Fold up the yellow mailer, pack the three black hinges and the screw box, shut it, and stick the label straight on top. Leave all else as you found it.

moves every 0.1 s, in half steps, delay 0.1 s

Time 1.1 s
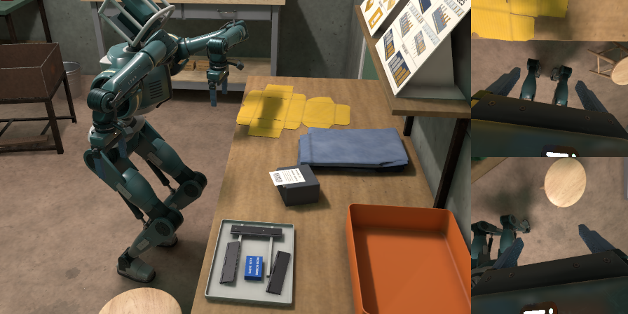C533 R402699542499600500467500406110e437628608 L479705672500600500468500405110e497660743

hold
R500496500 L500496500
R500488500e500488500 L500488500e500488500
R500476500e500474500 L500476500e500474500
R500464500e500464500 L500464500e500464500
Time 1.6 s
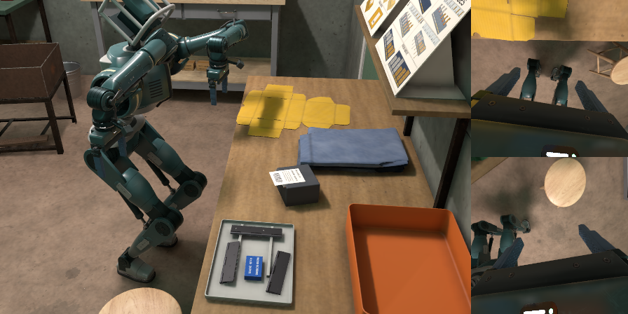C533 R402697542499600500467500406110e437627608 L480703672499600500468500405110e497659743

R500456500e501460502 L500456500e500460500
R500450500e499458503 L500450500e499456498
R500454500e498460501 L500456500e500458500
R500458500e500460500 L500460500e500460500
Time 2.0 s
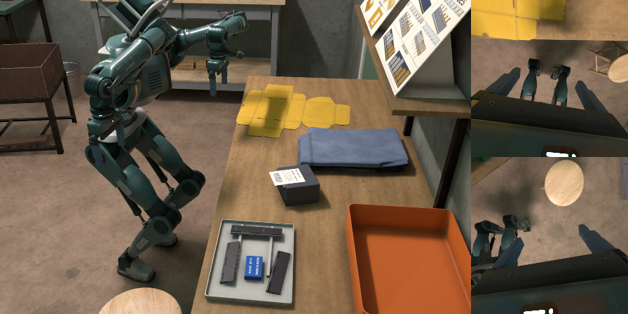C533 R402687542499600500467500406110e436619608 L480693672500600500468500405110e497650743

R500462500e500460500 L500460500e500460500
R500462500e500460500 L500460500e500460500
R500462500e500460500 L500462500e500460500
R500462500e500460500 L500462500e500460500
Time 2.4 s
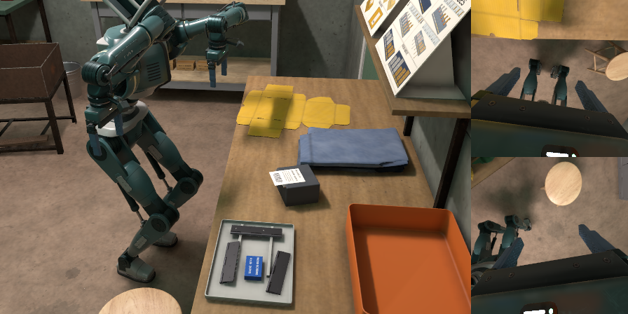C533 R402678542499600500467500406110e436610608 L480684672499600500468500405110e497641743

R500462500e500460500 L500460500e500460500
R500460500e500460500 L500460500e500460500
R500460500e500460500 L500462500e500462500
R500460500e500462500 L500462500e500462500
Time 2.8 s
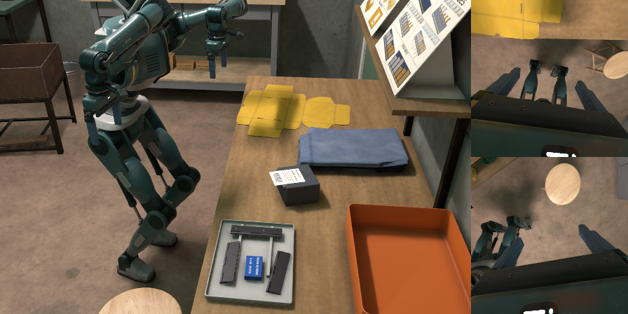C533 R402669542499600500467500406110e436601608 L479675672500600500468500405110e497632743

R500460500e500462500 L500460500e500460500
R500462500e500462500 L500462500e500462500
R500462500e500462500 L500462500e500462500
R500468500e501464497 L500468500e500464500
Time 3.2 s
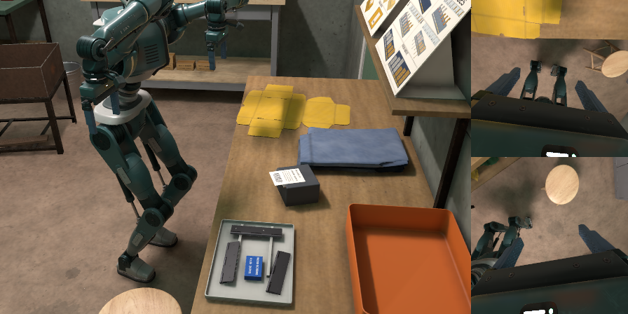C533 R402661542499600500467500406110e436592608 L480667672500600500468500405110e497624743

R500478500e503466497 L500478500e503470501
R500490500 L500490500
hold
hold
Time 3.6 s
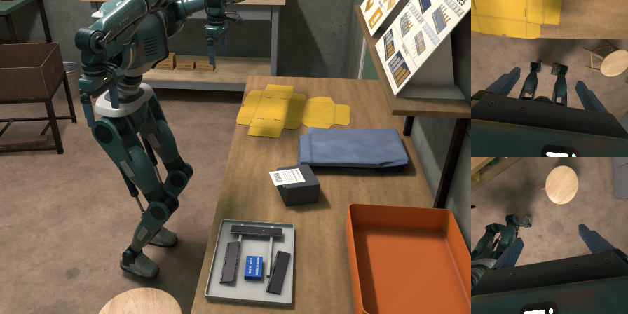C533 R402657542499600500467500406110e437585608 L479663672500600500468500405110e497618743

hold
hold
hold
B504501507
B511505522
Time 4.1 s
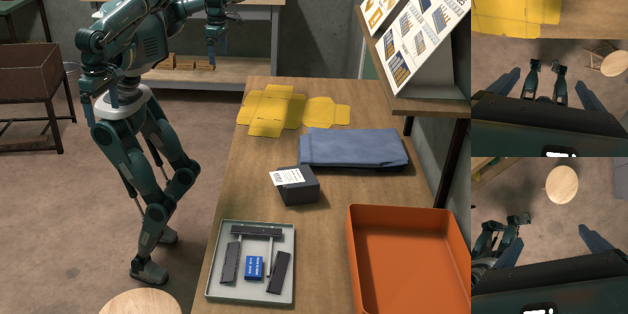C533 R402657542499600500467500406110e437586608 L479663672500600500468500405110e497618743

B519509540
B526512553
B531514561
B532514564
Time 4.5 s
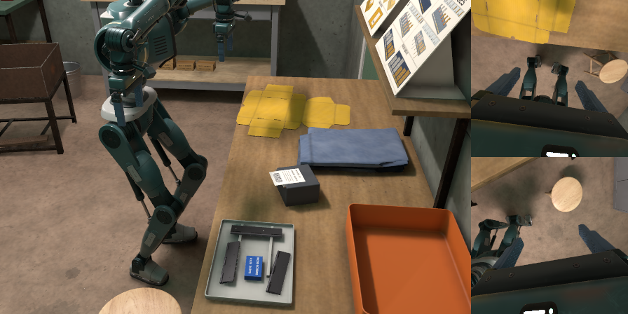C533 R426657545500600500477500403110e453586614 L489663682500600500479500402110e499618755

B529513560
B524511551
B518508536
B509504519
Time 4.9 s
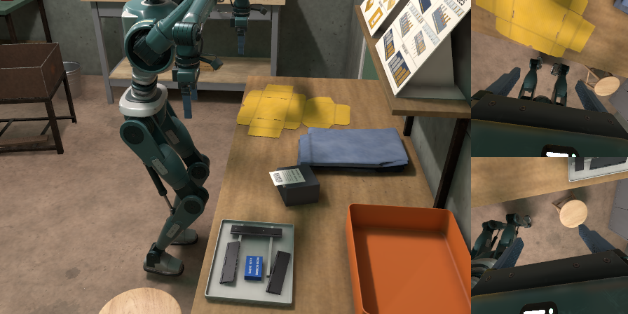C533 R466657556499600500495499400110e480586628 L503663702499600500497500400110e499618775

hold
hold
hold
hold
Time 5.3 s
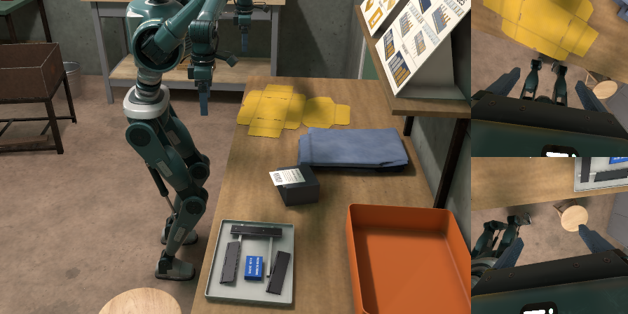C533 R473657558499600499499499400110e485586631 L505663705499600500500500400110e499618779

hold
hold
R506500494494498504480
R543498459469484525500
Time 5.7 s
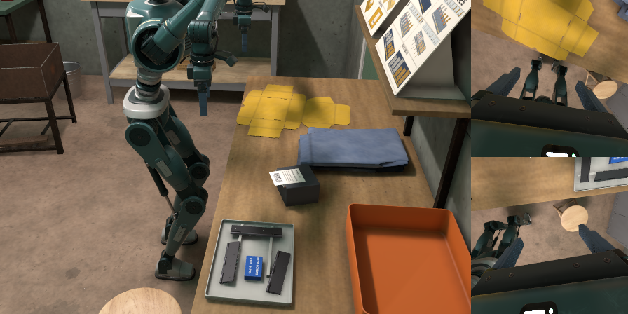C533 R472657558500600500499500400110e484586631 L505663705499600500500500400110e499618779

R586496426443468547500
R618500423433458554500
R632506435435456548500e559622557
R641516446437454542500e545626549
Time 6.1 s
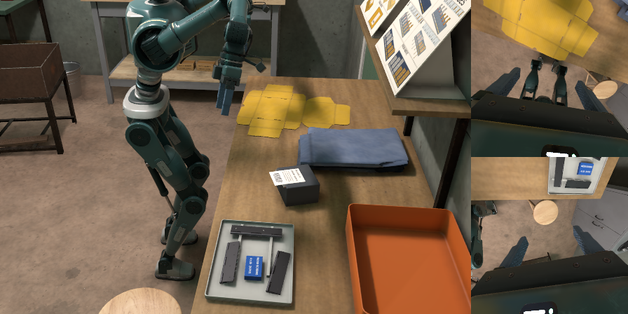C533 R488656545475590464524469408090e497603641 L505663705499600500500500400110e499618779

R643524458437454538500e533630541 L500502510500498502465
R645530470439452534500e521640535 L508520560500486512500
R647532478439450532500e509646522 L509538614501476524500
R646532490437446530500e494646514 L499546636499470532500
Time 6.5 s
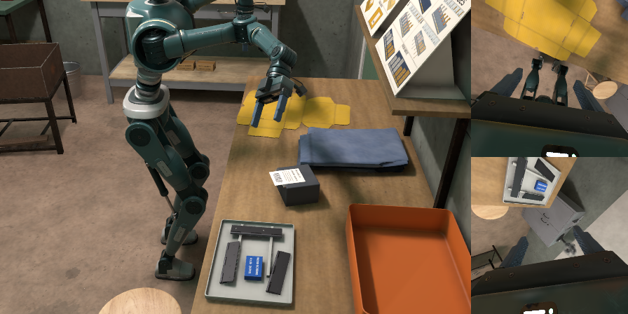C533 R515660536472559424559448438090e505632649 L505664708498600500502500400101e497620784

R648532498437442528500 L484550636497468534500
R646530510437436528500 L465552631495468536500
R645528526435432528500 L449552627495466536500
R639526550437428532500 L431550620491464538500
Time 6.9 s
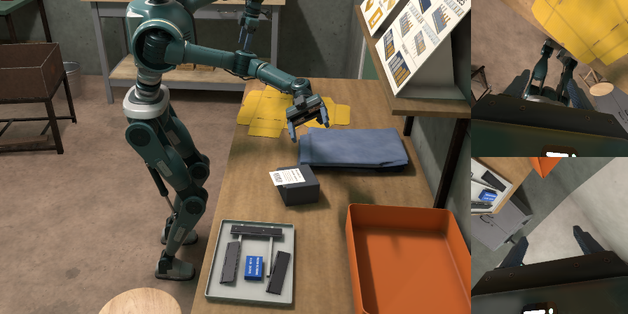C533 R550667534506508401587451501090e502663649 L502676740471596494528502404075e481632808

R630526573437426536500 L415548610487462538500
R616524593439428538500 L398544597483458540500
R601528609441434540500 L386540581479454541500
R585528622443438539500 L377534559473442541500
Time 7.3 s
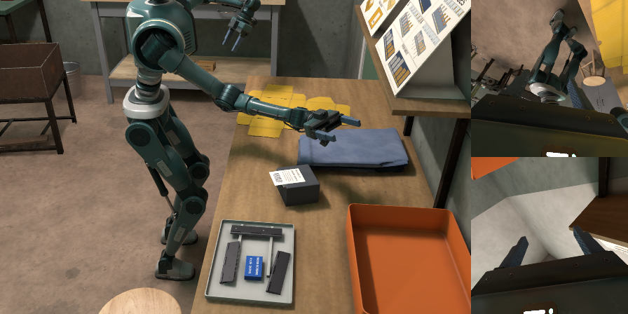C533 R579673549558475422578489562090e487690636 L484686765450582472554505416075e452640826

R571530632443440541500 L373528537469430539500e316486505
R552526639443444537500 L394518509469420535500e326482484
R538528645443446533500 L430512484471412531500
R522526647443448531500 L485514470477408529500
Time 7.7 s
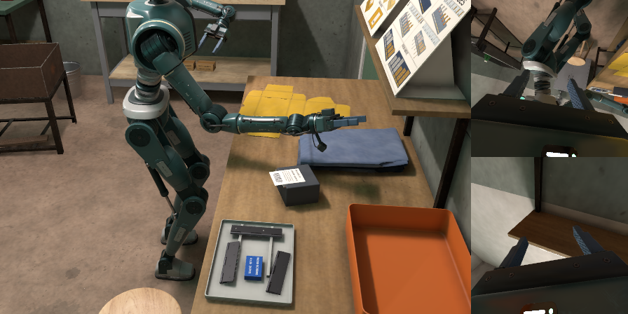C533 R595678577591474467541539582090e474700618 L458693773456556430587510452075e413638827

R508530650443452529500 L533518469485406528500
R494526652443452525500 L581524474491406532500e470500487
R478524651445452521500 L616528481491408534500e498512500
R464522643447454521500 L634530485491414536500
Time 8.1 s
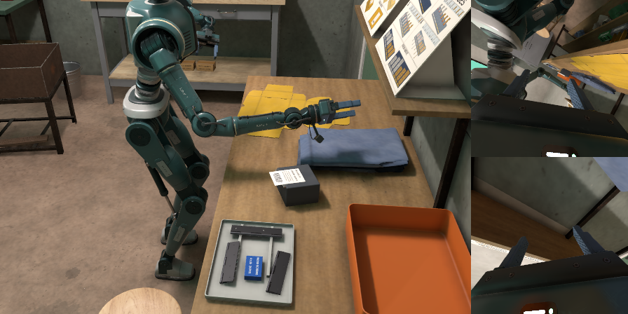C533 R597684609599490510501576565090e468693599 L463697767505541409594529518075e397635822

R452524641447454521500 L642530484491422540500
R441522638447454521500e530390439 L646522480487426540500
R435530636449456521500e543384461 L643516474481424542500
R433534632451458523500e556388487 L629500471475422545500
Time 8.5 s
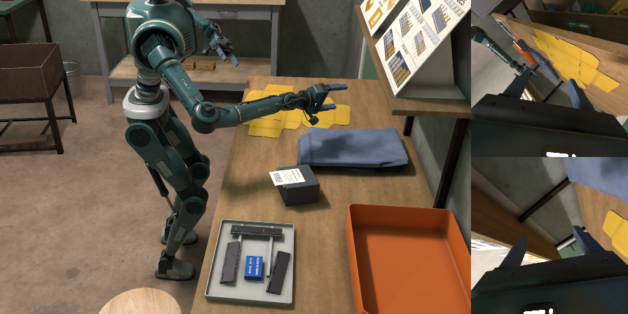C533 R588689640589516542471592526090e472677584 L493703763546542422555555563075e410638827

R433538626449460527500 L609486473469422545500
R441540604455464525500 L570480494469432539500
R448538587461468521500 L536480515473442535500
R456534573464472519500 L521482523477452531500
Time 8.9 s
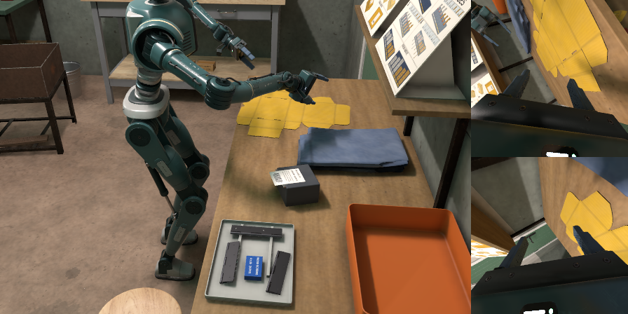C533 R576696664572545553455588487090e484657585 L515703759567547443501576565075e426640829

R471520547478482513500 L512488514485470520500
R488508516492494506500 L506494504
hold
hold
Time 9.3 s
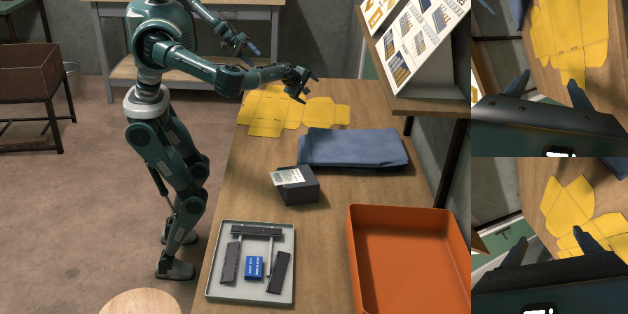C533 R568702677556563553449577462090e490651591 L519700763573554457468581549075e427639829

hold
L500500500
R488510518490492504500 L506510502498490512500
R459532553470476517500e535470547 L518532506491468536500
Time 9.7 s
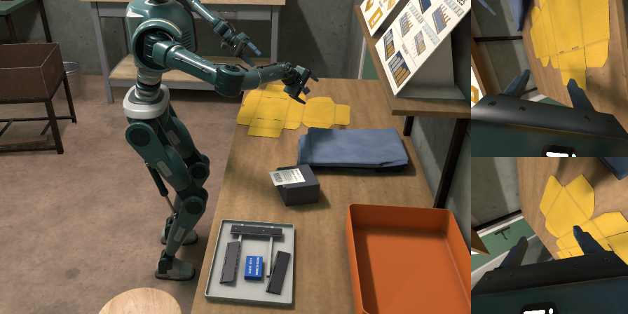C533 R568702677556564553449577462090e490651591 L519700763573554457469581549075e427639829

R434548578453464525500 L522554501487452558500
R416552582441456532500 L511570474496454572500
R400550577435450536500 L492574440506462584500
R394536561431448534500 L466556419522472585500
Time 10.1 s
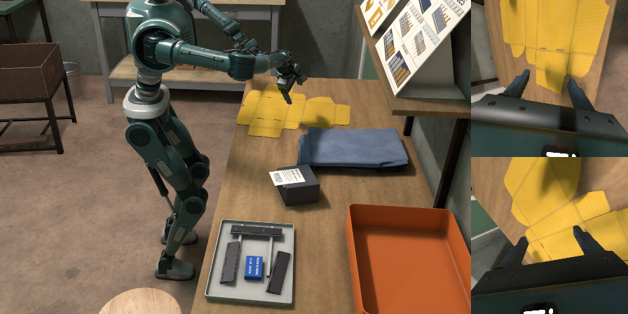C533 R552712694526590536454544423090e500645607 L522713759551582476422557527075e443645828

R395520543431450532500 L446530413536482581500
R429530534451464523500e511494618 L452534429531492555500
R477560533 L475560453515498522500
R501570526 L489572472
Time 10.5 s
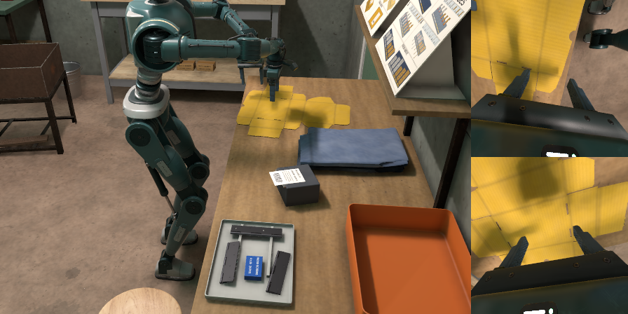C533 R534719704500600500478500403090e506641635 L513723742507600498403508523075e476654811

R502562516500500500500 L496560484500500500500
R502538508 L498536492
L500514498
hold
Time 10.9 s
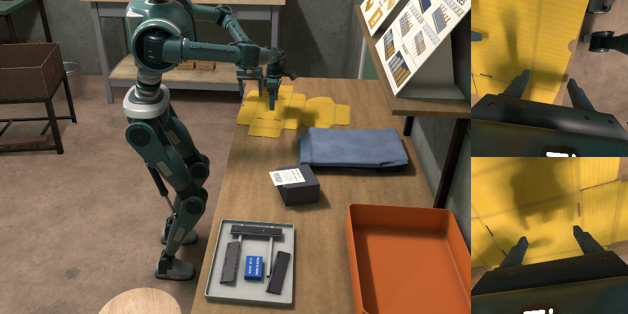C533 R534730707500600500478500402090e505650643 L512734739507600499403507523075e479661807

hold
hold
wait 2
R494520492 L502512508
R490540486 L502524516
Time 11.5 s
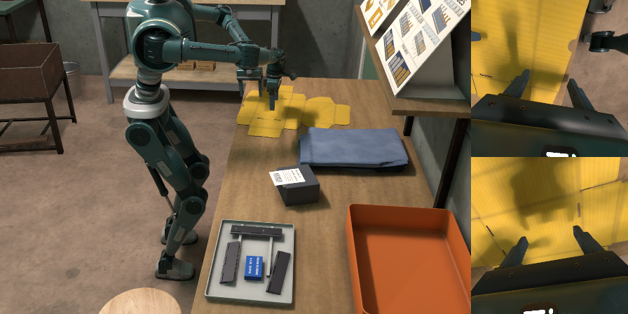C533 R534731707500600500478500402090e505650643 L512734740507600498403507523075e479661807

R492540490 L502524512
R498528498 L504518504
R500522498 L506514498
R500518498 L506510498
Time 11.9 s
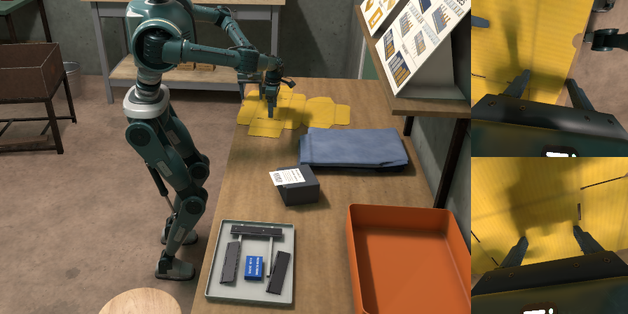C533 R533738705500600500478500403090e505654642 L513738742507600498403507523075e478662807

R500518498 L516510496
R498522496 L524508493
R498524496e500504498 L524508493
Le504498498
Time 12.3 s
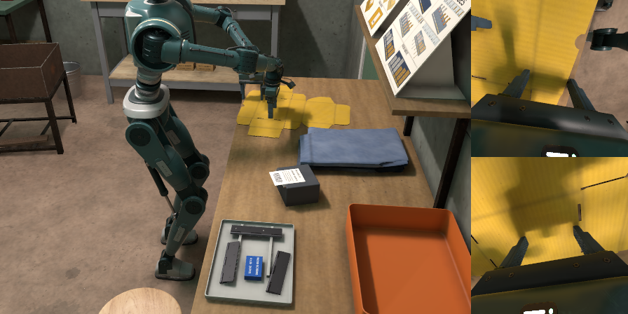C533 R533739705500600499478499403089e504655642 L515739741505600499403505523077e480663805

L512508498
hold
L512506498
L510502498
R500526496 L508494498
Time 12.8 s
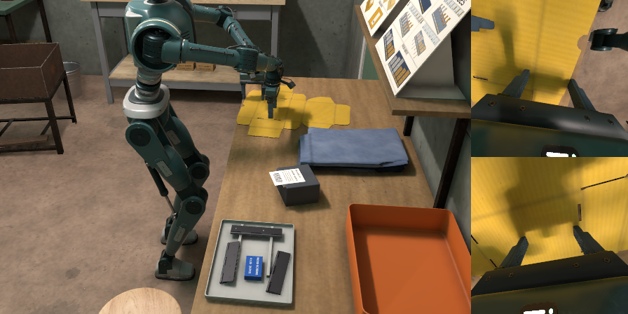C533 R533739705500600499478499403089e505654643 L515739741504600499403504523077e481662805

R498526496 L508488500496498486500
R498526496502498500500 L508478498495498480500
L510468498493500476500
L512462496493500472500
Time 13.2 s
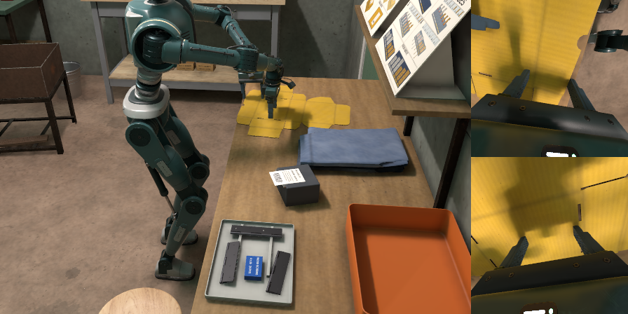C533 R533739705500600499478499403089e505654643 L515737741511599498403512522076e479661807

L518458496493500472500
L524456495493500478500
L532464493496500492500
L542474491498502506500
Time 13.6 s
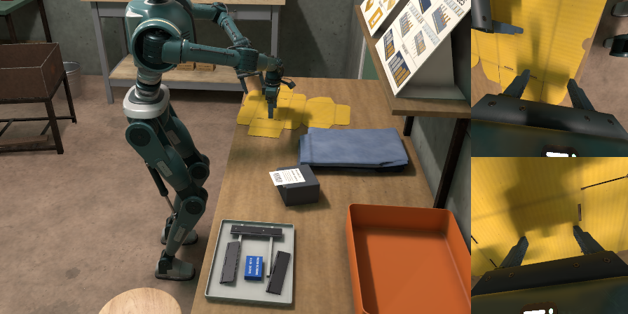C533 R533739705500600499478499403089e505654643 L518728741530595493407530521075e474659811

L556486491497502520500
L562498490495502528500
L566510490497502530500
R500526496502500500500 L564522492501502528500
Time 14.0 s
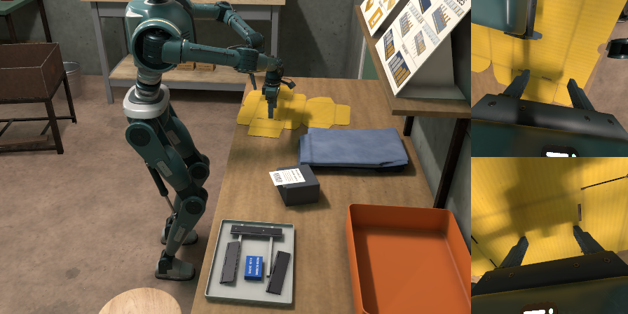C533 R533739705500600499478499403089e505654643 L529724738518598490404520521075e481657806

L558530493500502516500
L548534497e523510467
L528524503e512500486
L508506512e498496504
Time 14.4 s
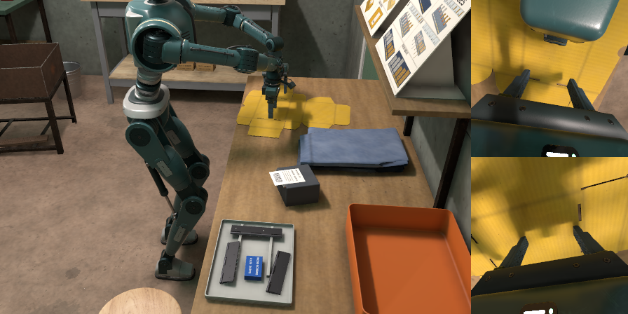C533 R533739705500600499478499403089e505654643 L541730737504599490403507523075e490659796

L489488530504498498500
L473480551508498498500
L462492563510500498500
L458508569512500498500
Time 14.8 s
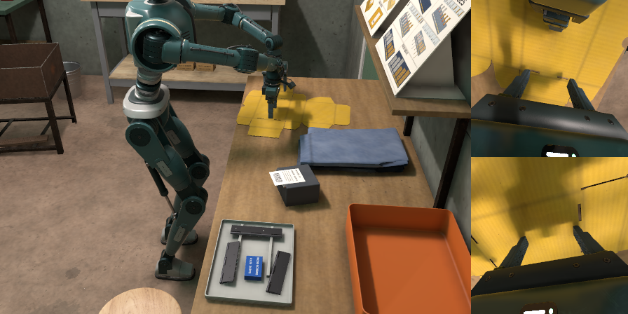C533 R533739705500600499478499403089e505654643 L539728743506600493403508522075e487657801

L480512563
L509508548
L528502517
L538496487
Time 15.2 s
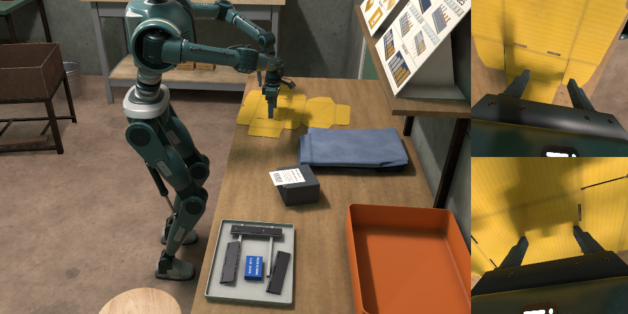C533 R533739705500600499478499403089e505654643 L534729756508600498403508522075e479655808

L533490457496500502500
L522488439490500504500
L506492438484502504500
L493500446480502505500e506506492
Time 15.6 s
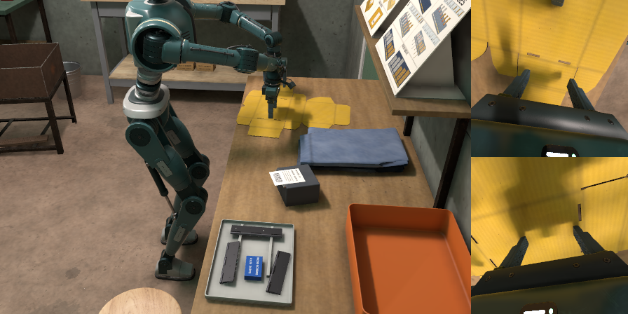C533 R533739705500600499478499403089e505654643 L540727751506600495403507522075e485656802

L477510453476502505500e494508504
L467514459478502505500
L459520471482500504500
L458524483488500504500
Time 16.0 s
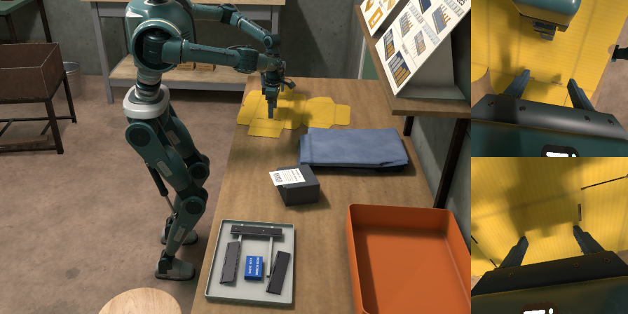C533 R533739705500600499478499403089e505654643 L536728738502598479403507523075e485659802

L474516495
L504506498
L564502496506500504500
L614500497514498506500
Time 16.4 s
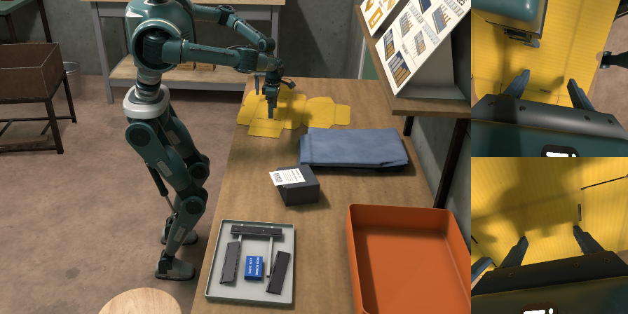C533 R533739705500600499478499403089e505654643 L530731736501596473403507522075e482661804

L619498521522492513500
L597496552529482519500
L564502570526464513500
L538514577524450503500e510486488
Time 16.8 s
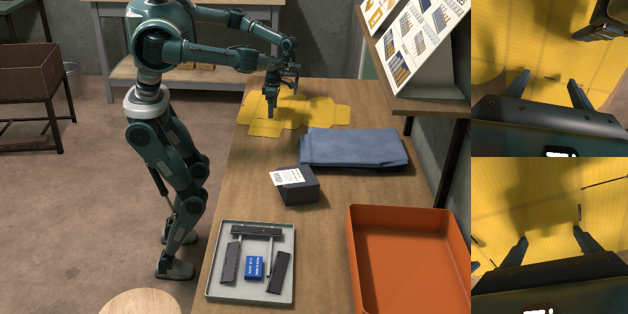C533 R533739705500600499478499403089e505654643 L553730741493599488401494516075e496660786

L524526571518448500500
L519532558510454500500
L511538534504472500500
L506534512
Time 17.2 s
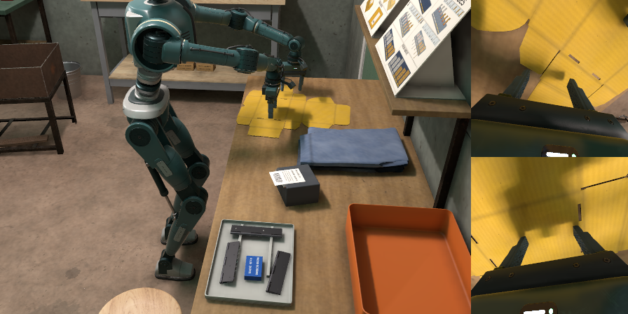C533 R533739705500600499478499403089e505654643 L559734754493600498402493482075e497659784

L502522500
L502510500
hold
hold
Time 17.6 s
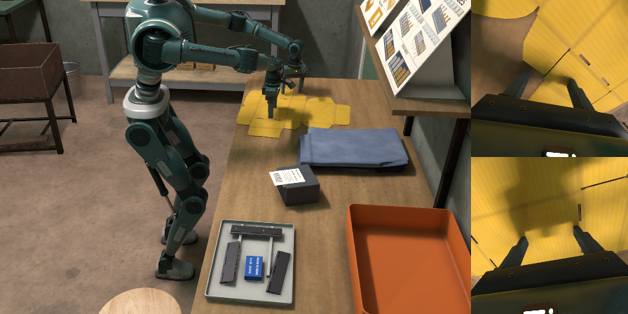C533 R533739705500600499478499403089e505654643 L559739757494600498404494474075e497661783

hold
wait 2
R500520496 L500488502
R498516498 L496470502
R494514498 L474468497500508494500
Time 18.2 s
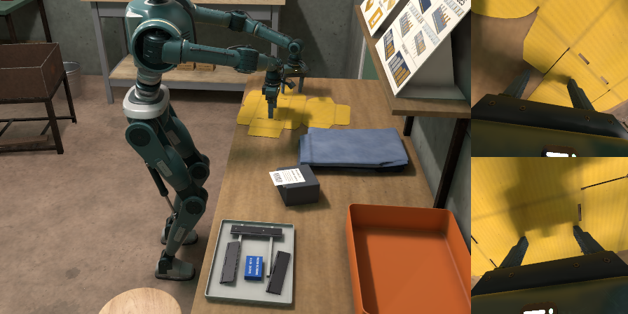C533 R533739705500600499478499403089e505654643 L559737757494600499404494474075e496661784

R488514500 L446478487500516488500
R482514500 L430482486500518484500
R474514503 L415482480500522482500e448480573
R468514505 L405482478499524480500
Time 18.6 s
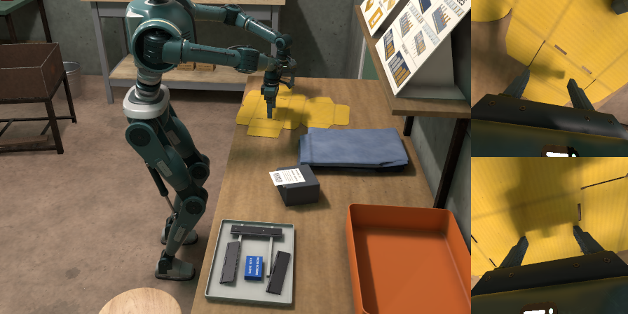C533 R532739705501600499478499402089e505653642 L547731755504600499401504485075e489658797

R468514507 L397484477499526478500
R470514507 L391490473499528476500
R476516507 L389496471501530476500
L389500473501528476500
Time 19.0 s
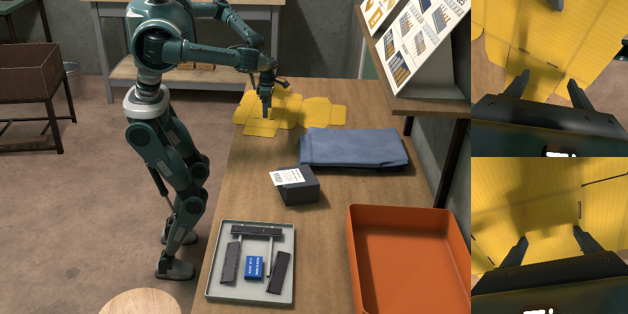C533 R527739706501600499478499402090e505653641 L527728750519598497402519503075e476655811

R490520502 L405514474500522482500
R494524500 L427532476498516488500
R496526500 L460530485498510494500
L486514494
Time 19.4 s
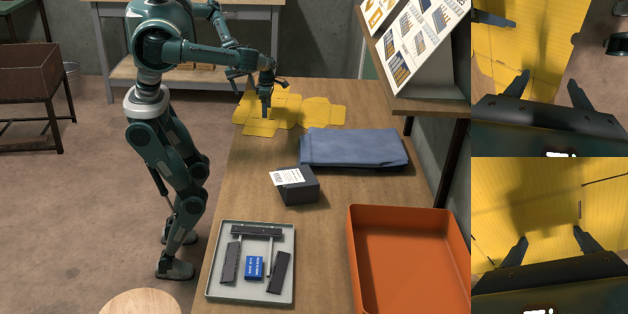C533 R527739706501600499478499402090e505653641 L505732744533594492408534520075e467658816

L500504500
hold
hold
hold
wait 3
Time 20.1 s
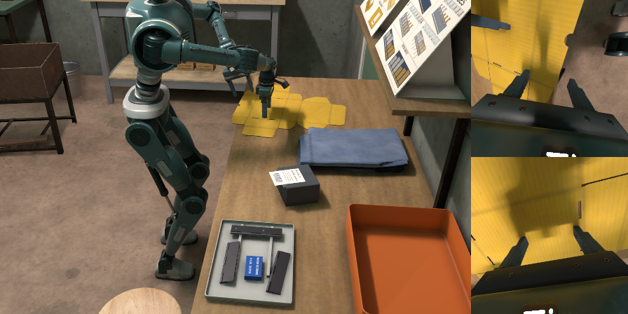C533 R527739706500600499478499402090e505653641 L504733744533594492408534521075e467659817

L504504500
hold
hold
L502502502
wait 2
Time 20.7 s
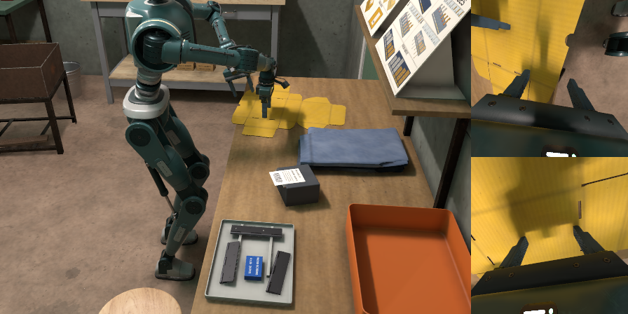C533 R527739706500600499478499402090e505653641 L505733744533594492408534521075e467659817

L514520494502502508500e524502485
R496526498 L532544485504504518500
L536538485504502518500
R494526498 L528516491
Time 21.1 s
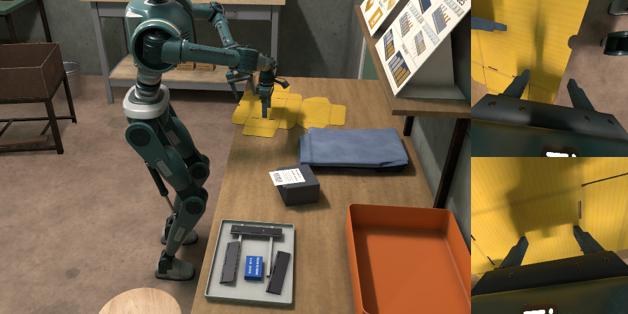C533 R527739706500600499478499402090e505653641 L508738742527596493407528523075e472660813

R494526498502498500500 L516496498500500500500
L510486500500500496500
L510476500498500492500
L514466500498500488500
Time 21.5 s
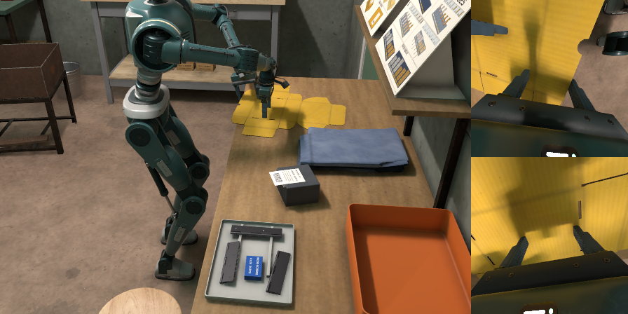C533 R527739706500600499478499402090e505653641 L511738741524597494406524523076e475660811

L520458497498500486500
L526454495498500486500
L536458493498502494500
L548464491498502504500
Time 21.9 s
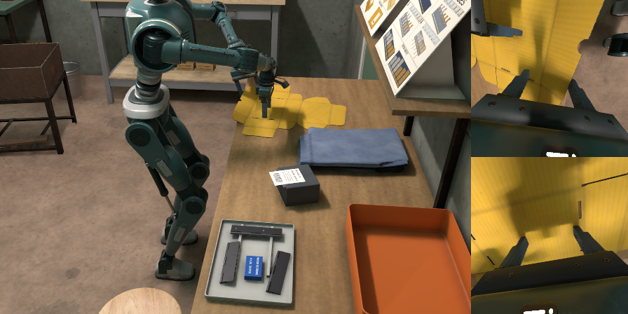C533 R527739706501600499478499402090e505653641 L513731741531595493408532523077e473658813

L560474490496502516500
L568486490495502526500
R494526498 L572500492497502528500
R496526498502500502500 L570514496501502526500
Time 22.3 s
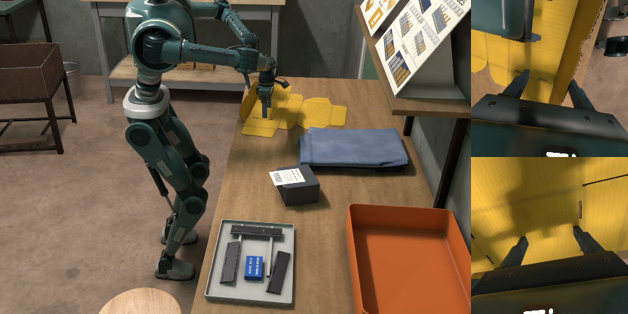C533 R527739706501600499478499402089e505653641 L523725739518598490405520524076e480654809

L566526498500500516500e541506455
L560536498500500506500e529510463
L540530501
L518518504
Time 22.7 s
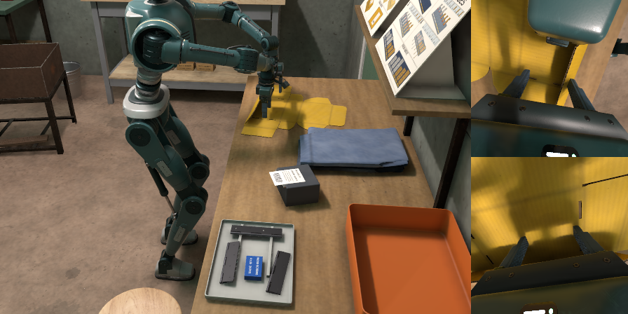C533 R527739706500600499478499403089e505653641 L536729737503599490403506524076e488656799

hold
hold
L506506510
L493494532504500494500
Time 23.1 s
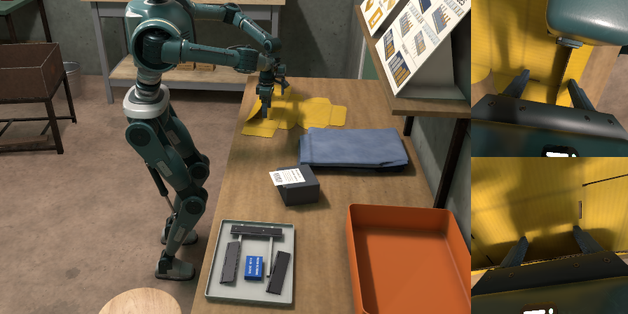C533 R527739706500600499478499403089e505654641 L537730737503599490403505524076e489656798

R498526498 L479484559508500494500
L466494573512500496500
L462508575512500496500
L482512562508500498500
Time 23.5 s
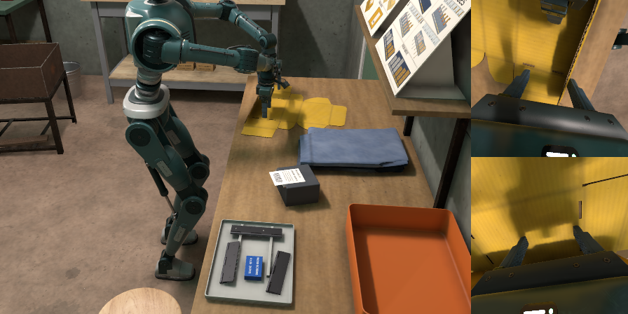C533 R527739706500600499478499403089e505654641 L534728745505600493403507524075e483654805

L509508548
L528502519
L536496489
L533490457494502502500e533496471
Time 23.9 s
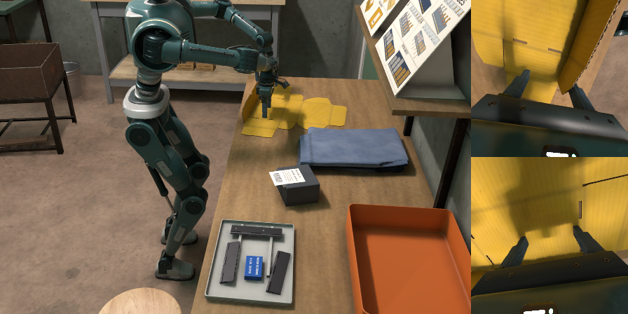C533 R527739706500600499478499403089e505654641 L531729758507600499403507524075e479653809

L522486435488502502500
L506490434482500504500
L491498442478500507500
L477508451476502507500
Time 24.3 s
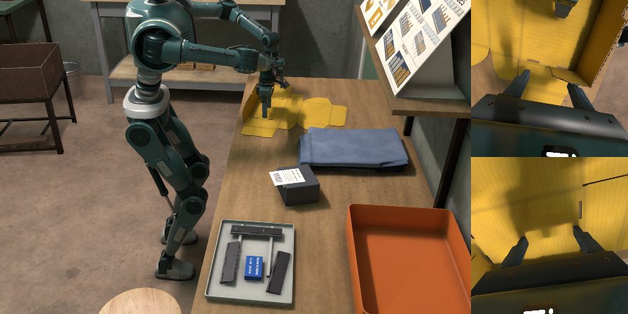C533 R527739706500600499478499403089e505654641 L537727748505600493403507525075e485654804

L465514457478502505500
L457522473484500504500
L456524483488500504500
L474516495
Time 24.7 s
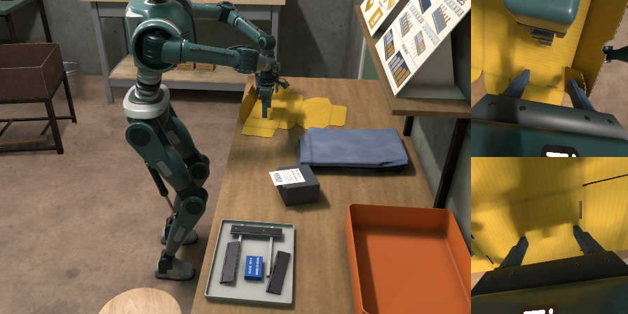C533 R527739706500600499478499403089e505654641 L529729737501597476403507525075e482657805

L502508498
L562504494506498502500
L614502495514498506500e570500424
L621498521522490513500e576488412
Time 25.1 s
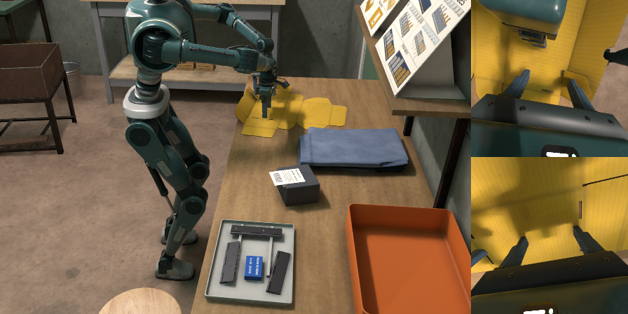C533 R527739706500600499478499403089e505654641 L531731736500597475403506524075e484659803

L599496553529480519500
L566502572528462513500
L540514577524450503500
L526526571516448498500
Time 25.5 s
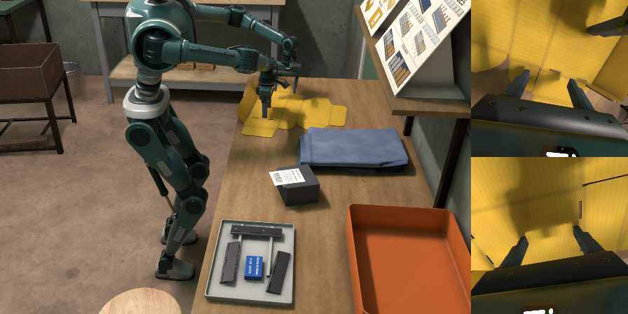C533 R527739706500600499478499403089e505654641 L552731745491599493401492508075e496656788

L517534558508454498500
L511536532504474500500
L506534510
L504522500
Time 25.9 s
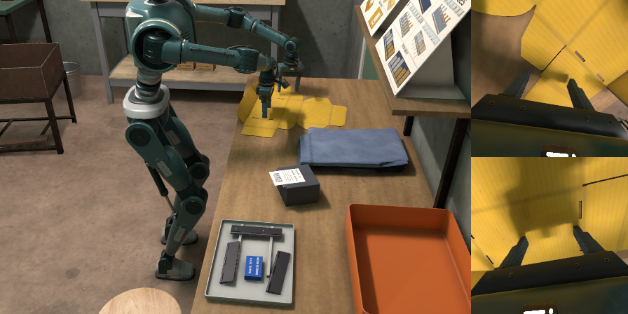C533 R527739706500600499478499403089e505654641 L555737757493600498403493476075e495659788

L502510500500500500500
hold
hold
hold
hold
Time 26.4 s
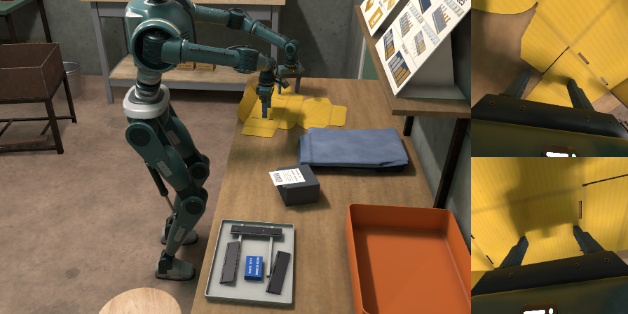C533 R527739706500600499478499403089e505654641 L555739757494600499403494476074e495660787

hold
L504508486500502502500
R500526498 L503506474500504502500
L503504474498506502500
R500524500502498500500 L500500484
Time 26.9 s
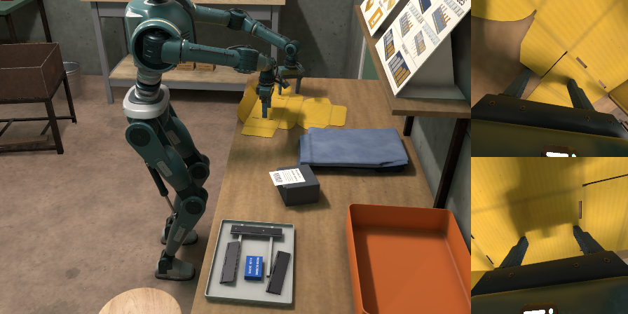C533 R527739706500600499478499403089e505654641 L556739755494600500403494476075e496660786

L500490486e506490498
L500478484e504482502
L497466476496508502500
L495462476496516502500
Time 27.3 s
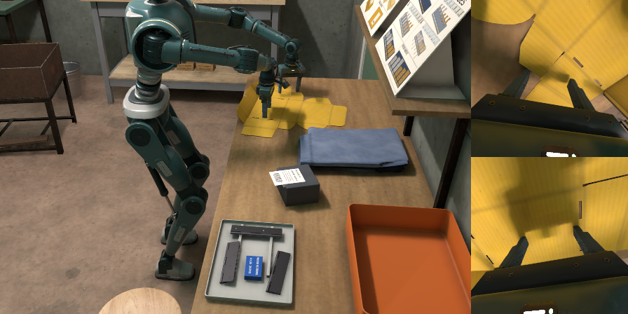C533 R527739706500600499477499403089e505654641 L556735754494600500403494476076e496658786

L502482506496534502500
L511510542496554502500
R500526498 L515534550498562502500
R500526498502500498500 L513544532500556500500
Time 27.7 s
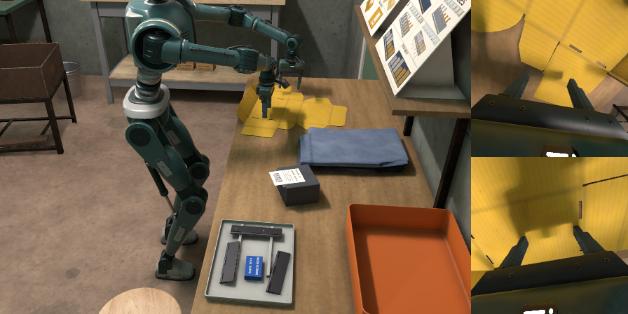C533 R527739706500600499477499403089e505654642 L557733759493600501400493505075e496656788

L508530512500534500500
L504512504
L502504502500502500500
L502502500
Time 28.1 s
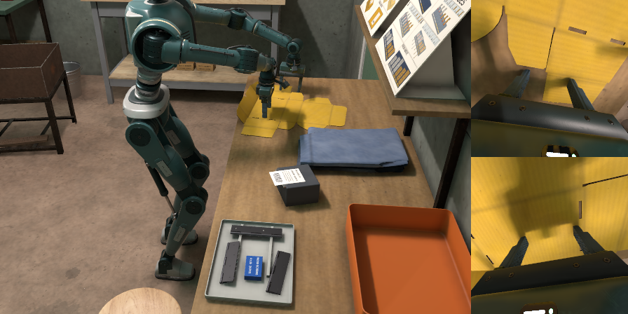C533 R527739706500600499477499403089e505654641 L558738761493600502404493526075e496659786

hold
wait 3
R498524498 L496502486496500502500
R498524496 L487500474492500502500
L487488474490500502500
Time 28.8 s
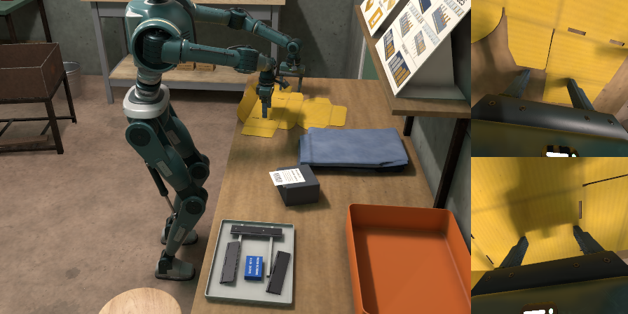C533 R527739706500600499477499403089e505653641 L557738760493600501404493526075e496659786

L491474474486502504500
L487468462488502506500e502482506
L483470448492504506500
L478480431
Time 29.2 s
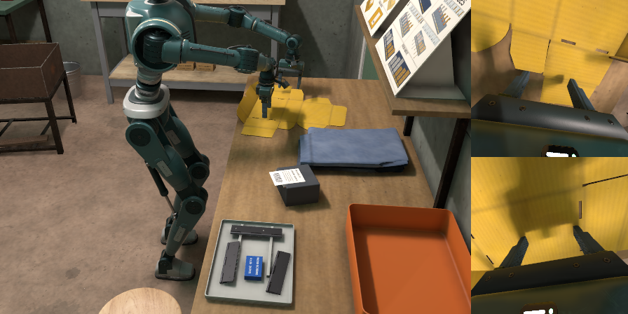C533 R527739706500600499477499403089e505653641 L556732757493600494403494524076e495656789

R498524498 L476494423
L480510424498502502500
L482522432496500502500
L487540446494500502500
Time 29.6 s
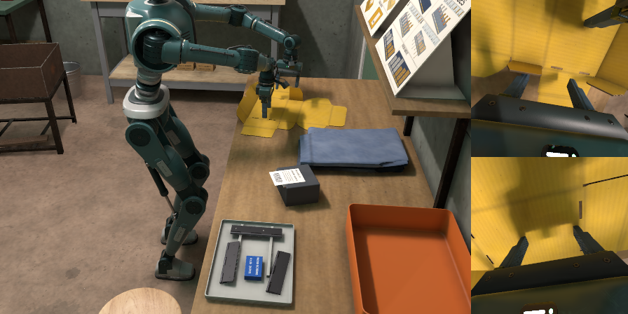C533 R527739706500600499477499403089e505654641 L552729743491599492404493526075e497656786

L491550464494500502500
L496538482
L504514494498502502515
L522490503502502500500
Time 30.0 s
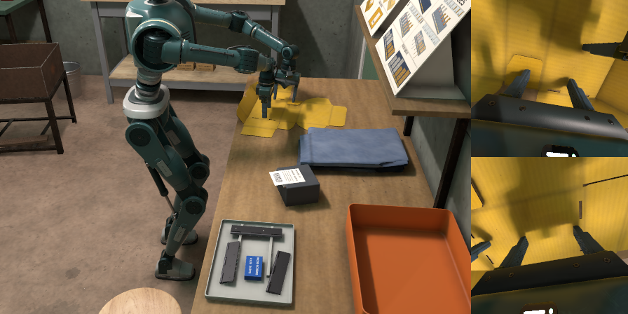C533 R527739706500600499477499403089e505654641 L549737733490599489404494526074e497661782

L544472511508502500534
L561476522514500498500e523476457
L557490529516500496500e523482453
L531508527514502496500
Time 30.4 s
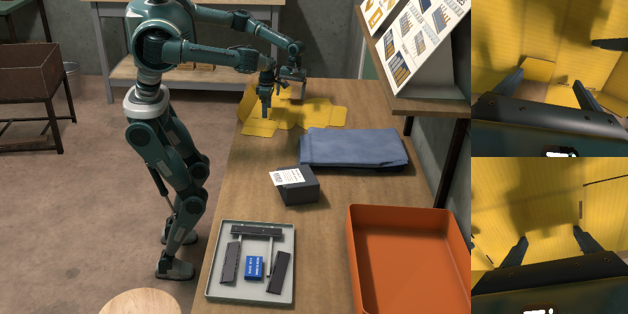C533 R527739706500600499477499403089e505653641 L557733735491599494404493526103e501658776

L499518520510502498500
L480508515
R500524496502500500500 L476488511502500500500
L480468509502500502500
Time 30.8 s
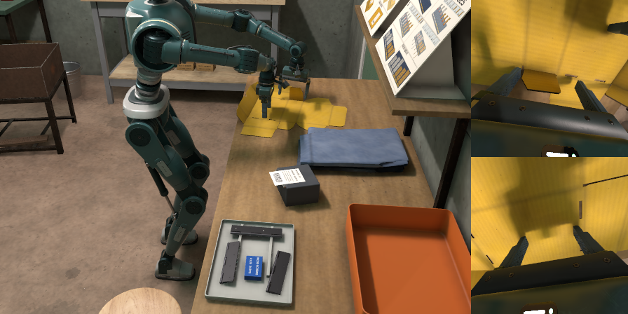C533 R527739706500600499477499403089e505654641 L559734740493600501404493527109e501657775

L478460509502500506500
L470456511502500508500
L458460513502500510500
R500524496502502500500 L448468515502500512500
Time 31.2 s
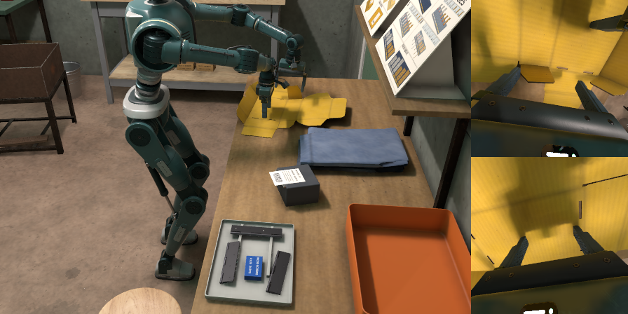C533 R527739706500600499478499403089e505654641 L554725741492600503404492527110e499653782

L438484518502500512500
L434498520e477492543
L436510520e477496539
L456516513e487502520
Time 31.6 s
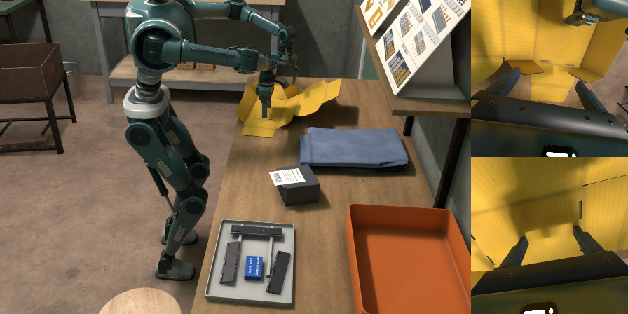C533 R526739706500600499478499403089e505654641 L543718744490599503404490527110e495649792

hold
hold
hold
R500524498 L474524507502498508500
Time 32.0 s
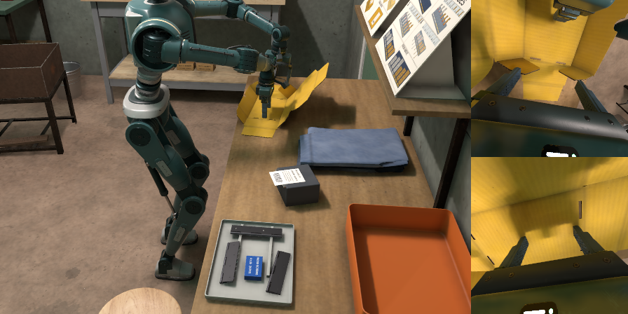C533 R526739706500600499478499403089e505654641 L539718746490599503404490527109e493648795

L454534511
L462540511500498504500
L482540506500498504486
L498536502
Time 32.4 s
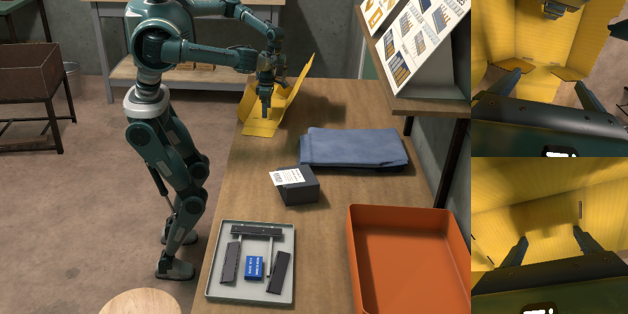C533 R526739706500600499478499403089e505654641 L533719747491600502404491526108e489649800

L508532500502500510481
L512534498502500508500
L512534498502500506484
L514536496500500502500
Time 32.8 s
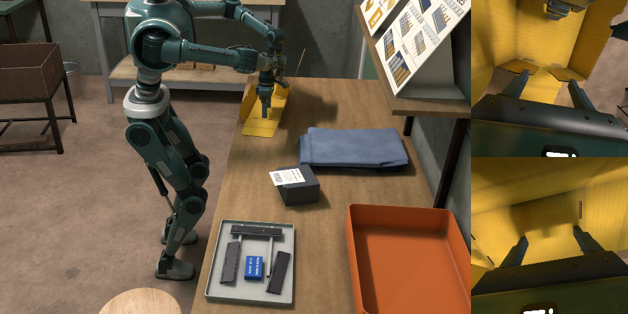C533 R526739706500600499478499403089e505654641 L534721746492600502404492525077e490650798

L512534496500500498495
L510538496498500494500
L506538496496500492500
L504540496498500496500
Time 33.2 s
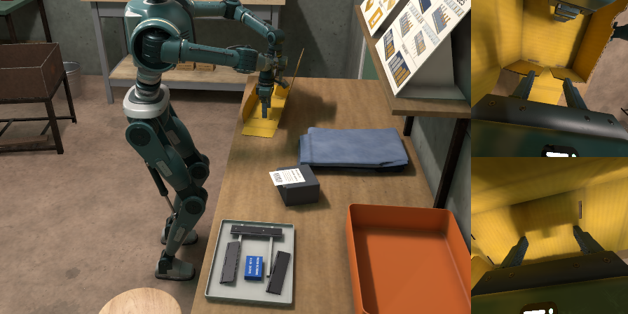C533 R526739706500600499478499403089e505654641 L536722746496600502403496525056e490651798

L500540498500502502500
L498540500500502504500
hold
hold
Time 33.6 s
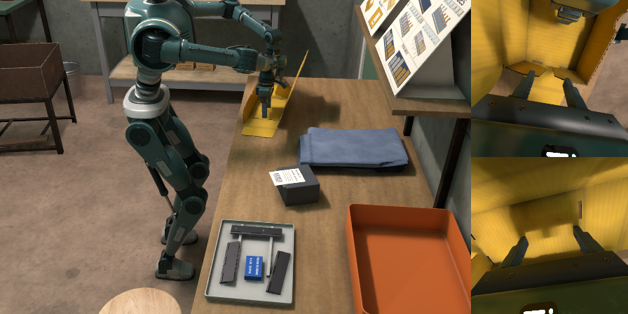C533 R526739706500600499478499403089e505654641 L538722745503600500403503525057e489651800

R502526500 L492540502502500512490
R502528500 L486540502502500516477
L486536502502500518500
L486530502502500518500
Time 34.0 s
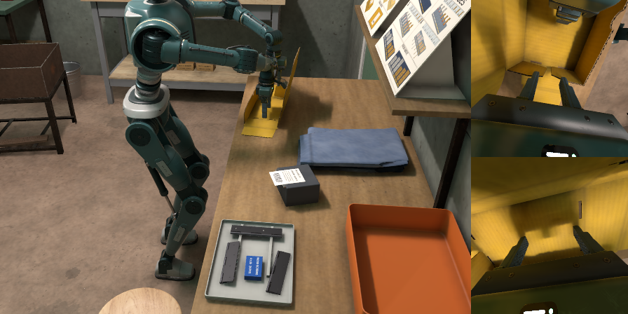C533 R526739706500600499478499403089e505654641 L537723745501600500403501525041e489651799

L488530502
hold
hold
R502510500502502500460 L494530502
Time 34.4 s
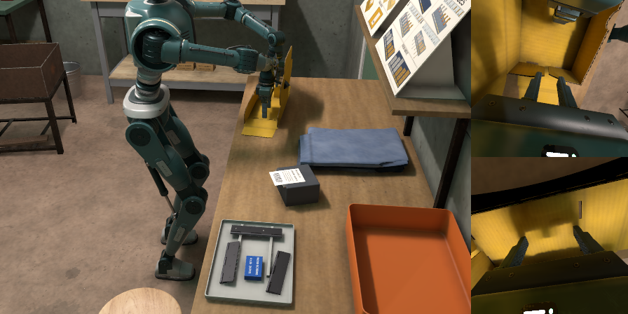C533 R526739706500600499478499403089e505654641 L536724745494600501403494525031e491652797

R504488496504502498460 L496532502
R508460484516504492460e506466440 L496530502502500504500
R509436464530504485460e503452394 Le504504494
R500440428540502481460e484458342
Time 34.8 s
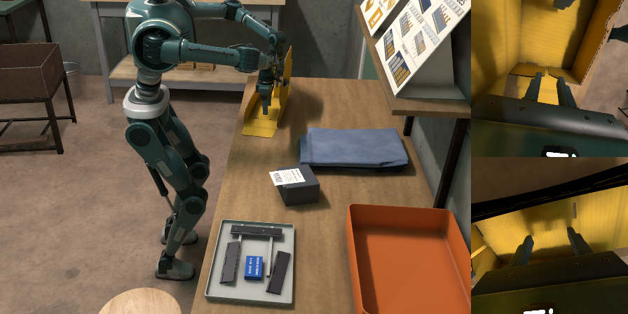C533 R527735704502600504476504403067e505651636 L536724745493600501403493525031e491652797

R491454398548498481460
R495464384549494477460
R509468386549494473460
R528480409543492475500e405506376
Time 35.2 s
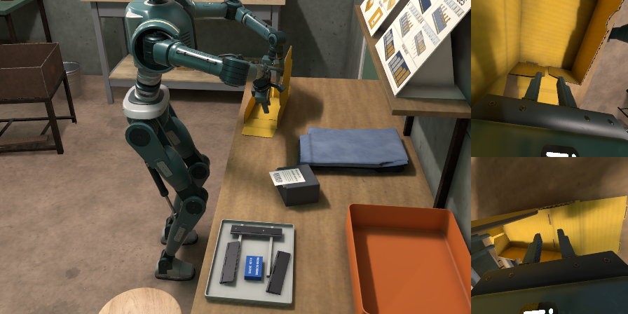C533 R526722681521589541482545412027e495645597 L536724745493600502403493525031e491651797

R548490435535492477500
R563500454529494479500
R569520474520498483500
R566540498510498488500
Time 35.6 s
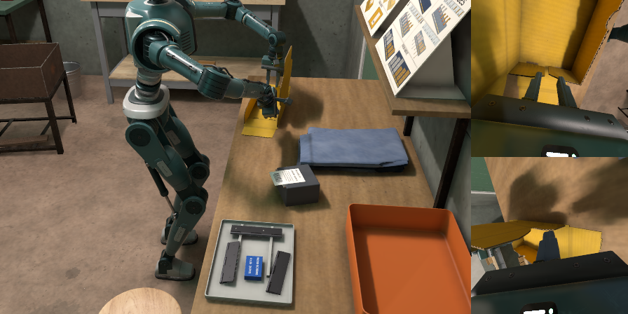C533 R534720668531572562495567426000e479647579 L536724745493600502403493525031e491651797

R533554525504498500500
R499554538502500508500
R477534533498500504500e525490523
R469514521494500498500e514478510
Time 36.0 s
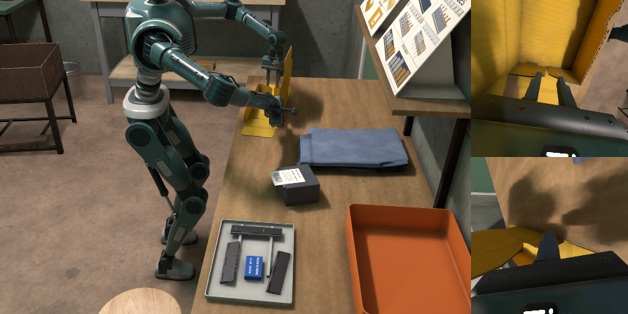C533 R541731672532568566496571429000e483656584 L536724745493600502403493525031e491651797

R464504517494500496500
R463506521490502492500
R467506525482504486500
R471504527476506485500
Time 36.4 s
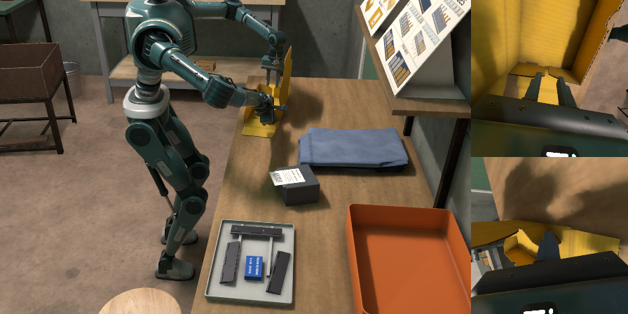C533 R532731677536571561499565424000e483657584 L536724745493600502403493525031e491651797

R477502541468510487500
R485502556460516491500
R500500562456520497500
R512502560456522505500
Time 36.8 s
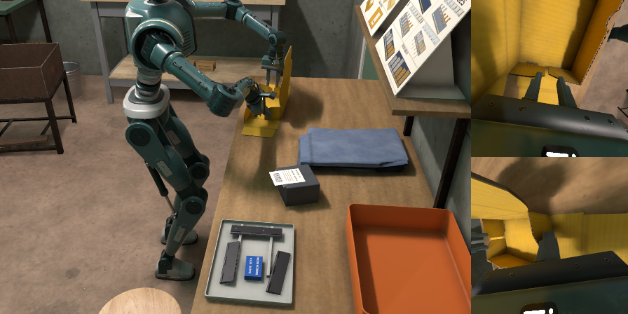C533 R528731684546579541498547412000e485669592 L536724745493600502403493525031e491651797

R527502551458520509500
R539500545460518511500e553480625
R543500531468514509500
R538500517480510507500
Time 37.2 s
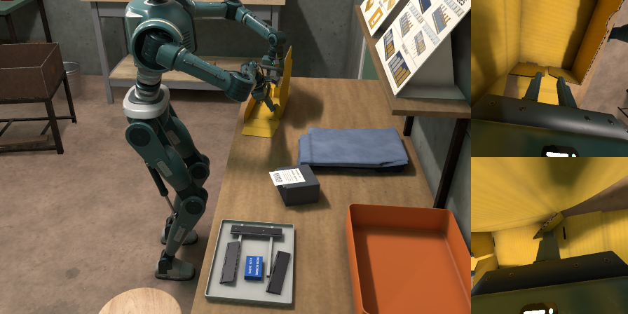C533 R534731696545589504481514403000e498668618 L536724745493600502403493525031e491651797

R526502507490506504500
R510500504
R482484502498500510500
R452464503499502524500
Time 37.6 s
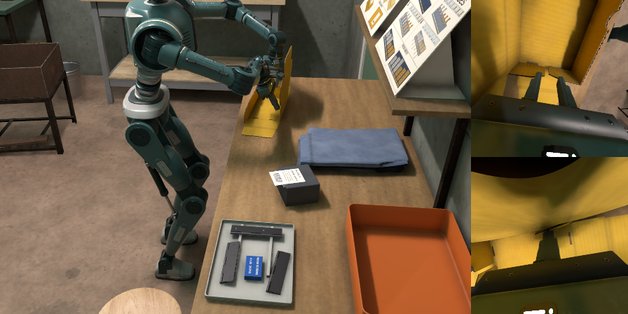C533 R538731697542590496477507403000e501667628 L536724745493600502403493525031e491651797

R422448494501502534500e506478484
R399440481501502538500
R385456463503502538500
R377486453505500534500
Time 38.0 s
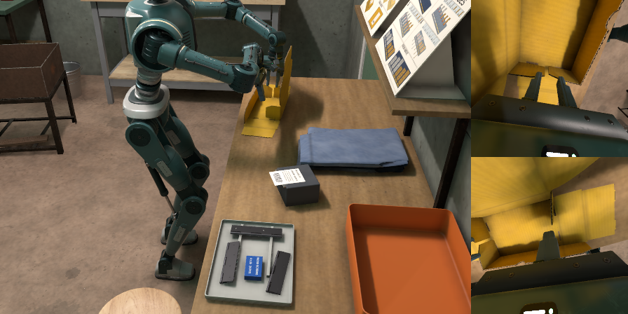C533 R519718695518598497475501403000e501663624 L536724745493600502403493525031e491651797

R391522453505500528500e474526441
R419550460503500520500e473530453
R461564475502500512500e477530469
R502564484e478534483
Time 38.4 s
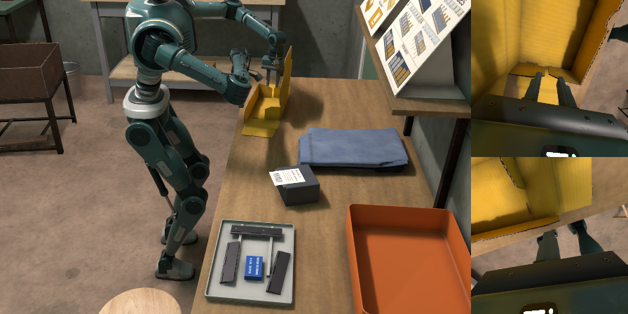C533 R498724686501600500475500403000e496668612 L536724745493600502403493525031e491651797

R536542487e486522490
R560518488
R568504502
R568502518
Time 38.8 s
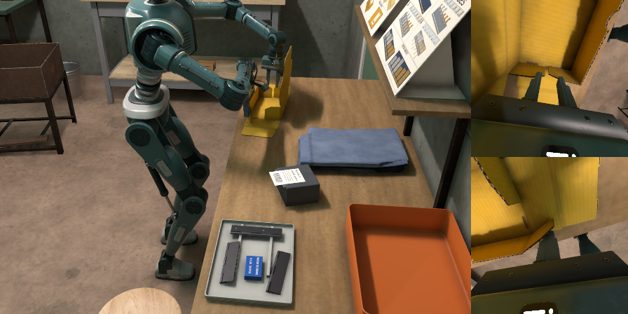C533 R506731683500600500475500403000e493672609 L536724745493600502403493525031e491651797

R557500537
R543500551
R524500559
R506500564
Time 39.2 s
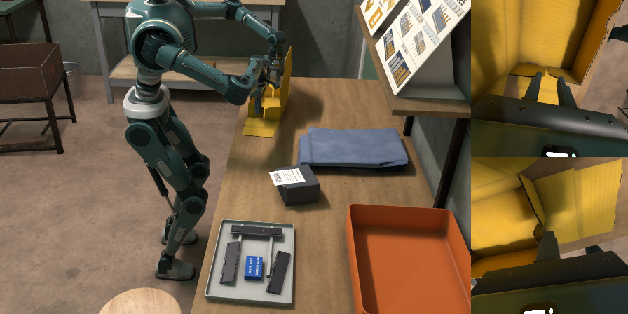C533 R517731692500600500475500403000e497671618 L536724745493600502403493525031e491651797

R485502558
R471504551
R477504533
hold
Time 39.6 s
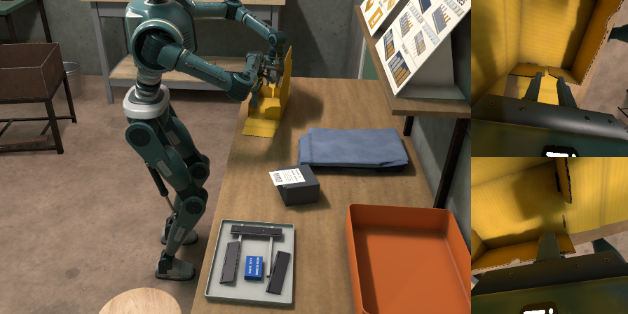C533 R513731703500600500475500403000e498672629 L536724745493600502403493525031e491651797

hold
R504468502e510478500
R510434496
R521430465
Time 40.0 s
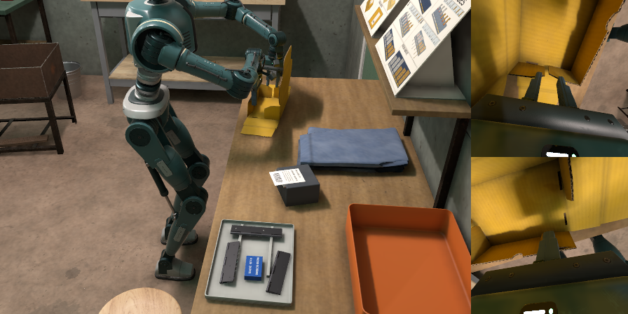C533 R514726704500600500475500403000e499671630 L536724745493600502403493525031e491651797

R526450433
R524478407
R513502394498500500510
R505516390498500500506e467494401
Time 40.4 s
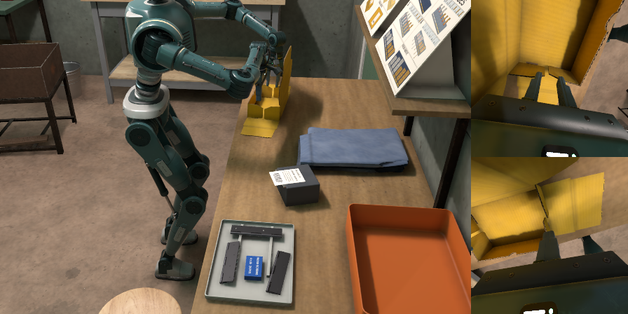C533 R518717688500600501475501403000e499665618 L536724744493600502403493525031e491651797

R497522392e460494403
R489526394e450496407
R481532396e442498411
R482542406e442500423
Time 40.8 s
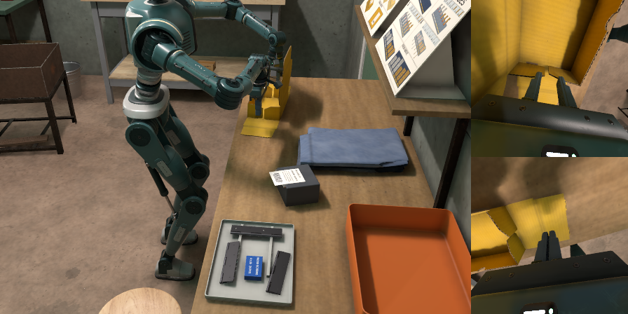C533 R515721664501600500475500403002e490664596 L536724744493600502403493525031e491651797

R484550422
R491562454
R500566484
R502552500
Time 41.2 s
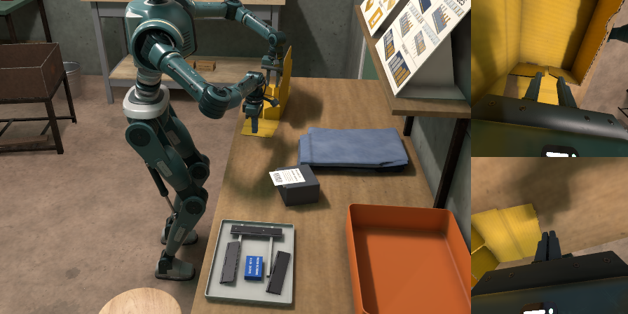C533 R512733650500600500475500403002e479666584 L536724744493600502403493525031e491651797

R502534504
R504518508
R506508512
R509504522
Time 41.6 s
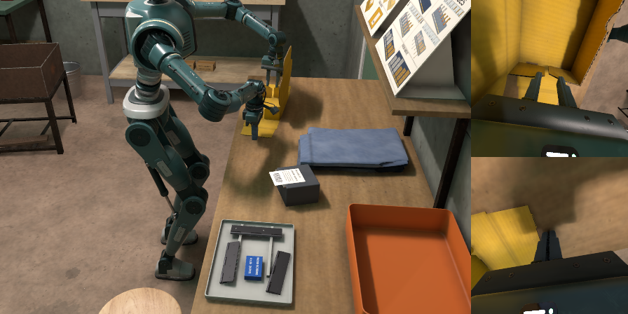C533 R512739650500600500475500403003e478669585 L536724744493600502403493525031e491651797

R509504528 L496530504
R507504522
hold
hold
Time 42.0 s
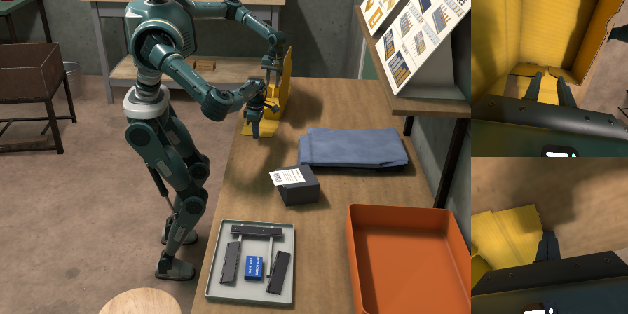C533 R513739653500600499474499403000e480670588 L536724744493600502403493525031e491651797

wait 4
R502500512504500500500
R500496512506500500500
R502490514516500496500
R504484516528500493500
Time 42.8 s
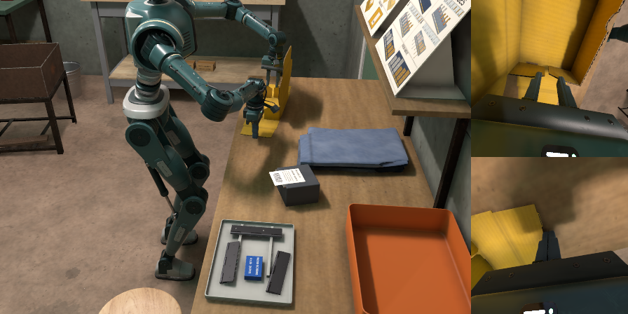C533 R512739653500600499474499403000e480670588 L536724745493600502403493525031e491651797

R506478518536500491500
R507472522540498491500
R507470528540498489500e463486465
R509472536538500491500
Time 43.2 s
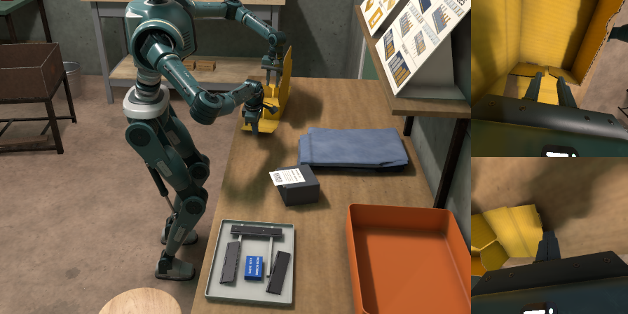C533 R513735654506598521475522406000e472668579 L536724745493600502403493525031e491651797

R511474546534498491500
R513478548528498493500
R509490536518500498500
R505502522508500500500
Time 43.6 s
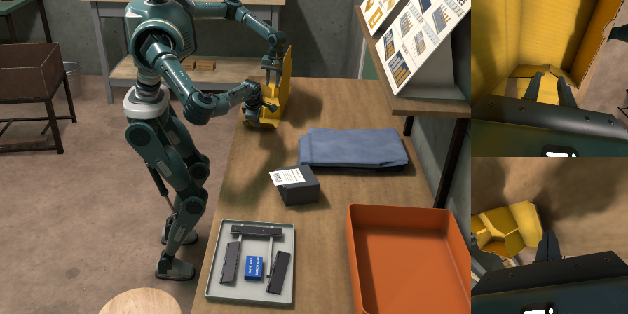C533 R514728661512589544477546414001e468667576 L536724745493600502403493525032e491651797

hold
hold
R511482528490500492540
R517462550480502485540
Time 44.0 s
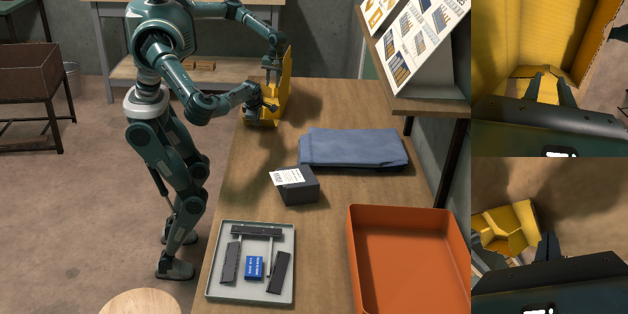C533 R515729663513589544477546414001e468668576 L536724745492600502403492525032e491651797

R521454555470504481540
R523454549465506479537
R525456547469506475500
R527464551477504471500e560492573
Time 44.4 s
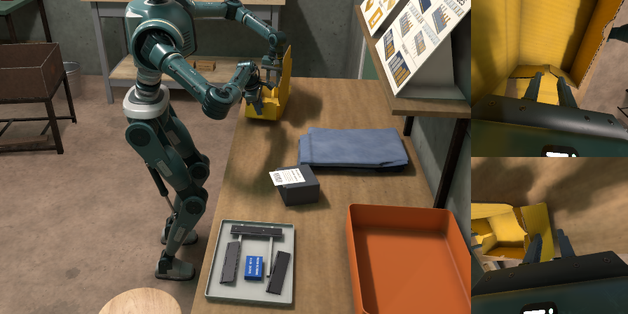C533 R519719674528593523481529406035e481668587 L536724745492600502403492525032e491651797

R529480557489500466500
R532496561499496466500
R528514559505494472500
R525526555507494480500
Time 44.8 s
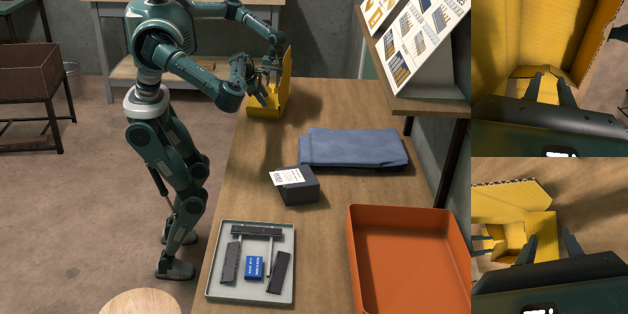C533 R525715686550585518488527404050e490669601 L536724745492600502403492525032e491651797

R521532547498500490500
R519534538484508498500
R517532524474516505500
R514530508470520507500e524498575
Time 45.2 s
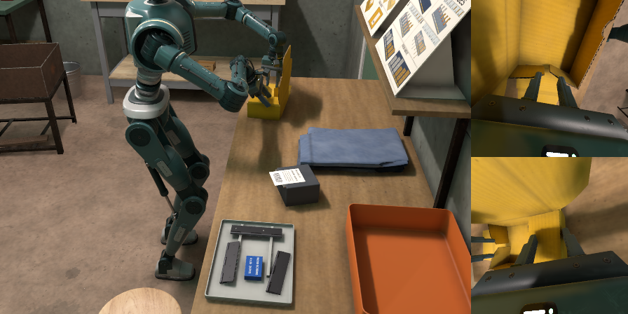C533 R529721695556582511488522403050e493675612 L536724745492600502403492525032e491651797

R508530498472518507500
R504532494476516507495
R502536490484510506500
R500538490492504504491
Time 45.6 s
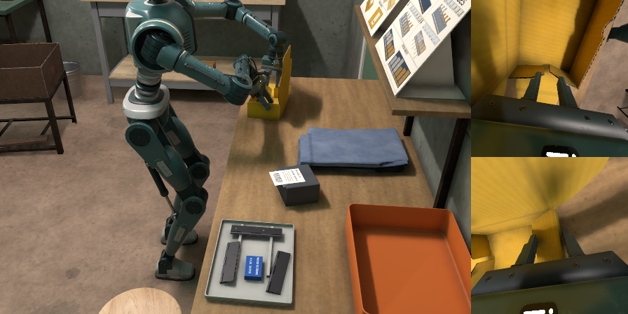C533 R530727695552585489475503403045e497675626 L536724745492600502403492525032e491651797

R500536490
R500532490498500500496
R500520490
R500508490500500502484
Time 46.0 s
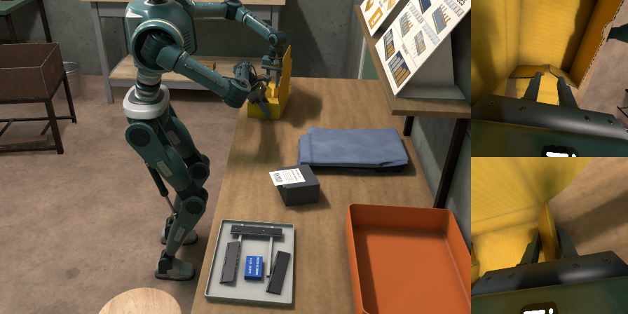C533 R529734693552584486474500404036e495678627 L536724745492600502403492525032e491651797

R500504488
R502498484498502500477
hold
R504500492
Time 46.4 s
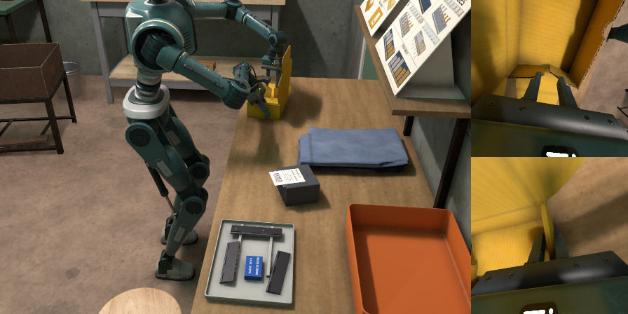C533 R529734692551585487474501403015e495679625 L536724745492600502403492525032e491651797

R504514496
R504530498e496504502
R504544498
R504556500
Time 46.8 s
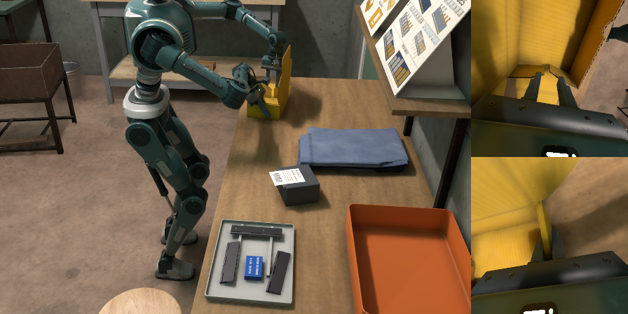C533 R529735691553584486473501404010e494678625 L536724745492600502403492525032e492651796

R504550500
hold
R506542500
hold
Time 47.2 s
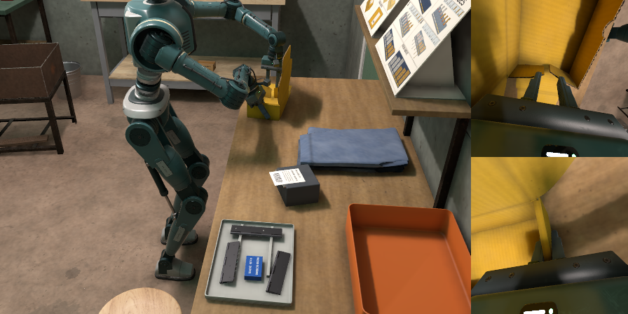C533 R528737691551585486473500404009e494679625 L536724745493600502403492525032e492651796

R506536500500500498510
R504512500500500498506
R502488498500502498500
R504482498
R504484502
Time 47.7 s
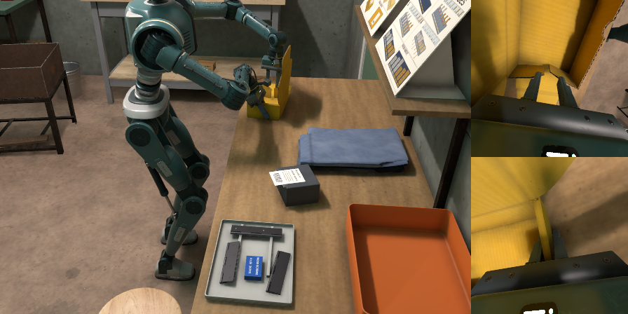C533 R528737691549586486473500404015e494679625 L536724745492600502403492525033e491651796

R504494502
hold
hold
R502502500500500500484
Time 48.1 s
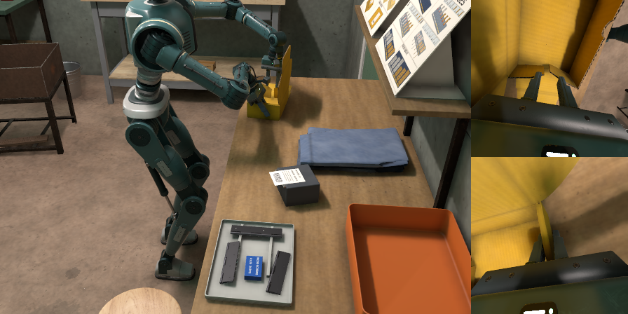C533 R528734691551585485472500404015e494679625 L536724745492600502403492525033e491651796

hold
R502502500
hold
R502504500
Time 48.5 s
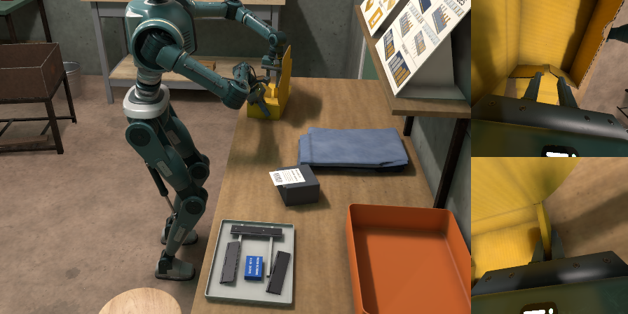C533 R528734691551585485473500404008e494679625 L536724745492600502403492525033e491651796

R502516500
R502530500e498506500
R502546498
R502558498
R502554498
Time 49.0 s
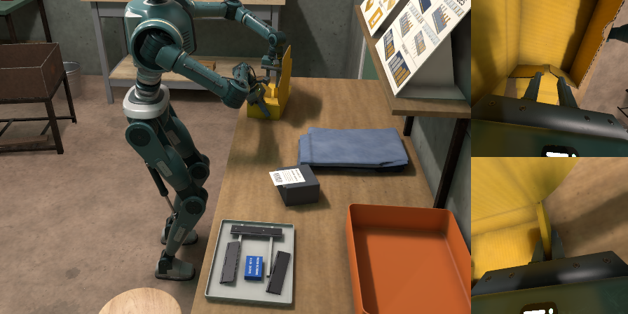C533 R529735691552584484472499404009e495678626 L536724744492600502403492525033e492651796

hold
hold
hold
R502544498500500502507
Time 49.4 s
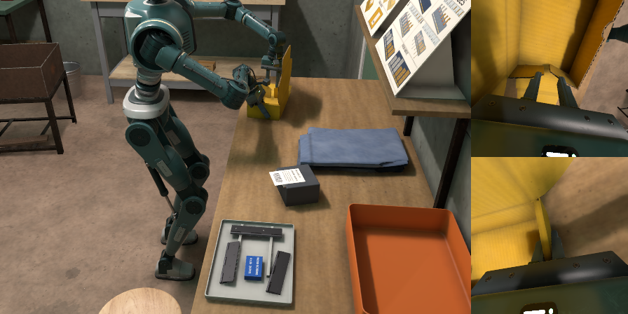C533 R528736691551584485473500404009e494679625 L536724744493600502403492525033e491651796

R502546498
R502546498500500500507
R504542498
hold
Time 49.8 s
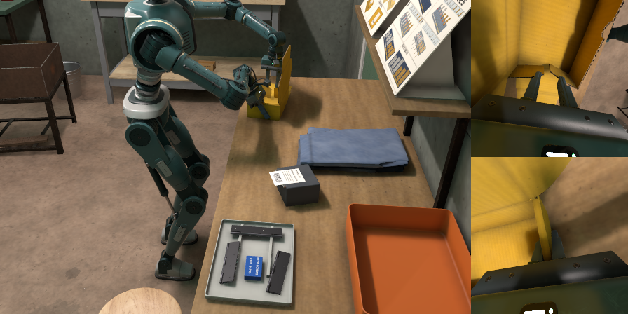C533 R528737691549586486473500404010e494679625 L536724744493600502403492525033e491651796

hold
R504520496494502496504
R504500494492504498500
R504494494492506496500
hold
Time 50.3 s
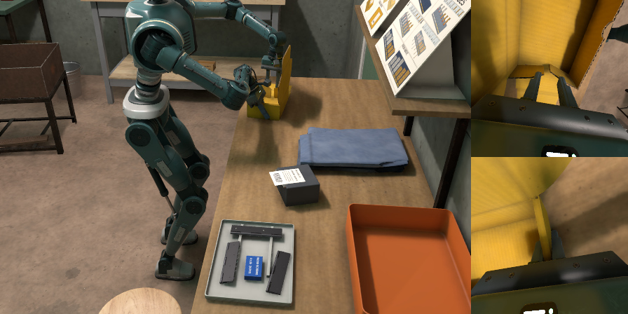C533 R528737691548586486473499404009e494680625 L536724744492600502403492525033e491651797

R506508492
R506522490
R504530486
R504538484
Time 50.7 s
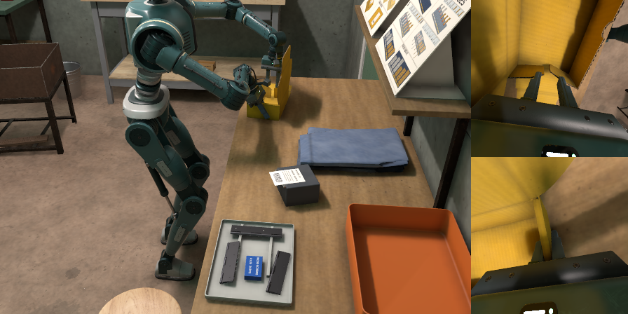C533 R528737691549586485473499404009e494680625 L536724744492600502403492525033e491651796

R504540484e496508504
hold
hold
R504516490488508498510
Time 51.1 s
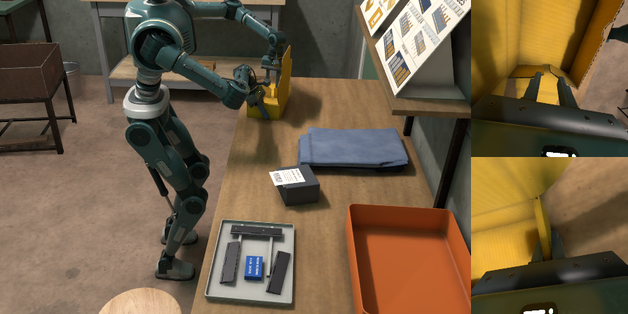C533 R528737691549586485472499404009e494679625 L536724744492600502403492525033e491651796

R506494494484510500495
R506490498488508498486
R506494500
hold
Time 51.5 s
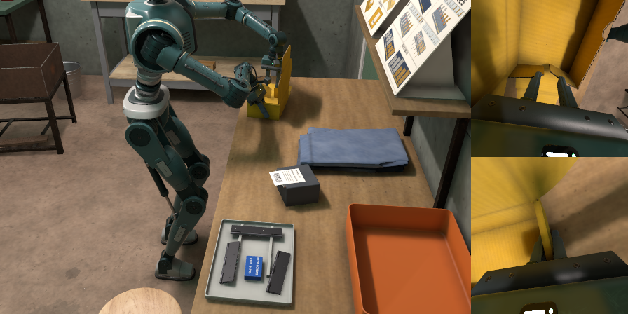C533 R528736690547586479469494405013e495679628 L536724745492600502403492525033e491651797

hold
R506510496
R506514494
R506522492
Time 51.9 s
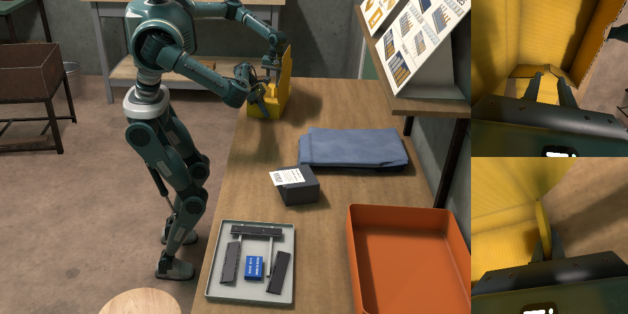C533 R528735691548586481471495404009e495679627 L536724745492600502403492525033e491651796

R506528492
R504534490
R504542488
R504544488488508500500
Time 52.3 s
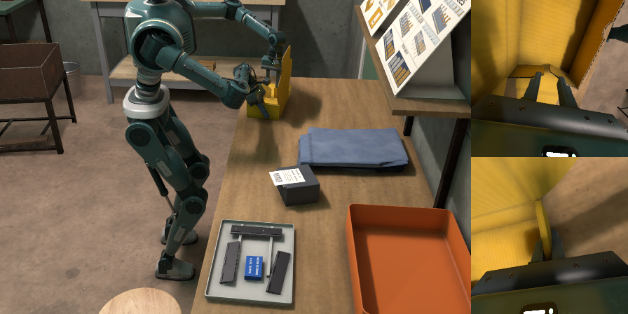C533 R528736691549585482471497404009e494679627 L536724744492600502403492525033e492651796

hold
hold
R504546486490506500506
R504548486
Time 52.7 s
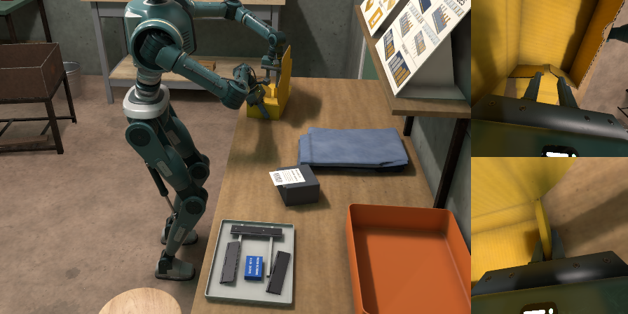C533 R528736691549585482471497404009e494680627 L536724744493600502403492525033e492651796

R502548484
R504546484492506500506
R504546484
hold
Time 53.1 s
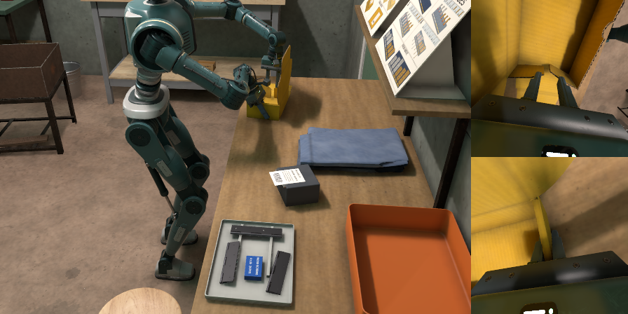C533 R528737691548586483471497404011e494680627 L536724744493600502403492525033e492651796

hold
R506516492494502496510e502498504 L498526506500500502507
R506492498498502494504e506490502 L498520506
R506486500
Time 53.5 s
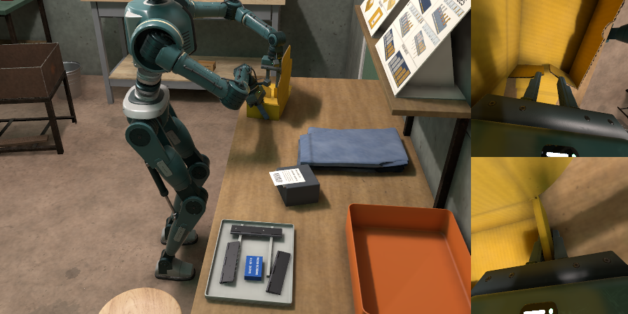C533 R527737691547586482470497405019e494680626 L536724744492600501403492525033e491651797

R506490502 L498522506502500500500
R502496502
hold
hold
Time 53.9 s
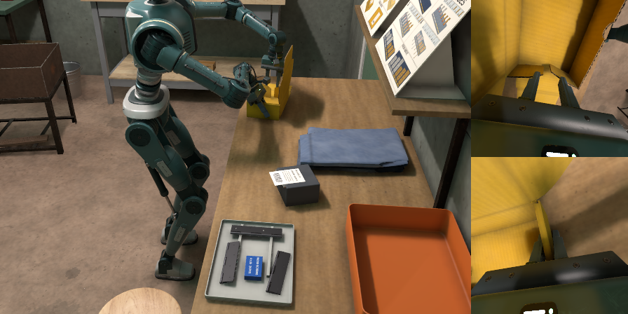C533 R528735691550585482470497405014e495679627 L536723745492600501403492525037e491651797

R502502502500500500495
hold
R500502500500500500497
hold
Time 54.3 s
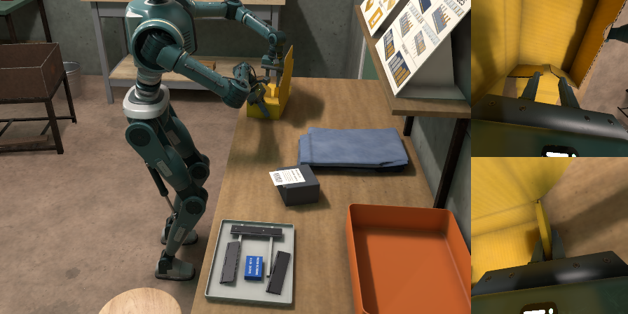C533 R528735691550585482470498405010e495678627 L536723745493600502403492525037e491651797

R502506498498500502497
R502510498
R500516496
R500524494
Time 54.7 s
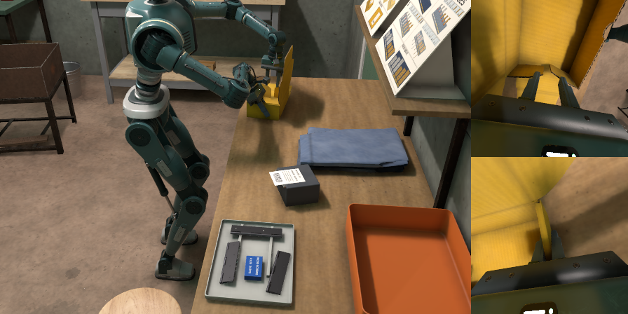C533 R528735691551585483471498404009e495678626 L536723744493600501403492525037e491651797

R500532492
R500542490
R498548488
R498546488496504502504
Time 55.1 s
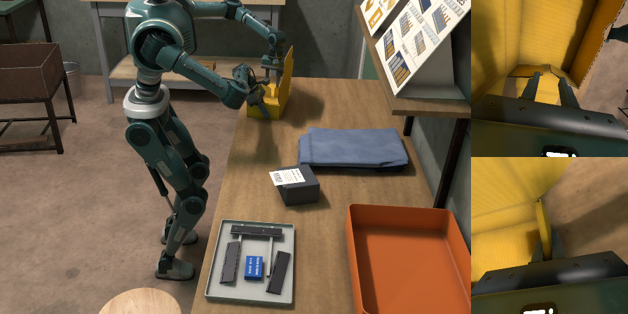C533 R528736691551584484472499404009e494679626 L536723744493600501403493525038e491651797

hold
hold
hold
hold
R506534488496502498490 L498502506
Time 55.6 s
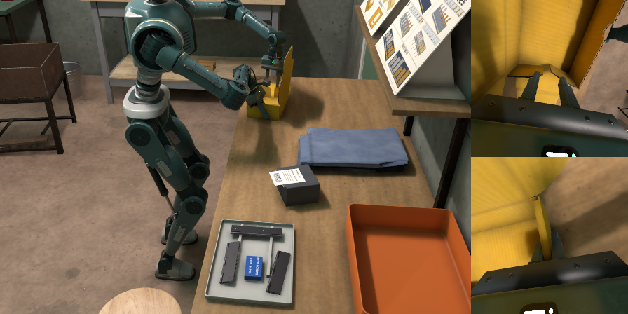C533 R528737691550586485472499404009e494680626 L536723744493600501403493525038e491651797

R508528490498500498500 L500482514502494500469
R510526490 L517466552500466492500
L534462589498434484500
L537488601500410488500e457488547
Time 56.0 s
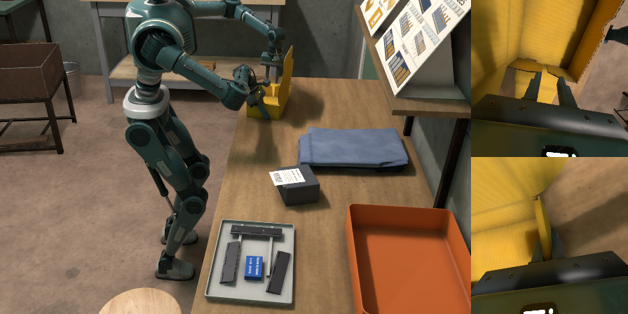C533 R528737691549586485472500404009e494680625 L536721747493600502402493520032e489649801

L536516595500394496500e473498527
L536530591500388500500e486508512
L532538589500388502500e488512508
L530542583500392500500
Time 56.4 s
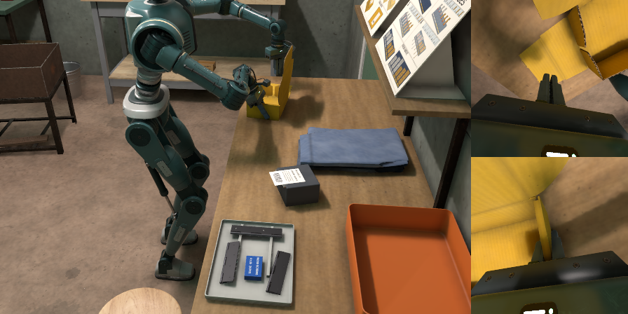C533 R528737691549586485472500404009e494680625 L544720771500600500419500442003e482648808

L526550573500404500500
L519564546500442500500
L510576518
L504562502
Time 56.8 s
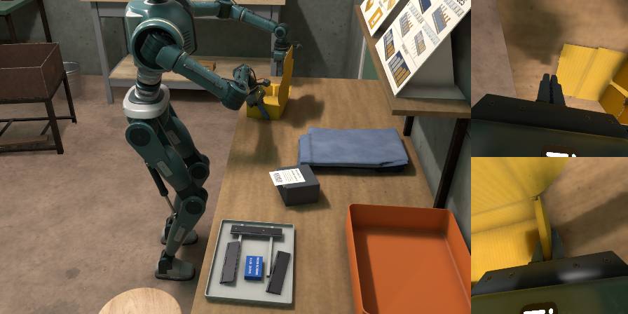C533 R528737691549586485472500404009e494680625 L549731787500600500472500404003e481653807

L502538496
L502520492500500500500
L500510488
L497508480
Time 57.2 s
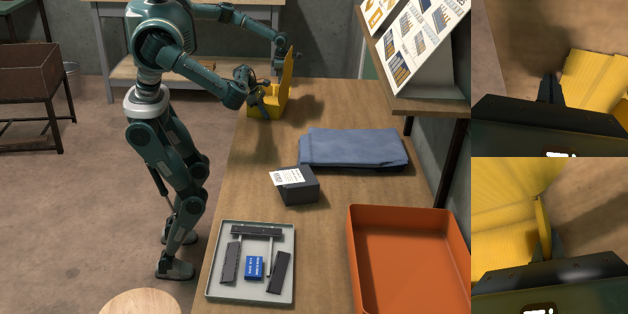C533 R528737691549586485472500404009e494680625 L549739787500600500473500404004e482657805

L495508472
L495508480
hold
hold
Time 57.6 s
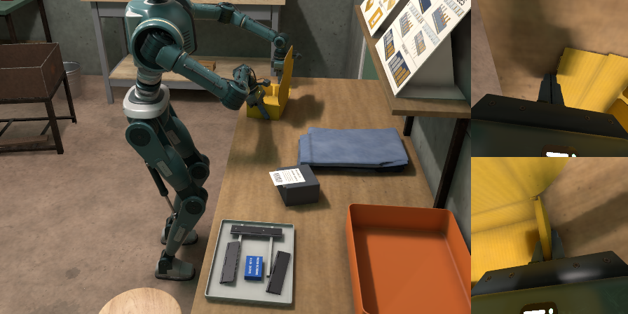C533 R528737691549586485472499404009e494680625 L548739784501600501474501404000e482657805

hold
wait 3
L500504488
L500502490494502502500
L500494488484502506500e504494500
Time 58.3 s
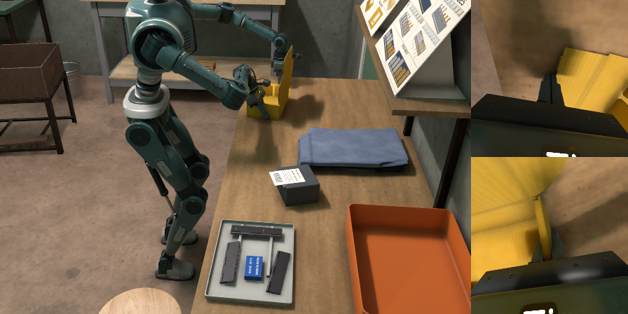C533 R528737691549586485472499404009e494680625 L548739784501600501474501404001e482657805

R510526490498500496500 L500486486472502509500
L500480482466502511500
L497476480464502511500
R508526492 L497474474462502511500
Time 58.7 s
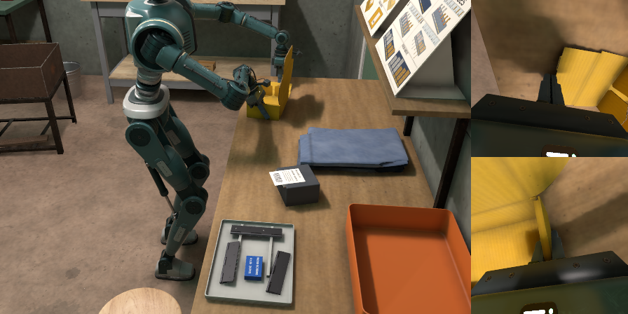C533 R528737691550586485472500404009e494680625 L548737784497599488473488404001e482657806

L495474466462502511500
L493478456466504511500
L489484450472504509500
L493494466
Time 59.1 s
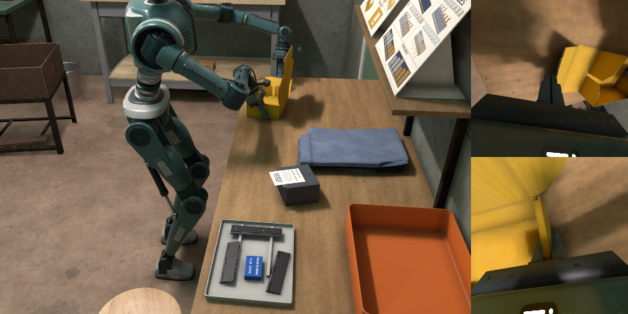C533 R528737691549586485472500404009e494680625 L547730779489591461475459412002e482659805

L500498488
L502500496498500500500
hold
hold
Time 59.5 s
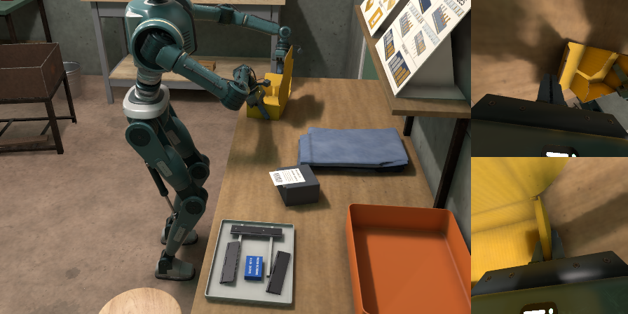C533 R528737691550586485472500404009e494680625 L546729774487589455476454415003e482659805

L501486480506502490540
L501466462511502478540
L499454454515498470540
L499456450517496464539
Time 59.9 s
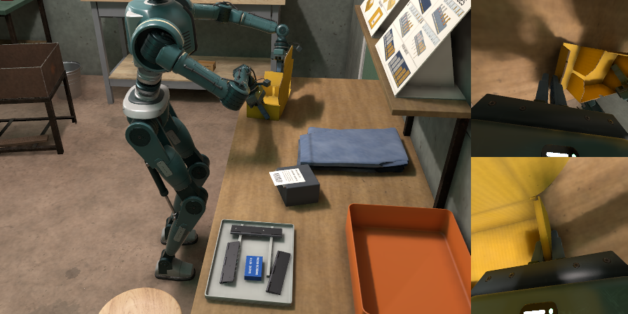C533 R528737691550586485472500404009e494680625 L546725771495591459471459413011e478657809

L499462448513496462500
L499468444503496462500e469480525
L496482436491500466500
L494500432481504474500
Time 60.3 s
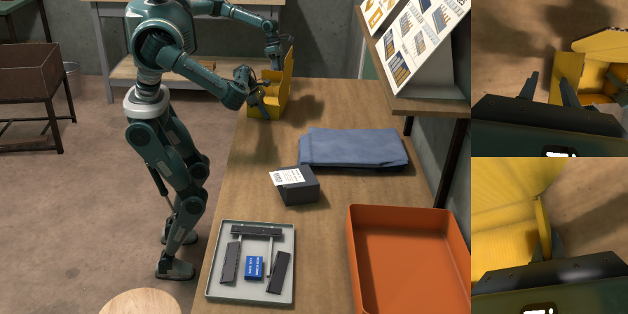C533 R528737691549586485472500404009e494680625 L545716759523592467465477409047e470651816

L492518436477508481500
L493530444482508486500
L495536452498500490500
L497538462514492492500
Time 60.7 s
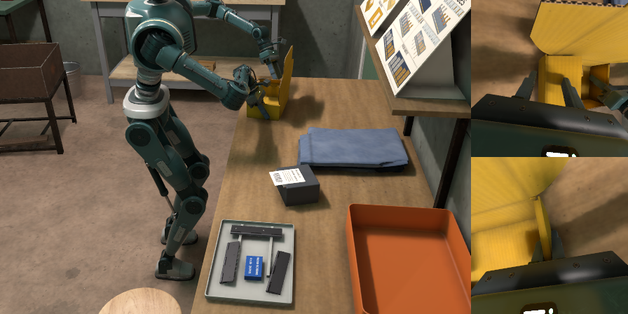C533 R528737691549586485472500404009e494680625 L543717745536581454457471415050e468655817

L501534472524486491500
L508532488530482491500
L512532500528482493500
L510538504524484495494
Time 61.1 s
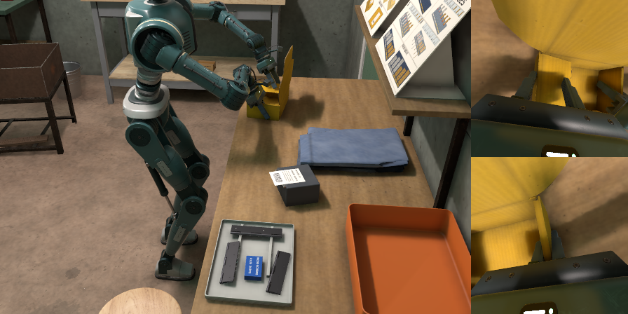C533 R528737691549586485472499404009e494680625 L542723740547583470464487408051e473659813

L508540510516490498500
L506538512508494500492e506510492
L506542512e504508494
L506538512502500502495
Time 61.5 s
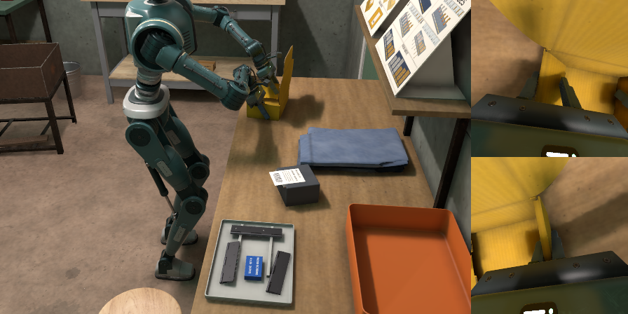C533 R528737691549586485472500404009e494680625 L543729741551584484471499404042e476663809

L506524514
L506508514500500500484
L506500512
L506498514502498500478
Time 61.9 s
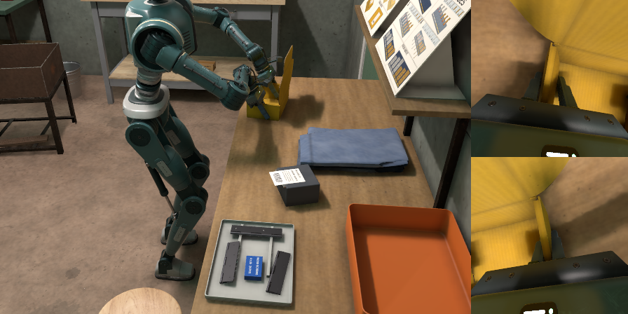C533 R528737691550586486472500404009e494680625 L544735742551585484471499404028e475664809

hold
L506504508
L502518500
L502532498
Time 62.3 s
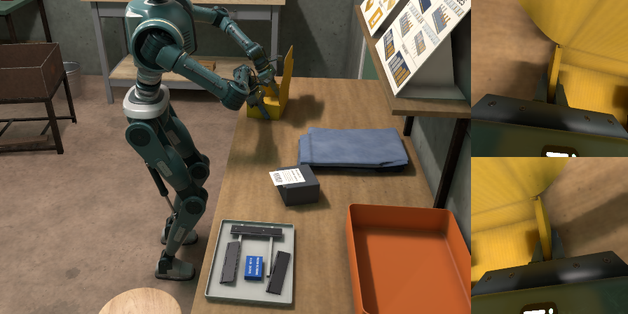C533 R528737691549586485473499404009e494680625 L544734745551585486473500404009e475664809

L502548498
L500558498
L500552498
hold
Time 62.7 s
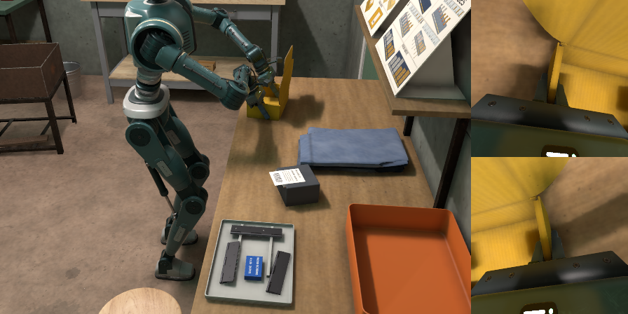C533 R528737691550586485473500404009e494680625 L545736745552584486473501404010e475665809

hold
R506510494 L500522498
R504494492500502496500 L498502494
R489474474500500496500e503484470 L481478476498500500500
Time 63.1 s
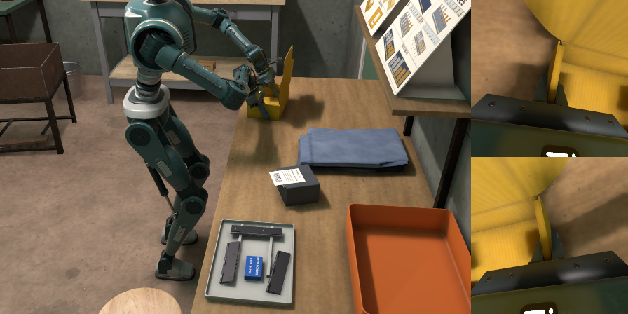C533 R528737691549586485472499404009e494680625 L545737745551585486473501404009e475665809

R475456455500496496500 L459460457498498500500
R464464441502490498500 L441466446500492500500e510502490
R464484433502486500500 L432486442500488500500e515516480
R464496431500484500500 L428498438498486500500
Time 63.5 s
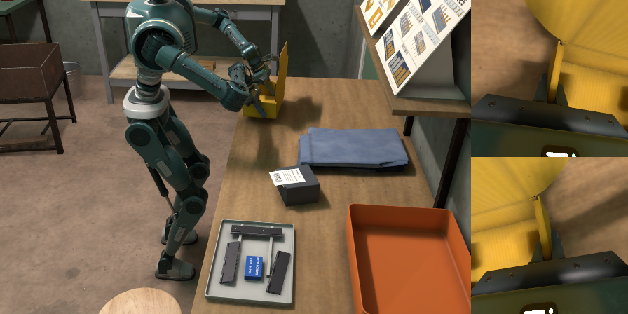C533 R523731682551585487477500403009e493676614 L537731736552585489477501403009e476666807

R462500429500484500500 L426502438498486502500
R462500429500484500500e460476415 L426502436498486500500
R464502429500484498500e456470417 L426502436498484500500
R464502429500484500500 L426502436498484500500
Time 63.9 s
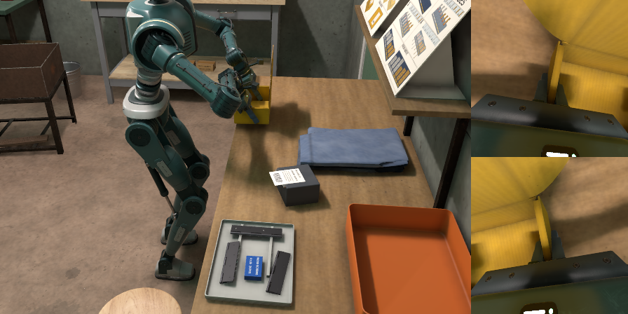C533 R514730667552585495490500400009e486672596 L521730722553585496491501400009e481674798

R466502433500486500500 L430502442498488500500
R479502457500492500500 L457502465498494500500
L484502488
R502502496 L498502502
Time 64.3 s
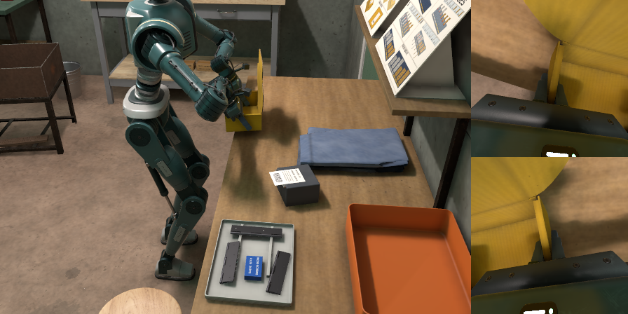C533 R507730655553585501502500400009e475667581 L508730710554584502502501400009e483684784

hold
hold
B500497500
B501493499
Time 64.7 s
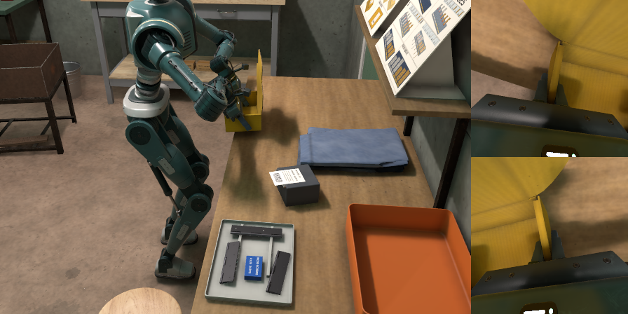C533 R507730655553585501502500400009e475667581 L507730710553585502502501400009e483685784

B503488499
B505483499
B506479499
B507476499
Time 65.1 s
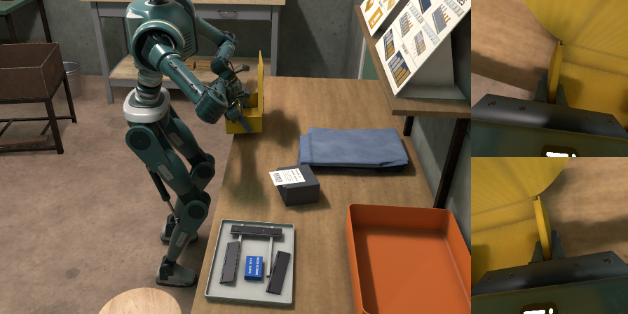C533 R508730650553585501502500400009e476667576 L508730705553585501502500400009e485685779

B507472498
B508469498
B509466498
B509465498
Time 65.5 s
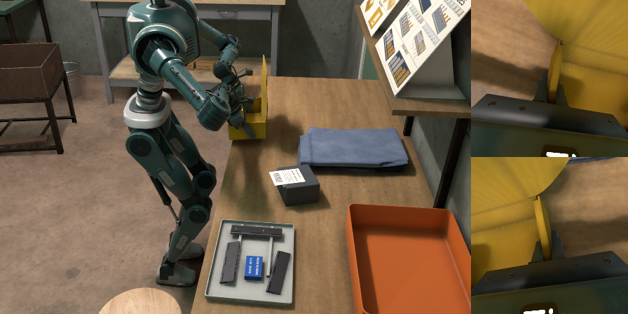C533 R511730637553585500501500400009e479667564 L512730693553585501502500400009e488685766

B509464498
B510463498
B510464498
B509465498
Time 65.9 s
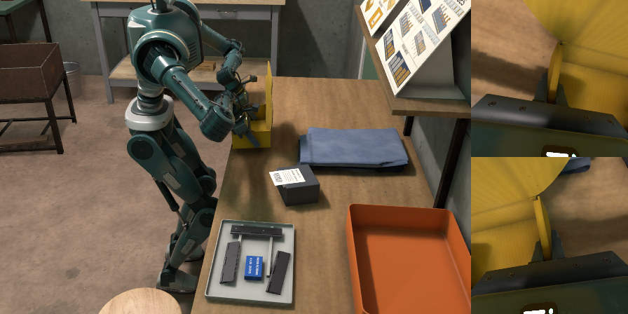C533 R514730623553585500501500400009e482667548 L515730678553585501501501400009e493685750

B509467498
B508469498
B507472498
R504500496 B507475499
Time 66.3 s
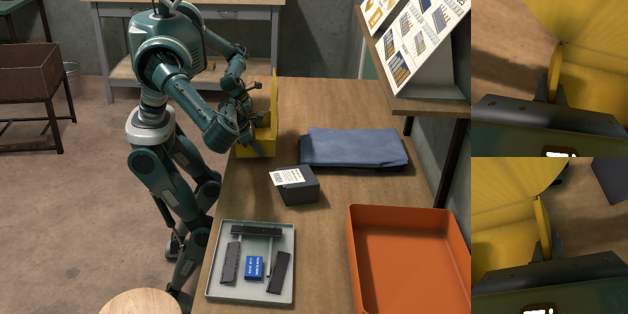C533 R518730605553585500500500400009e485667532 L520730661553585501500501400009e497685735

B506479499
B504482499
B503487499
B502492500
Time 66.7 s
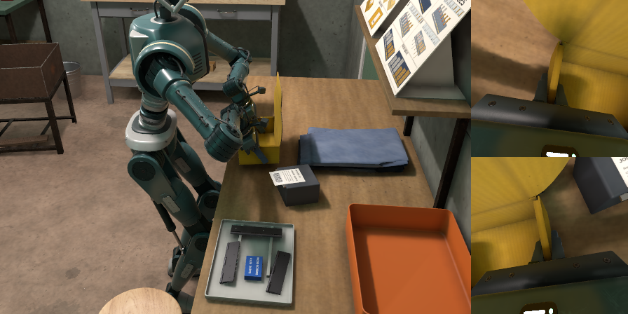C533 R520730595553585500500500400009e487667522 L522730650553585500500501400009e499685724

hold
hold
hold
hold
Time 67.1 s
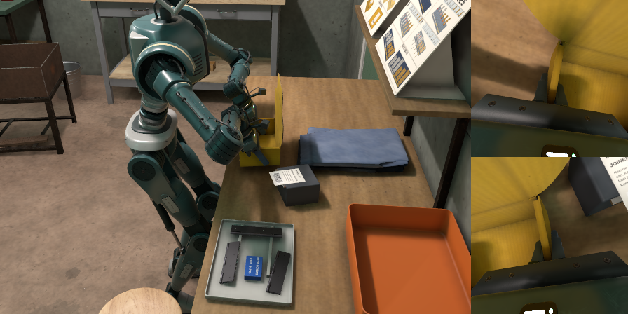C533 R520730593553585500500500400009e487667520 L522730648553585500500501400009e500685722

hold
R500500500500500500500 L500500500500500500500 E491505
E468519
E439537
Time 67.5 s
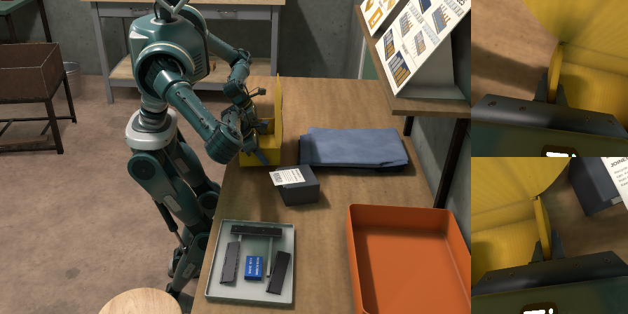C533 R520730593553585500500500400009e487667520 L522730648553585501501501400009e500685722

E419549
E420548
E443534
hold
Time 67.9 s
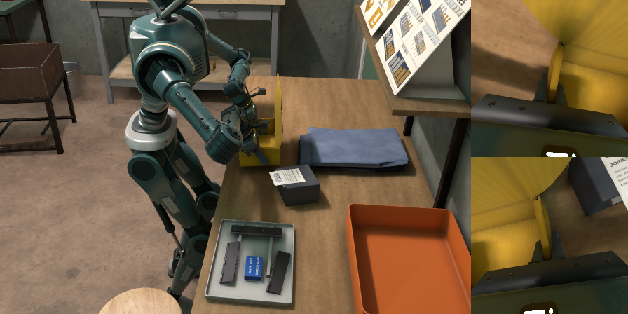C533 R520730593553585500500500400009e487667520 L522730648553585501500501400009e500685722

hold
hold
hold
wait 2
R501520497 L498518501
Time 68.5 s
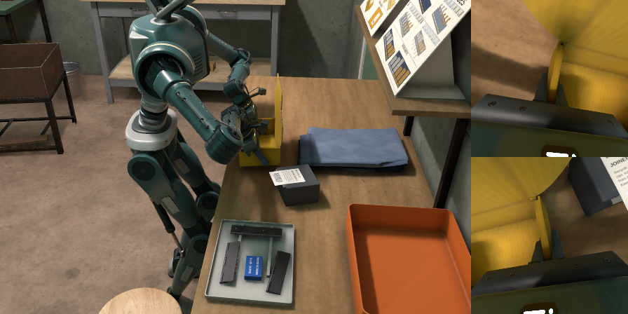C533 R520730593553585500500500400009e487667520 L522730648553585501500501400009e500685722

R502536495500502500500 L498534501498502501500
R502534495 L498532501498504501500
R502522495500502500517 L498520501498502501517
R502506495 L498504501498502501500
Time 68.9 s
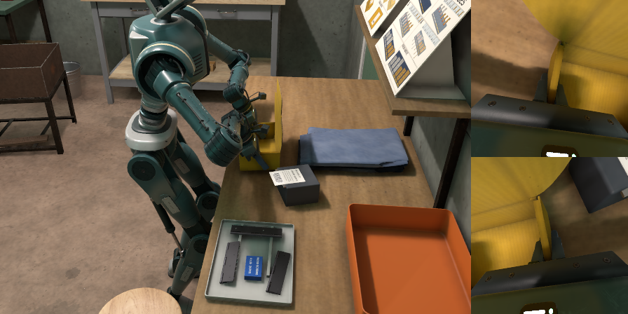C533 R520735593553585500499500400009e486669521 L522736648553585500500501400009e498686723

R502490495 L496490502
R497472499 L496470500
R491454500 L491452500
R480434501e504472489 L482432500e519482493
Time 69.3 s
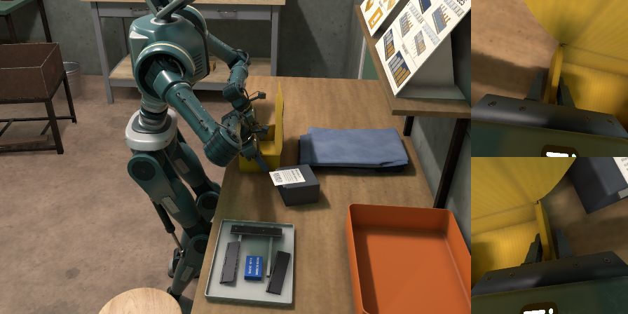C533 R520733592553585499499500400026e486668520 L522733649553585499499500400026e498686723

R475422494500500504526 L476422505500500504500e522476494
R479434470499500525500e478462469 L481436529503504530500
R484452445500502549500e456462455 L488456557505506560500
R488462426500502558500e444468454 L497460571504518567500
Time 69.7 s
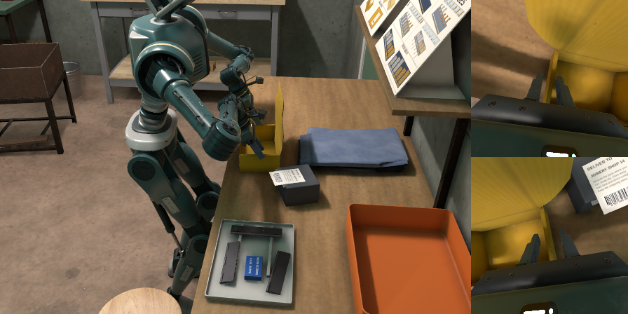C533 R516719589546589499499499400043e484661516 L517719651545589499498500400026e502680725

R489468410501502553500e436466456 L513458576498542555500
R489478401501502539500e429460455 L532460578489560537500
R492490397501504520500e423454460 L547464573481572520500
R494500396499506507500 L556468568476576505518
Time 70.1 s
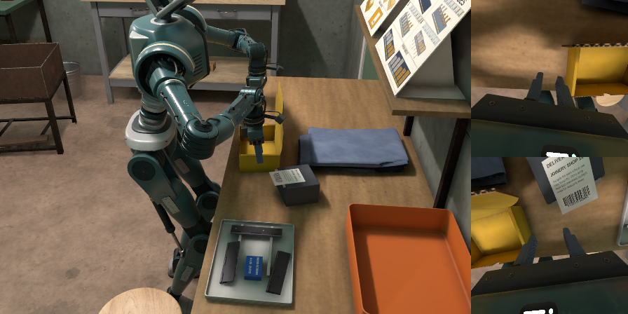C533 R513711571510600500498500400052e470653506 L520709667505600492470493405026e496667742

R496502391500506504500 L563466565465574484500
R495502389500504504500 L564462558457568467500
R493502390499504503500 L567460554453560458500
R495502394499506503500 L568462549452554457500
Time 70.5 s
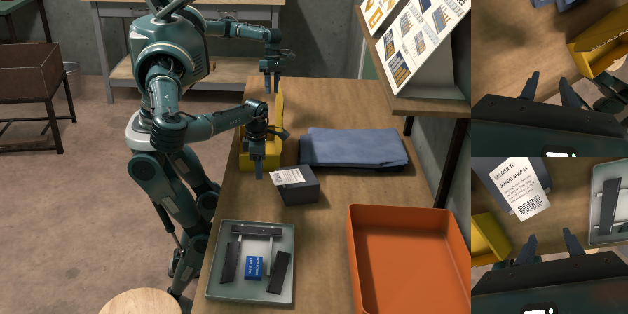C533 R511711547505600500494501400052e452644500 L533701681502594465424479438044e483659756

R495502398498506505500 L569464546452552457500
R495502400 L569462544451550455500e488534495
R496508402499504503500 L554468538459542462500e503548483
R494522405499506503500 L525486519479522479500
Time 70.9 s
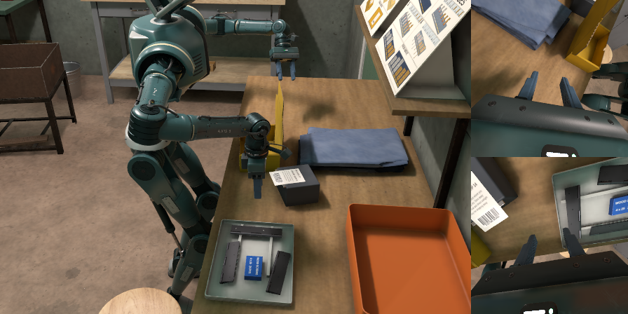C533 R510712525502600500491500400052e441638499 L549693692510572431403493479044e475661759

R494542420499504503500 L506496504
R499564456
R501566488
R500536500
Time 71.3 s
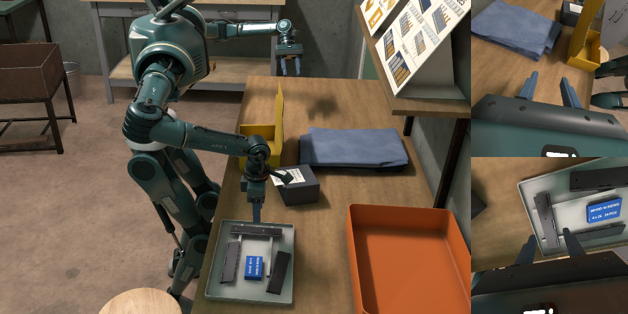C533 R509719509500600500488500401052e440638499 L552691695509564424401500489044e476664758

hold
R499500503
R501500502
hold
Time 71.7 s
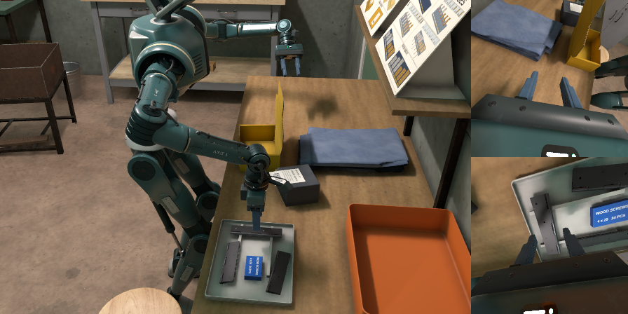C533 R509725508500600500488500401052e441639499 L552691695509564424401500489044e476664758

hold
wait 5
R497524504 L497498499
R495548504
R497548504500498500500 L500500500
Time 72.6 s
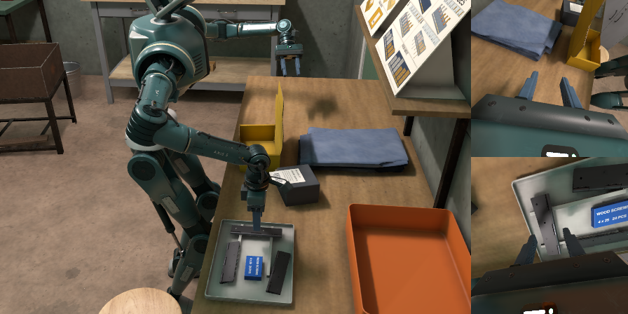C533 R508727509500600500488500401052e442640499 L552691695509564424401500489044e476664758

R498536501
R500524500
R500516500
hold
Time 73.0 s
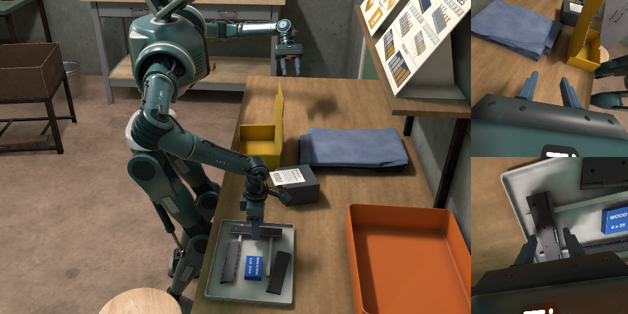C533 R508735509500600500488500401052e444642499 L552691695509564424401500489044e476664758

hold
R500500500500500500476
hold
hold
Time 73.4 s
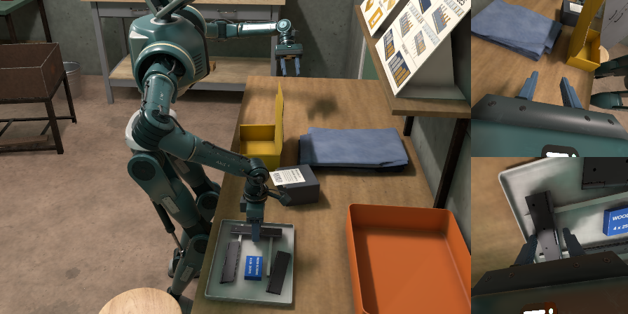C533 R508737509500600500489500401048e445643499 L552691695509564424401500489044e476664758

hold
hold
hold
R500488500
R500470500
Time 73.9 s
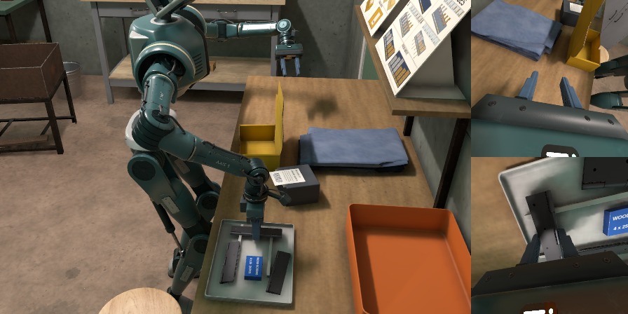C533 R508737509500600500489500401037e445643499 L552691695509564424401500489044e476664758

R499430503
R499400512500496500500
R498412537500474500500
R499442565498448501500
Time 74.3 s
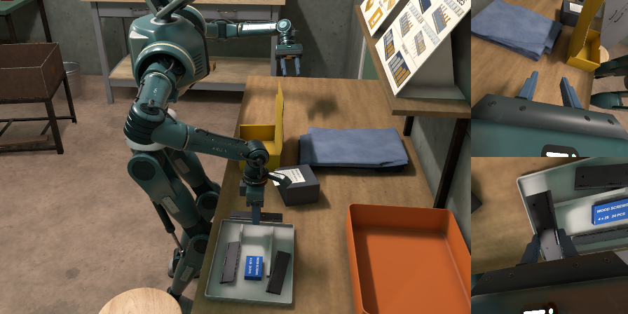C533 R508723510501600500490500401037e440638499 L552691695509564424401500489044e476664758

R498472588498430501500
R498488601501420502500
R496494606501418502500
R498496606498418501500
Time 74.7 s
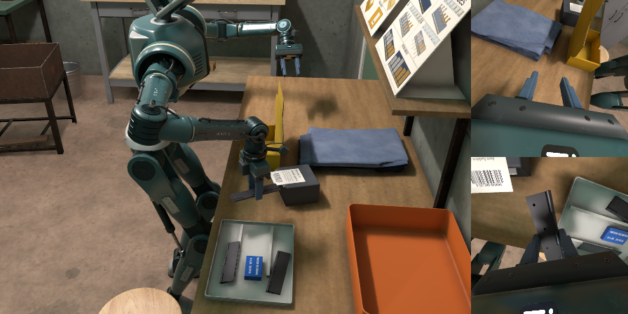C533 R508715531500600500545500411037e442639499 L552691695509564424401500489044e476664758

R498496606498418501500
R496496606500420500500e565530510
R496494606500420500500
R497494604500422500500
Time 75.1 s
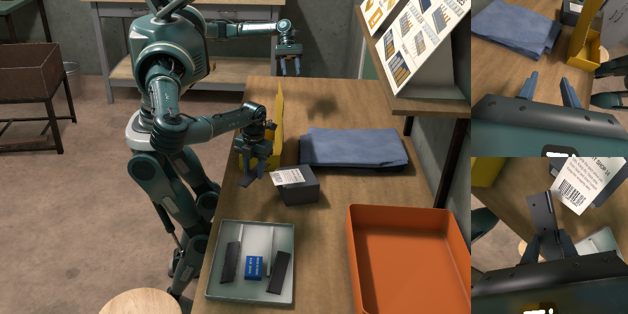C533 R507714551500600500585500448037e454646500 L552691695509564424401500489044e476664758

R497496608500432500500
R501496611500450500500
R504494616502472499500e604542563
R505494620e607536577
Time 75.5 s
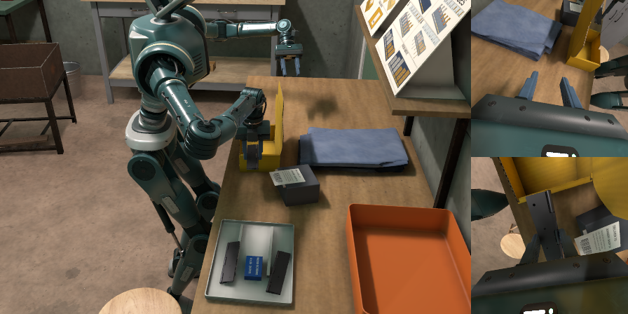C533 R507713575500600500600500497037e474655508 L552691695509564424401500489044e476664758

R505494620e602534590
R505496620e595530603
R507496619
R507504615501500502500
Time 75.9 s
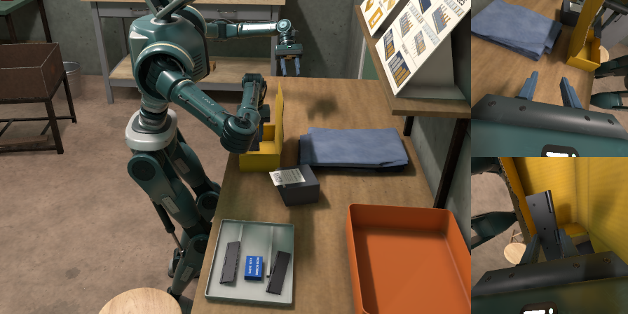C533 R509712604500600500600500500037e497663527 L552691695509564424401500489044e476664758

R507544581
R508584543
R506600513
R504594498
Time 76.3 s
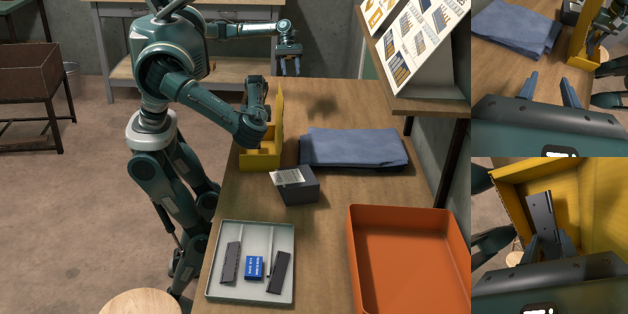C533 R511722619499600500600501500037e505670545 L552691695509564424401500489044e476664758

R502570495
R500546496
R499524498
R499512498499500498514
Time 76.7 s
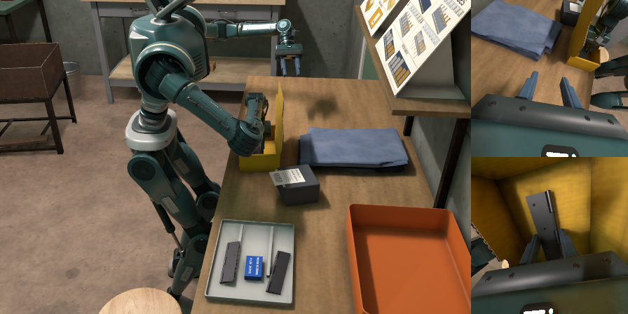C533 R511738619500600500600500500037e502677545 L552691695509564424401500489044e476664758

hold
R497508499
hold
hold
hold
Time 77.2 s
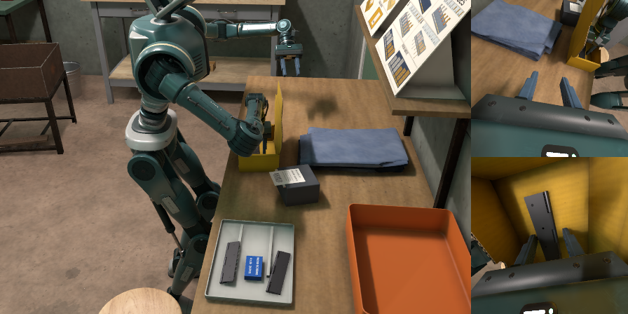C533 R512738619500600500600500500050e502677545 L552691695509564424401500489044e476664758

R496454500
R494402496501500502503e520456490
R497382479
R491398455
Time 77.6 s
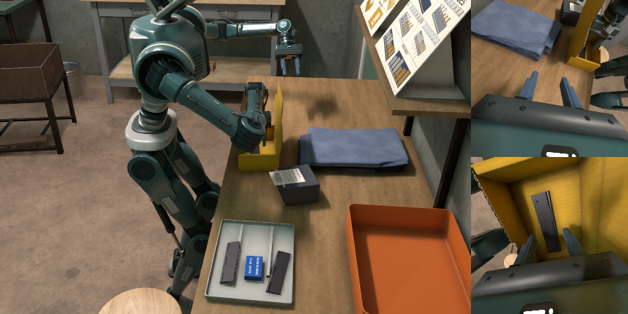C533 R511728619500600500600500500052e504673544 L552691695509564424401500489044e476664758

R486436418500502500500
R482476386500504500500
R480494374498504501500
R481498371498504501500
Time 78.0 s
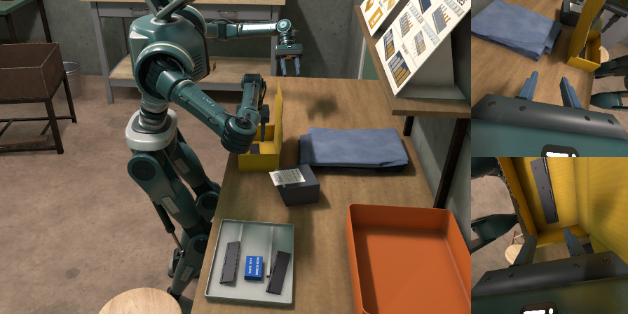C533 R508713599500600501600500498053e497664528 L552691695509564424401500489044e476664758

R481500376
R480500374500502500500
R480500374498504501500
R480498374498504501500
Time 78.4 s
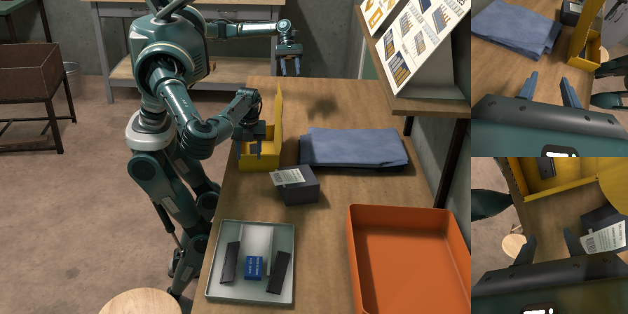C533 R504713575500600501600500497053e472654507 L552691695509564424401500489044e476664758

R481498376
R482500373497504499500
R481500371
R481498376500504500500
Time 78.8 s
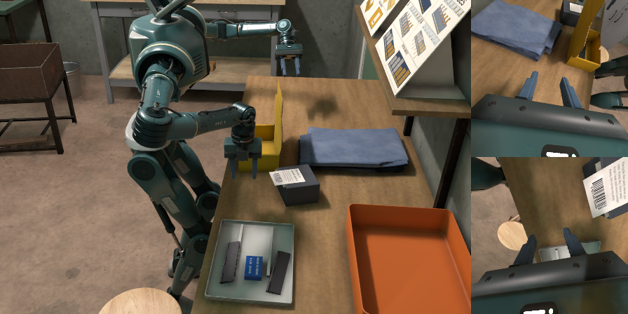C533 R499713547500600500600500494053e444641499 L552691695509564424401500489044e476664758

R480498374e419462508
R480498374498504501500
R481498376
R479500375498502501500
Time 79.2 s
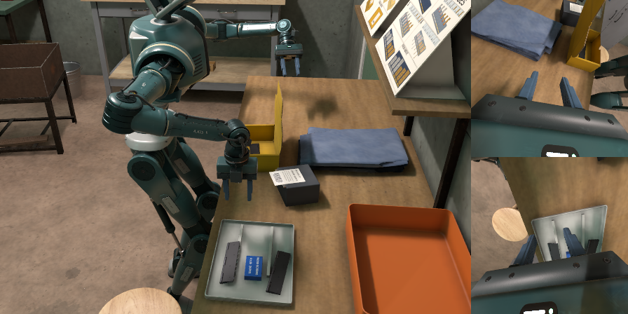C533 R495712520500600500600500491053e427632501 L552691695509564424401500489044e476664758

R479500375500504500500
R480504378
R484524394497502499500
R488546417
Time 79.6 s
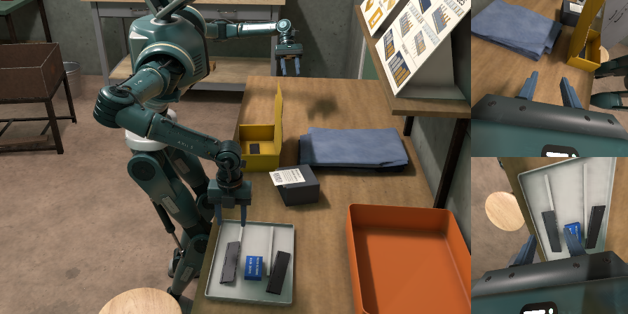C533 R490713489500600501599500488053e422629502 L552690695509564424401500489044e476664758

R493568454
R499578485
R500552500
R501518502
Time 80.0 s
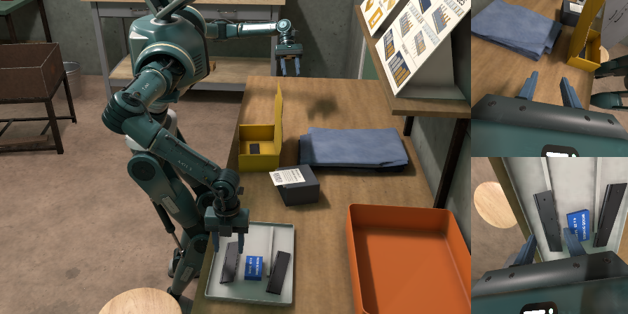C533 R488728481500600500599500488053e428632501 L552691695509564424401500489044e476664758

hold
hold
hold
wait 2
R505520502
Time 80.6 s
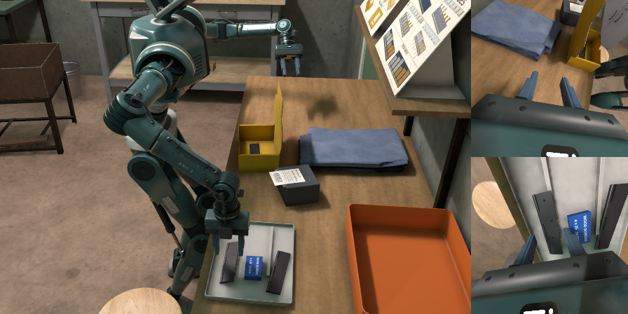C533 R488728481500600500599500488053e429632501 L552691695509564424401500489044e476664758

R509542505
R506546504
R503534501
R500522500
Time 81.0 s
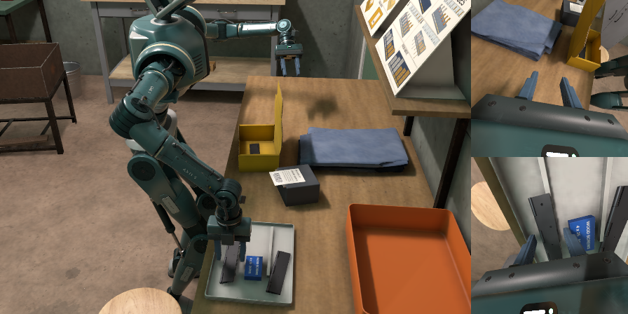C533 R490735482500600500599500488053e433635500 L552691695509564424401500489044e476664758

R501514502
hold
R500508500
R500508500500500500474
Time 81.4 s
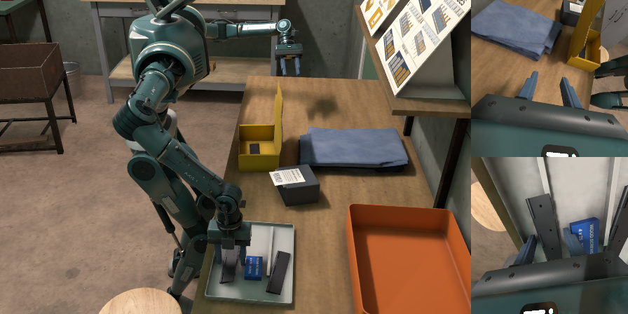C533 R490738482500600500599500488053e434636500 L552691695509564424401500489044e476664758

hold
hold
hold
R500506500
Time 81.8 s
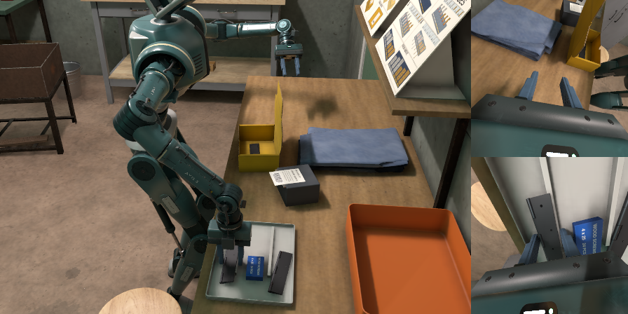C533 R490738482499600500599501488037e435636500 L552691695509564424401500489044e476664758

hold
hold
hold
R500494500
R500476500
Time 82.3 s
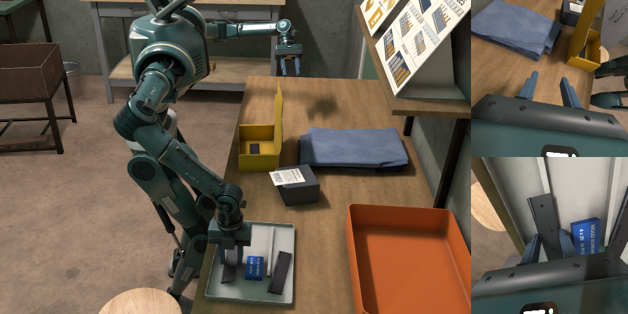C533 R490738482499600500599501488036e435636500 L552691695509564424401500489044e476664758

R500432500e462482505
R500396509
R504402540
R509430578
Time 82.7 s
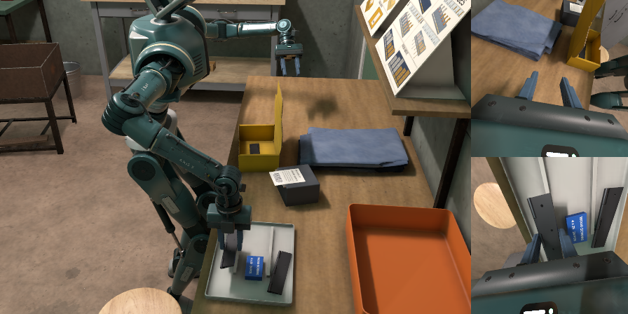C533 R490722483500600499599500488036e427633501 L552690695509564424401500489044e476664758

R516462606503498501500
R517486616503496501500
R518496623502496499500
R516496624500496500500
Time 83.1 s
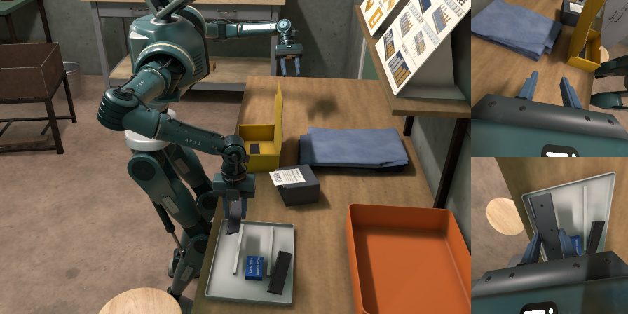C533 R493715506500600500599500490036e424630502 L552691695509564424401500489044e476664758

R518496623
R518496623502498499500
R518496623502496499500
R516496624503496501500
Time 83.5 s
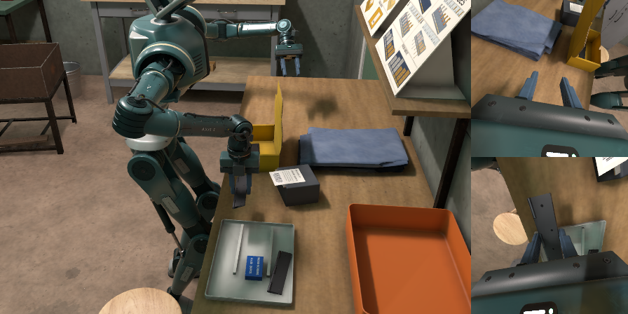C533 R497714533500600499600500492036e433634500 L552691695509564424401500489044e476664758

R516496624503496501500
R518496623e606554512
R518494623500498500500e620554526
R518494623500496500500e628554542
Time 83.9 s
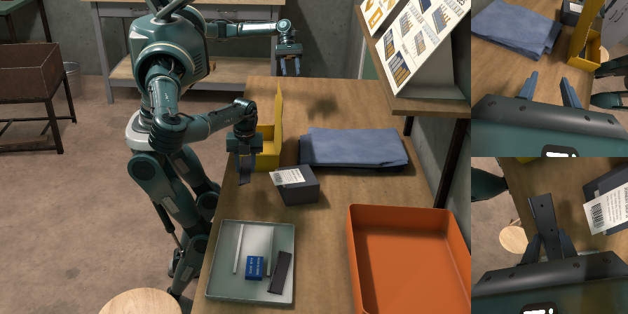C533 R501714560500600500600500495036e453646500 L552690695509564424401500489044e476664758

R516496624e626554556
R516496624503498501500e623548573
R515494622503496501500
R515494622
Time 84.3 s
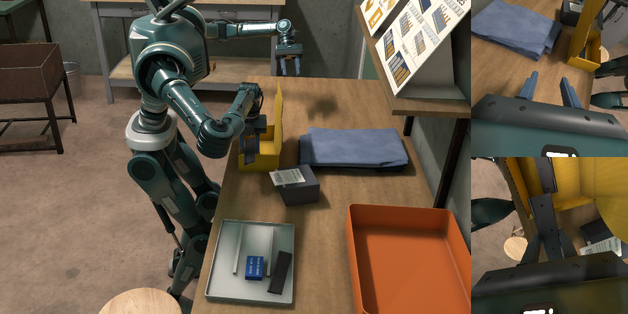C533 R505713584500600500600500497036e482657513 L552691695509564424401500489044e476664758

R516496624500496500500
R515502617
R514530598502498499500
R515562571502498499500
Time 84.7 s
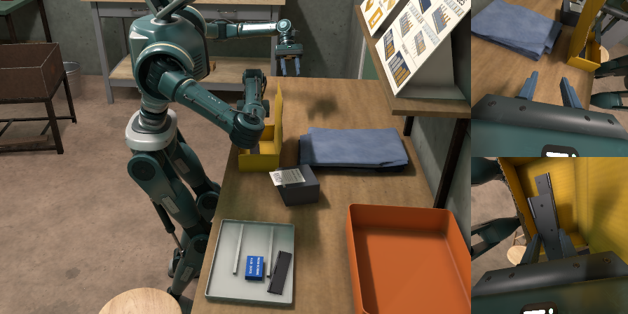C533 R509713613500600499600500499036e503665536 L552691695509564424401500489044e476664758

R510586533502498499500
R505594506
R502576495
R502548495
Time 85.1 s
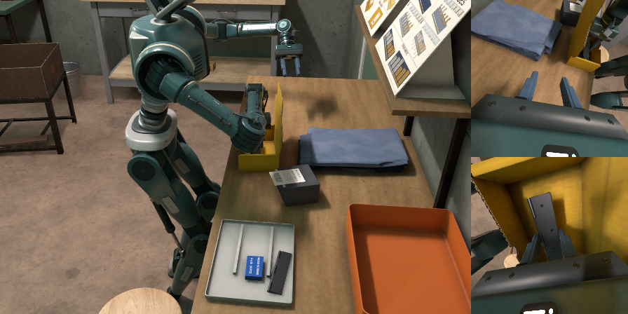C533 R511732619500600500600500500036e504673545 L552691695509564424401500489044e476664758

R501526497
R499514498500500500515
hold
hold
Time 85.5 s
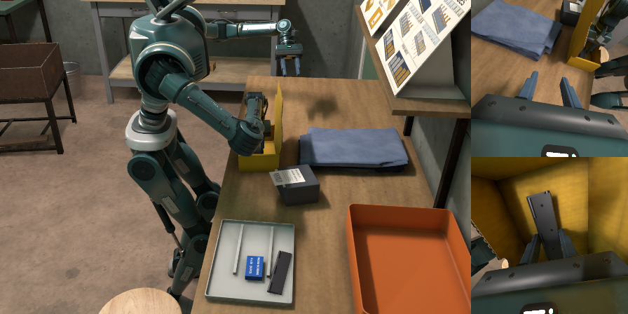C533 R511737619500600500600500500041e502676545 L552691695509564424401500489044e476664758

R500500500
hold
hold
R500446500
R498394496e522450491
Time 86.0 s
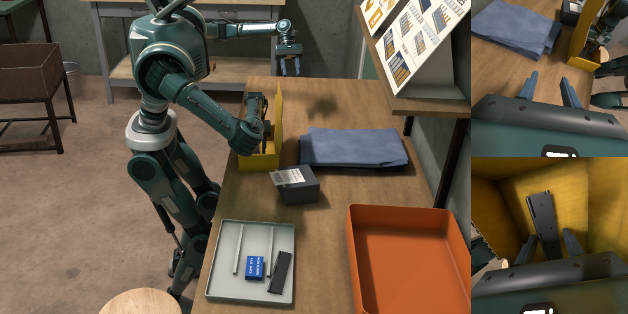C533 R511737619500600500600500500051e502676545 L552691695509564424401500489044e476664758

R498386472
R493408441
R492448406
R491484382
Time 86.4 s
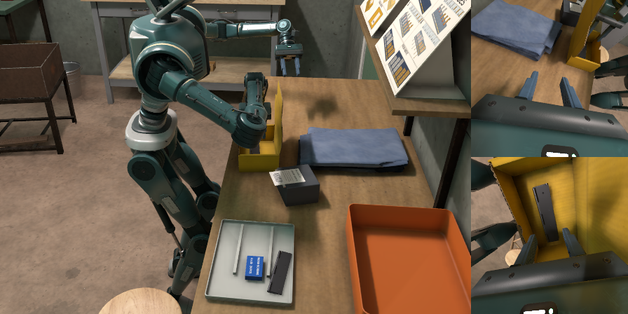C533 R511715613500600500600500500051e504666538 L552691695509564424401500489044e476664758

R490498371
R490500371
R493500372
R496500373
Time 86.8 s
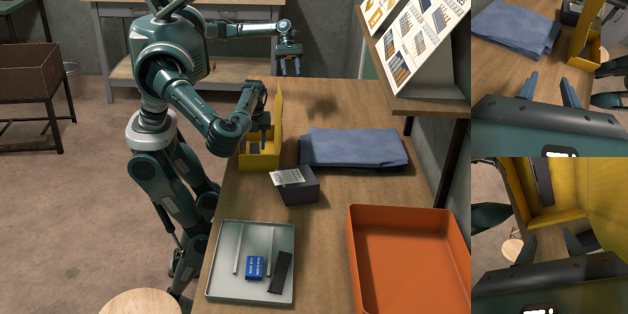C533 R508713586500600501600500500051e484658515 L552691695509564424401500489044e476664758

R502500372498504501500
R510498370497508499500
R514498373497510499500
R514500375500510500500
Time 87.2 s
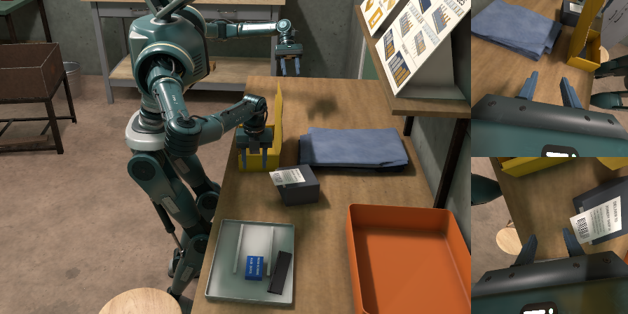C533 R508713558500600500600500497051e459648502 L552691695509564424401500489044e476664758

R515498372500508500500
R514498370498508501500
R514498373498510501500
R514498375499510498500
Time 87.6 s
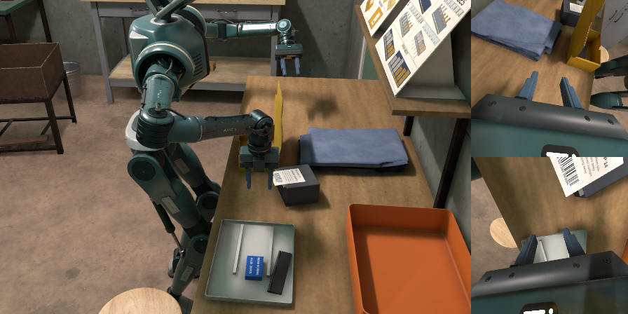C533 R511713533500600500600500491051e445641499 L552691695509564424401500489044e476664758

R514498375499508498500
R514498373498508501500
R514500373498510501500
R514500375498510501500
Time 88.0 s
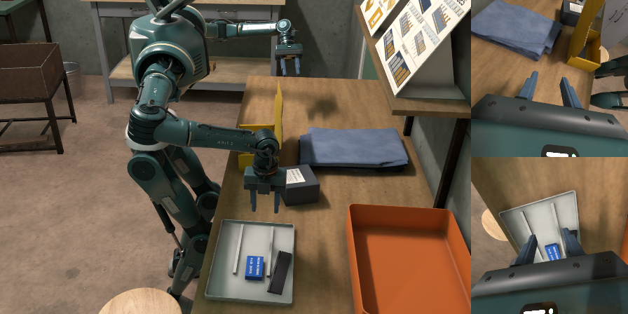C533 R514712502500600500599500483051e442639499 L552691695509564424401500489044e476664758

R514498375497508499500
R514502375497508499500
R512524392500508500500
R510548417500506500500e560528509
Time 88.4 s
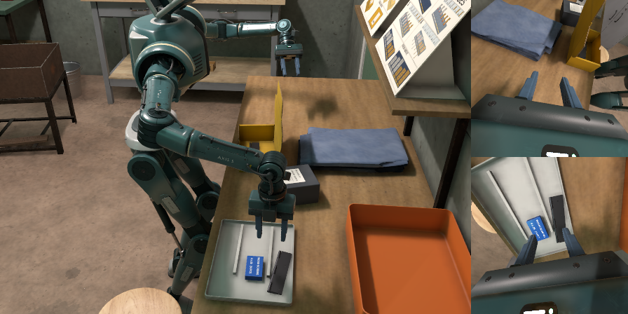C533 R516712477500600500597500477051e448642499 L552691695509564424401500489044e476664758

R508570454e546524511
R506578486
R503552501
R501518502
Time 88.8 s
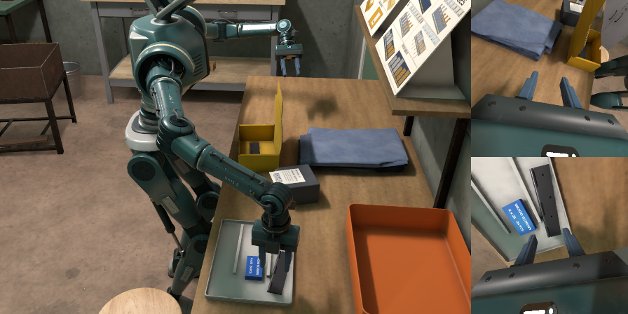C533 R518726462500600501596500474051e458649501 L552691695509564424401500489044e476664758

hold
hold
hold
hold
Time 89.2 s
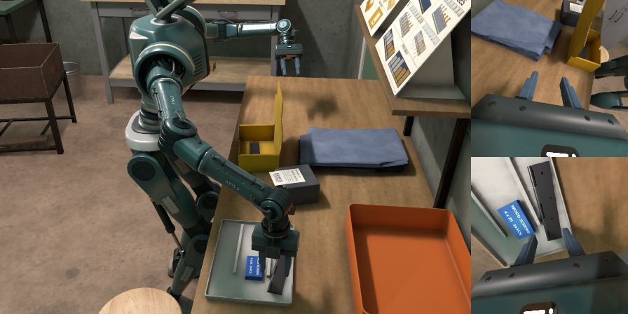C533 R518728463500600500597500474051e459649502 L552691695509564424401500489044e476664758

hold
R505508493500500500494
R510516488
R508526494
R504530498
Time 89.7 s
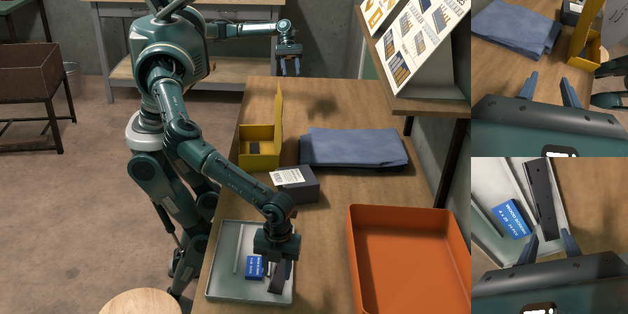C533 R520730461500600501597500474045e462651503 L552691695509564424401500489044e476664758

R499532498
R500532500
R502524499
R500514500
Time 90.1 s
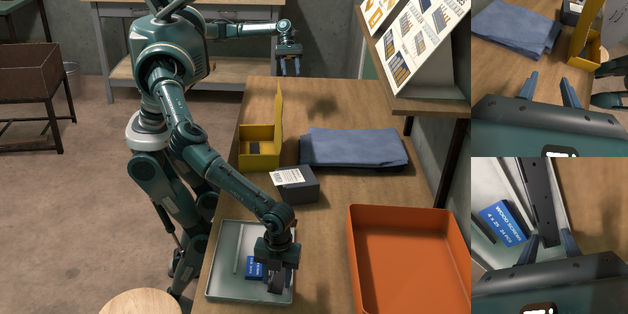C533 R520737461500600500597500474045e465654504 L552691695509564424401500489044e476664758

hold
R500502500
R500502500498500501483
hold
hold
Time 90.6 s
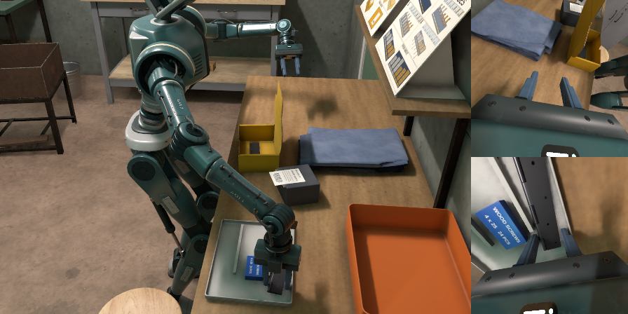C533 R520738461500600500597500474044e465655505 L552691695509564424401500489044e476664758

hold
hold
hold
R500492500
R500472500
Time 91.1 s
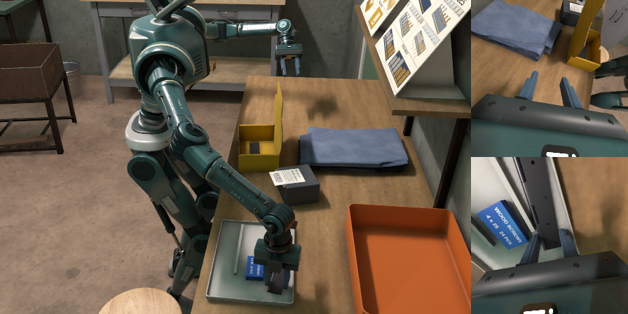C533 R520738461500600500597500474037e465655504 L552691695509564424401500489044e476664758

R500426500
R498392510502500499500
R494404543502498499500
R490434580502494499500
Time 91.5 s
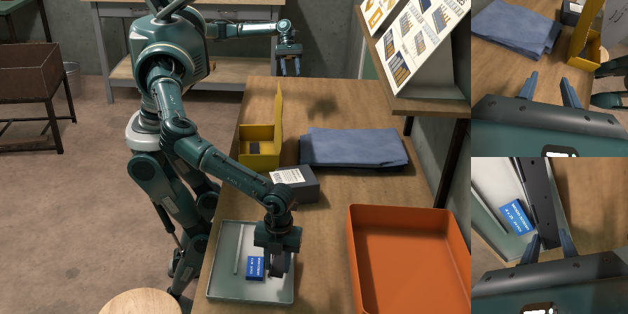C533 R519721463500600499597500474037e459649502 L552691695509564424401500489044e476664758

R488466606503492501500
R486486621503492501500
R486496630503492501500
R486498630502492499500
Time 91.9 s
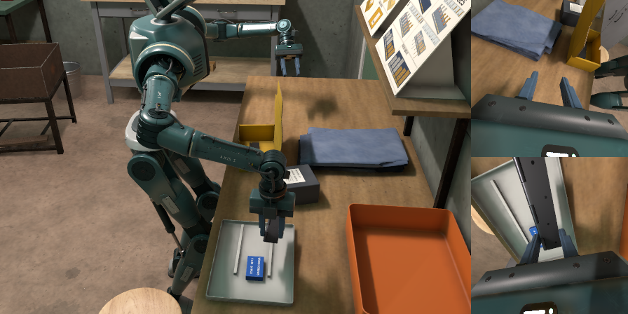C533 R517715486500600499598500480037e446642499 L552691695509564424401500489044e476664758

R484498630503490501500
R484498630503490501500
R486498630503492501500
R486498630503492501500
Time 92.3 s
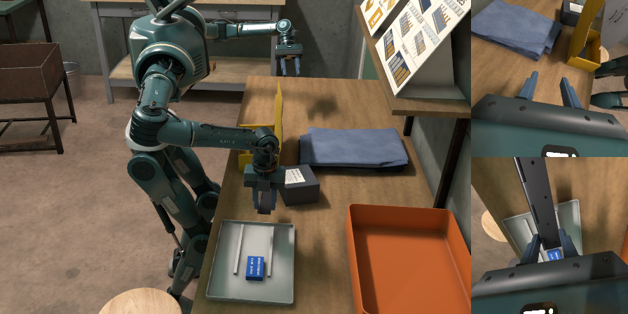C533 R513714515500600499599500487037e442640499 L552691695509564424401500489044e476664758

R485498628503490501500
R484498630503490501500
R485496628503492501500
R485496628502492499500
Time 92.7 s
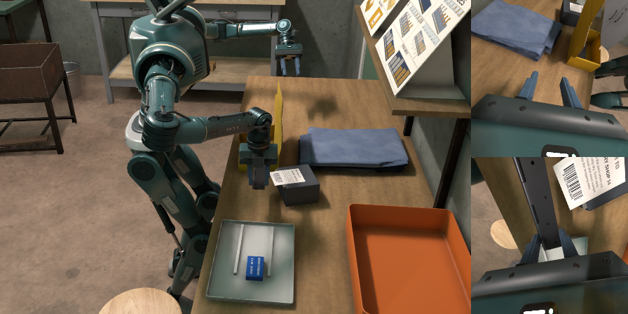C533 R510714543500600499600500493037e449644500 L552691695509564424401500489044e476664758

R486496630502490499500e583538524
R487496629503490501500e595544536
R494496628e607546550
R500496627e615540566
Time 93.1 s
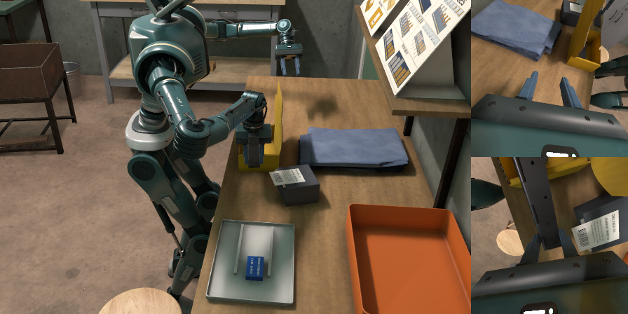C533 R508713571500600500600500500037e467653505 L552691695509564424401500489044e476664758

R505492629e617536583
R509496627e607536597
R509518614e582538595
R512544592
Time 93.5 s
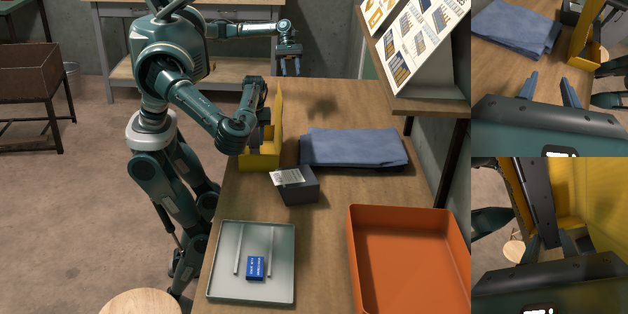C533 R509713598500600499600500500037e493662523 L552691695509564424401500489044e476664758

R510574553
R506596513
R503582496
R500552496e480530496
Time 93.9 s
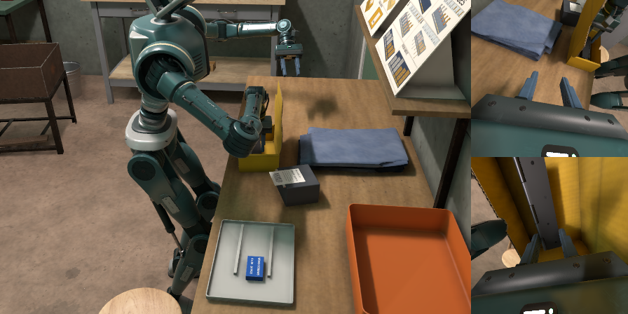C533 R511730608500600499600500500037e499671535 L552691695509564424401500489044e476664758

R501528497
R501516497500500500514
hold
hold
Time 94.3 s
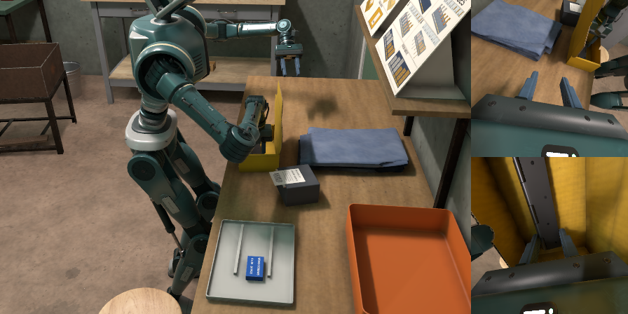C533 R511735607500600500600500500043e496675535 L552691695509564424401500489044e476664758

hold
hold
hold
R498446501500500500538
R497394495
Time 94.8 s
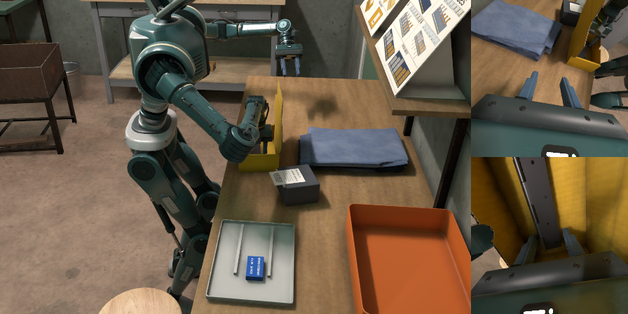C533 R511735607500600500600500500051e496675534 L552691695509564424401500489044e476664758

R496394464
R492422428
R489458396
R487486377
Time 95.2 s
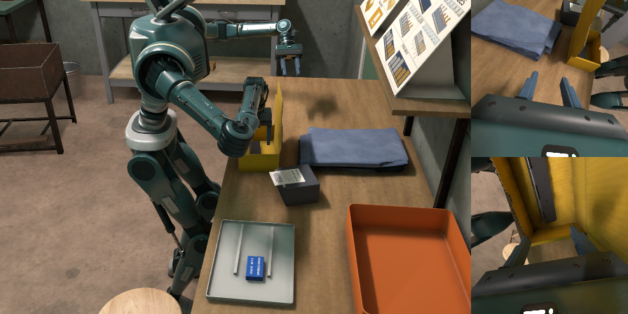C533 R510714597501600500600499500083e495666527 L552691695509564424401500489044e476664758

R486498371501502502500
R489500369500508500500
R492500370498530501500
R497498372500552500500
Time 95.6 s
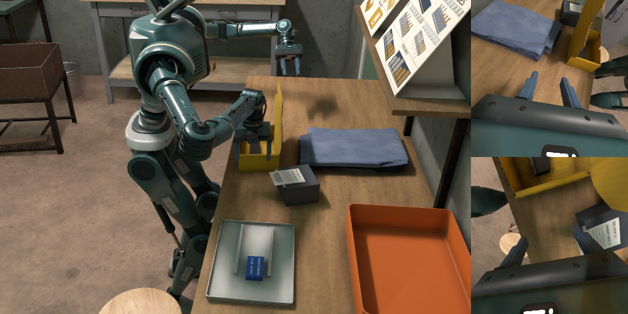C533 R507713569500600500600500494089e471655506 L552691695509564424401500489044e476664758

R499498371500562500500
R500498369500564500500
R501498370500564500500
R501498370500564500500
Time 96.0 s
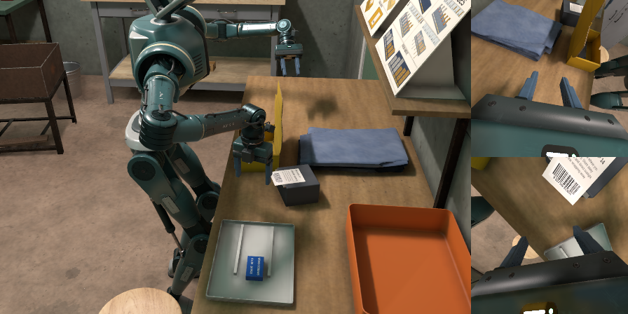C533 R507713540500600500586500450089e448643499 L552691695509564424401500489044e476664758

R499498371500562500500
R499498371500562500500
R499498371500564500500
R499498371500564500500
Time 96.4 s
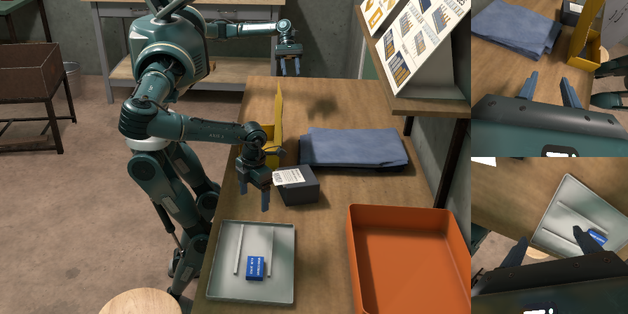C533 R506712512500600501553500415089e436635499 L552691695509564424401500489044e476664758

R497500372500562500500e495506498
R498502374498562501500
R501518388498556501500
R500542409500546500500
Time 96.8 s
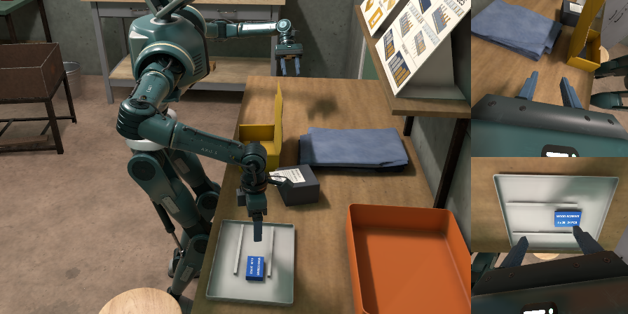C533 R506713484500600500508500400089e435635499 L552690695509564424401500489044e476664758

R501568448500526500500
R501580484
R502554499
hold
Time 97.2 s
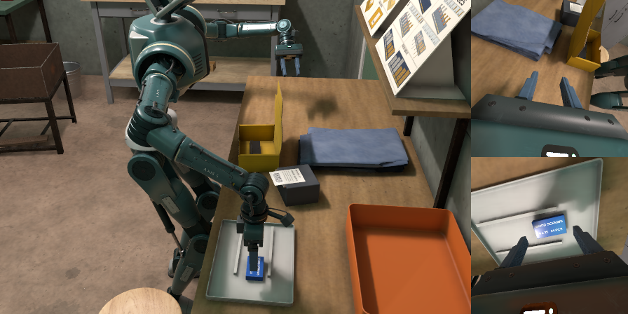C533 R506725474500600501491501400089e442640499 L552691695509564424401500489044e476664758

hold
R499500503
hold
hold
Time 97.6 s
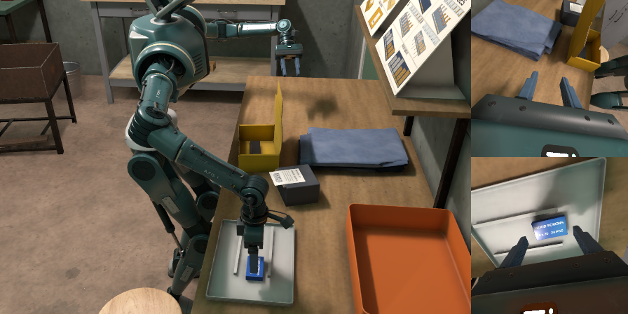C533 R506727475500600500491500400089e443640499 L552691695509564424401500489044e476664758

hold
R502522499
R503542496
R503544496
R502534499
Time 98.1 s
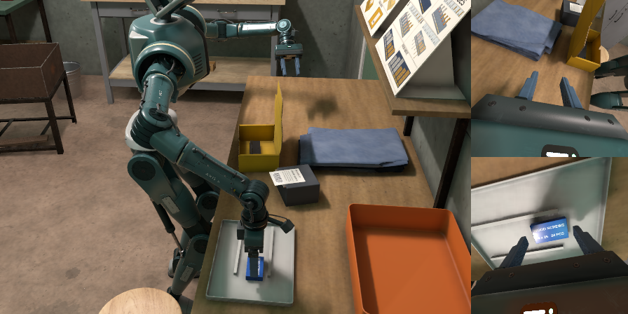C533 R506732474500600500491500400089e445642499 L552691695509564424401500489044e476664758

R501524502
R500514500
R500506500
R500502500
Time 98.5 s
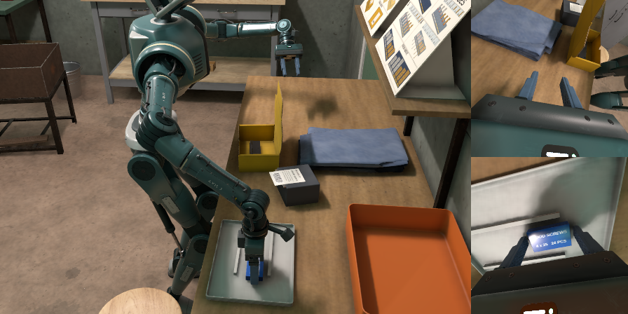C533 R506738474500600500491500400089e447644499 L552691695509564424401500489044e476664758

hold
R500500500500500500475
hold
hold
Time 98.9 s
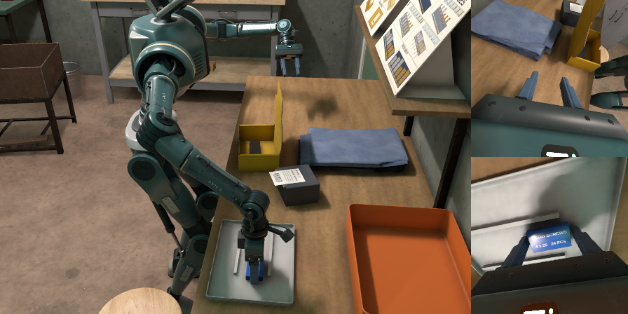C533 R506738474500600500491500400085e447644499 L552691695509564424401500489044e476664758

hold
hold
hold
R500488500
R500470500
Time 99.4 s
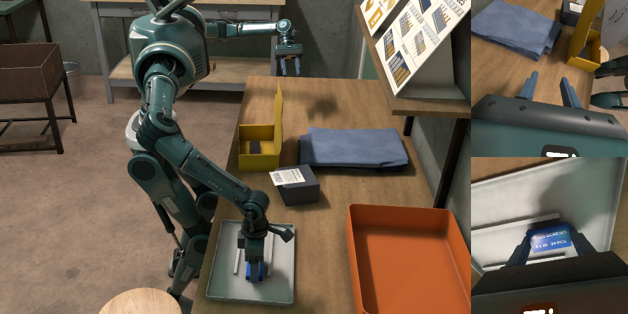C533 R506738474500600500491500400074e447644499 L552691695509564424401500489044e476664758

R500430500
R500398509
R499406543
R498438583500498500500
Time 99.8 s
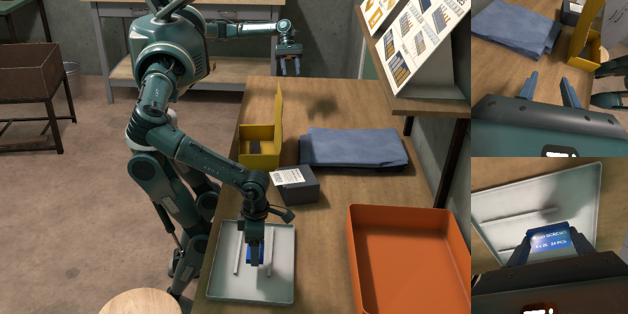C533 R506724475500600500491500400074e441639499 L552691695509564424401500489044e476664758

R500468609
R501488620503498501500
R502498626503496501500
R500500627
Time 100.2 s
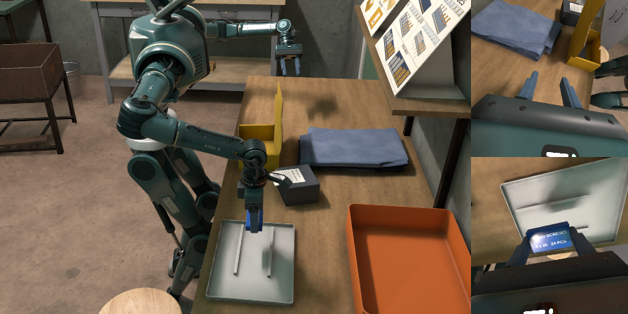C533 R506715497500600499493499400074e436635499 L552691695509564424401500489044e476664758

R499498625502496499500
R502496626502496499500
R500498623501496502500
R500498623503496501500
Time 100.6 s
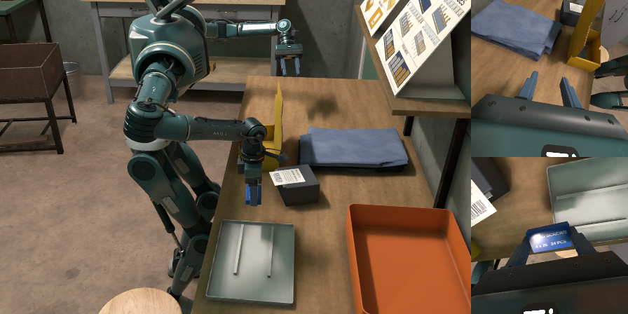C533 R507714528500600499496499400074e439637499 L552691695509564424401500489044e476664758

R501498624503496501500
R499498625e579544510
R500496623500496500500
R501494624
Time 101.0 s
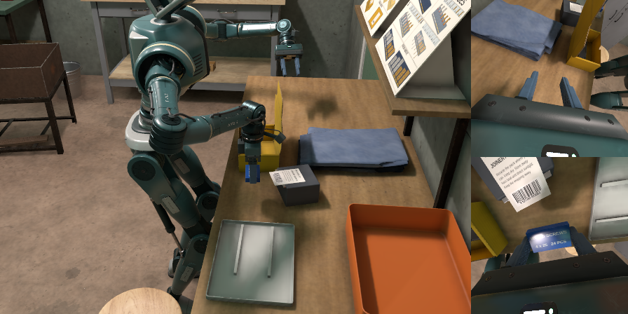C533 R507714551500600500498500400074e453646500 L552691695509564424401500489044e476664758

R501498624503498501500
R503498625
R505496624
R507494623
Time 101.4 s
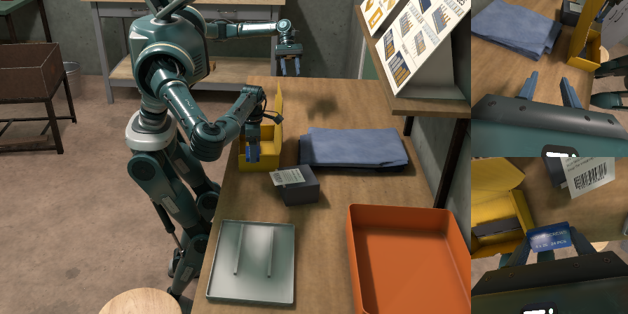C533 R508713582500600500500500400074e477658510 L552691695509564424401500489044e476664758

R506494626
R507498623e589526608
R506512617
R507532601
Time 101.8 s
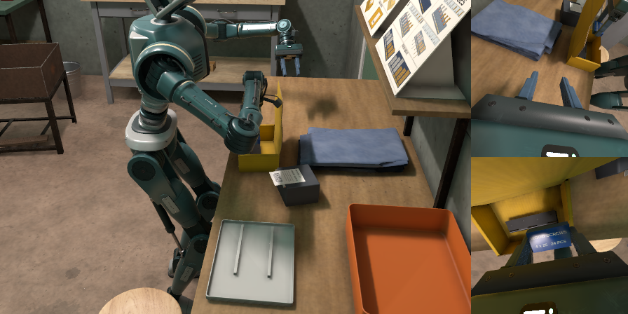C533 R510712609500600499500499400074e499666532 L552691695509564424401500489044e476664758

R508566558
R508592516
R503582496
R502552495
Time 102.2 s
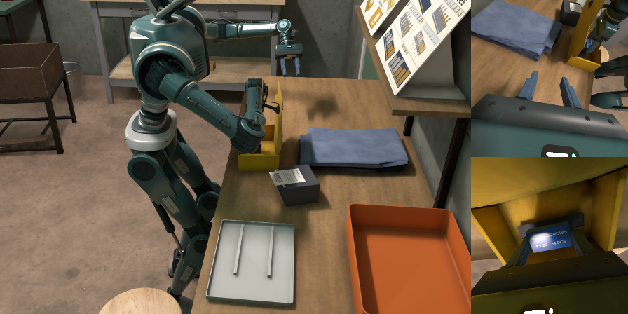C533 R511728619500600500500500400074e504674545 L552691695509564424401500489044e476664758

R501526497
R500514500500500500514
hold
hold
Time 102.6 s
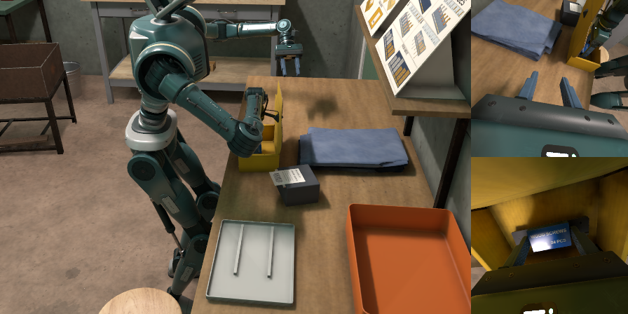C533 R511733619500600500500500400080e501677545 L552691695509564424401500489044e476664758

hold
R499496498
R499480498
R500460500
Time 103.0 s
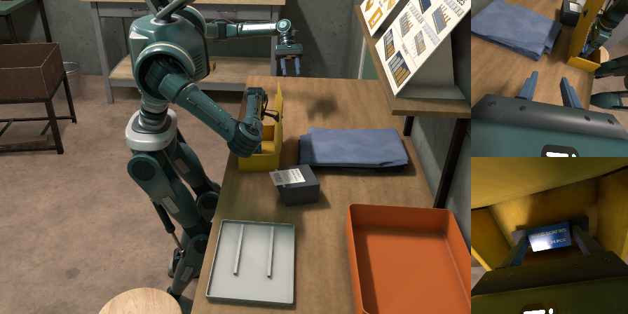C533 R511733619500600500500500400088e501677545 L552691695509564424401500489044e476664758

R501436502e518468500
R500418500
R500412491
R498420483
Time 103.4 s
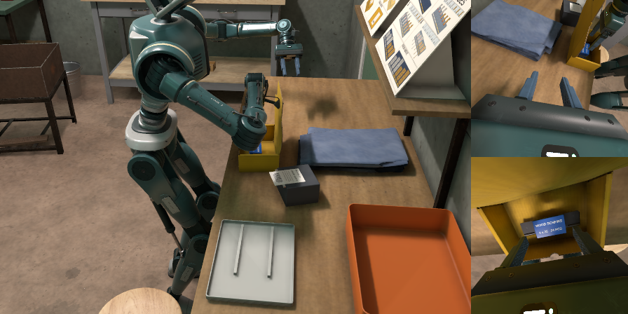C533 R511717619500600500500500400088e505671544 L552691695509564424401500489044e476664758

R499452485
hold
R500500500
hold
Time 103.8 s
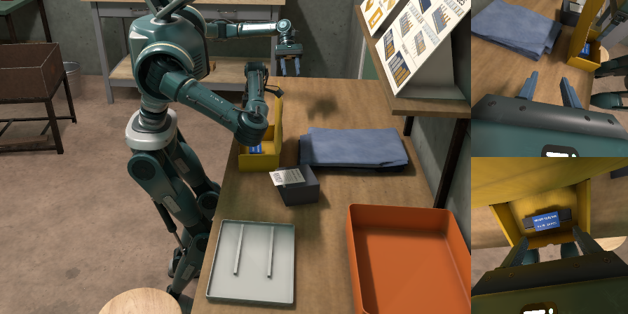C533 R511708616500600500500500400088e506667543 L552691695509564424401500489044e476664758

hold
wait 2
B496500498
B485498493
B470496486
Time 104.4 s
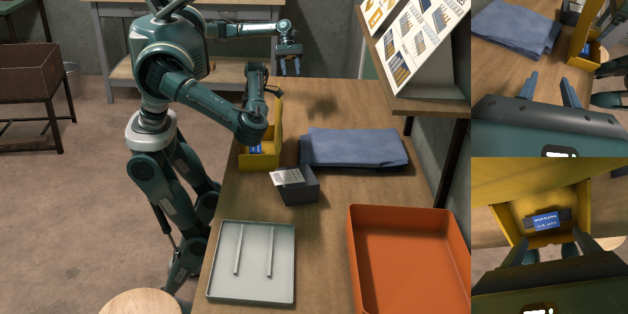C533 R511709616500600500500500400088e505667543 L552691695508564424401500489044e476664758

B457495479
B448494474
B445494473
B447494474
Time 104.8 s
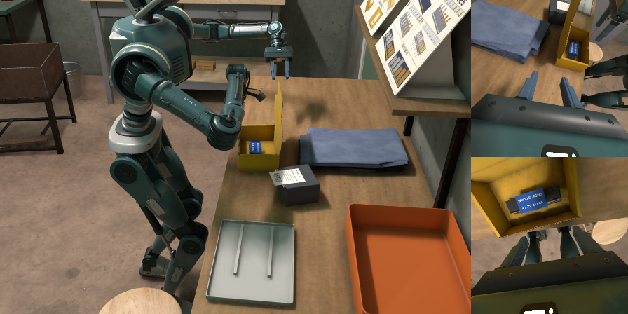C533 R492709610500600500494500400088e482667537 L538691686504564423400500495044e466664754

B454495477
B465496482
B480498489
hold
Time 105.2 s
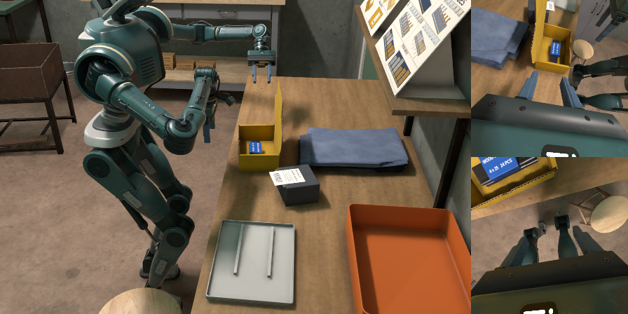C533 R469708604501600500487500401088e455667532 L520690677499564423400500502044e453664750

hold
hold
hold
hold
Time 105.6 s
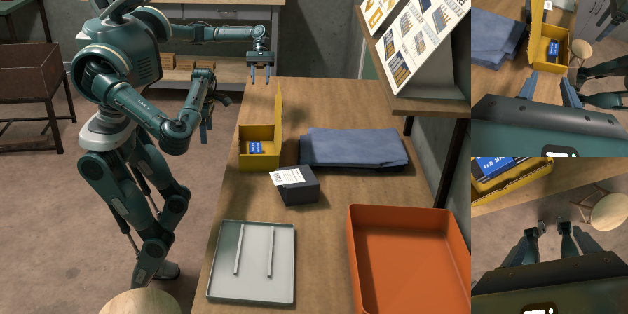C533 R468709604500600500487500401088e453667532 L519691676498564423400500503044e453664749

hold
hold
R538486467512468485460
R576472434524438472460
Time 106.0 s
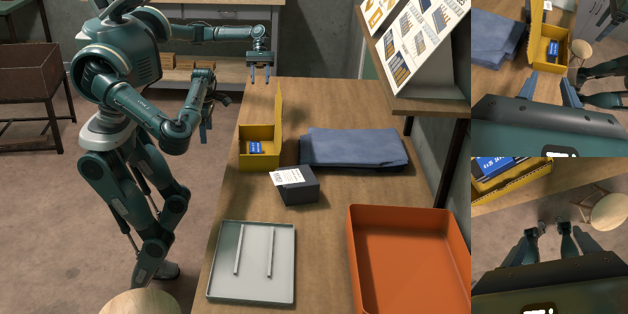C533 R469708604501600501490501401086e453667532 L519691676498564423400500503044e453664749

R589466421530428465462
R582466425527428465500 L502500499
R578468430525432466500 L513502498
R578470433525436469500 L524502493
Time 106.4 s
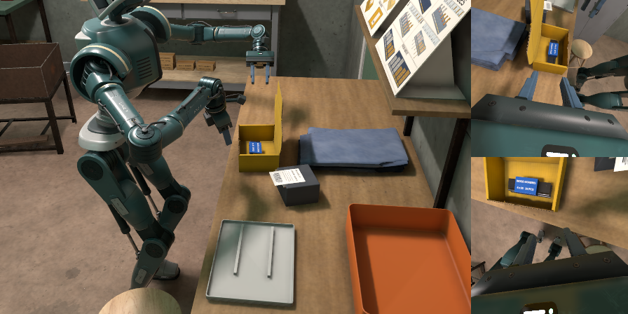C533 R487701587518594529544518412050e436661513 L519691676498564423400500503044e453664749

R577474438523438470500 L531502489
R580476446523438470500 L534500489500498500500
R582476454523438470500 L532502490
R584480467521440471500 L527504487
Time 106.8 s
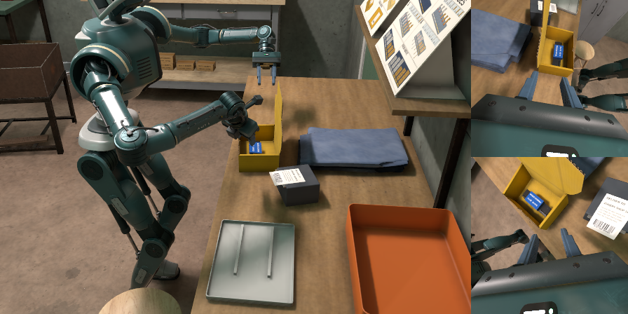C533 R502696575519583552579519441044e428660508 L525691674498564423400500502044e458666745

R584482477520444472500 L522508483
R578488491519450475500 L518510480
R572502514515456480500 L514512474
R563512532512464482500 L511512473
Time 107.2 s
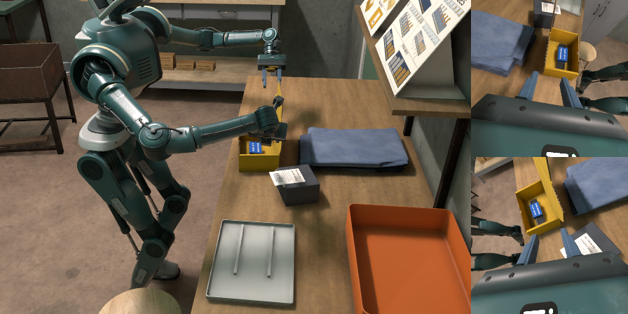C533 R522692570506568573599506486044e442663519 L531693670499564423400500502044e462668740

R537510526505480489500 L506508484
hold
hold
hold
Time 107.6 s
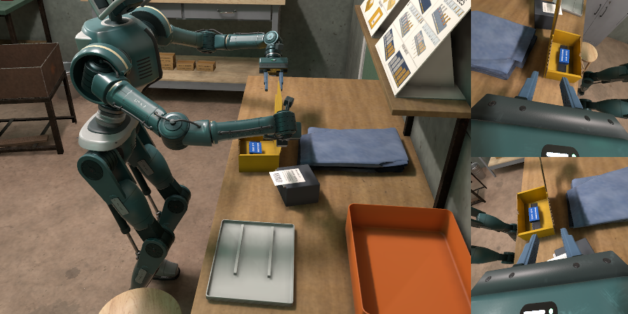C533 R529693574501564577600500499044e454661531 L532694667499564423400500502044e464669737

R500502500500500500500
L500500500
R500500500
hold
hold
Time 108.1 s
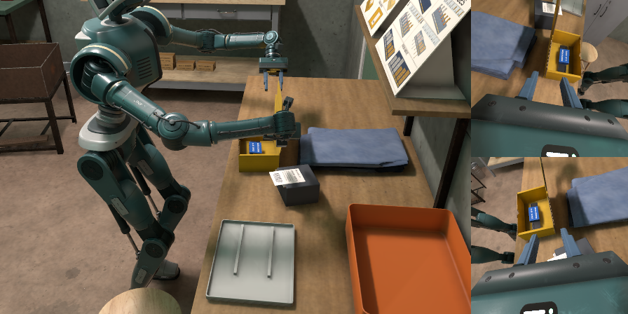C533 R529694574501564577600500499044e453662530 L532694667499564423400500502044e464669737

hold
R502502506500500500490 L501502494500500500490
R508516533 L507518471
R514534560499500498460 L510532447501498497460
R512538564499502498466e507516522 L507536442499494498500
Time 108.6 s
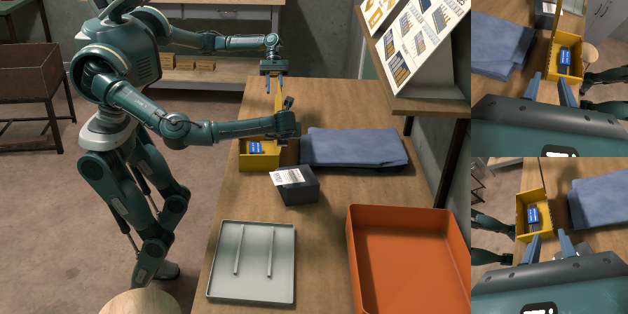C533 R530696579501564577600500499030e454662532 L533697663499564423400500501030e465670736

R505530550502508499500 L501530451500488500500
R499516527502524499500 L497516471500474500500
R495506511500542500500 L494506487500460500500e469496536
R487502506500554500500 L488504493500446500500
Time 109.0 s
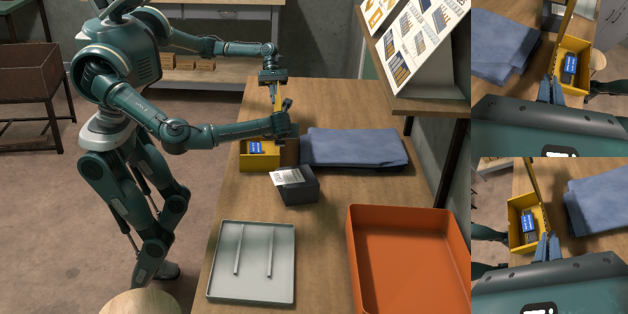C533 R531701588511564576599499486002e453667533 L533702654511564424401501487003e465674734

R483502507502562499500 L483506492501438502500
R484502508502564499500 L482506491499436503500e462512523
R486502512502560499500 L485506488498438501500e474532501
R489502512502558499500e471514486 L489506488499440503500e487540485
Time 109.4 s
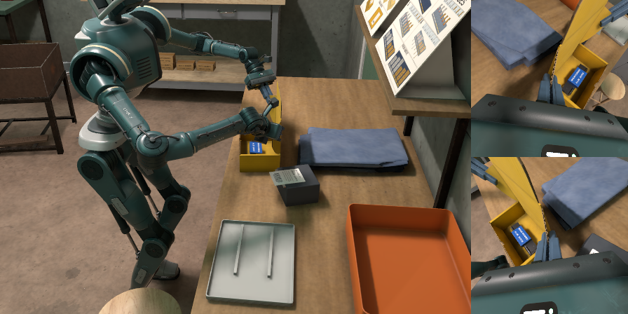C533 R527702589544564562582499443002e439670519 L529702653544564437417501444002e456673742

R489502512501558502500e481530503 L492506488499440503500
R491502516501562502500 L495506486499436503500
R492504517501566502500 L498504487499432503500
R494502516503562501500 L499504488498436504500
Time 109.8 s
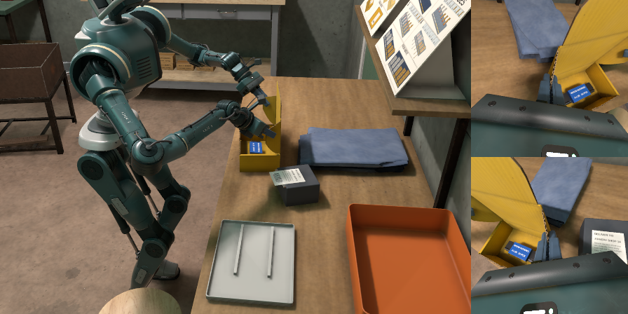C533 R525702591566564539552499414002e435675519 L527702650566563459446501416002e454684736

R497502509503538501500 L503504493497458502500
hold
L504504502
hold
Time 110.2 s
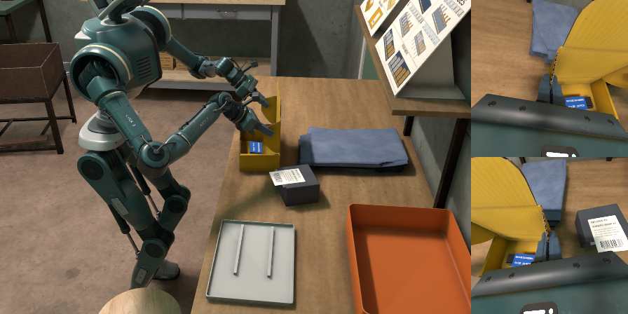C533 R524701593575564518524500403002e437682527 L526702648575563480474500403002e457692723

R501502504500500500540 L502504499501500502540
R491502523500494500540 L494504480501506502540
R481502544500480500540 L483502461500518500540
R478502546498452501540 L479500459500546500540
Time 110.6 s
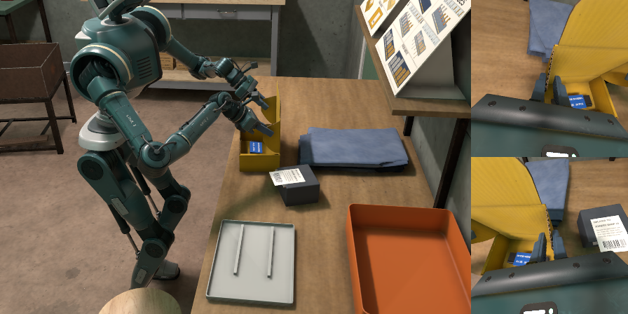C533 R524701595575564519526500403013e437682527 L526702647574564479472501404016e457692723

R478504532498426501537 L479500469501574502535
R482502505500424500500 L481500493500576500500
R484500484500432500500 L483502514500570500500
R486498476497438499500 L482502524500564500500
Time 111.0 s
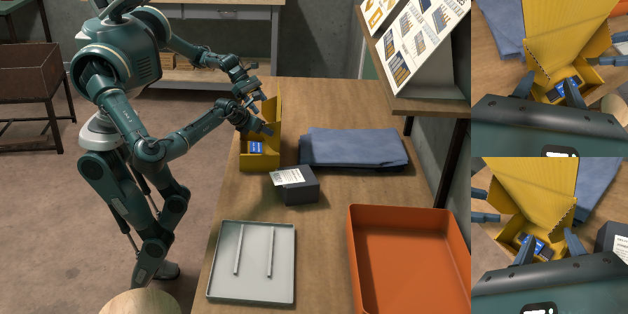C533 R519702600555564553570499429060e436675520 L521702641554564446429501430061e456684733

R492496467497440499500 L488500532500562500500
R500494457500442500500 L500494543500558500500
R507490449500444500500 L509490552500556500500
R510490447498444501500 L513490554500554500500
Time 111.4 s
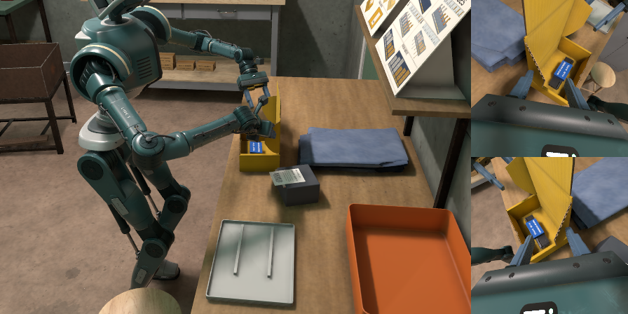C533 R518701592527565572594499466062e436669517 L520702650526564428406501467062e455671744

R526492449500454500500 L526492553500546500500
R547498451500466500500 L544496547500536500500
R555502467498476501500 L555500531500524500500
R558506492 L558504507500512500500
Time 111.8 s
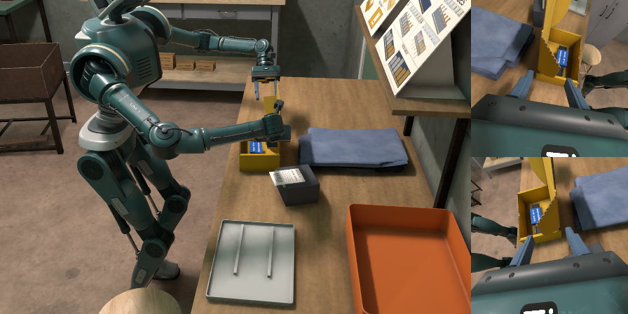C533 R525699581503564577600499497062e447666525 L527700661502564423400501498062e460670741

R540510519497498499497 L538508481500502500497
R510512537 L510510462
R488510547 L486508451
R477506552 L476504446502500499500
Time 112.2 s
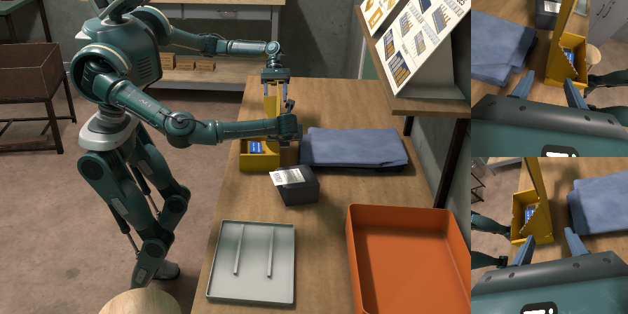C533 R531701586500564577600499500059e457663536 L533702656500564423400501501059e467672733

R481502554500502500491 L477502445502500499491
R489502556e498506501 L487500446500500500500
R499500552500500500485 L500500450500500500485
R506498542 L508500458
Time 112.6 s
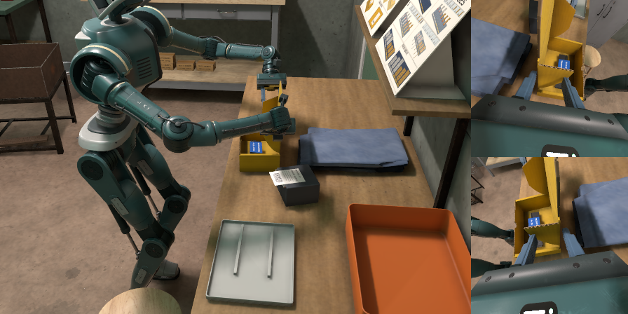C533 R527702597501565576600500499046e455666535 L530702645500564424400501501046e468674729

R512500528502500499460 L510500472500500500460
R514500517502500499464 L512500482498500501464e512496485
R513500505 L510500491
R508500502 L507500496
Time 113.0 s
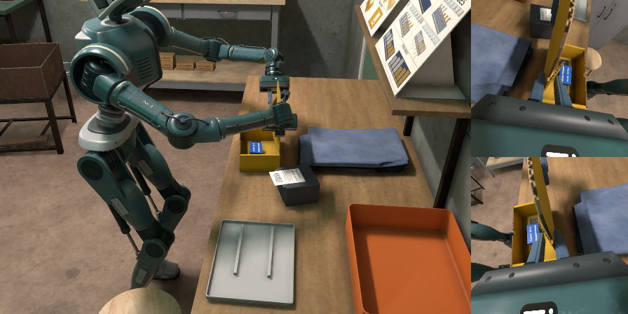C533 R530702603501564577600499500014e457666539 L532702639500564423400500501015e471674725

L502500499
R503500498500502500500
hold
hold
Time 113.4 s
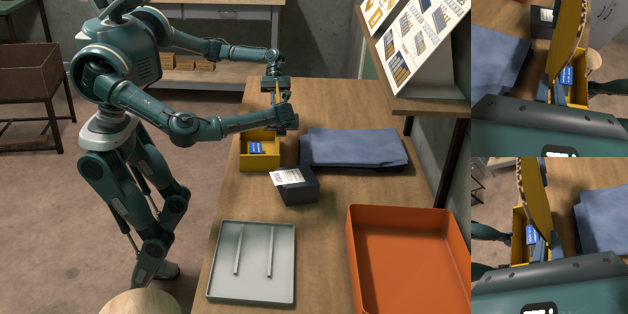C533 R530702603500564577600499501007e458666541 L533702639500564423400501501006e472674724

R499500498499502498540 L497500499500498500540
R495500496499504498540 L492500503500498500540
R489500488500504500540 L489500512500500500540
R487502477500502500540 L488500522500500500540
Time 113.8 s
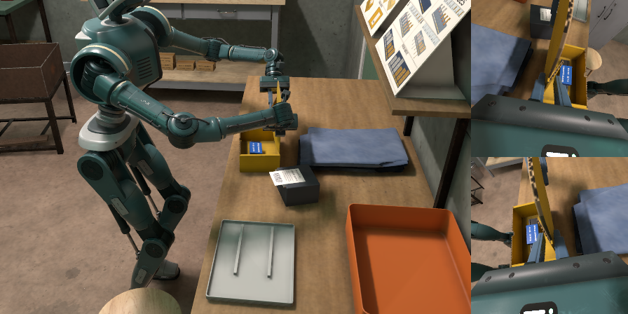C533 R530701602501564576600499499022e458666540 L532702640500564423400501501022e472674725

R489502466500500500533 L489502534500500500533
R491498455 L490500546
R491492443 L490492557
R489480437496500501496 L483496560504500499516
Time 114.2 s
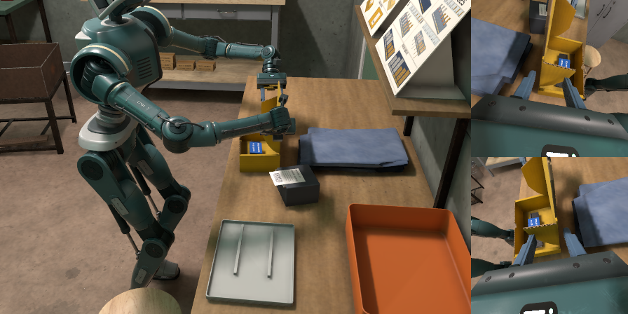C533 R527701594501564576600499499058e454667535 L529702648500564423400501501058e468673730

R499442452471500500500 L461536543527500501500
R515406476445500501500e534400504 L442578518547500502500
R523392506433500502500e554380541 L446582488537500501500
R524402525436500502500e554388570 L464564471516500502500
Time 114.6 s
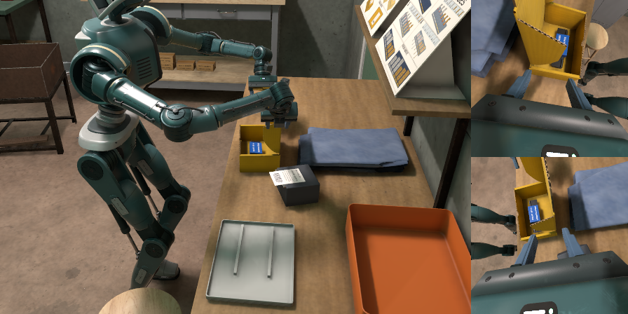C533 R528687585501583556600500499049e456655531 L520712655500580440400500501070e464671737

R516438523460502501500 L480538477
R506478508484502498500 L494512492
R501500497497500499500
hold
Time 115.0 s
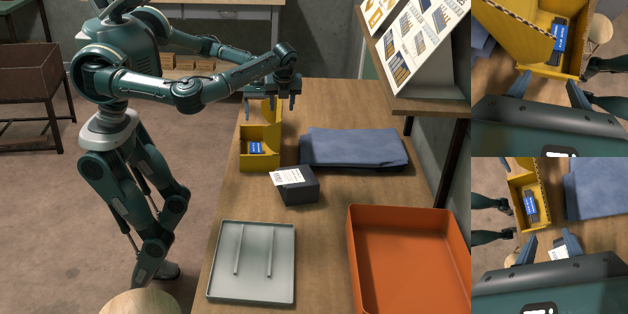C533 R531676589501594534600500499049e464639541 L516718651499582442400500501070e463674735

L500500500
hold
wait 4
R501502502
hold
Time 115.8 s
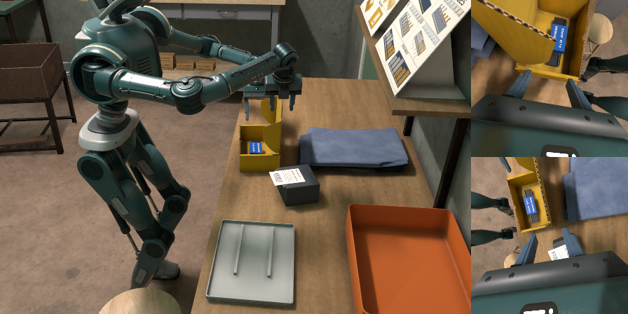C533 R531676589500594534600500499049e464640541 L516718651499582442400500501070e463674735

hold
hold
R499502542486500500486 L501510494
R498504583471502500470 L502522489
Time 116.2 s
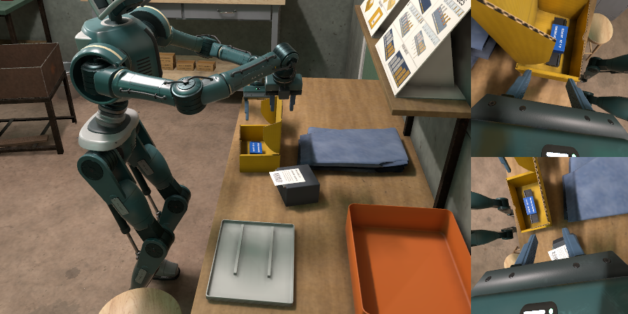C533 R531676589500594533600500499049e464640541 L516719651499582442400500501070e463674735

R500506604467502501500 L502526492
R501508598473502499464 L502520496
R500506579484500494500 L501510497
R501504552493500486500 L499510498
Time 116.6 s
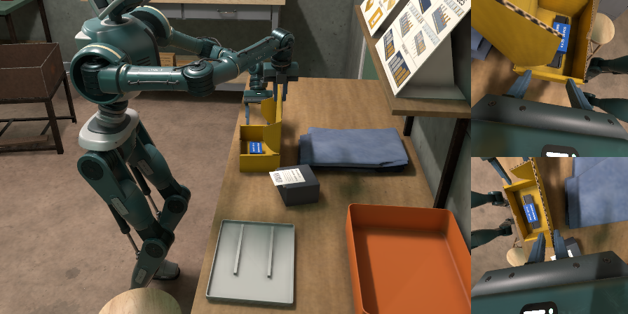C533 R531677611501599512600499498013e470635560 L517722650500581442400500501069e464676733

R501504523500500471500e496498466
R495504511501500456500
R488508508502500446500
R480510506503498440500 L499508496501500502500
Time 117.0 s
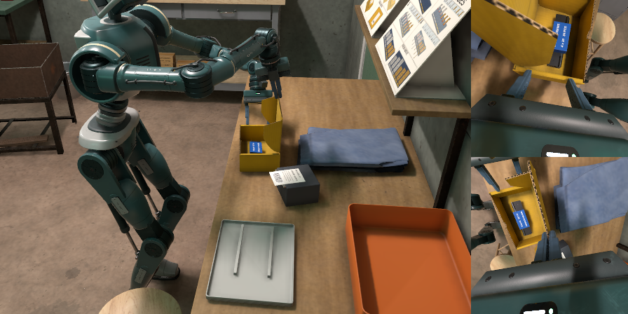C533 R531678615521597508598479498002e469635556 L517722650500582442400500501069e463675733

R477512506502498438500e475510430
R477518506502500436500e477510445
R477522506502500431500e484524462
R477524506502498431500 Le503496501
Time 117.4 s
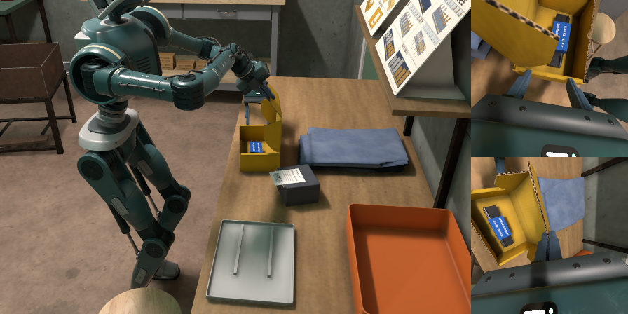C533 R526680615564577508577436499002e464637541 L517722650500582442400500501069e464676733

R479526505500498432500
R480526506501498434500
R481524508501498444500
R488512508503498472500
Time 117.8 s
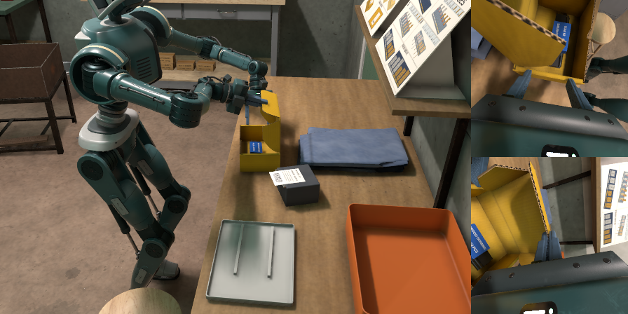C533 R521685615596528508528404500002e461649538 L517722650500582443400500501069e464675734

hold
hold
R478534507502498499540
R454566507502498506540e494536506
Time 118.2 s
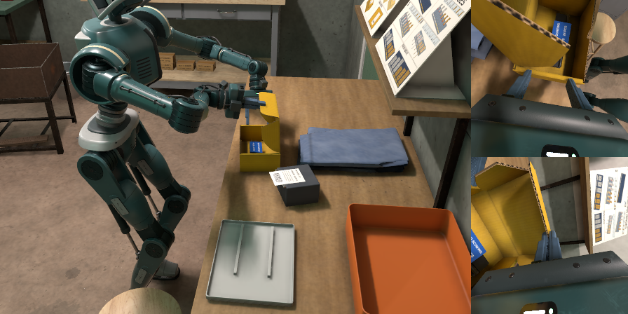C533 R519686615598520508521402500004e461654539 L517722650500582443400500501069e464675734

R440584500499502542535e494520499
R432586500498506579500
R430584499496508597500e490528500
R430580499495508603500e488546508
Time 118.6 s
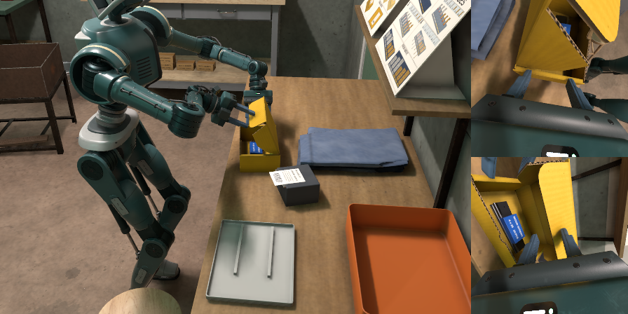C533 R505703616583555505555416499045e460658539 L517722649500582442400500501069e464675734

R447568500493506594500
R466552499494504581500
R480538499496502555500
R487534499500500532500
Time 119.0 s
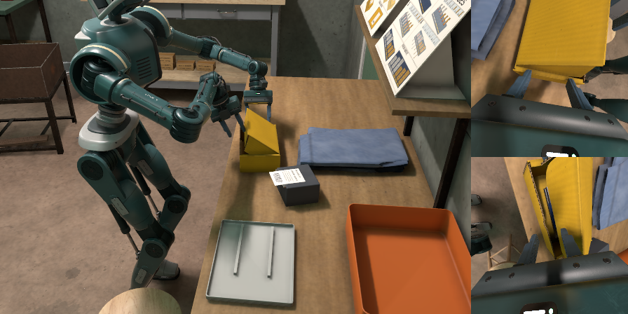C533 R495715616535594499594465498044e460664543 L517722649500582442400500501069e464675734

R489532498500500514500
R490530500
R494520499
hold
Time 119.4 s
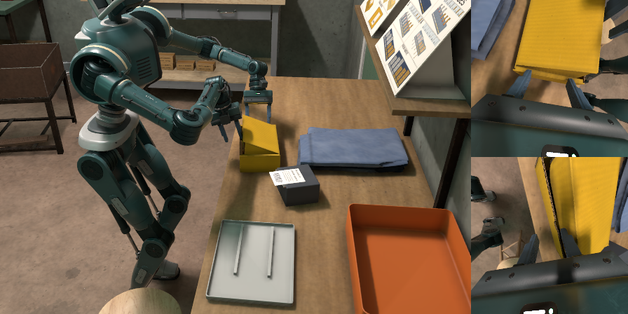C533 R492720617526596499596474498044e460666544 L517722649500582442400500501069e464675734

hold
L499484506
L498458511
L500434507
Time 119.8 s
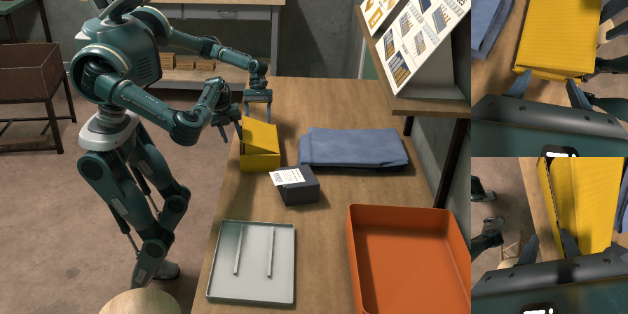C533 R492721617526597499597474498044e460667544 L517720650499582443400500501070e464674734

L499430496
L500442471
L500462447500500500500
L498494433
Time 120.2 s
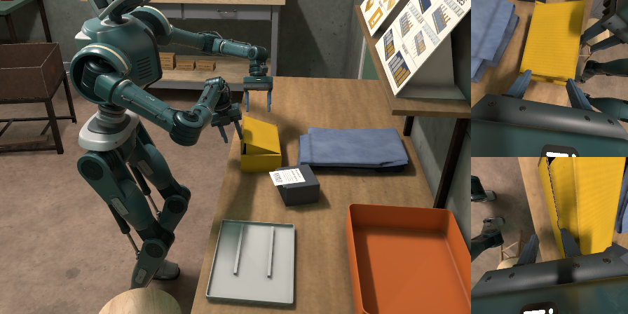C533 R492721617526597499597474499044e460667544 L516707648500582443400500501070e467670734

R499502498 L497524439
R492500498 L495546460
R480494499499500503500 L492558481
R471476496500500514500 L491562494
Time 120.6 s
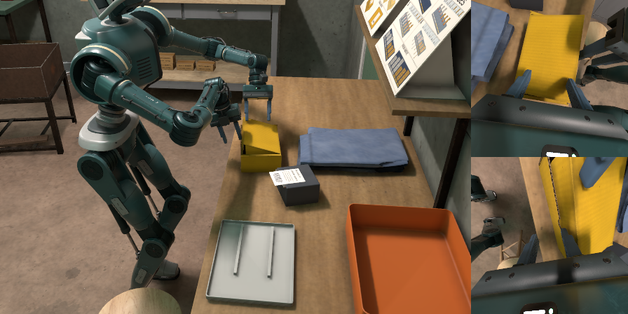C533 R490721616526597499597474498044e459667544 L516713636499582443400500501070e471674726

R469462490501500523500 L493558497
R480474492501500519500 L497536499
R493492497500500507500
hold
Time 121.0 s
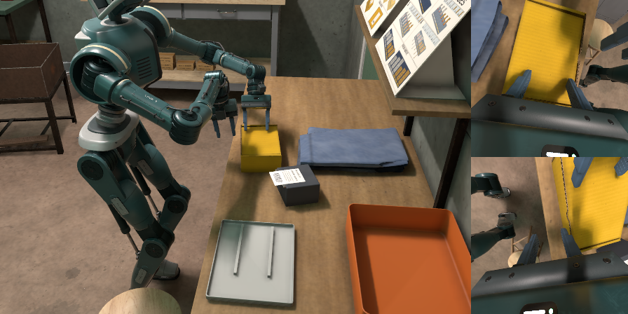C533 R485715615514599500599486498044e460665542 L515721635500582442400501501070e469678726

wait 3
R502500499
hold
hold
R502482499 L497492499
R502460499 L497468502
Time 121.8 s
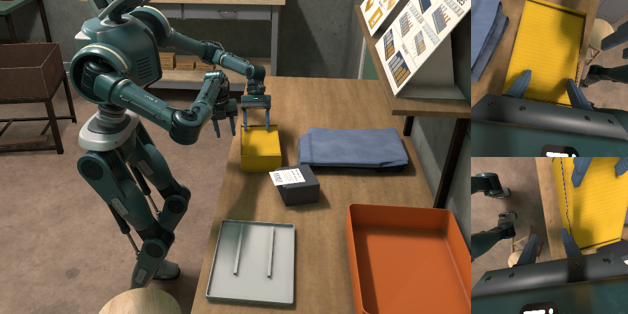C533 R485715615514599500599486498044e460665542 L514721635501582442400501501070e468678726

R500434490 L500436510
R500424476499500496485 L502422525503500501460e512460518
R517450436502496477500 L513444544519500499460
R533484396504492456500 L527474561537500497460
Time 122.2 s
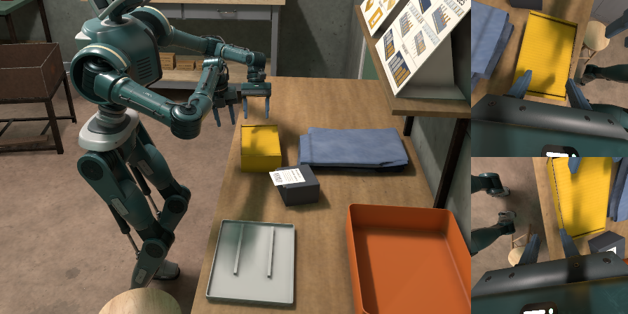C533 R486701611518598500598482499036e461659540 L515708639500583445400500500063e470673728

R540500377505490446500 L533488567545502496460
R539502375505488443500 L530490566544502497460
R538500378505488443500e356490390 L519494543528500498466
R538500378504490445500e350482411 L507498514
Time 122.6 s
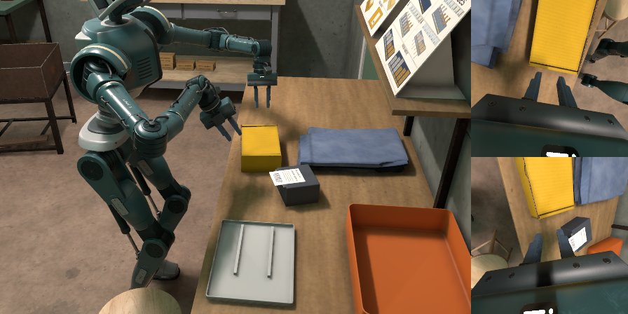C533 R494700584555583507583445505029e439658514 L521705653502596472400502502027e475664727

R537500376504490445500
R540502384504490445500
R552514416505492446500
R565530454506494452500e471562510
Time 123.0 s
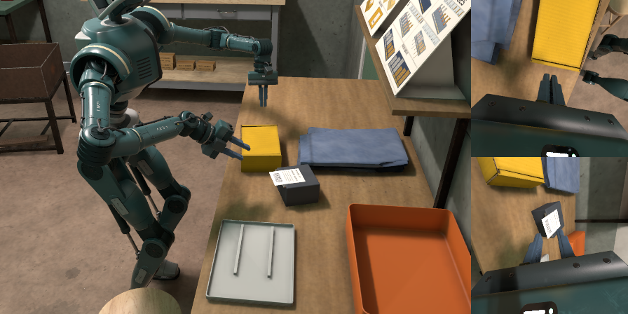C533 R503701558584553513553415508029e408654500 L522704654502596474400503502003e476663727

R555532477505496465500
R524520489503500483500
R508502497
hold
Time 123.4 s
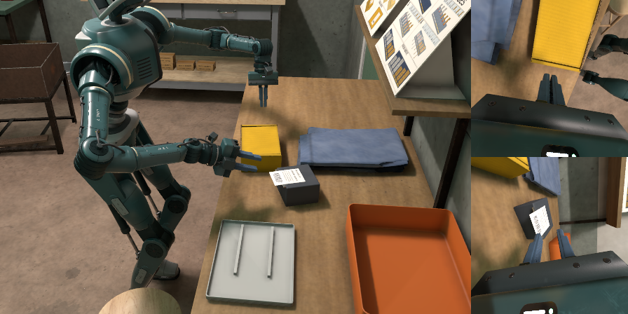C533 R512706554592534517534406507029e404664502 L522705654502596474400503502003e476663727

hold
hold
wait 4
R498498501
hold
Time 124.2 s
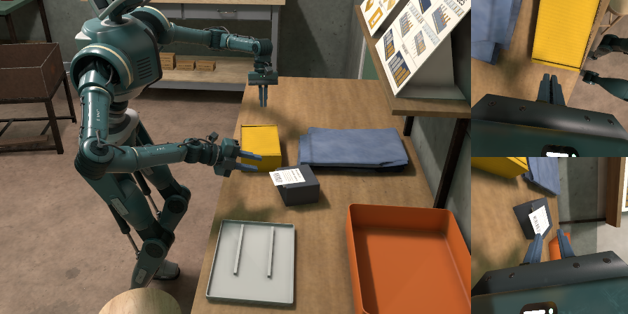C533 R512706554592534517534406506029e404664502 L522705654502596474400503502003e476663726

hold
hold
R517534503
R534566504
R543564507
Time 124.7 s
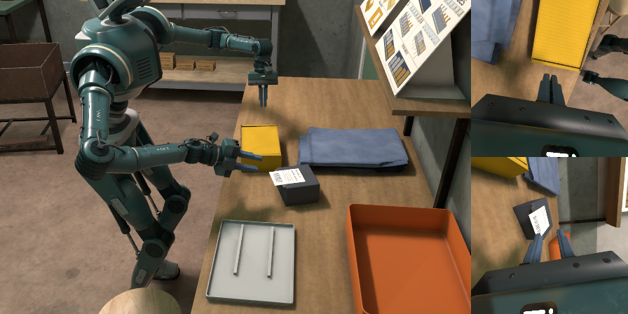C533 R513708554592534517534406506029e405666503 L522705654502596474400503502003e476663726

R546542507500500500494
R544526509
R537516509
R522508504
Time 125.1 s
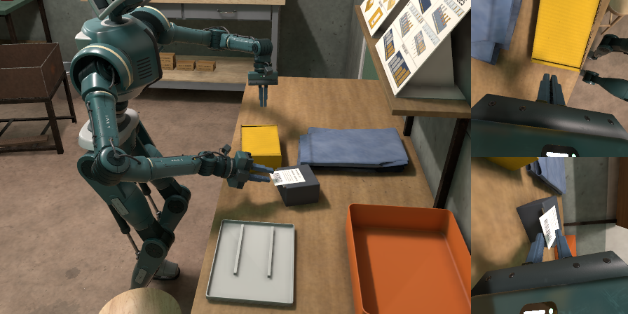C533 R523719556592534517534406506023e413676508 L522705654502596474400503502003e476663726

hold
hold
R498500501500500500476
R500500500
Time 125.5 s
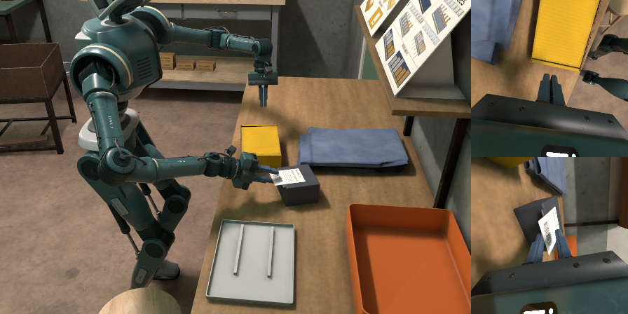C533 R526720557592534517534406506023e415677510 L522705654502596474400503502003e476663726

hold
hold
hold
R500504500
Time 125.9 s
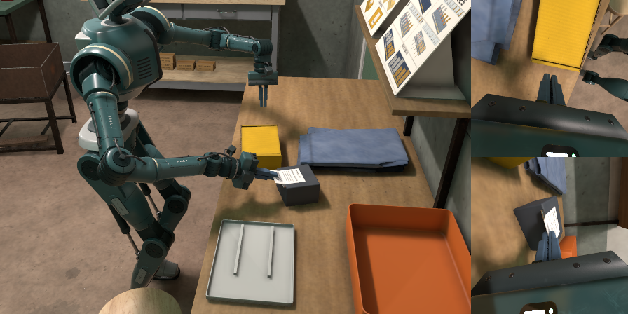C533 R526719557593534517533406506000e415677510 L522705654502596474400503502003e476663726

hold
hold
R503490501
R503478501
R506460501
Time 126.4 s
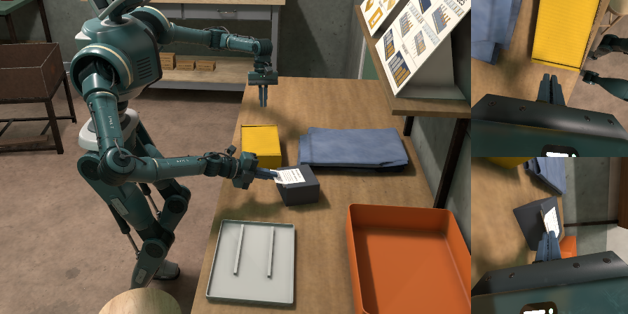C533 R526719557592534517534406506000e415676510 L522705654502596474400503502003e476663726

R508450502
R508438502
R506436501
R503460501
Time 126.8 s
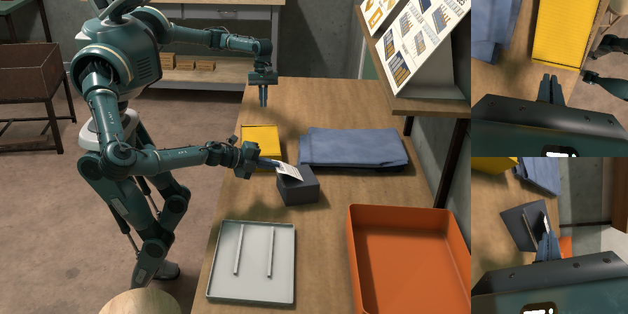C533 R528708557592534517534406506000e417670507 L522705654502596474400503502003e476663726

R501486502
hold
hold
R490494538500504500500
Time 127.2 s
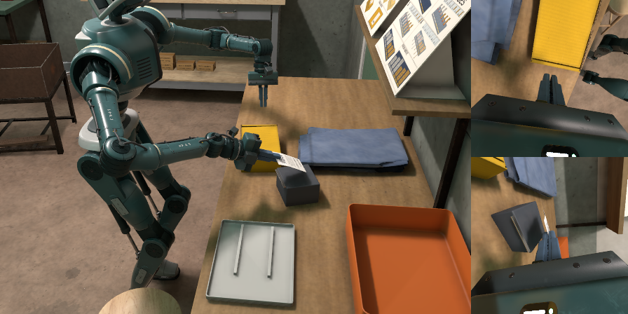C533 R528703557592534517534406506000e418666506 L522705654502596474400503502003e476663726

R479490579500506500500
R474488597500508500500
R475486594500510500500e541534535
R473486596502508499500e547534545
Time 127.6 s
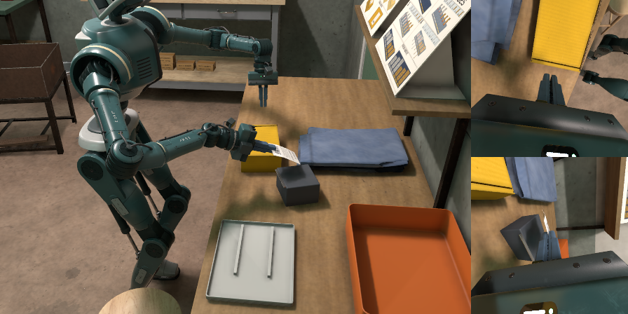C533 R524701571593535513534406505000e422671510 L522705654502596474400503502003e476663726

R476486596502508499500e550538553
R474488597500508500500
R473488596500508500500
R475486594500510500500
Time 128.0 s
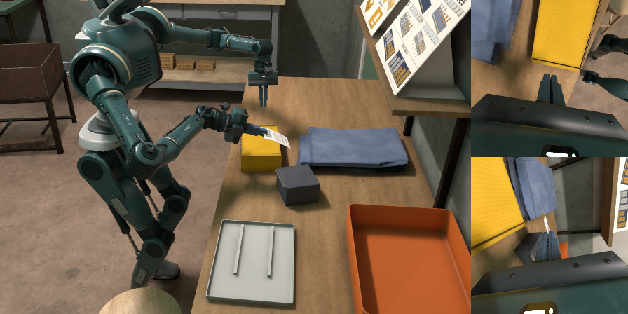C533 R519698592594534507534406503000e433679521 L522705654502596474400503502003e476663726

R475488592500510500500
R475498592500508500500e542530590
R477510583500508500500
R487538552
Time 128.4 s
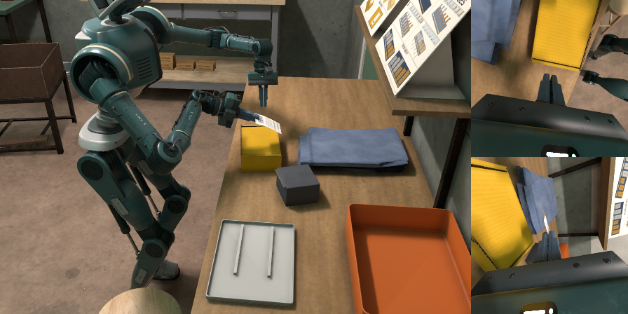C533 R513696612594534501534406500000e444688540 L522705654502596474400503502003e476663726

R495562521
R498546504 L500500500
R498516501
hold
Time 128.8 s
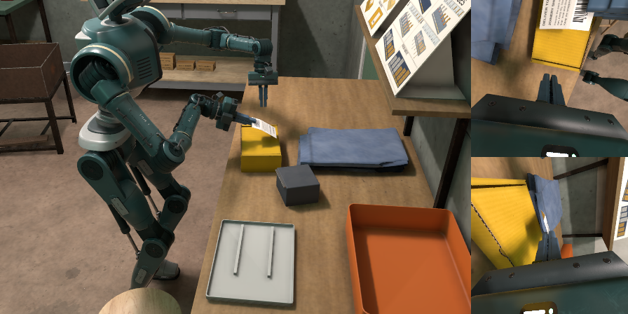C533 R511705620594534498534406500000e443693548 L522705654502596474400503502003e476663727

hold
hold
hold
hold
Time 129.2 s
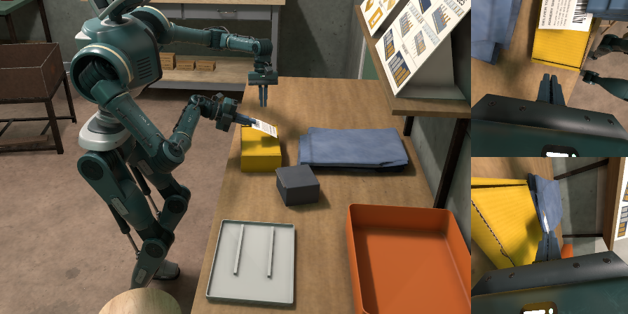C533 R511706620594534499534406500000e443693548 L522705654502596474400503502003e476663727

R496520501500502500500 L504506456
R491538501500504500500 L508512412
R490540500 L502518395
R490534500 L494524402
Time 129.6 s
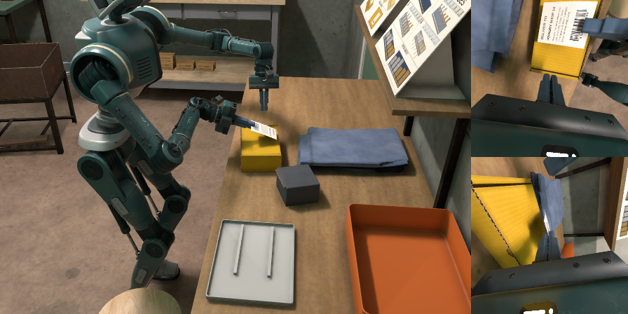C533 R510708620594534498534406499000e441695549 L522706647502596474400502502003e479664719

R490532500e493506500 L491534415
R490530500e494504499 L490542427
R494524499 L490544449
R496518501 L490542468
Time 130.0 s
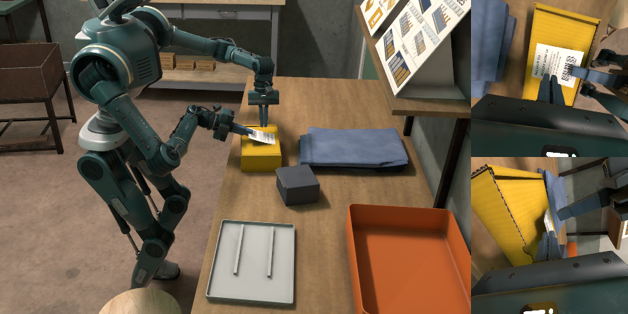C533 R508716620594534497534406499000e439696549 L521712627502597474400502502003e483668704

R498506501 L494536485
R498496501500500500512 L498530497
R496492501 L500522500
R488490501 L500518500
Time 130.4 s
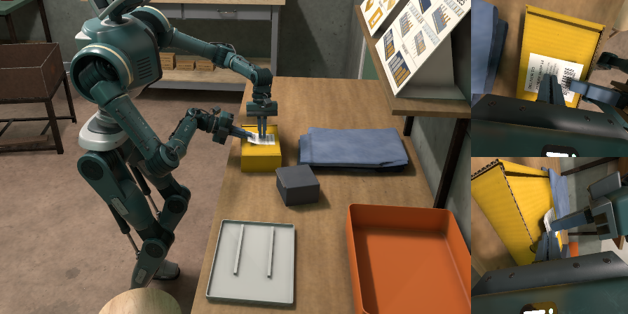C533 R508719620594534497534406499005e439697549 L519721621502597474400502502003e482672700

R468492500
R454492497499500503500 L500516500501500502540
R459484486501500512500 L498514501501500502540
R471476471500500522528 L497514499500500500540
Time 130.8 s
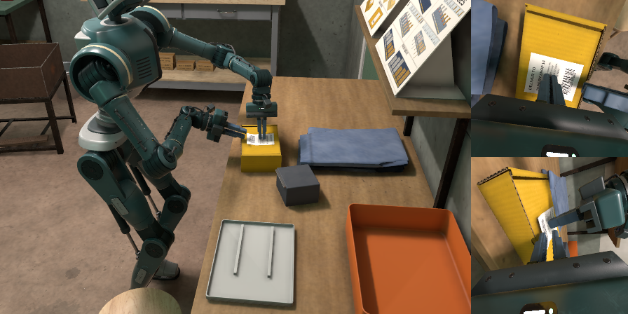C533 R501716620594535497535406499012e436698548 L519721621502596474400503502003e482672700

R486476454501502526500 L500512500501498497540
R496476445502502528500 L501512502502500499540
R502478438501500526500e504464449 L496512501501500502540
R502478438501500526500 L488512501501500502540
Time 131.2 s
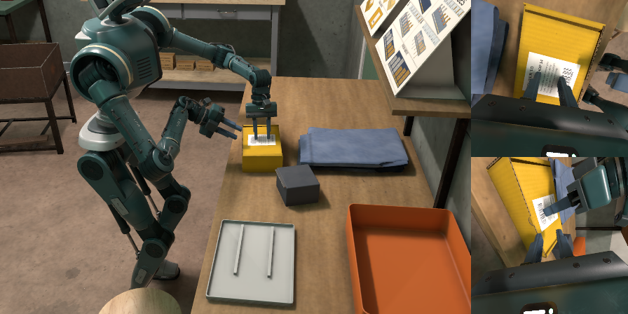C533 R497711611586551497551414498031e435695540 L520721621504596474400504501039e482672701

R505478439501500526500 L488512501500500500538
R507480439501500526500 L491512501
R509482438500500524500 L491512501
R509482438500500524500
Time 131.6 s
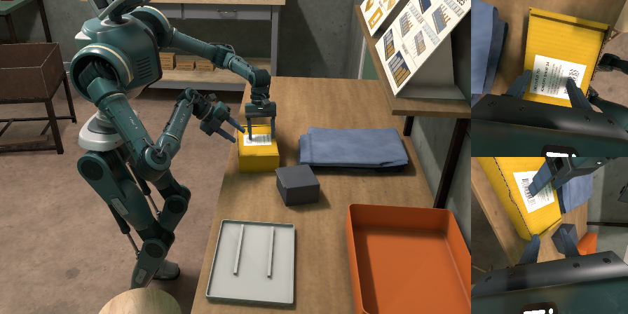C533 R497706597574567498567426498040e435687529 L519721621504596473400505501075e482672701

R510482440501500526500 L491512501502502499500
R510482443501502523500 L491512501
R505490465500502514500 L492512503501500509500
R502498489 L493512504502500518500
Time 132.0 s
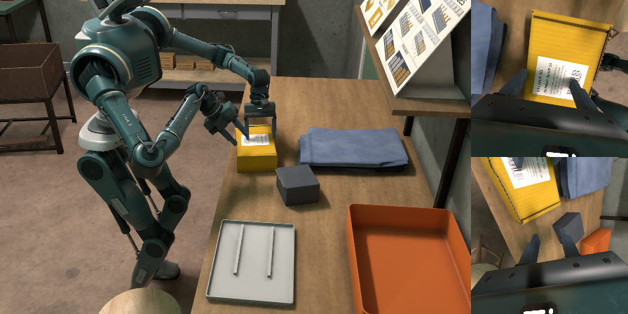C533 R499702584560580498580440497040e434678521 L518721620504596473400505501085e482672701

R502500499500500500500 L497496507501500509500e504490499
L496480515502500499500
L497446538
L499422563
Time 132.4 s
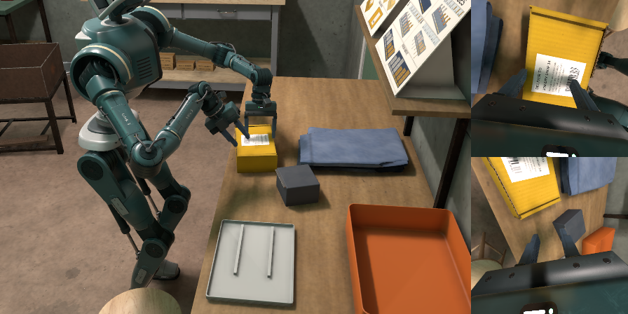C533 R499702583559581498581441497040e433678520 L517719622499597474400499501086e482671702

L496430587500500500500
L493446604
L491458608
L491464600
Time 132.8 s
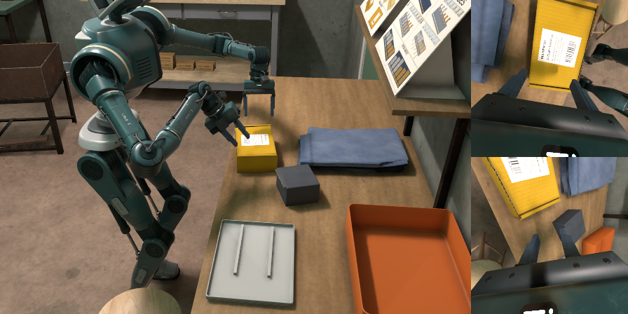C533 R499702583559581498581441497040e433678520 L517706637500597474400500501086e480665717

L492478563
L497494521
hold
hold
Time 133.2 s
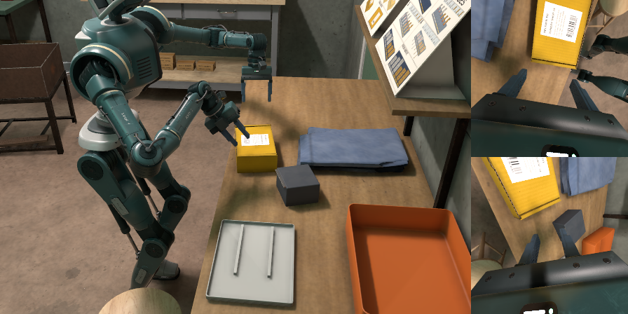C533 R499702583559581498581441497040e433678520 L515699654500596474400500501086e475662729

L501500502
hold
L500500500
hold
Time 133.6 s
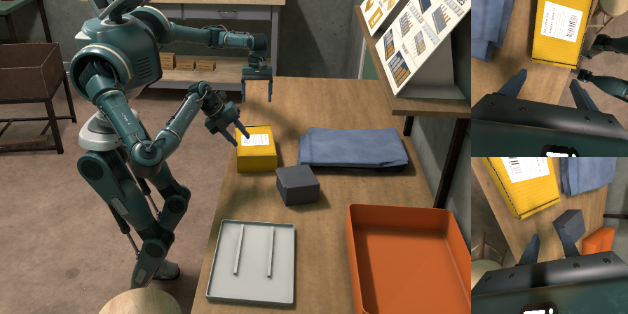C533 R499702583559581498581441497040e433678520 L515700654500597474400500501086e475662728

hold
L496522452501496502483e518508469
L492544402499492503500e532522433
L489550387499494503500
L489550399
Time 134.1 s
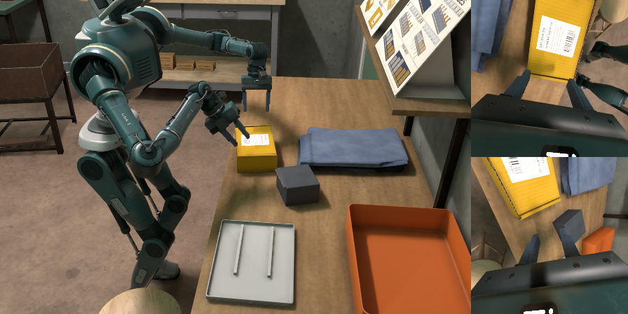C533 R499702583559581498581441497040e434678520 L514706640499597474400498498069e478664721

L492550414
L495550428
L497546453
L500540478
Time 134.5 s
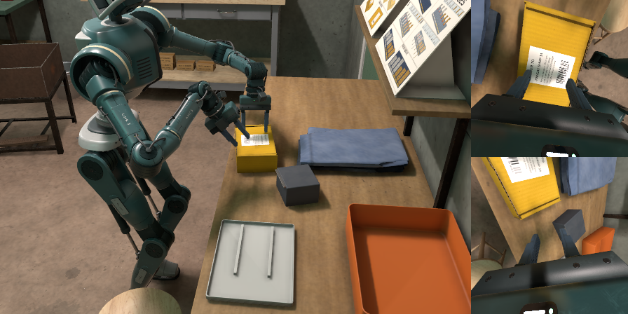C533 R499702583559581498581441497040e434678520 L512717623499597474400498497069e482670705

L502532492
L501522497
L499518498500500493500
L497516499499500488500
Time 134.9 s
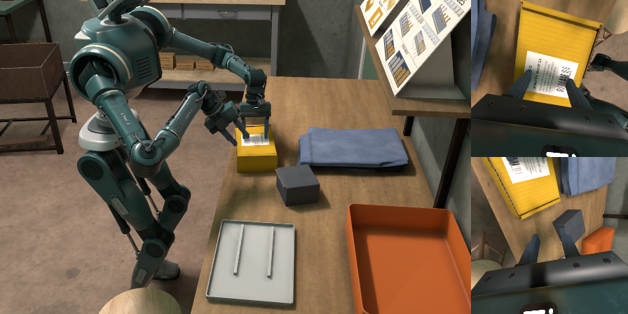C533 R499702583559581498581441497040e434678520 L513721621500597474400499497068e481673702

L497514499500500493500
hold
hold
L498496501499500506512
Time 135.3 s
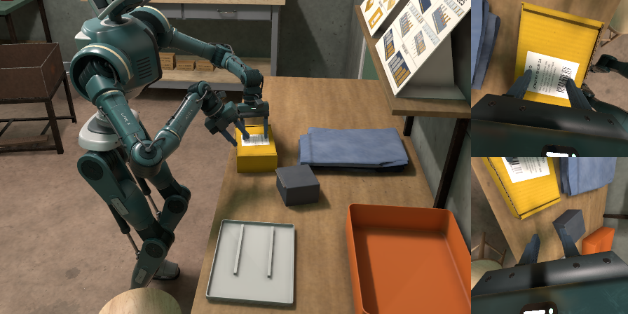C533 R499702583559581498581441497040e433678520 L513721621506596474400505497068e481673704

L498474511500500510500
L500440536
L495422564501500502500
L492430588e488462578
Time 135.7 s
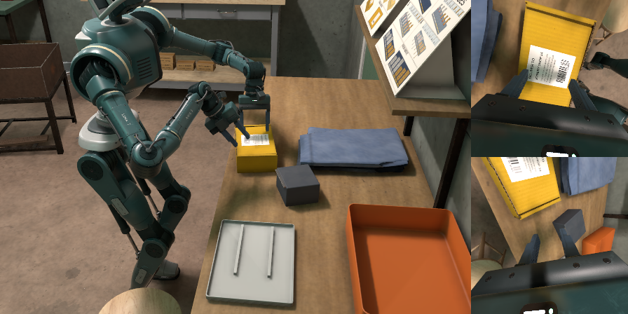C533 R499702583559581498581441497040e433678520 L512713626501597474400500497080e481671706

L488450600
L487460605
L486464601
L490478564
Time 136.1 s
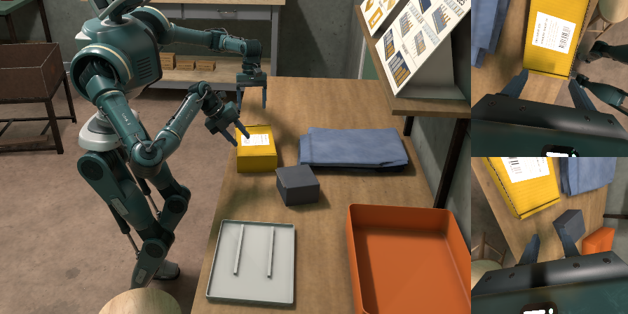C533 R499702583559581498581441497040e433678520 L510701648501597474400500497080e476664725

L496494522
hold
hold
hold
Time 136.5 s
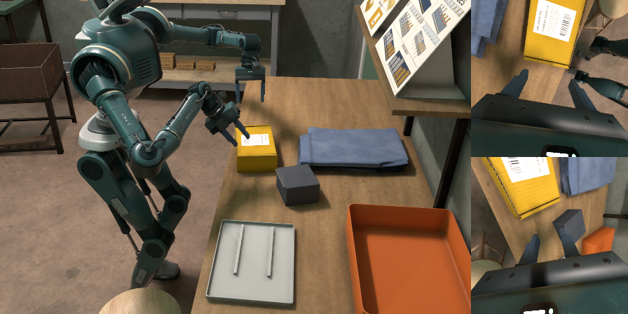C533 R499702583559581498581441497040e433678520 L509700653501597474400500497080e473662731

hold
hold
hold
hold
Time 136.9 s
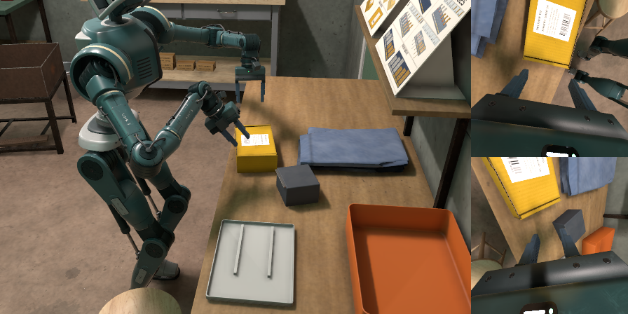C533 R499702583559581498581441497040e434678520 L509700653501597474400500497080e473662731

hold
hold
hold
hold
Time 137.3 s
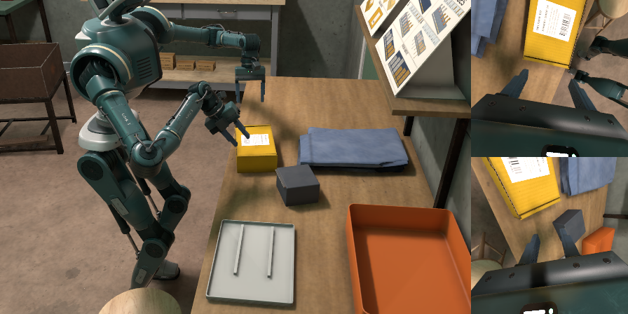C533 R499702583559581498581441497040e434678520 L509700653501597474400500497080e473662731

done
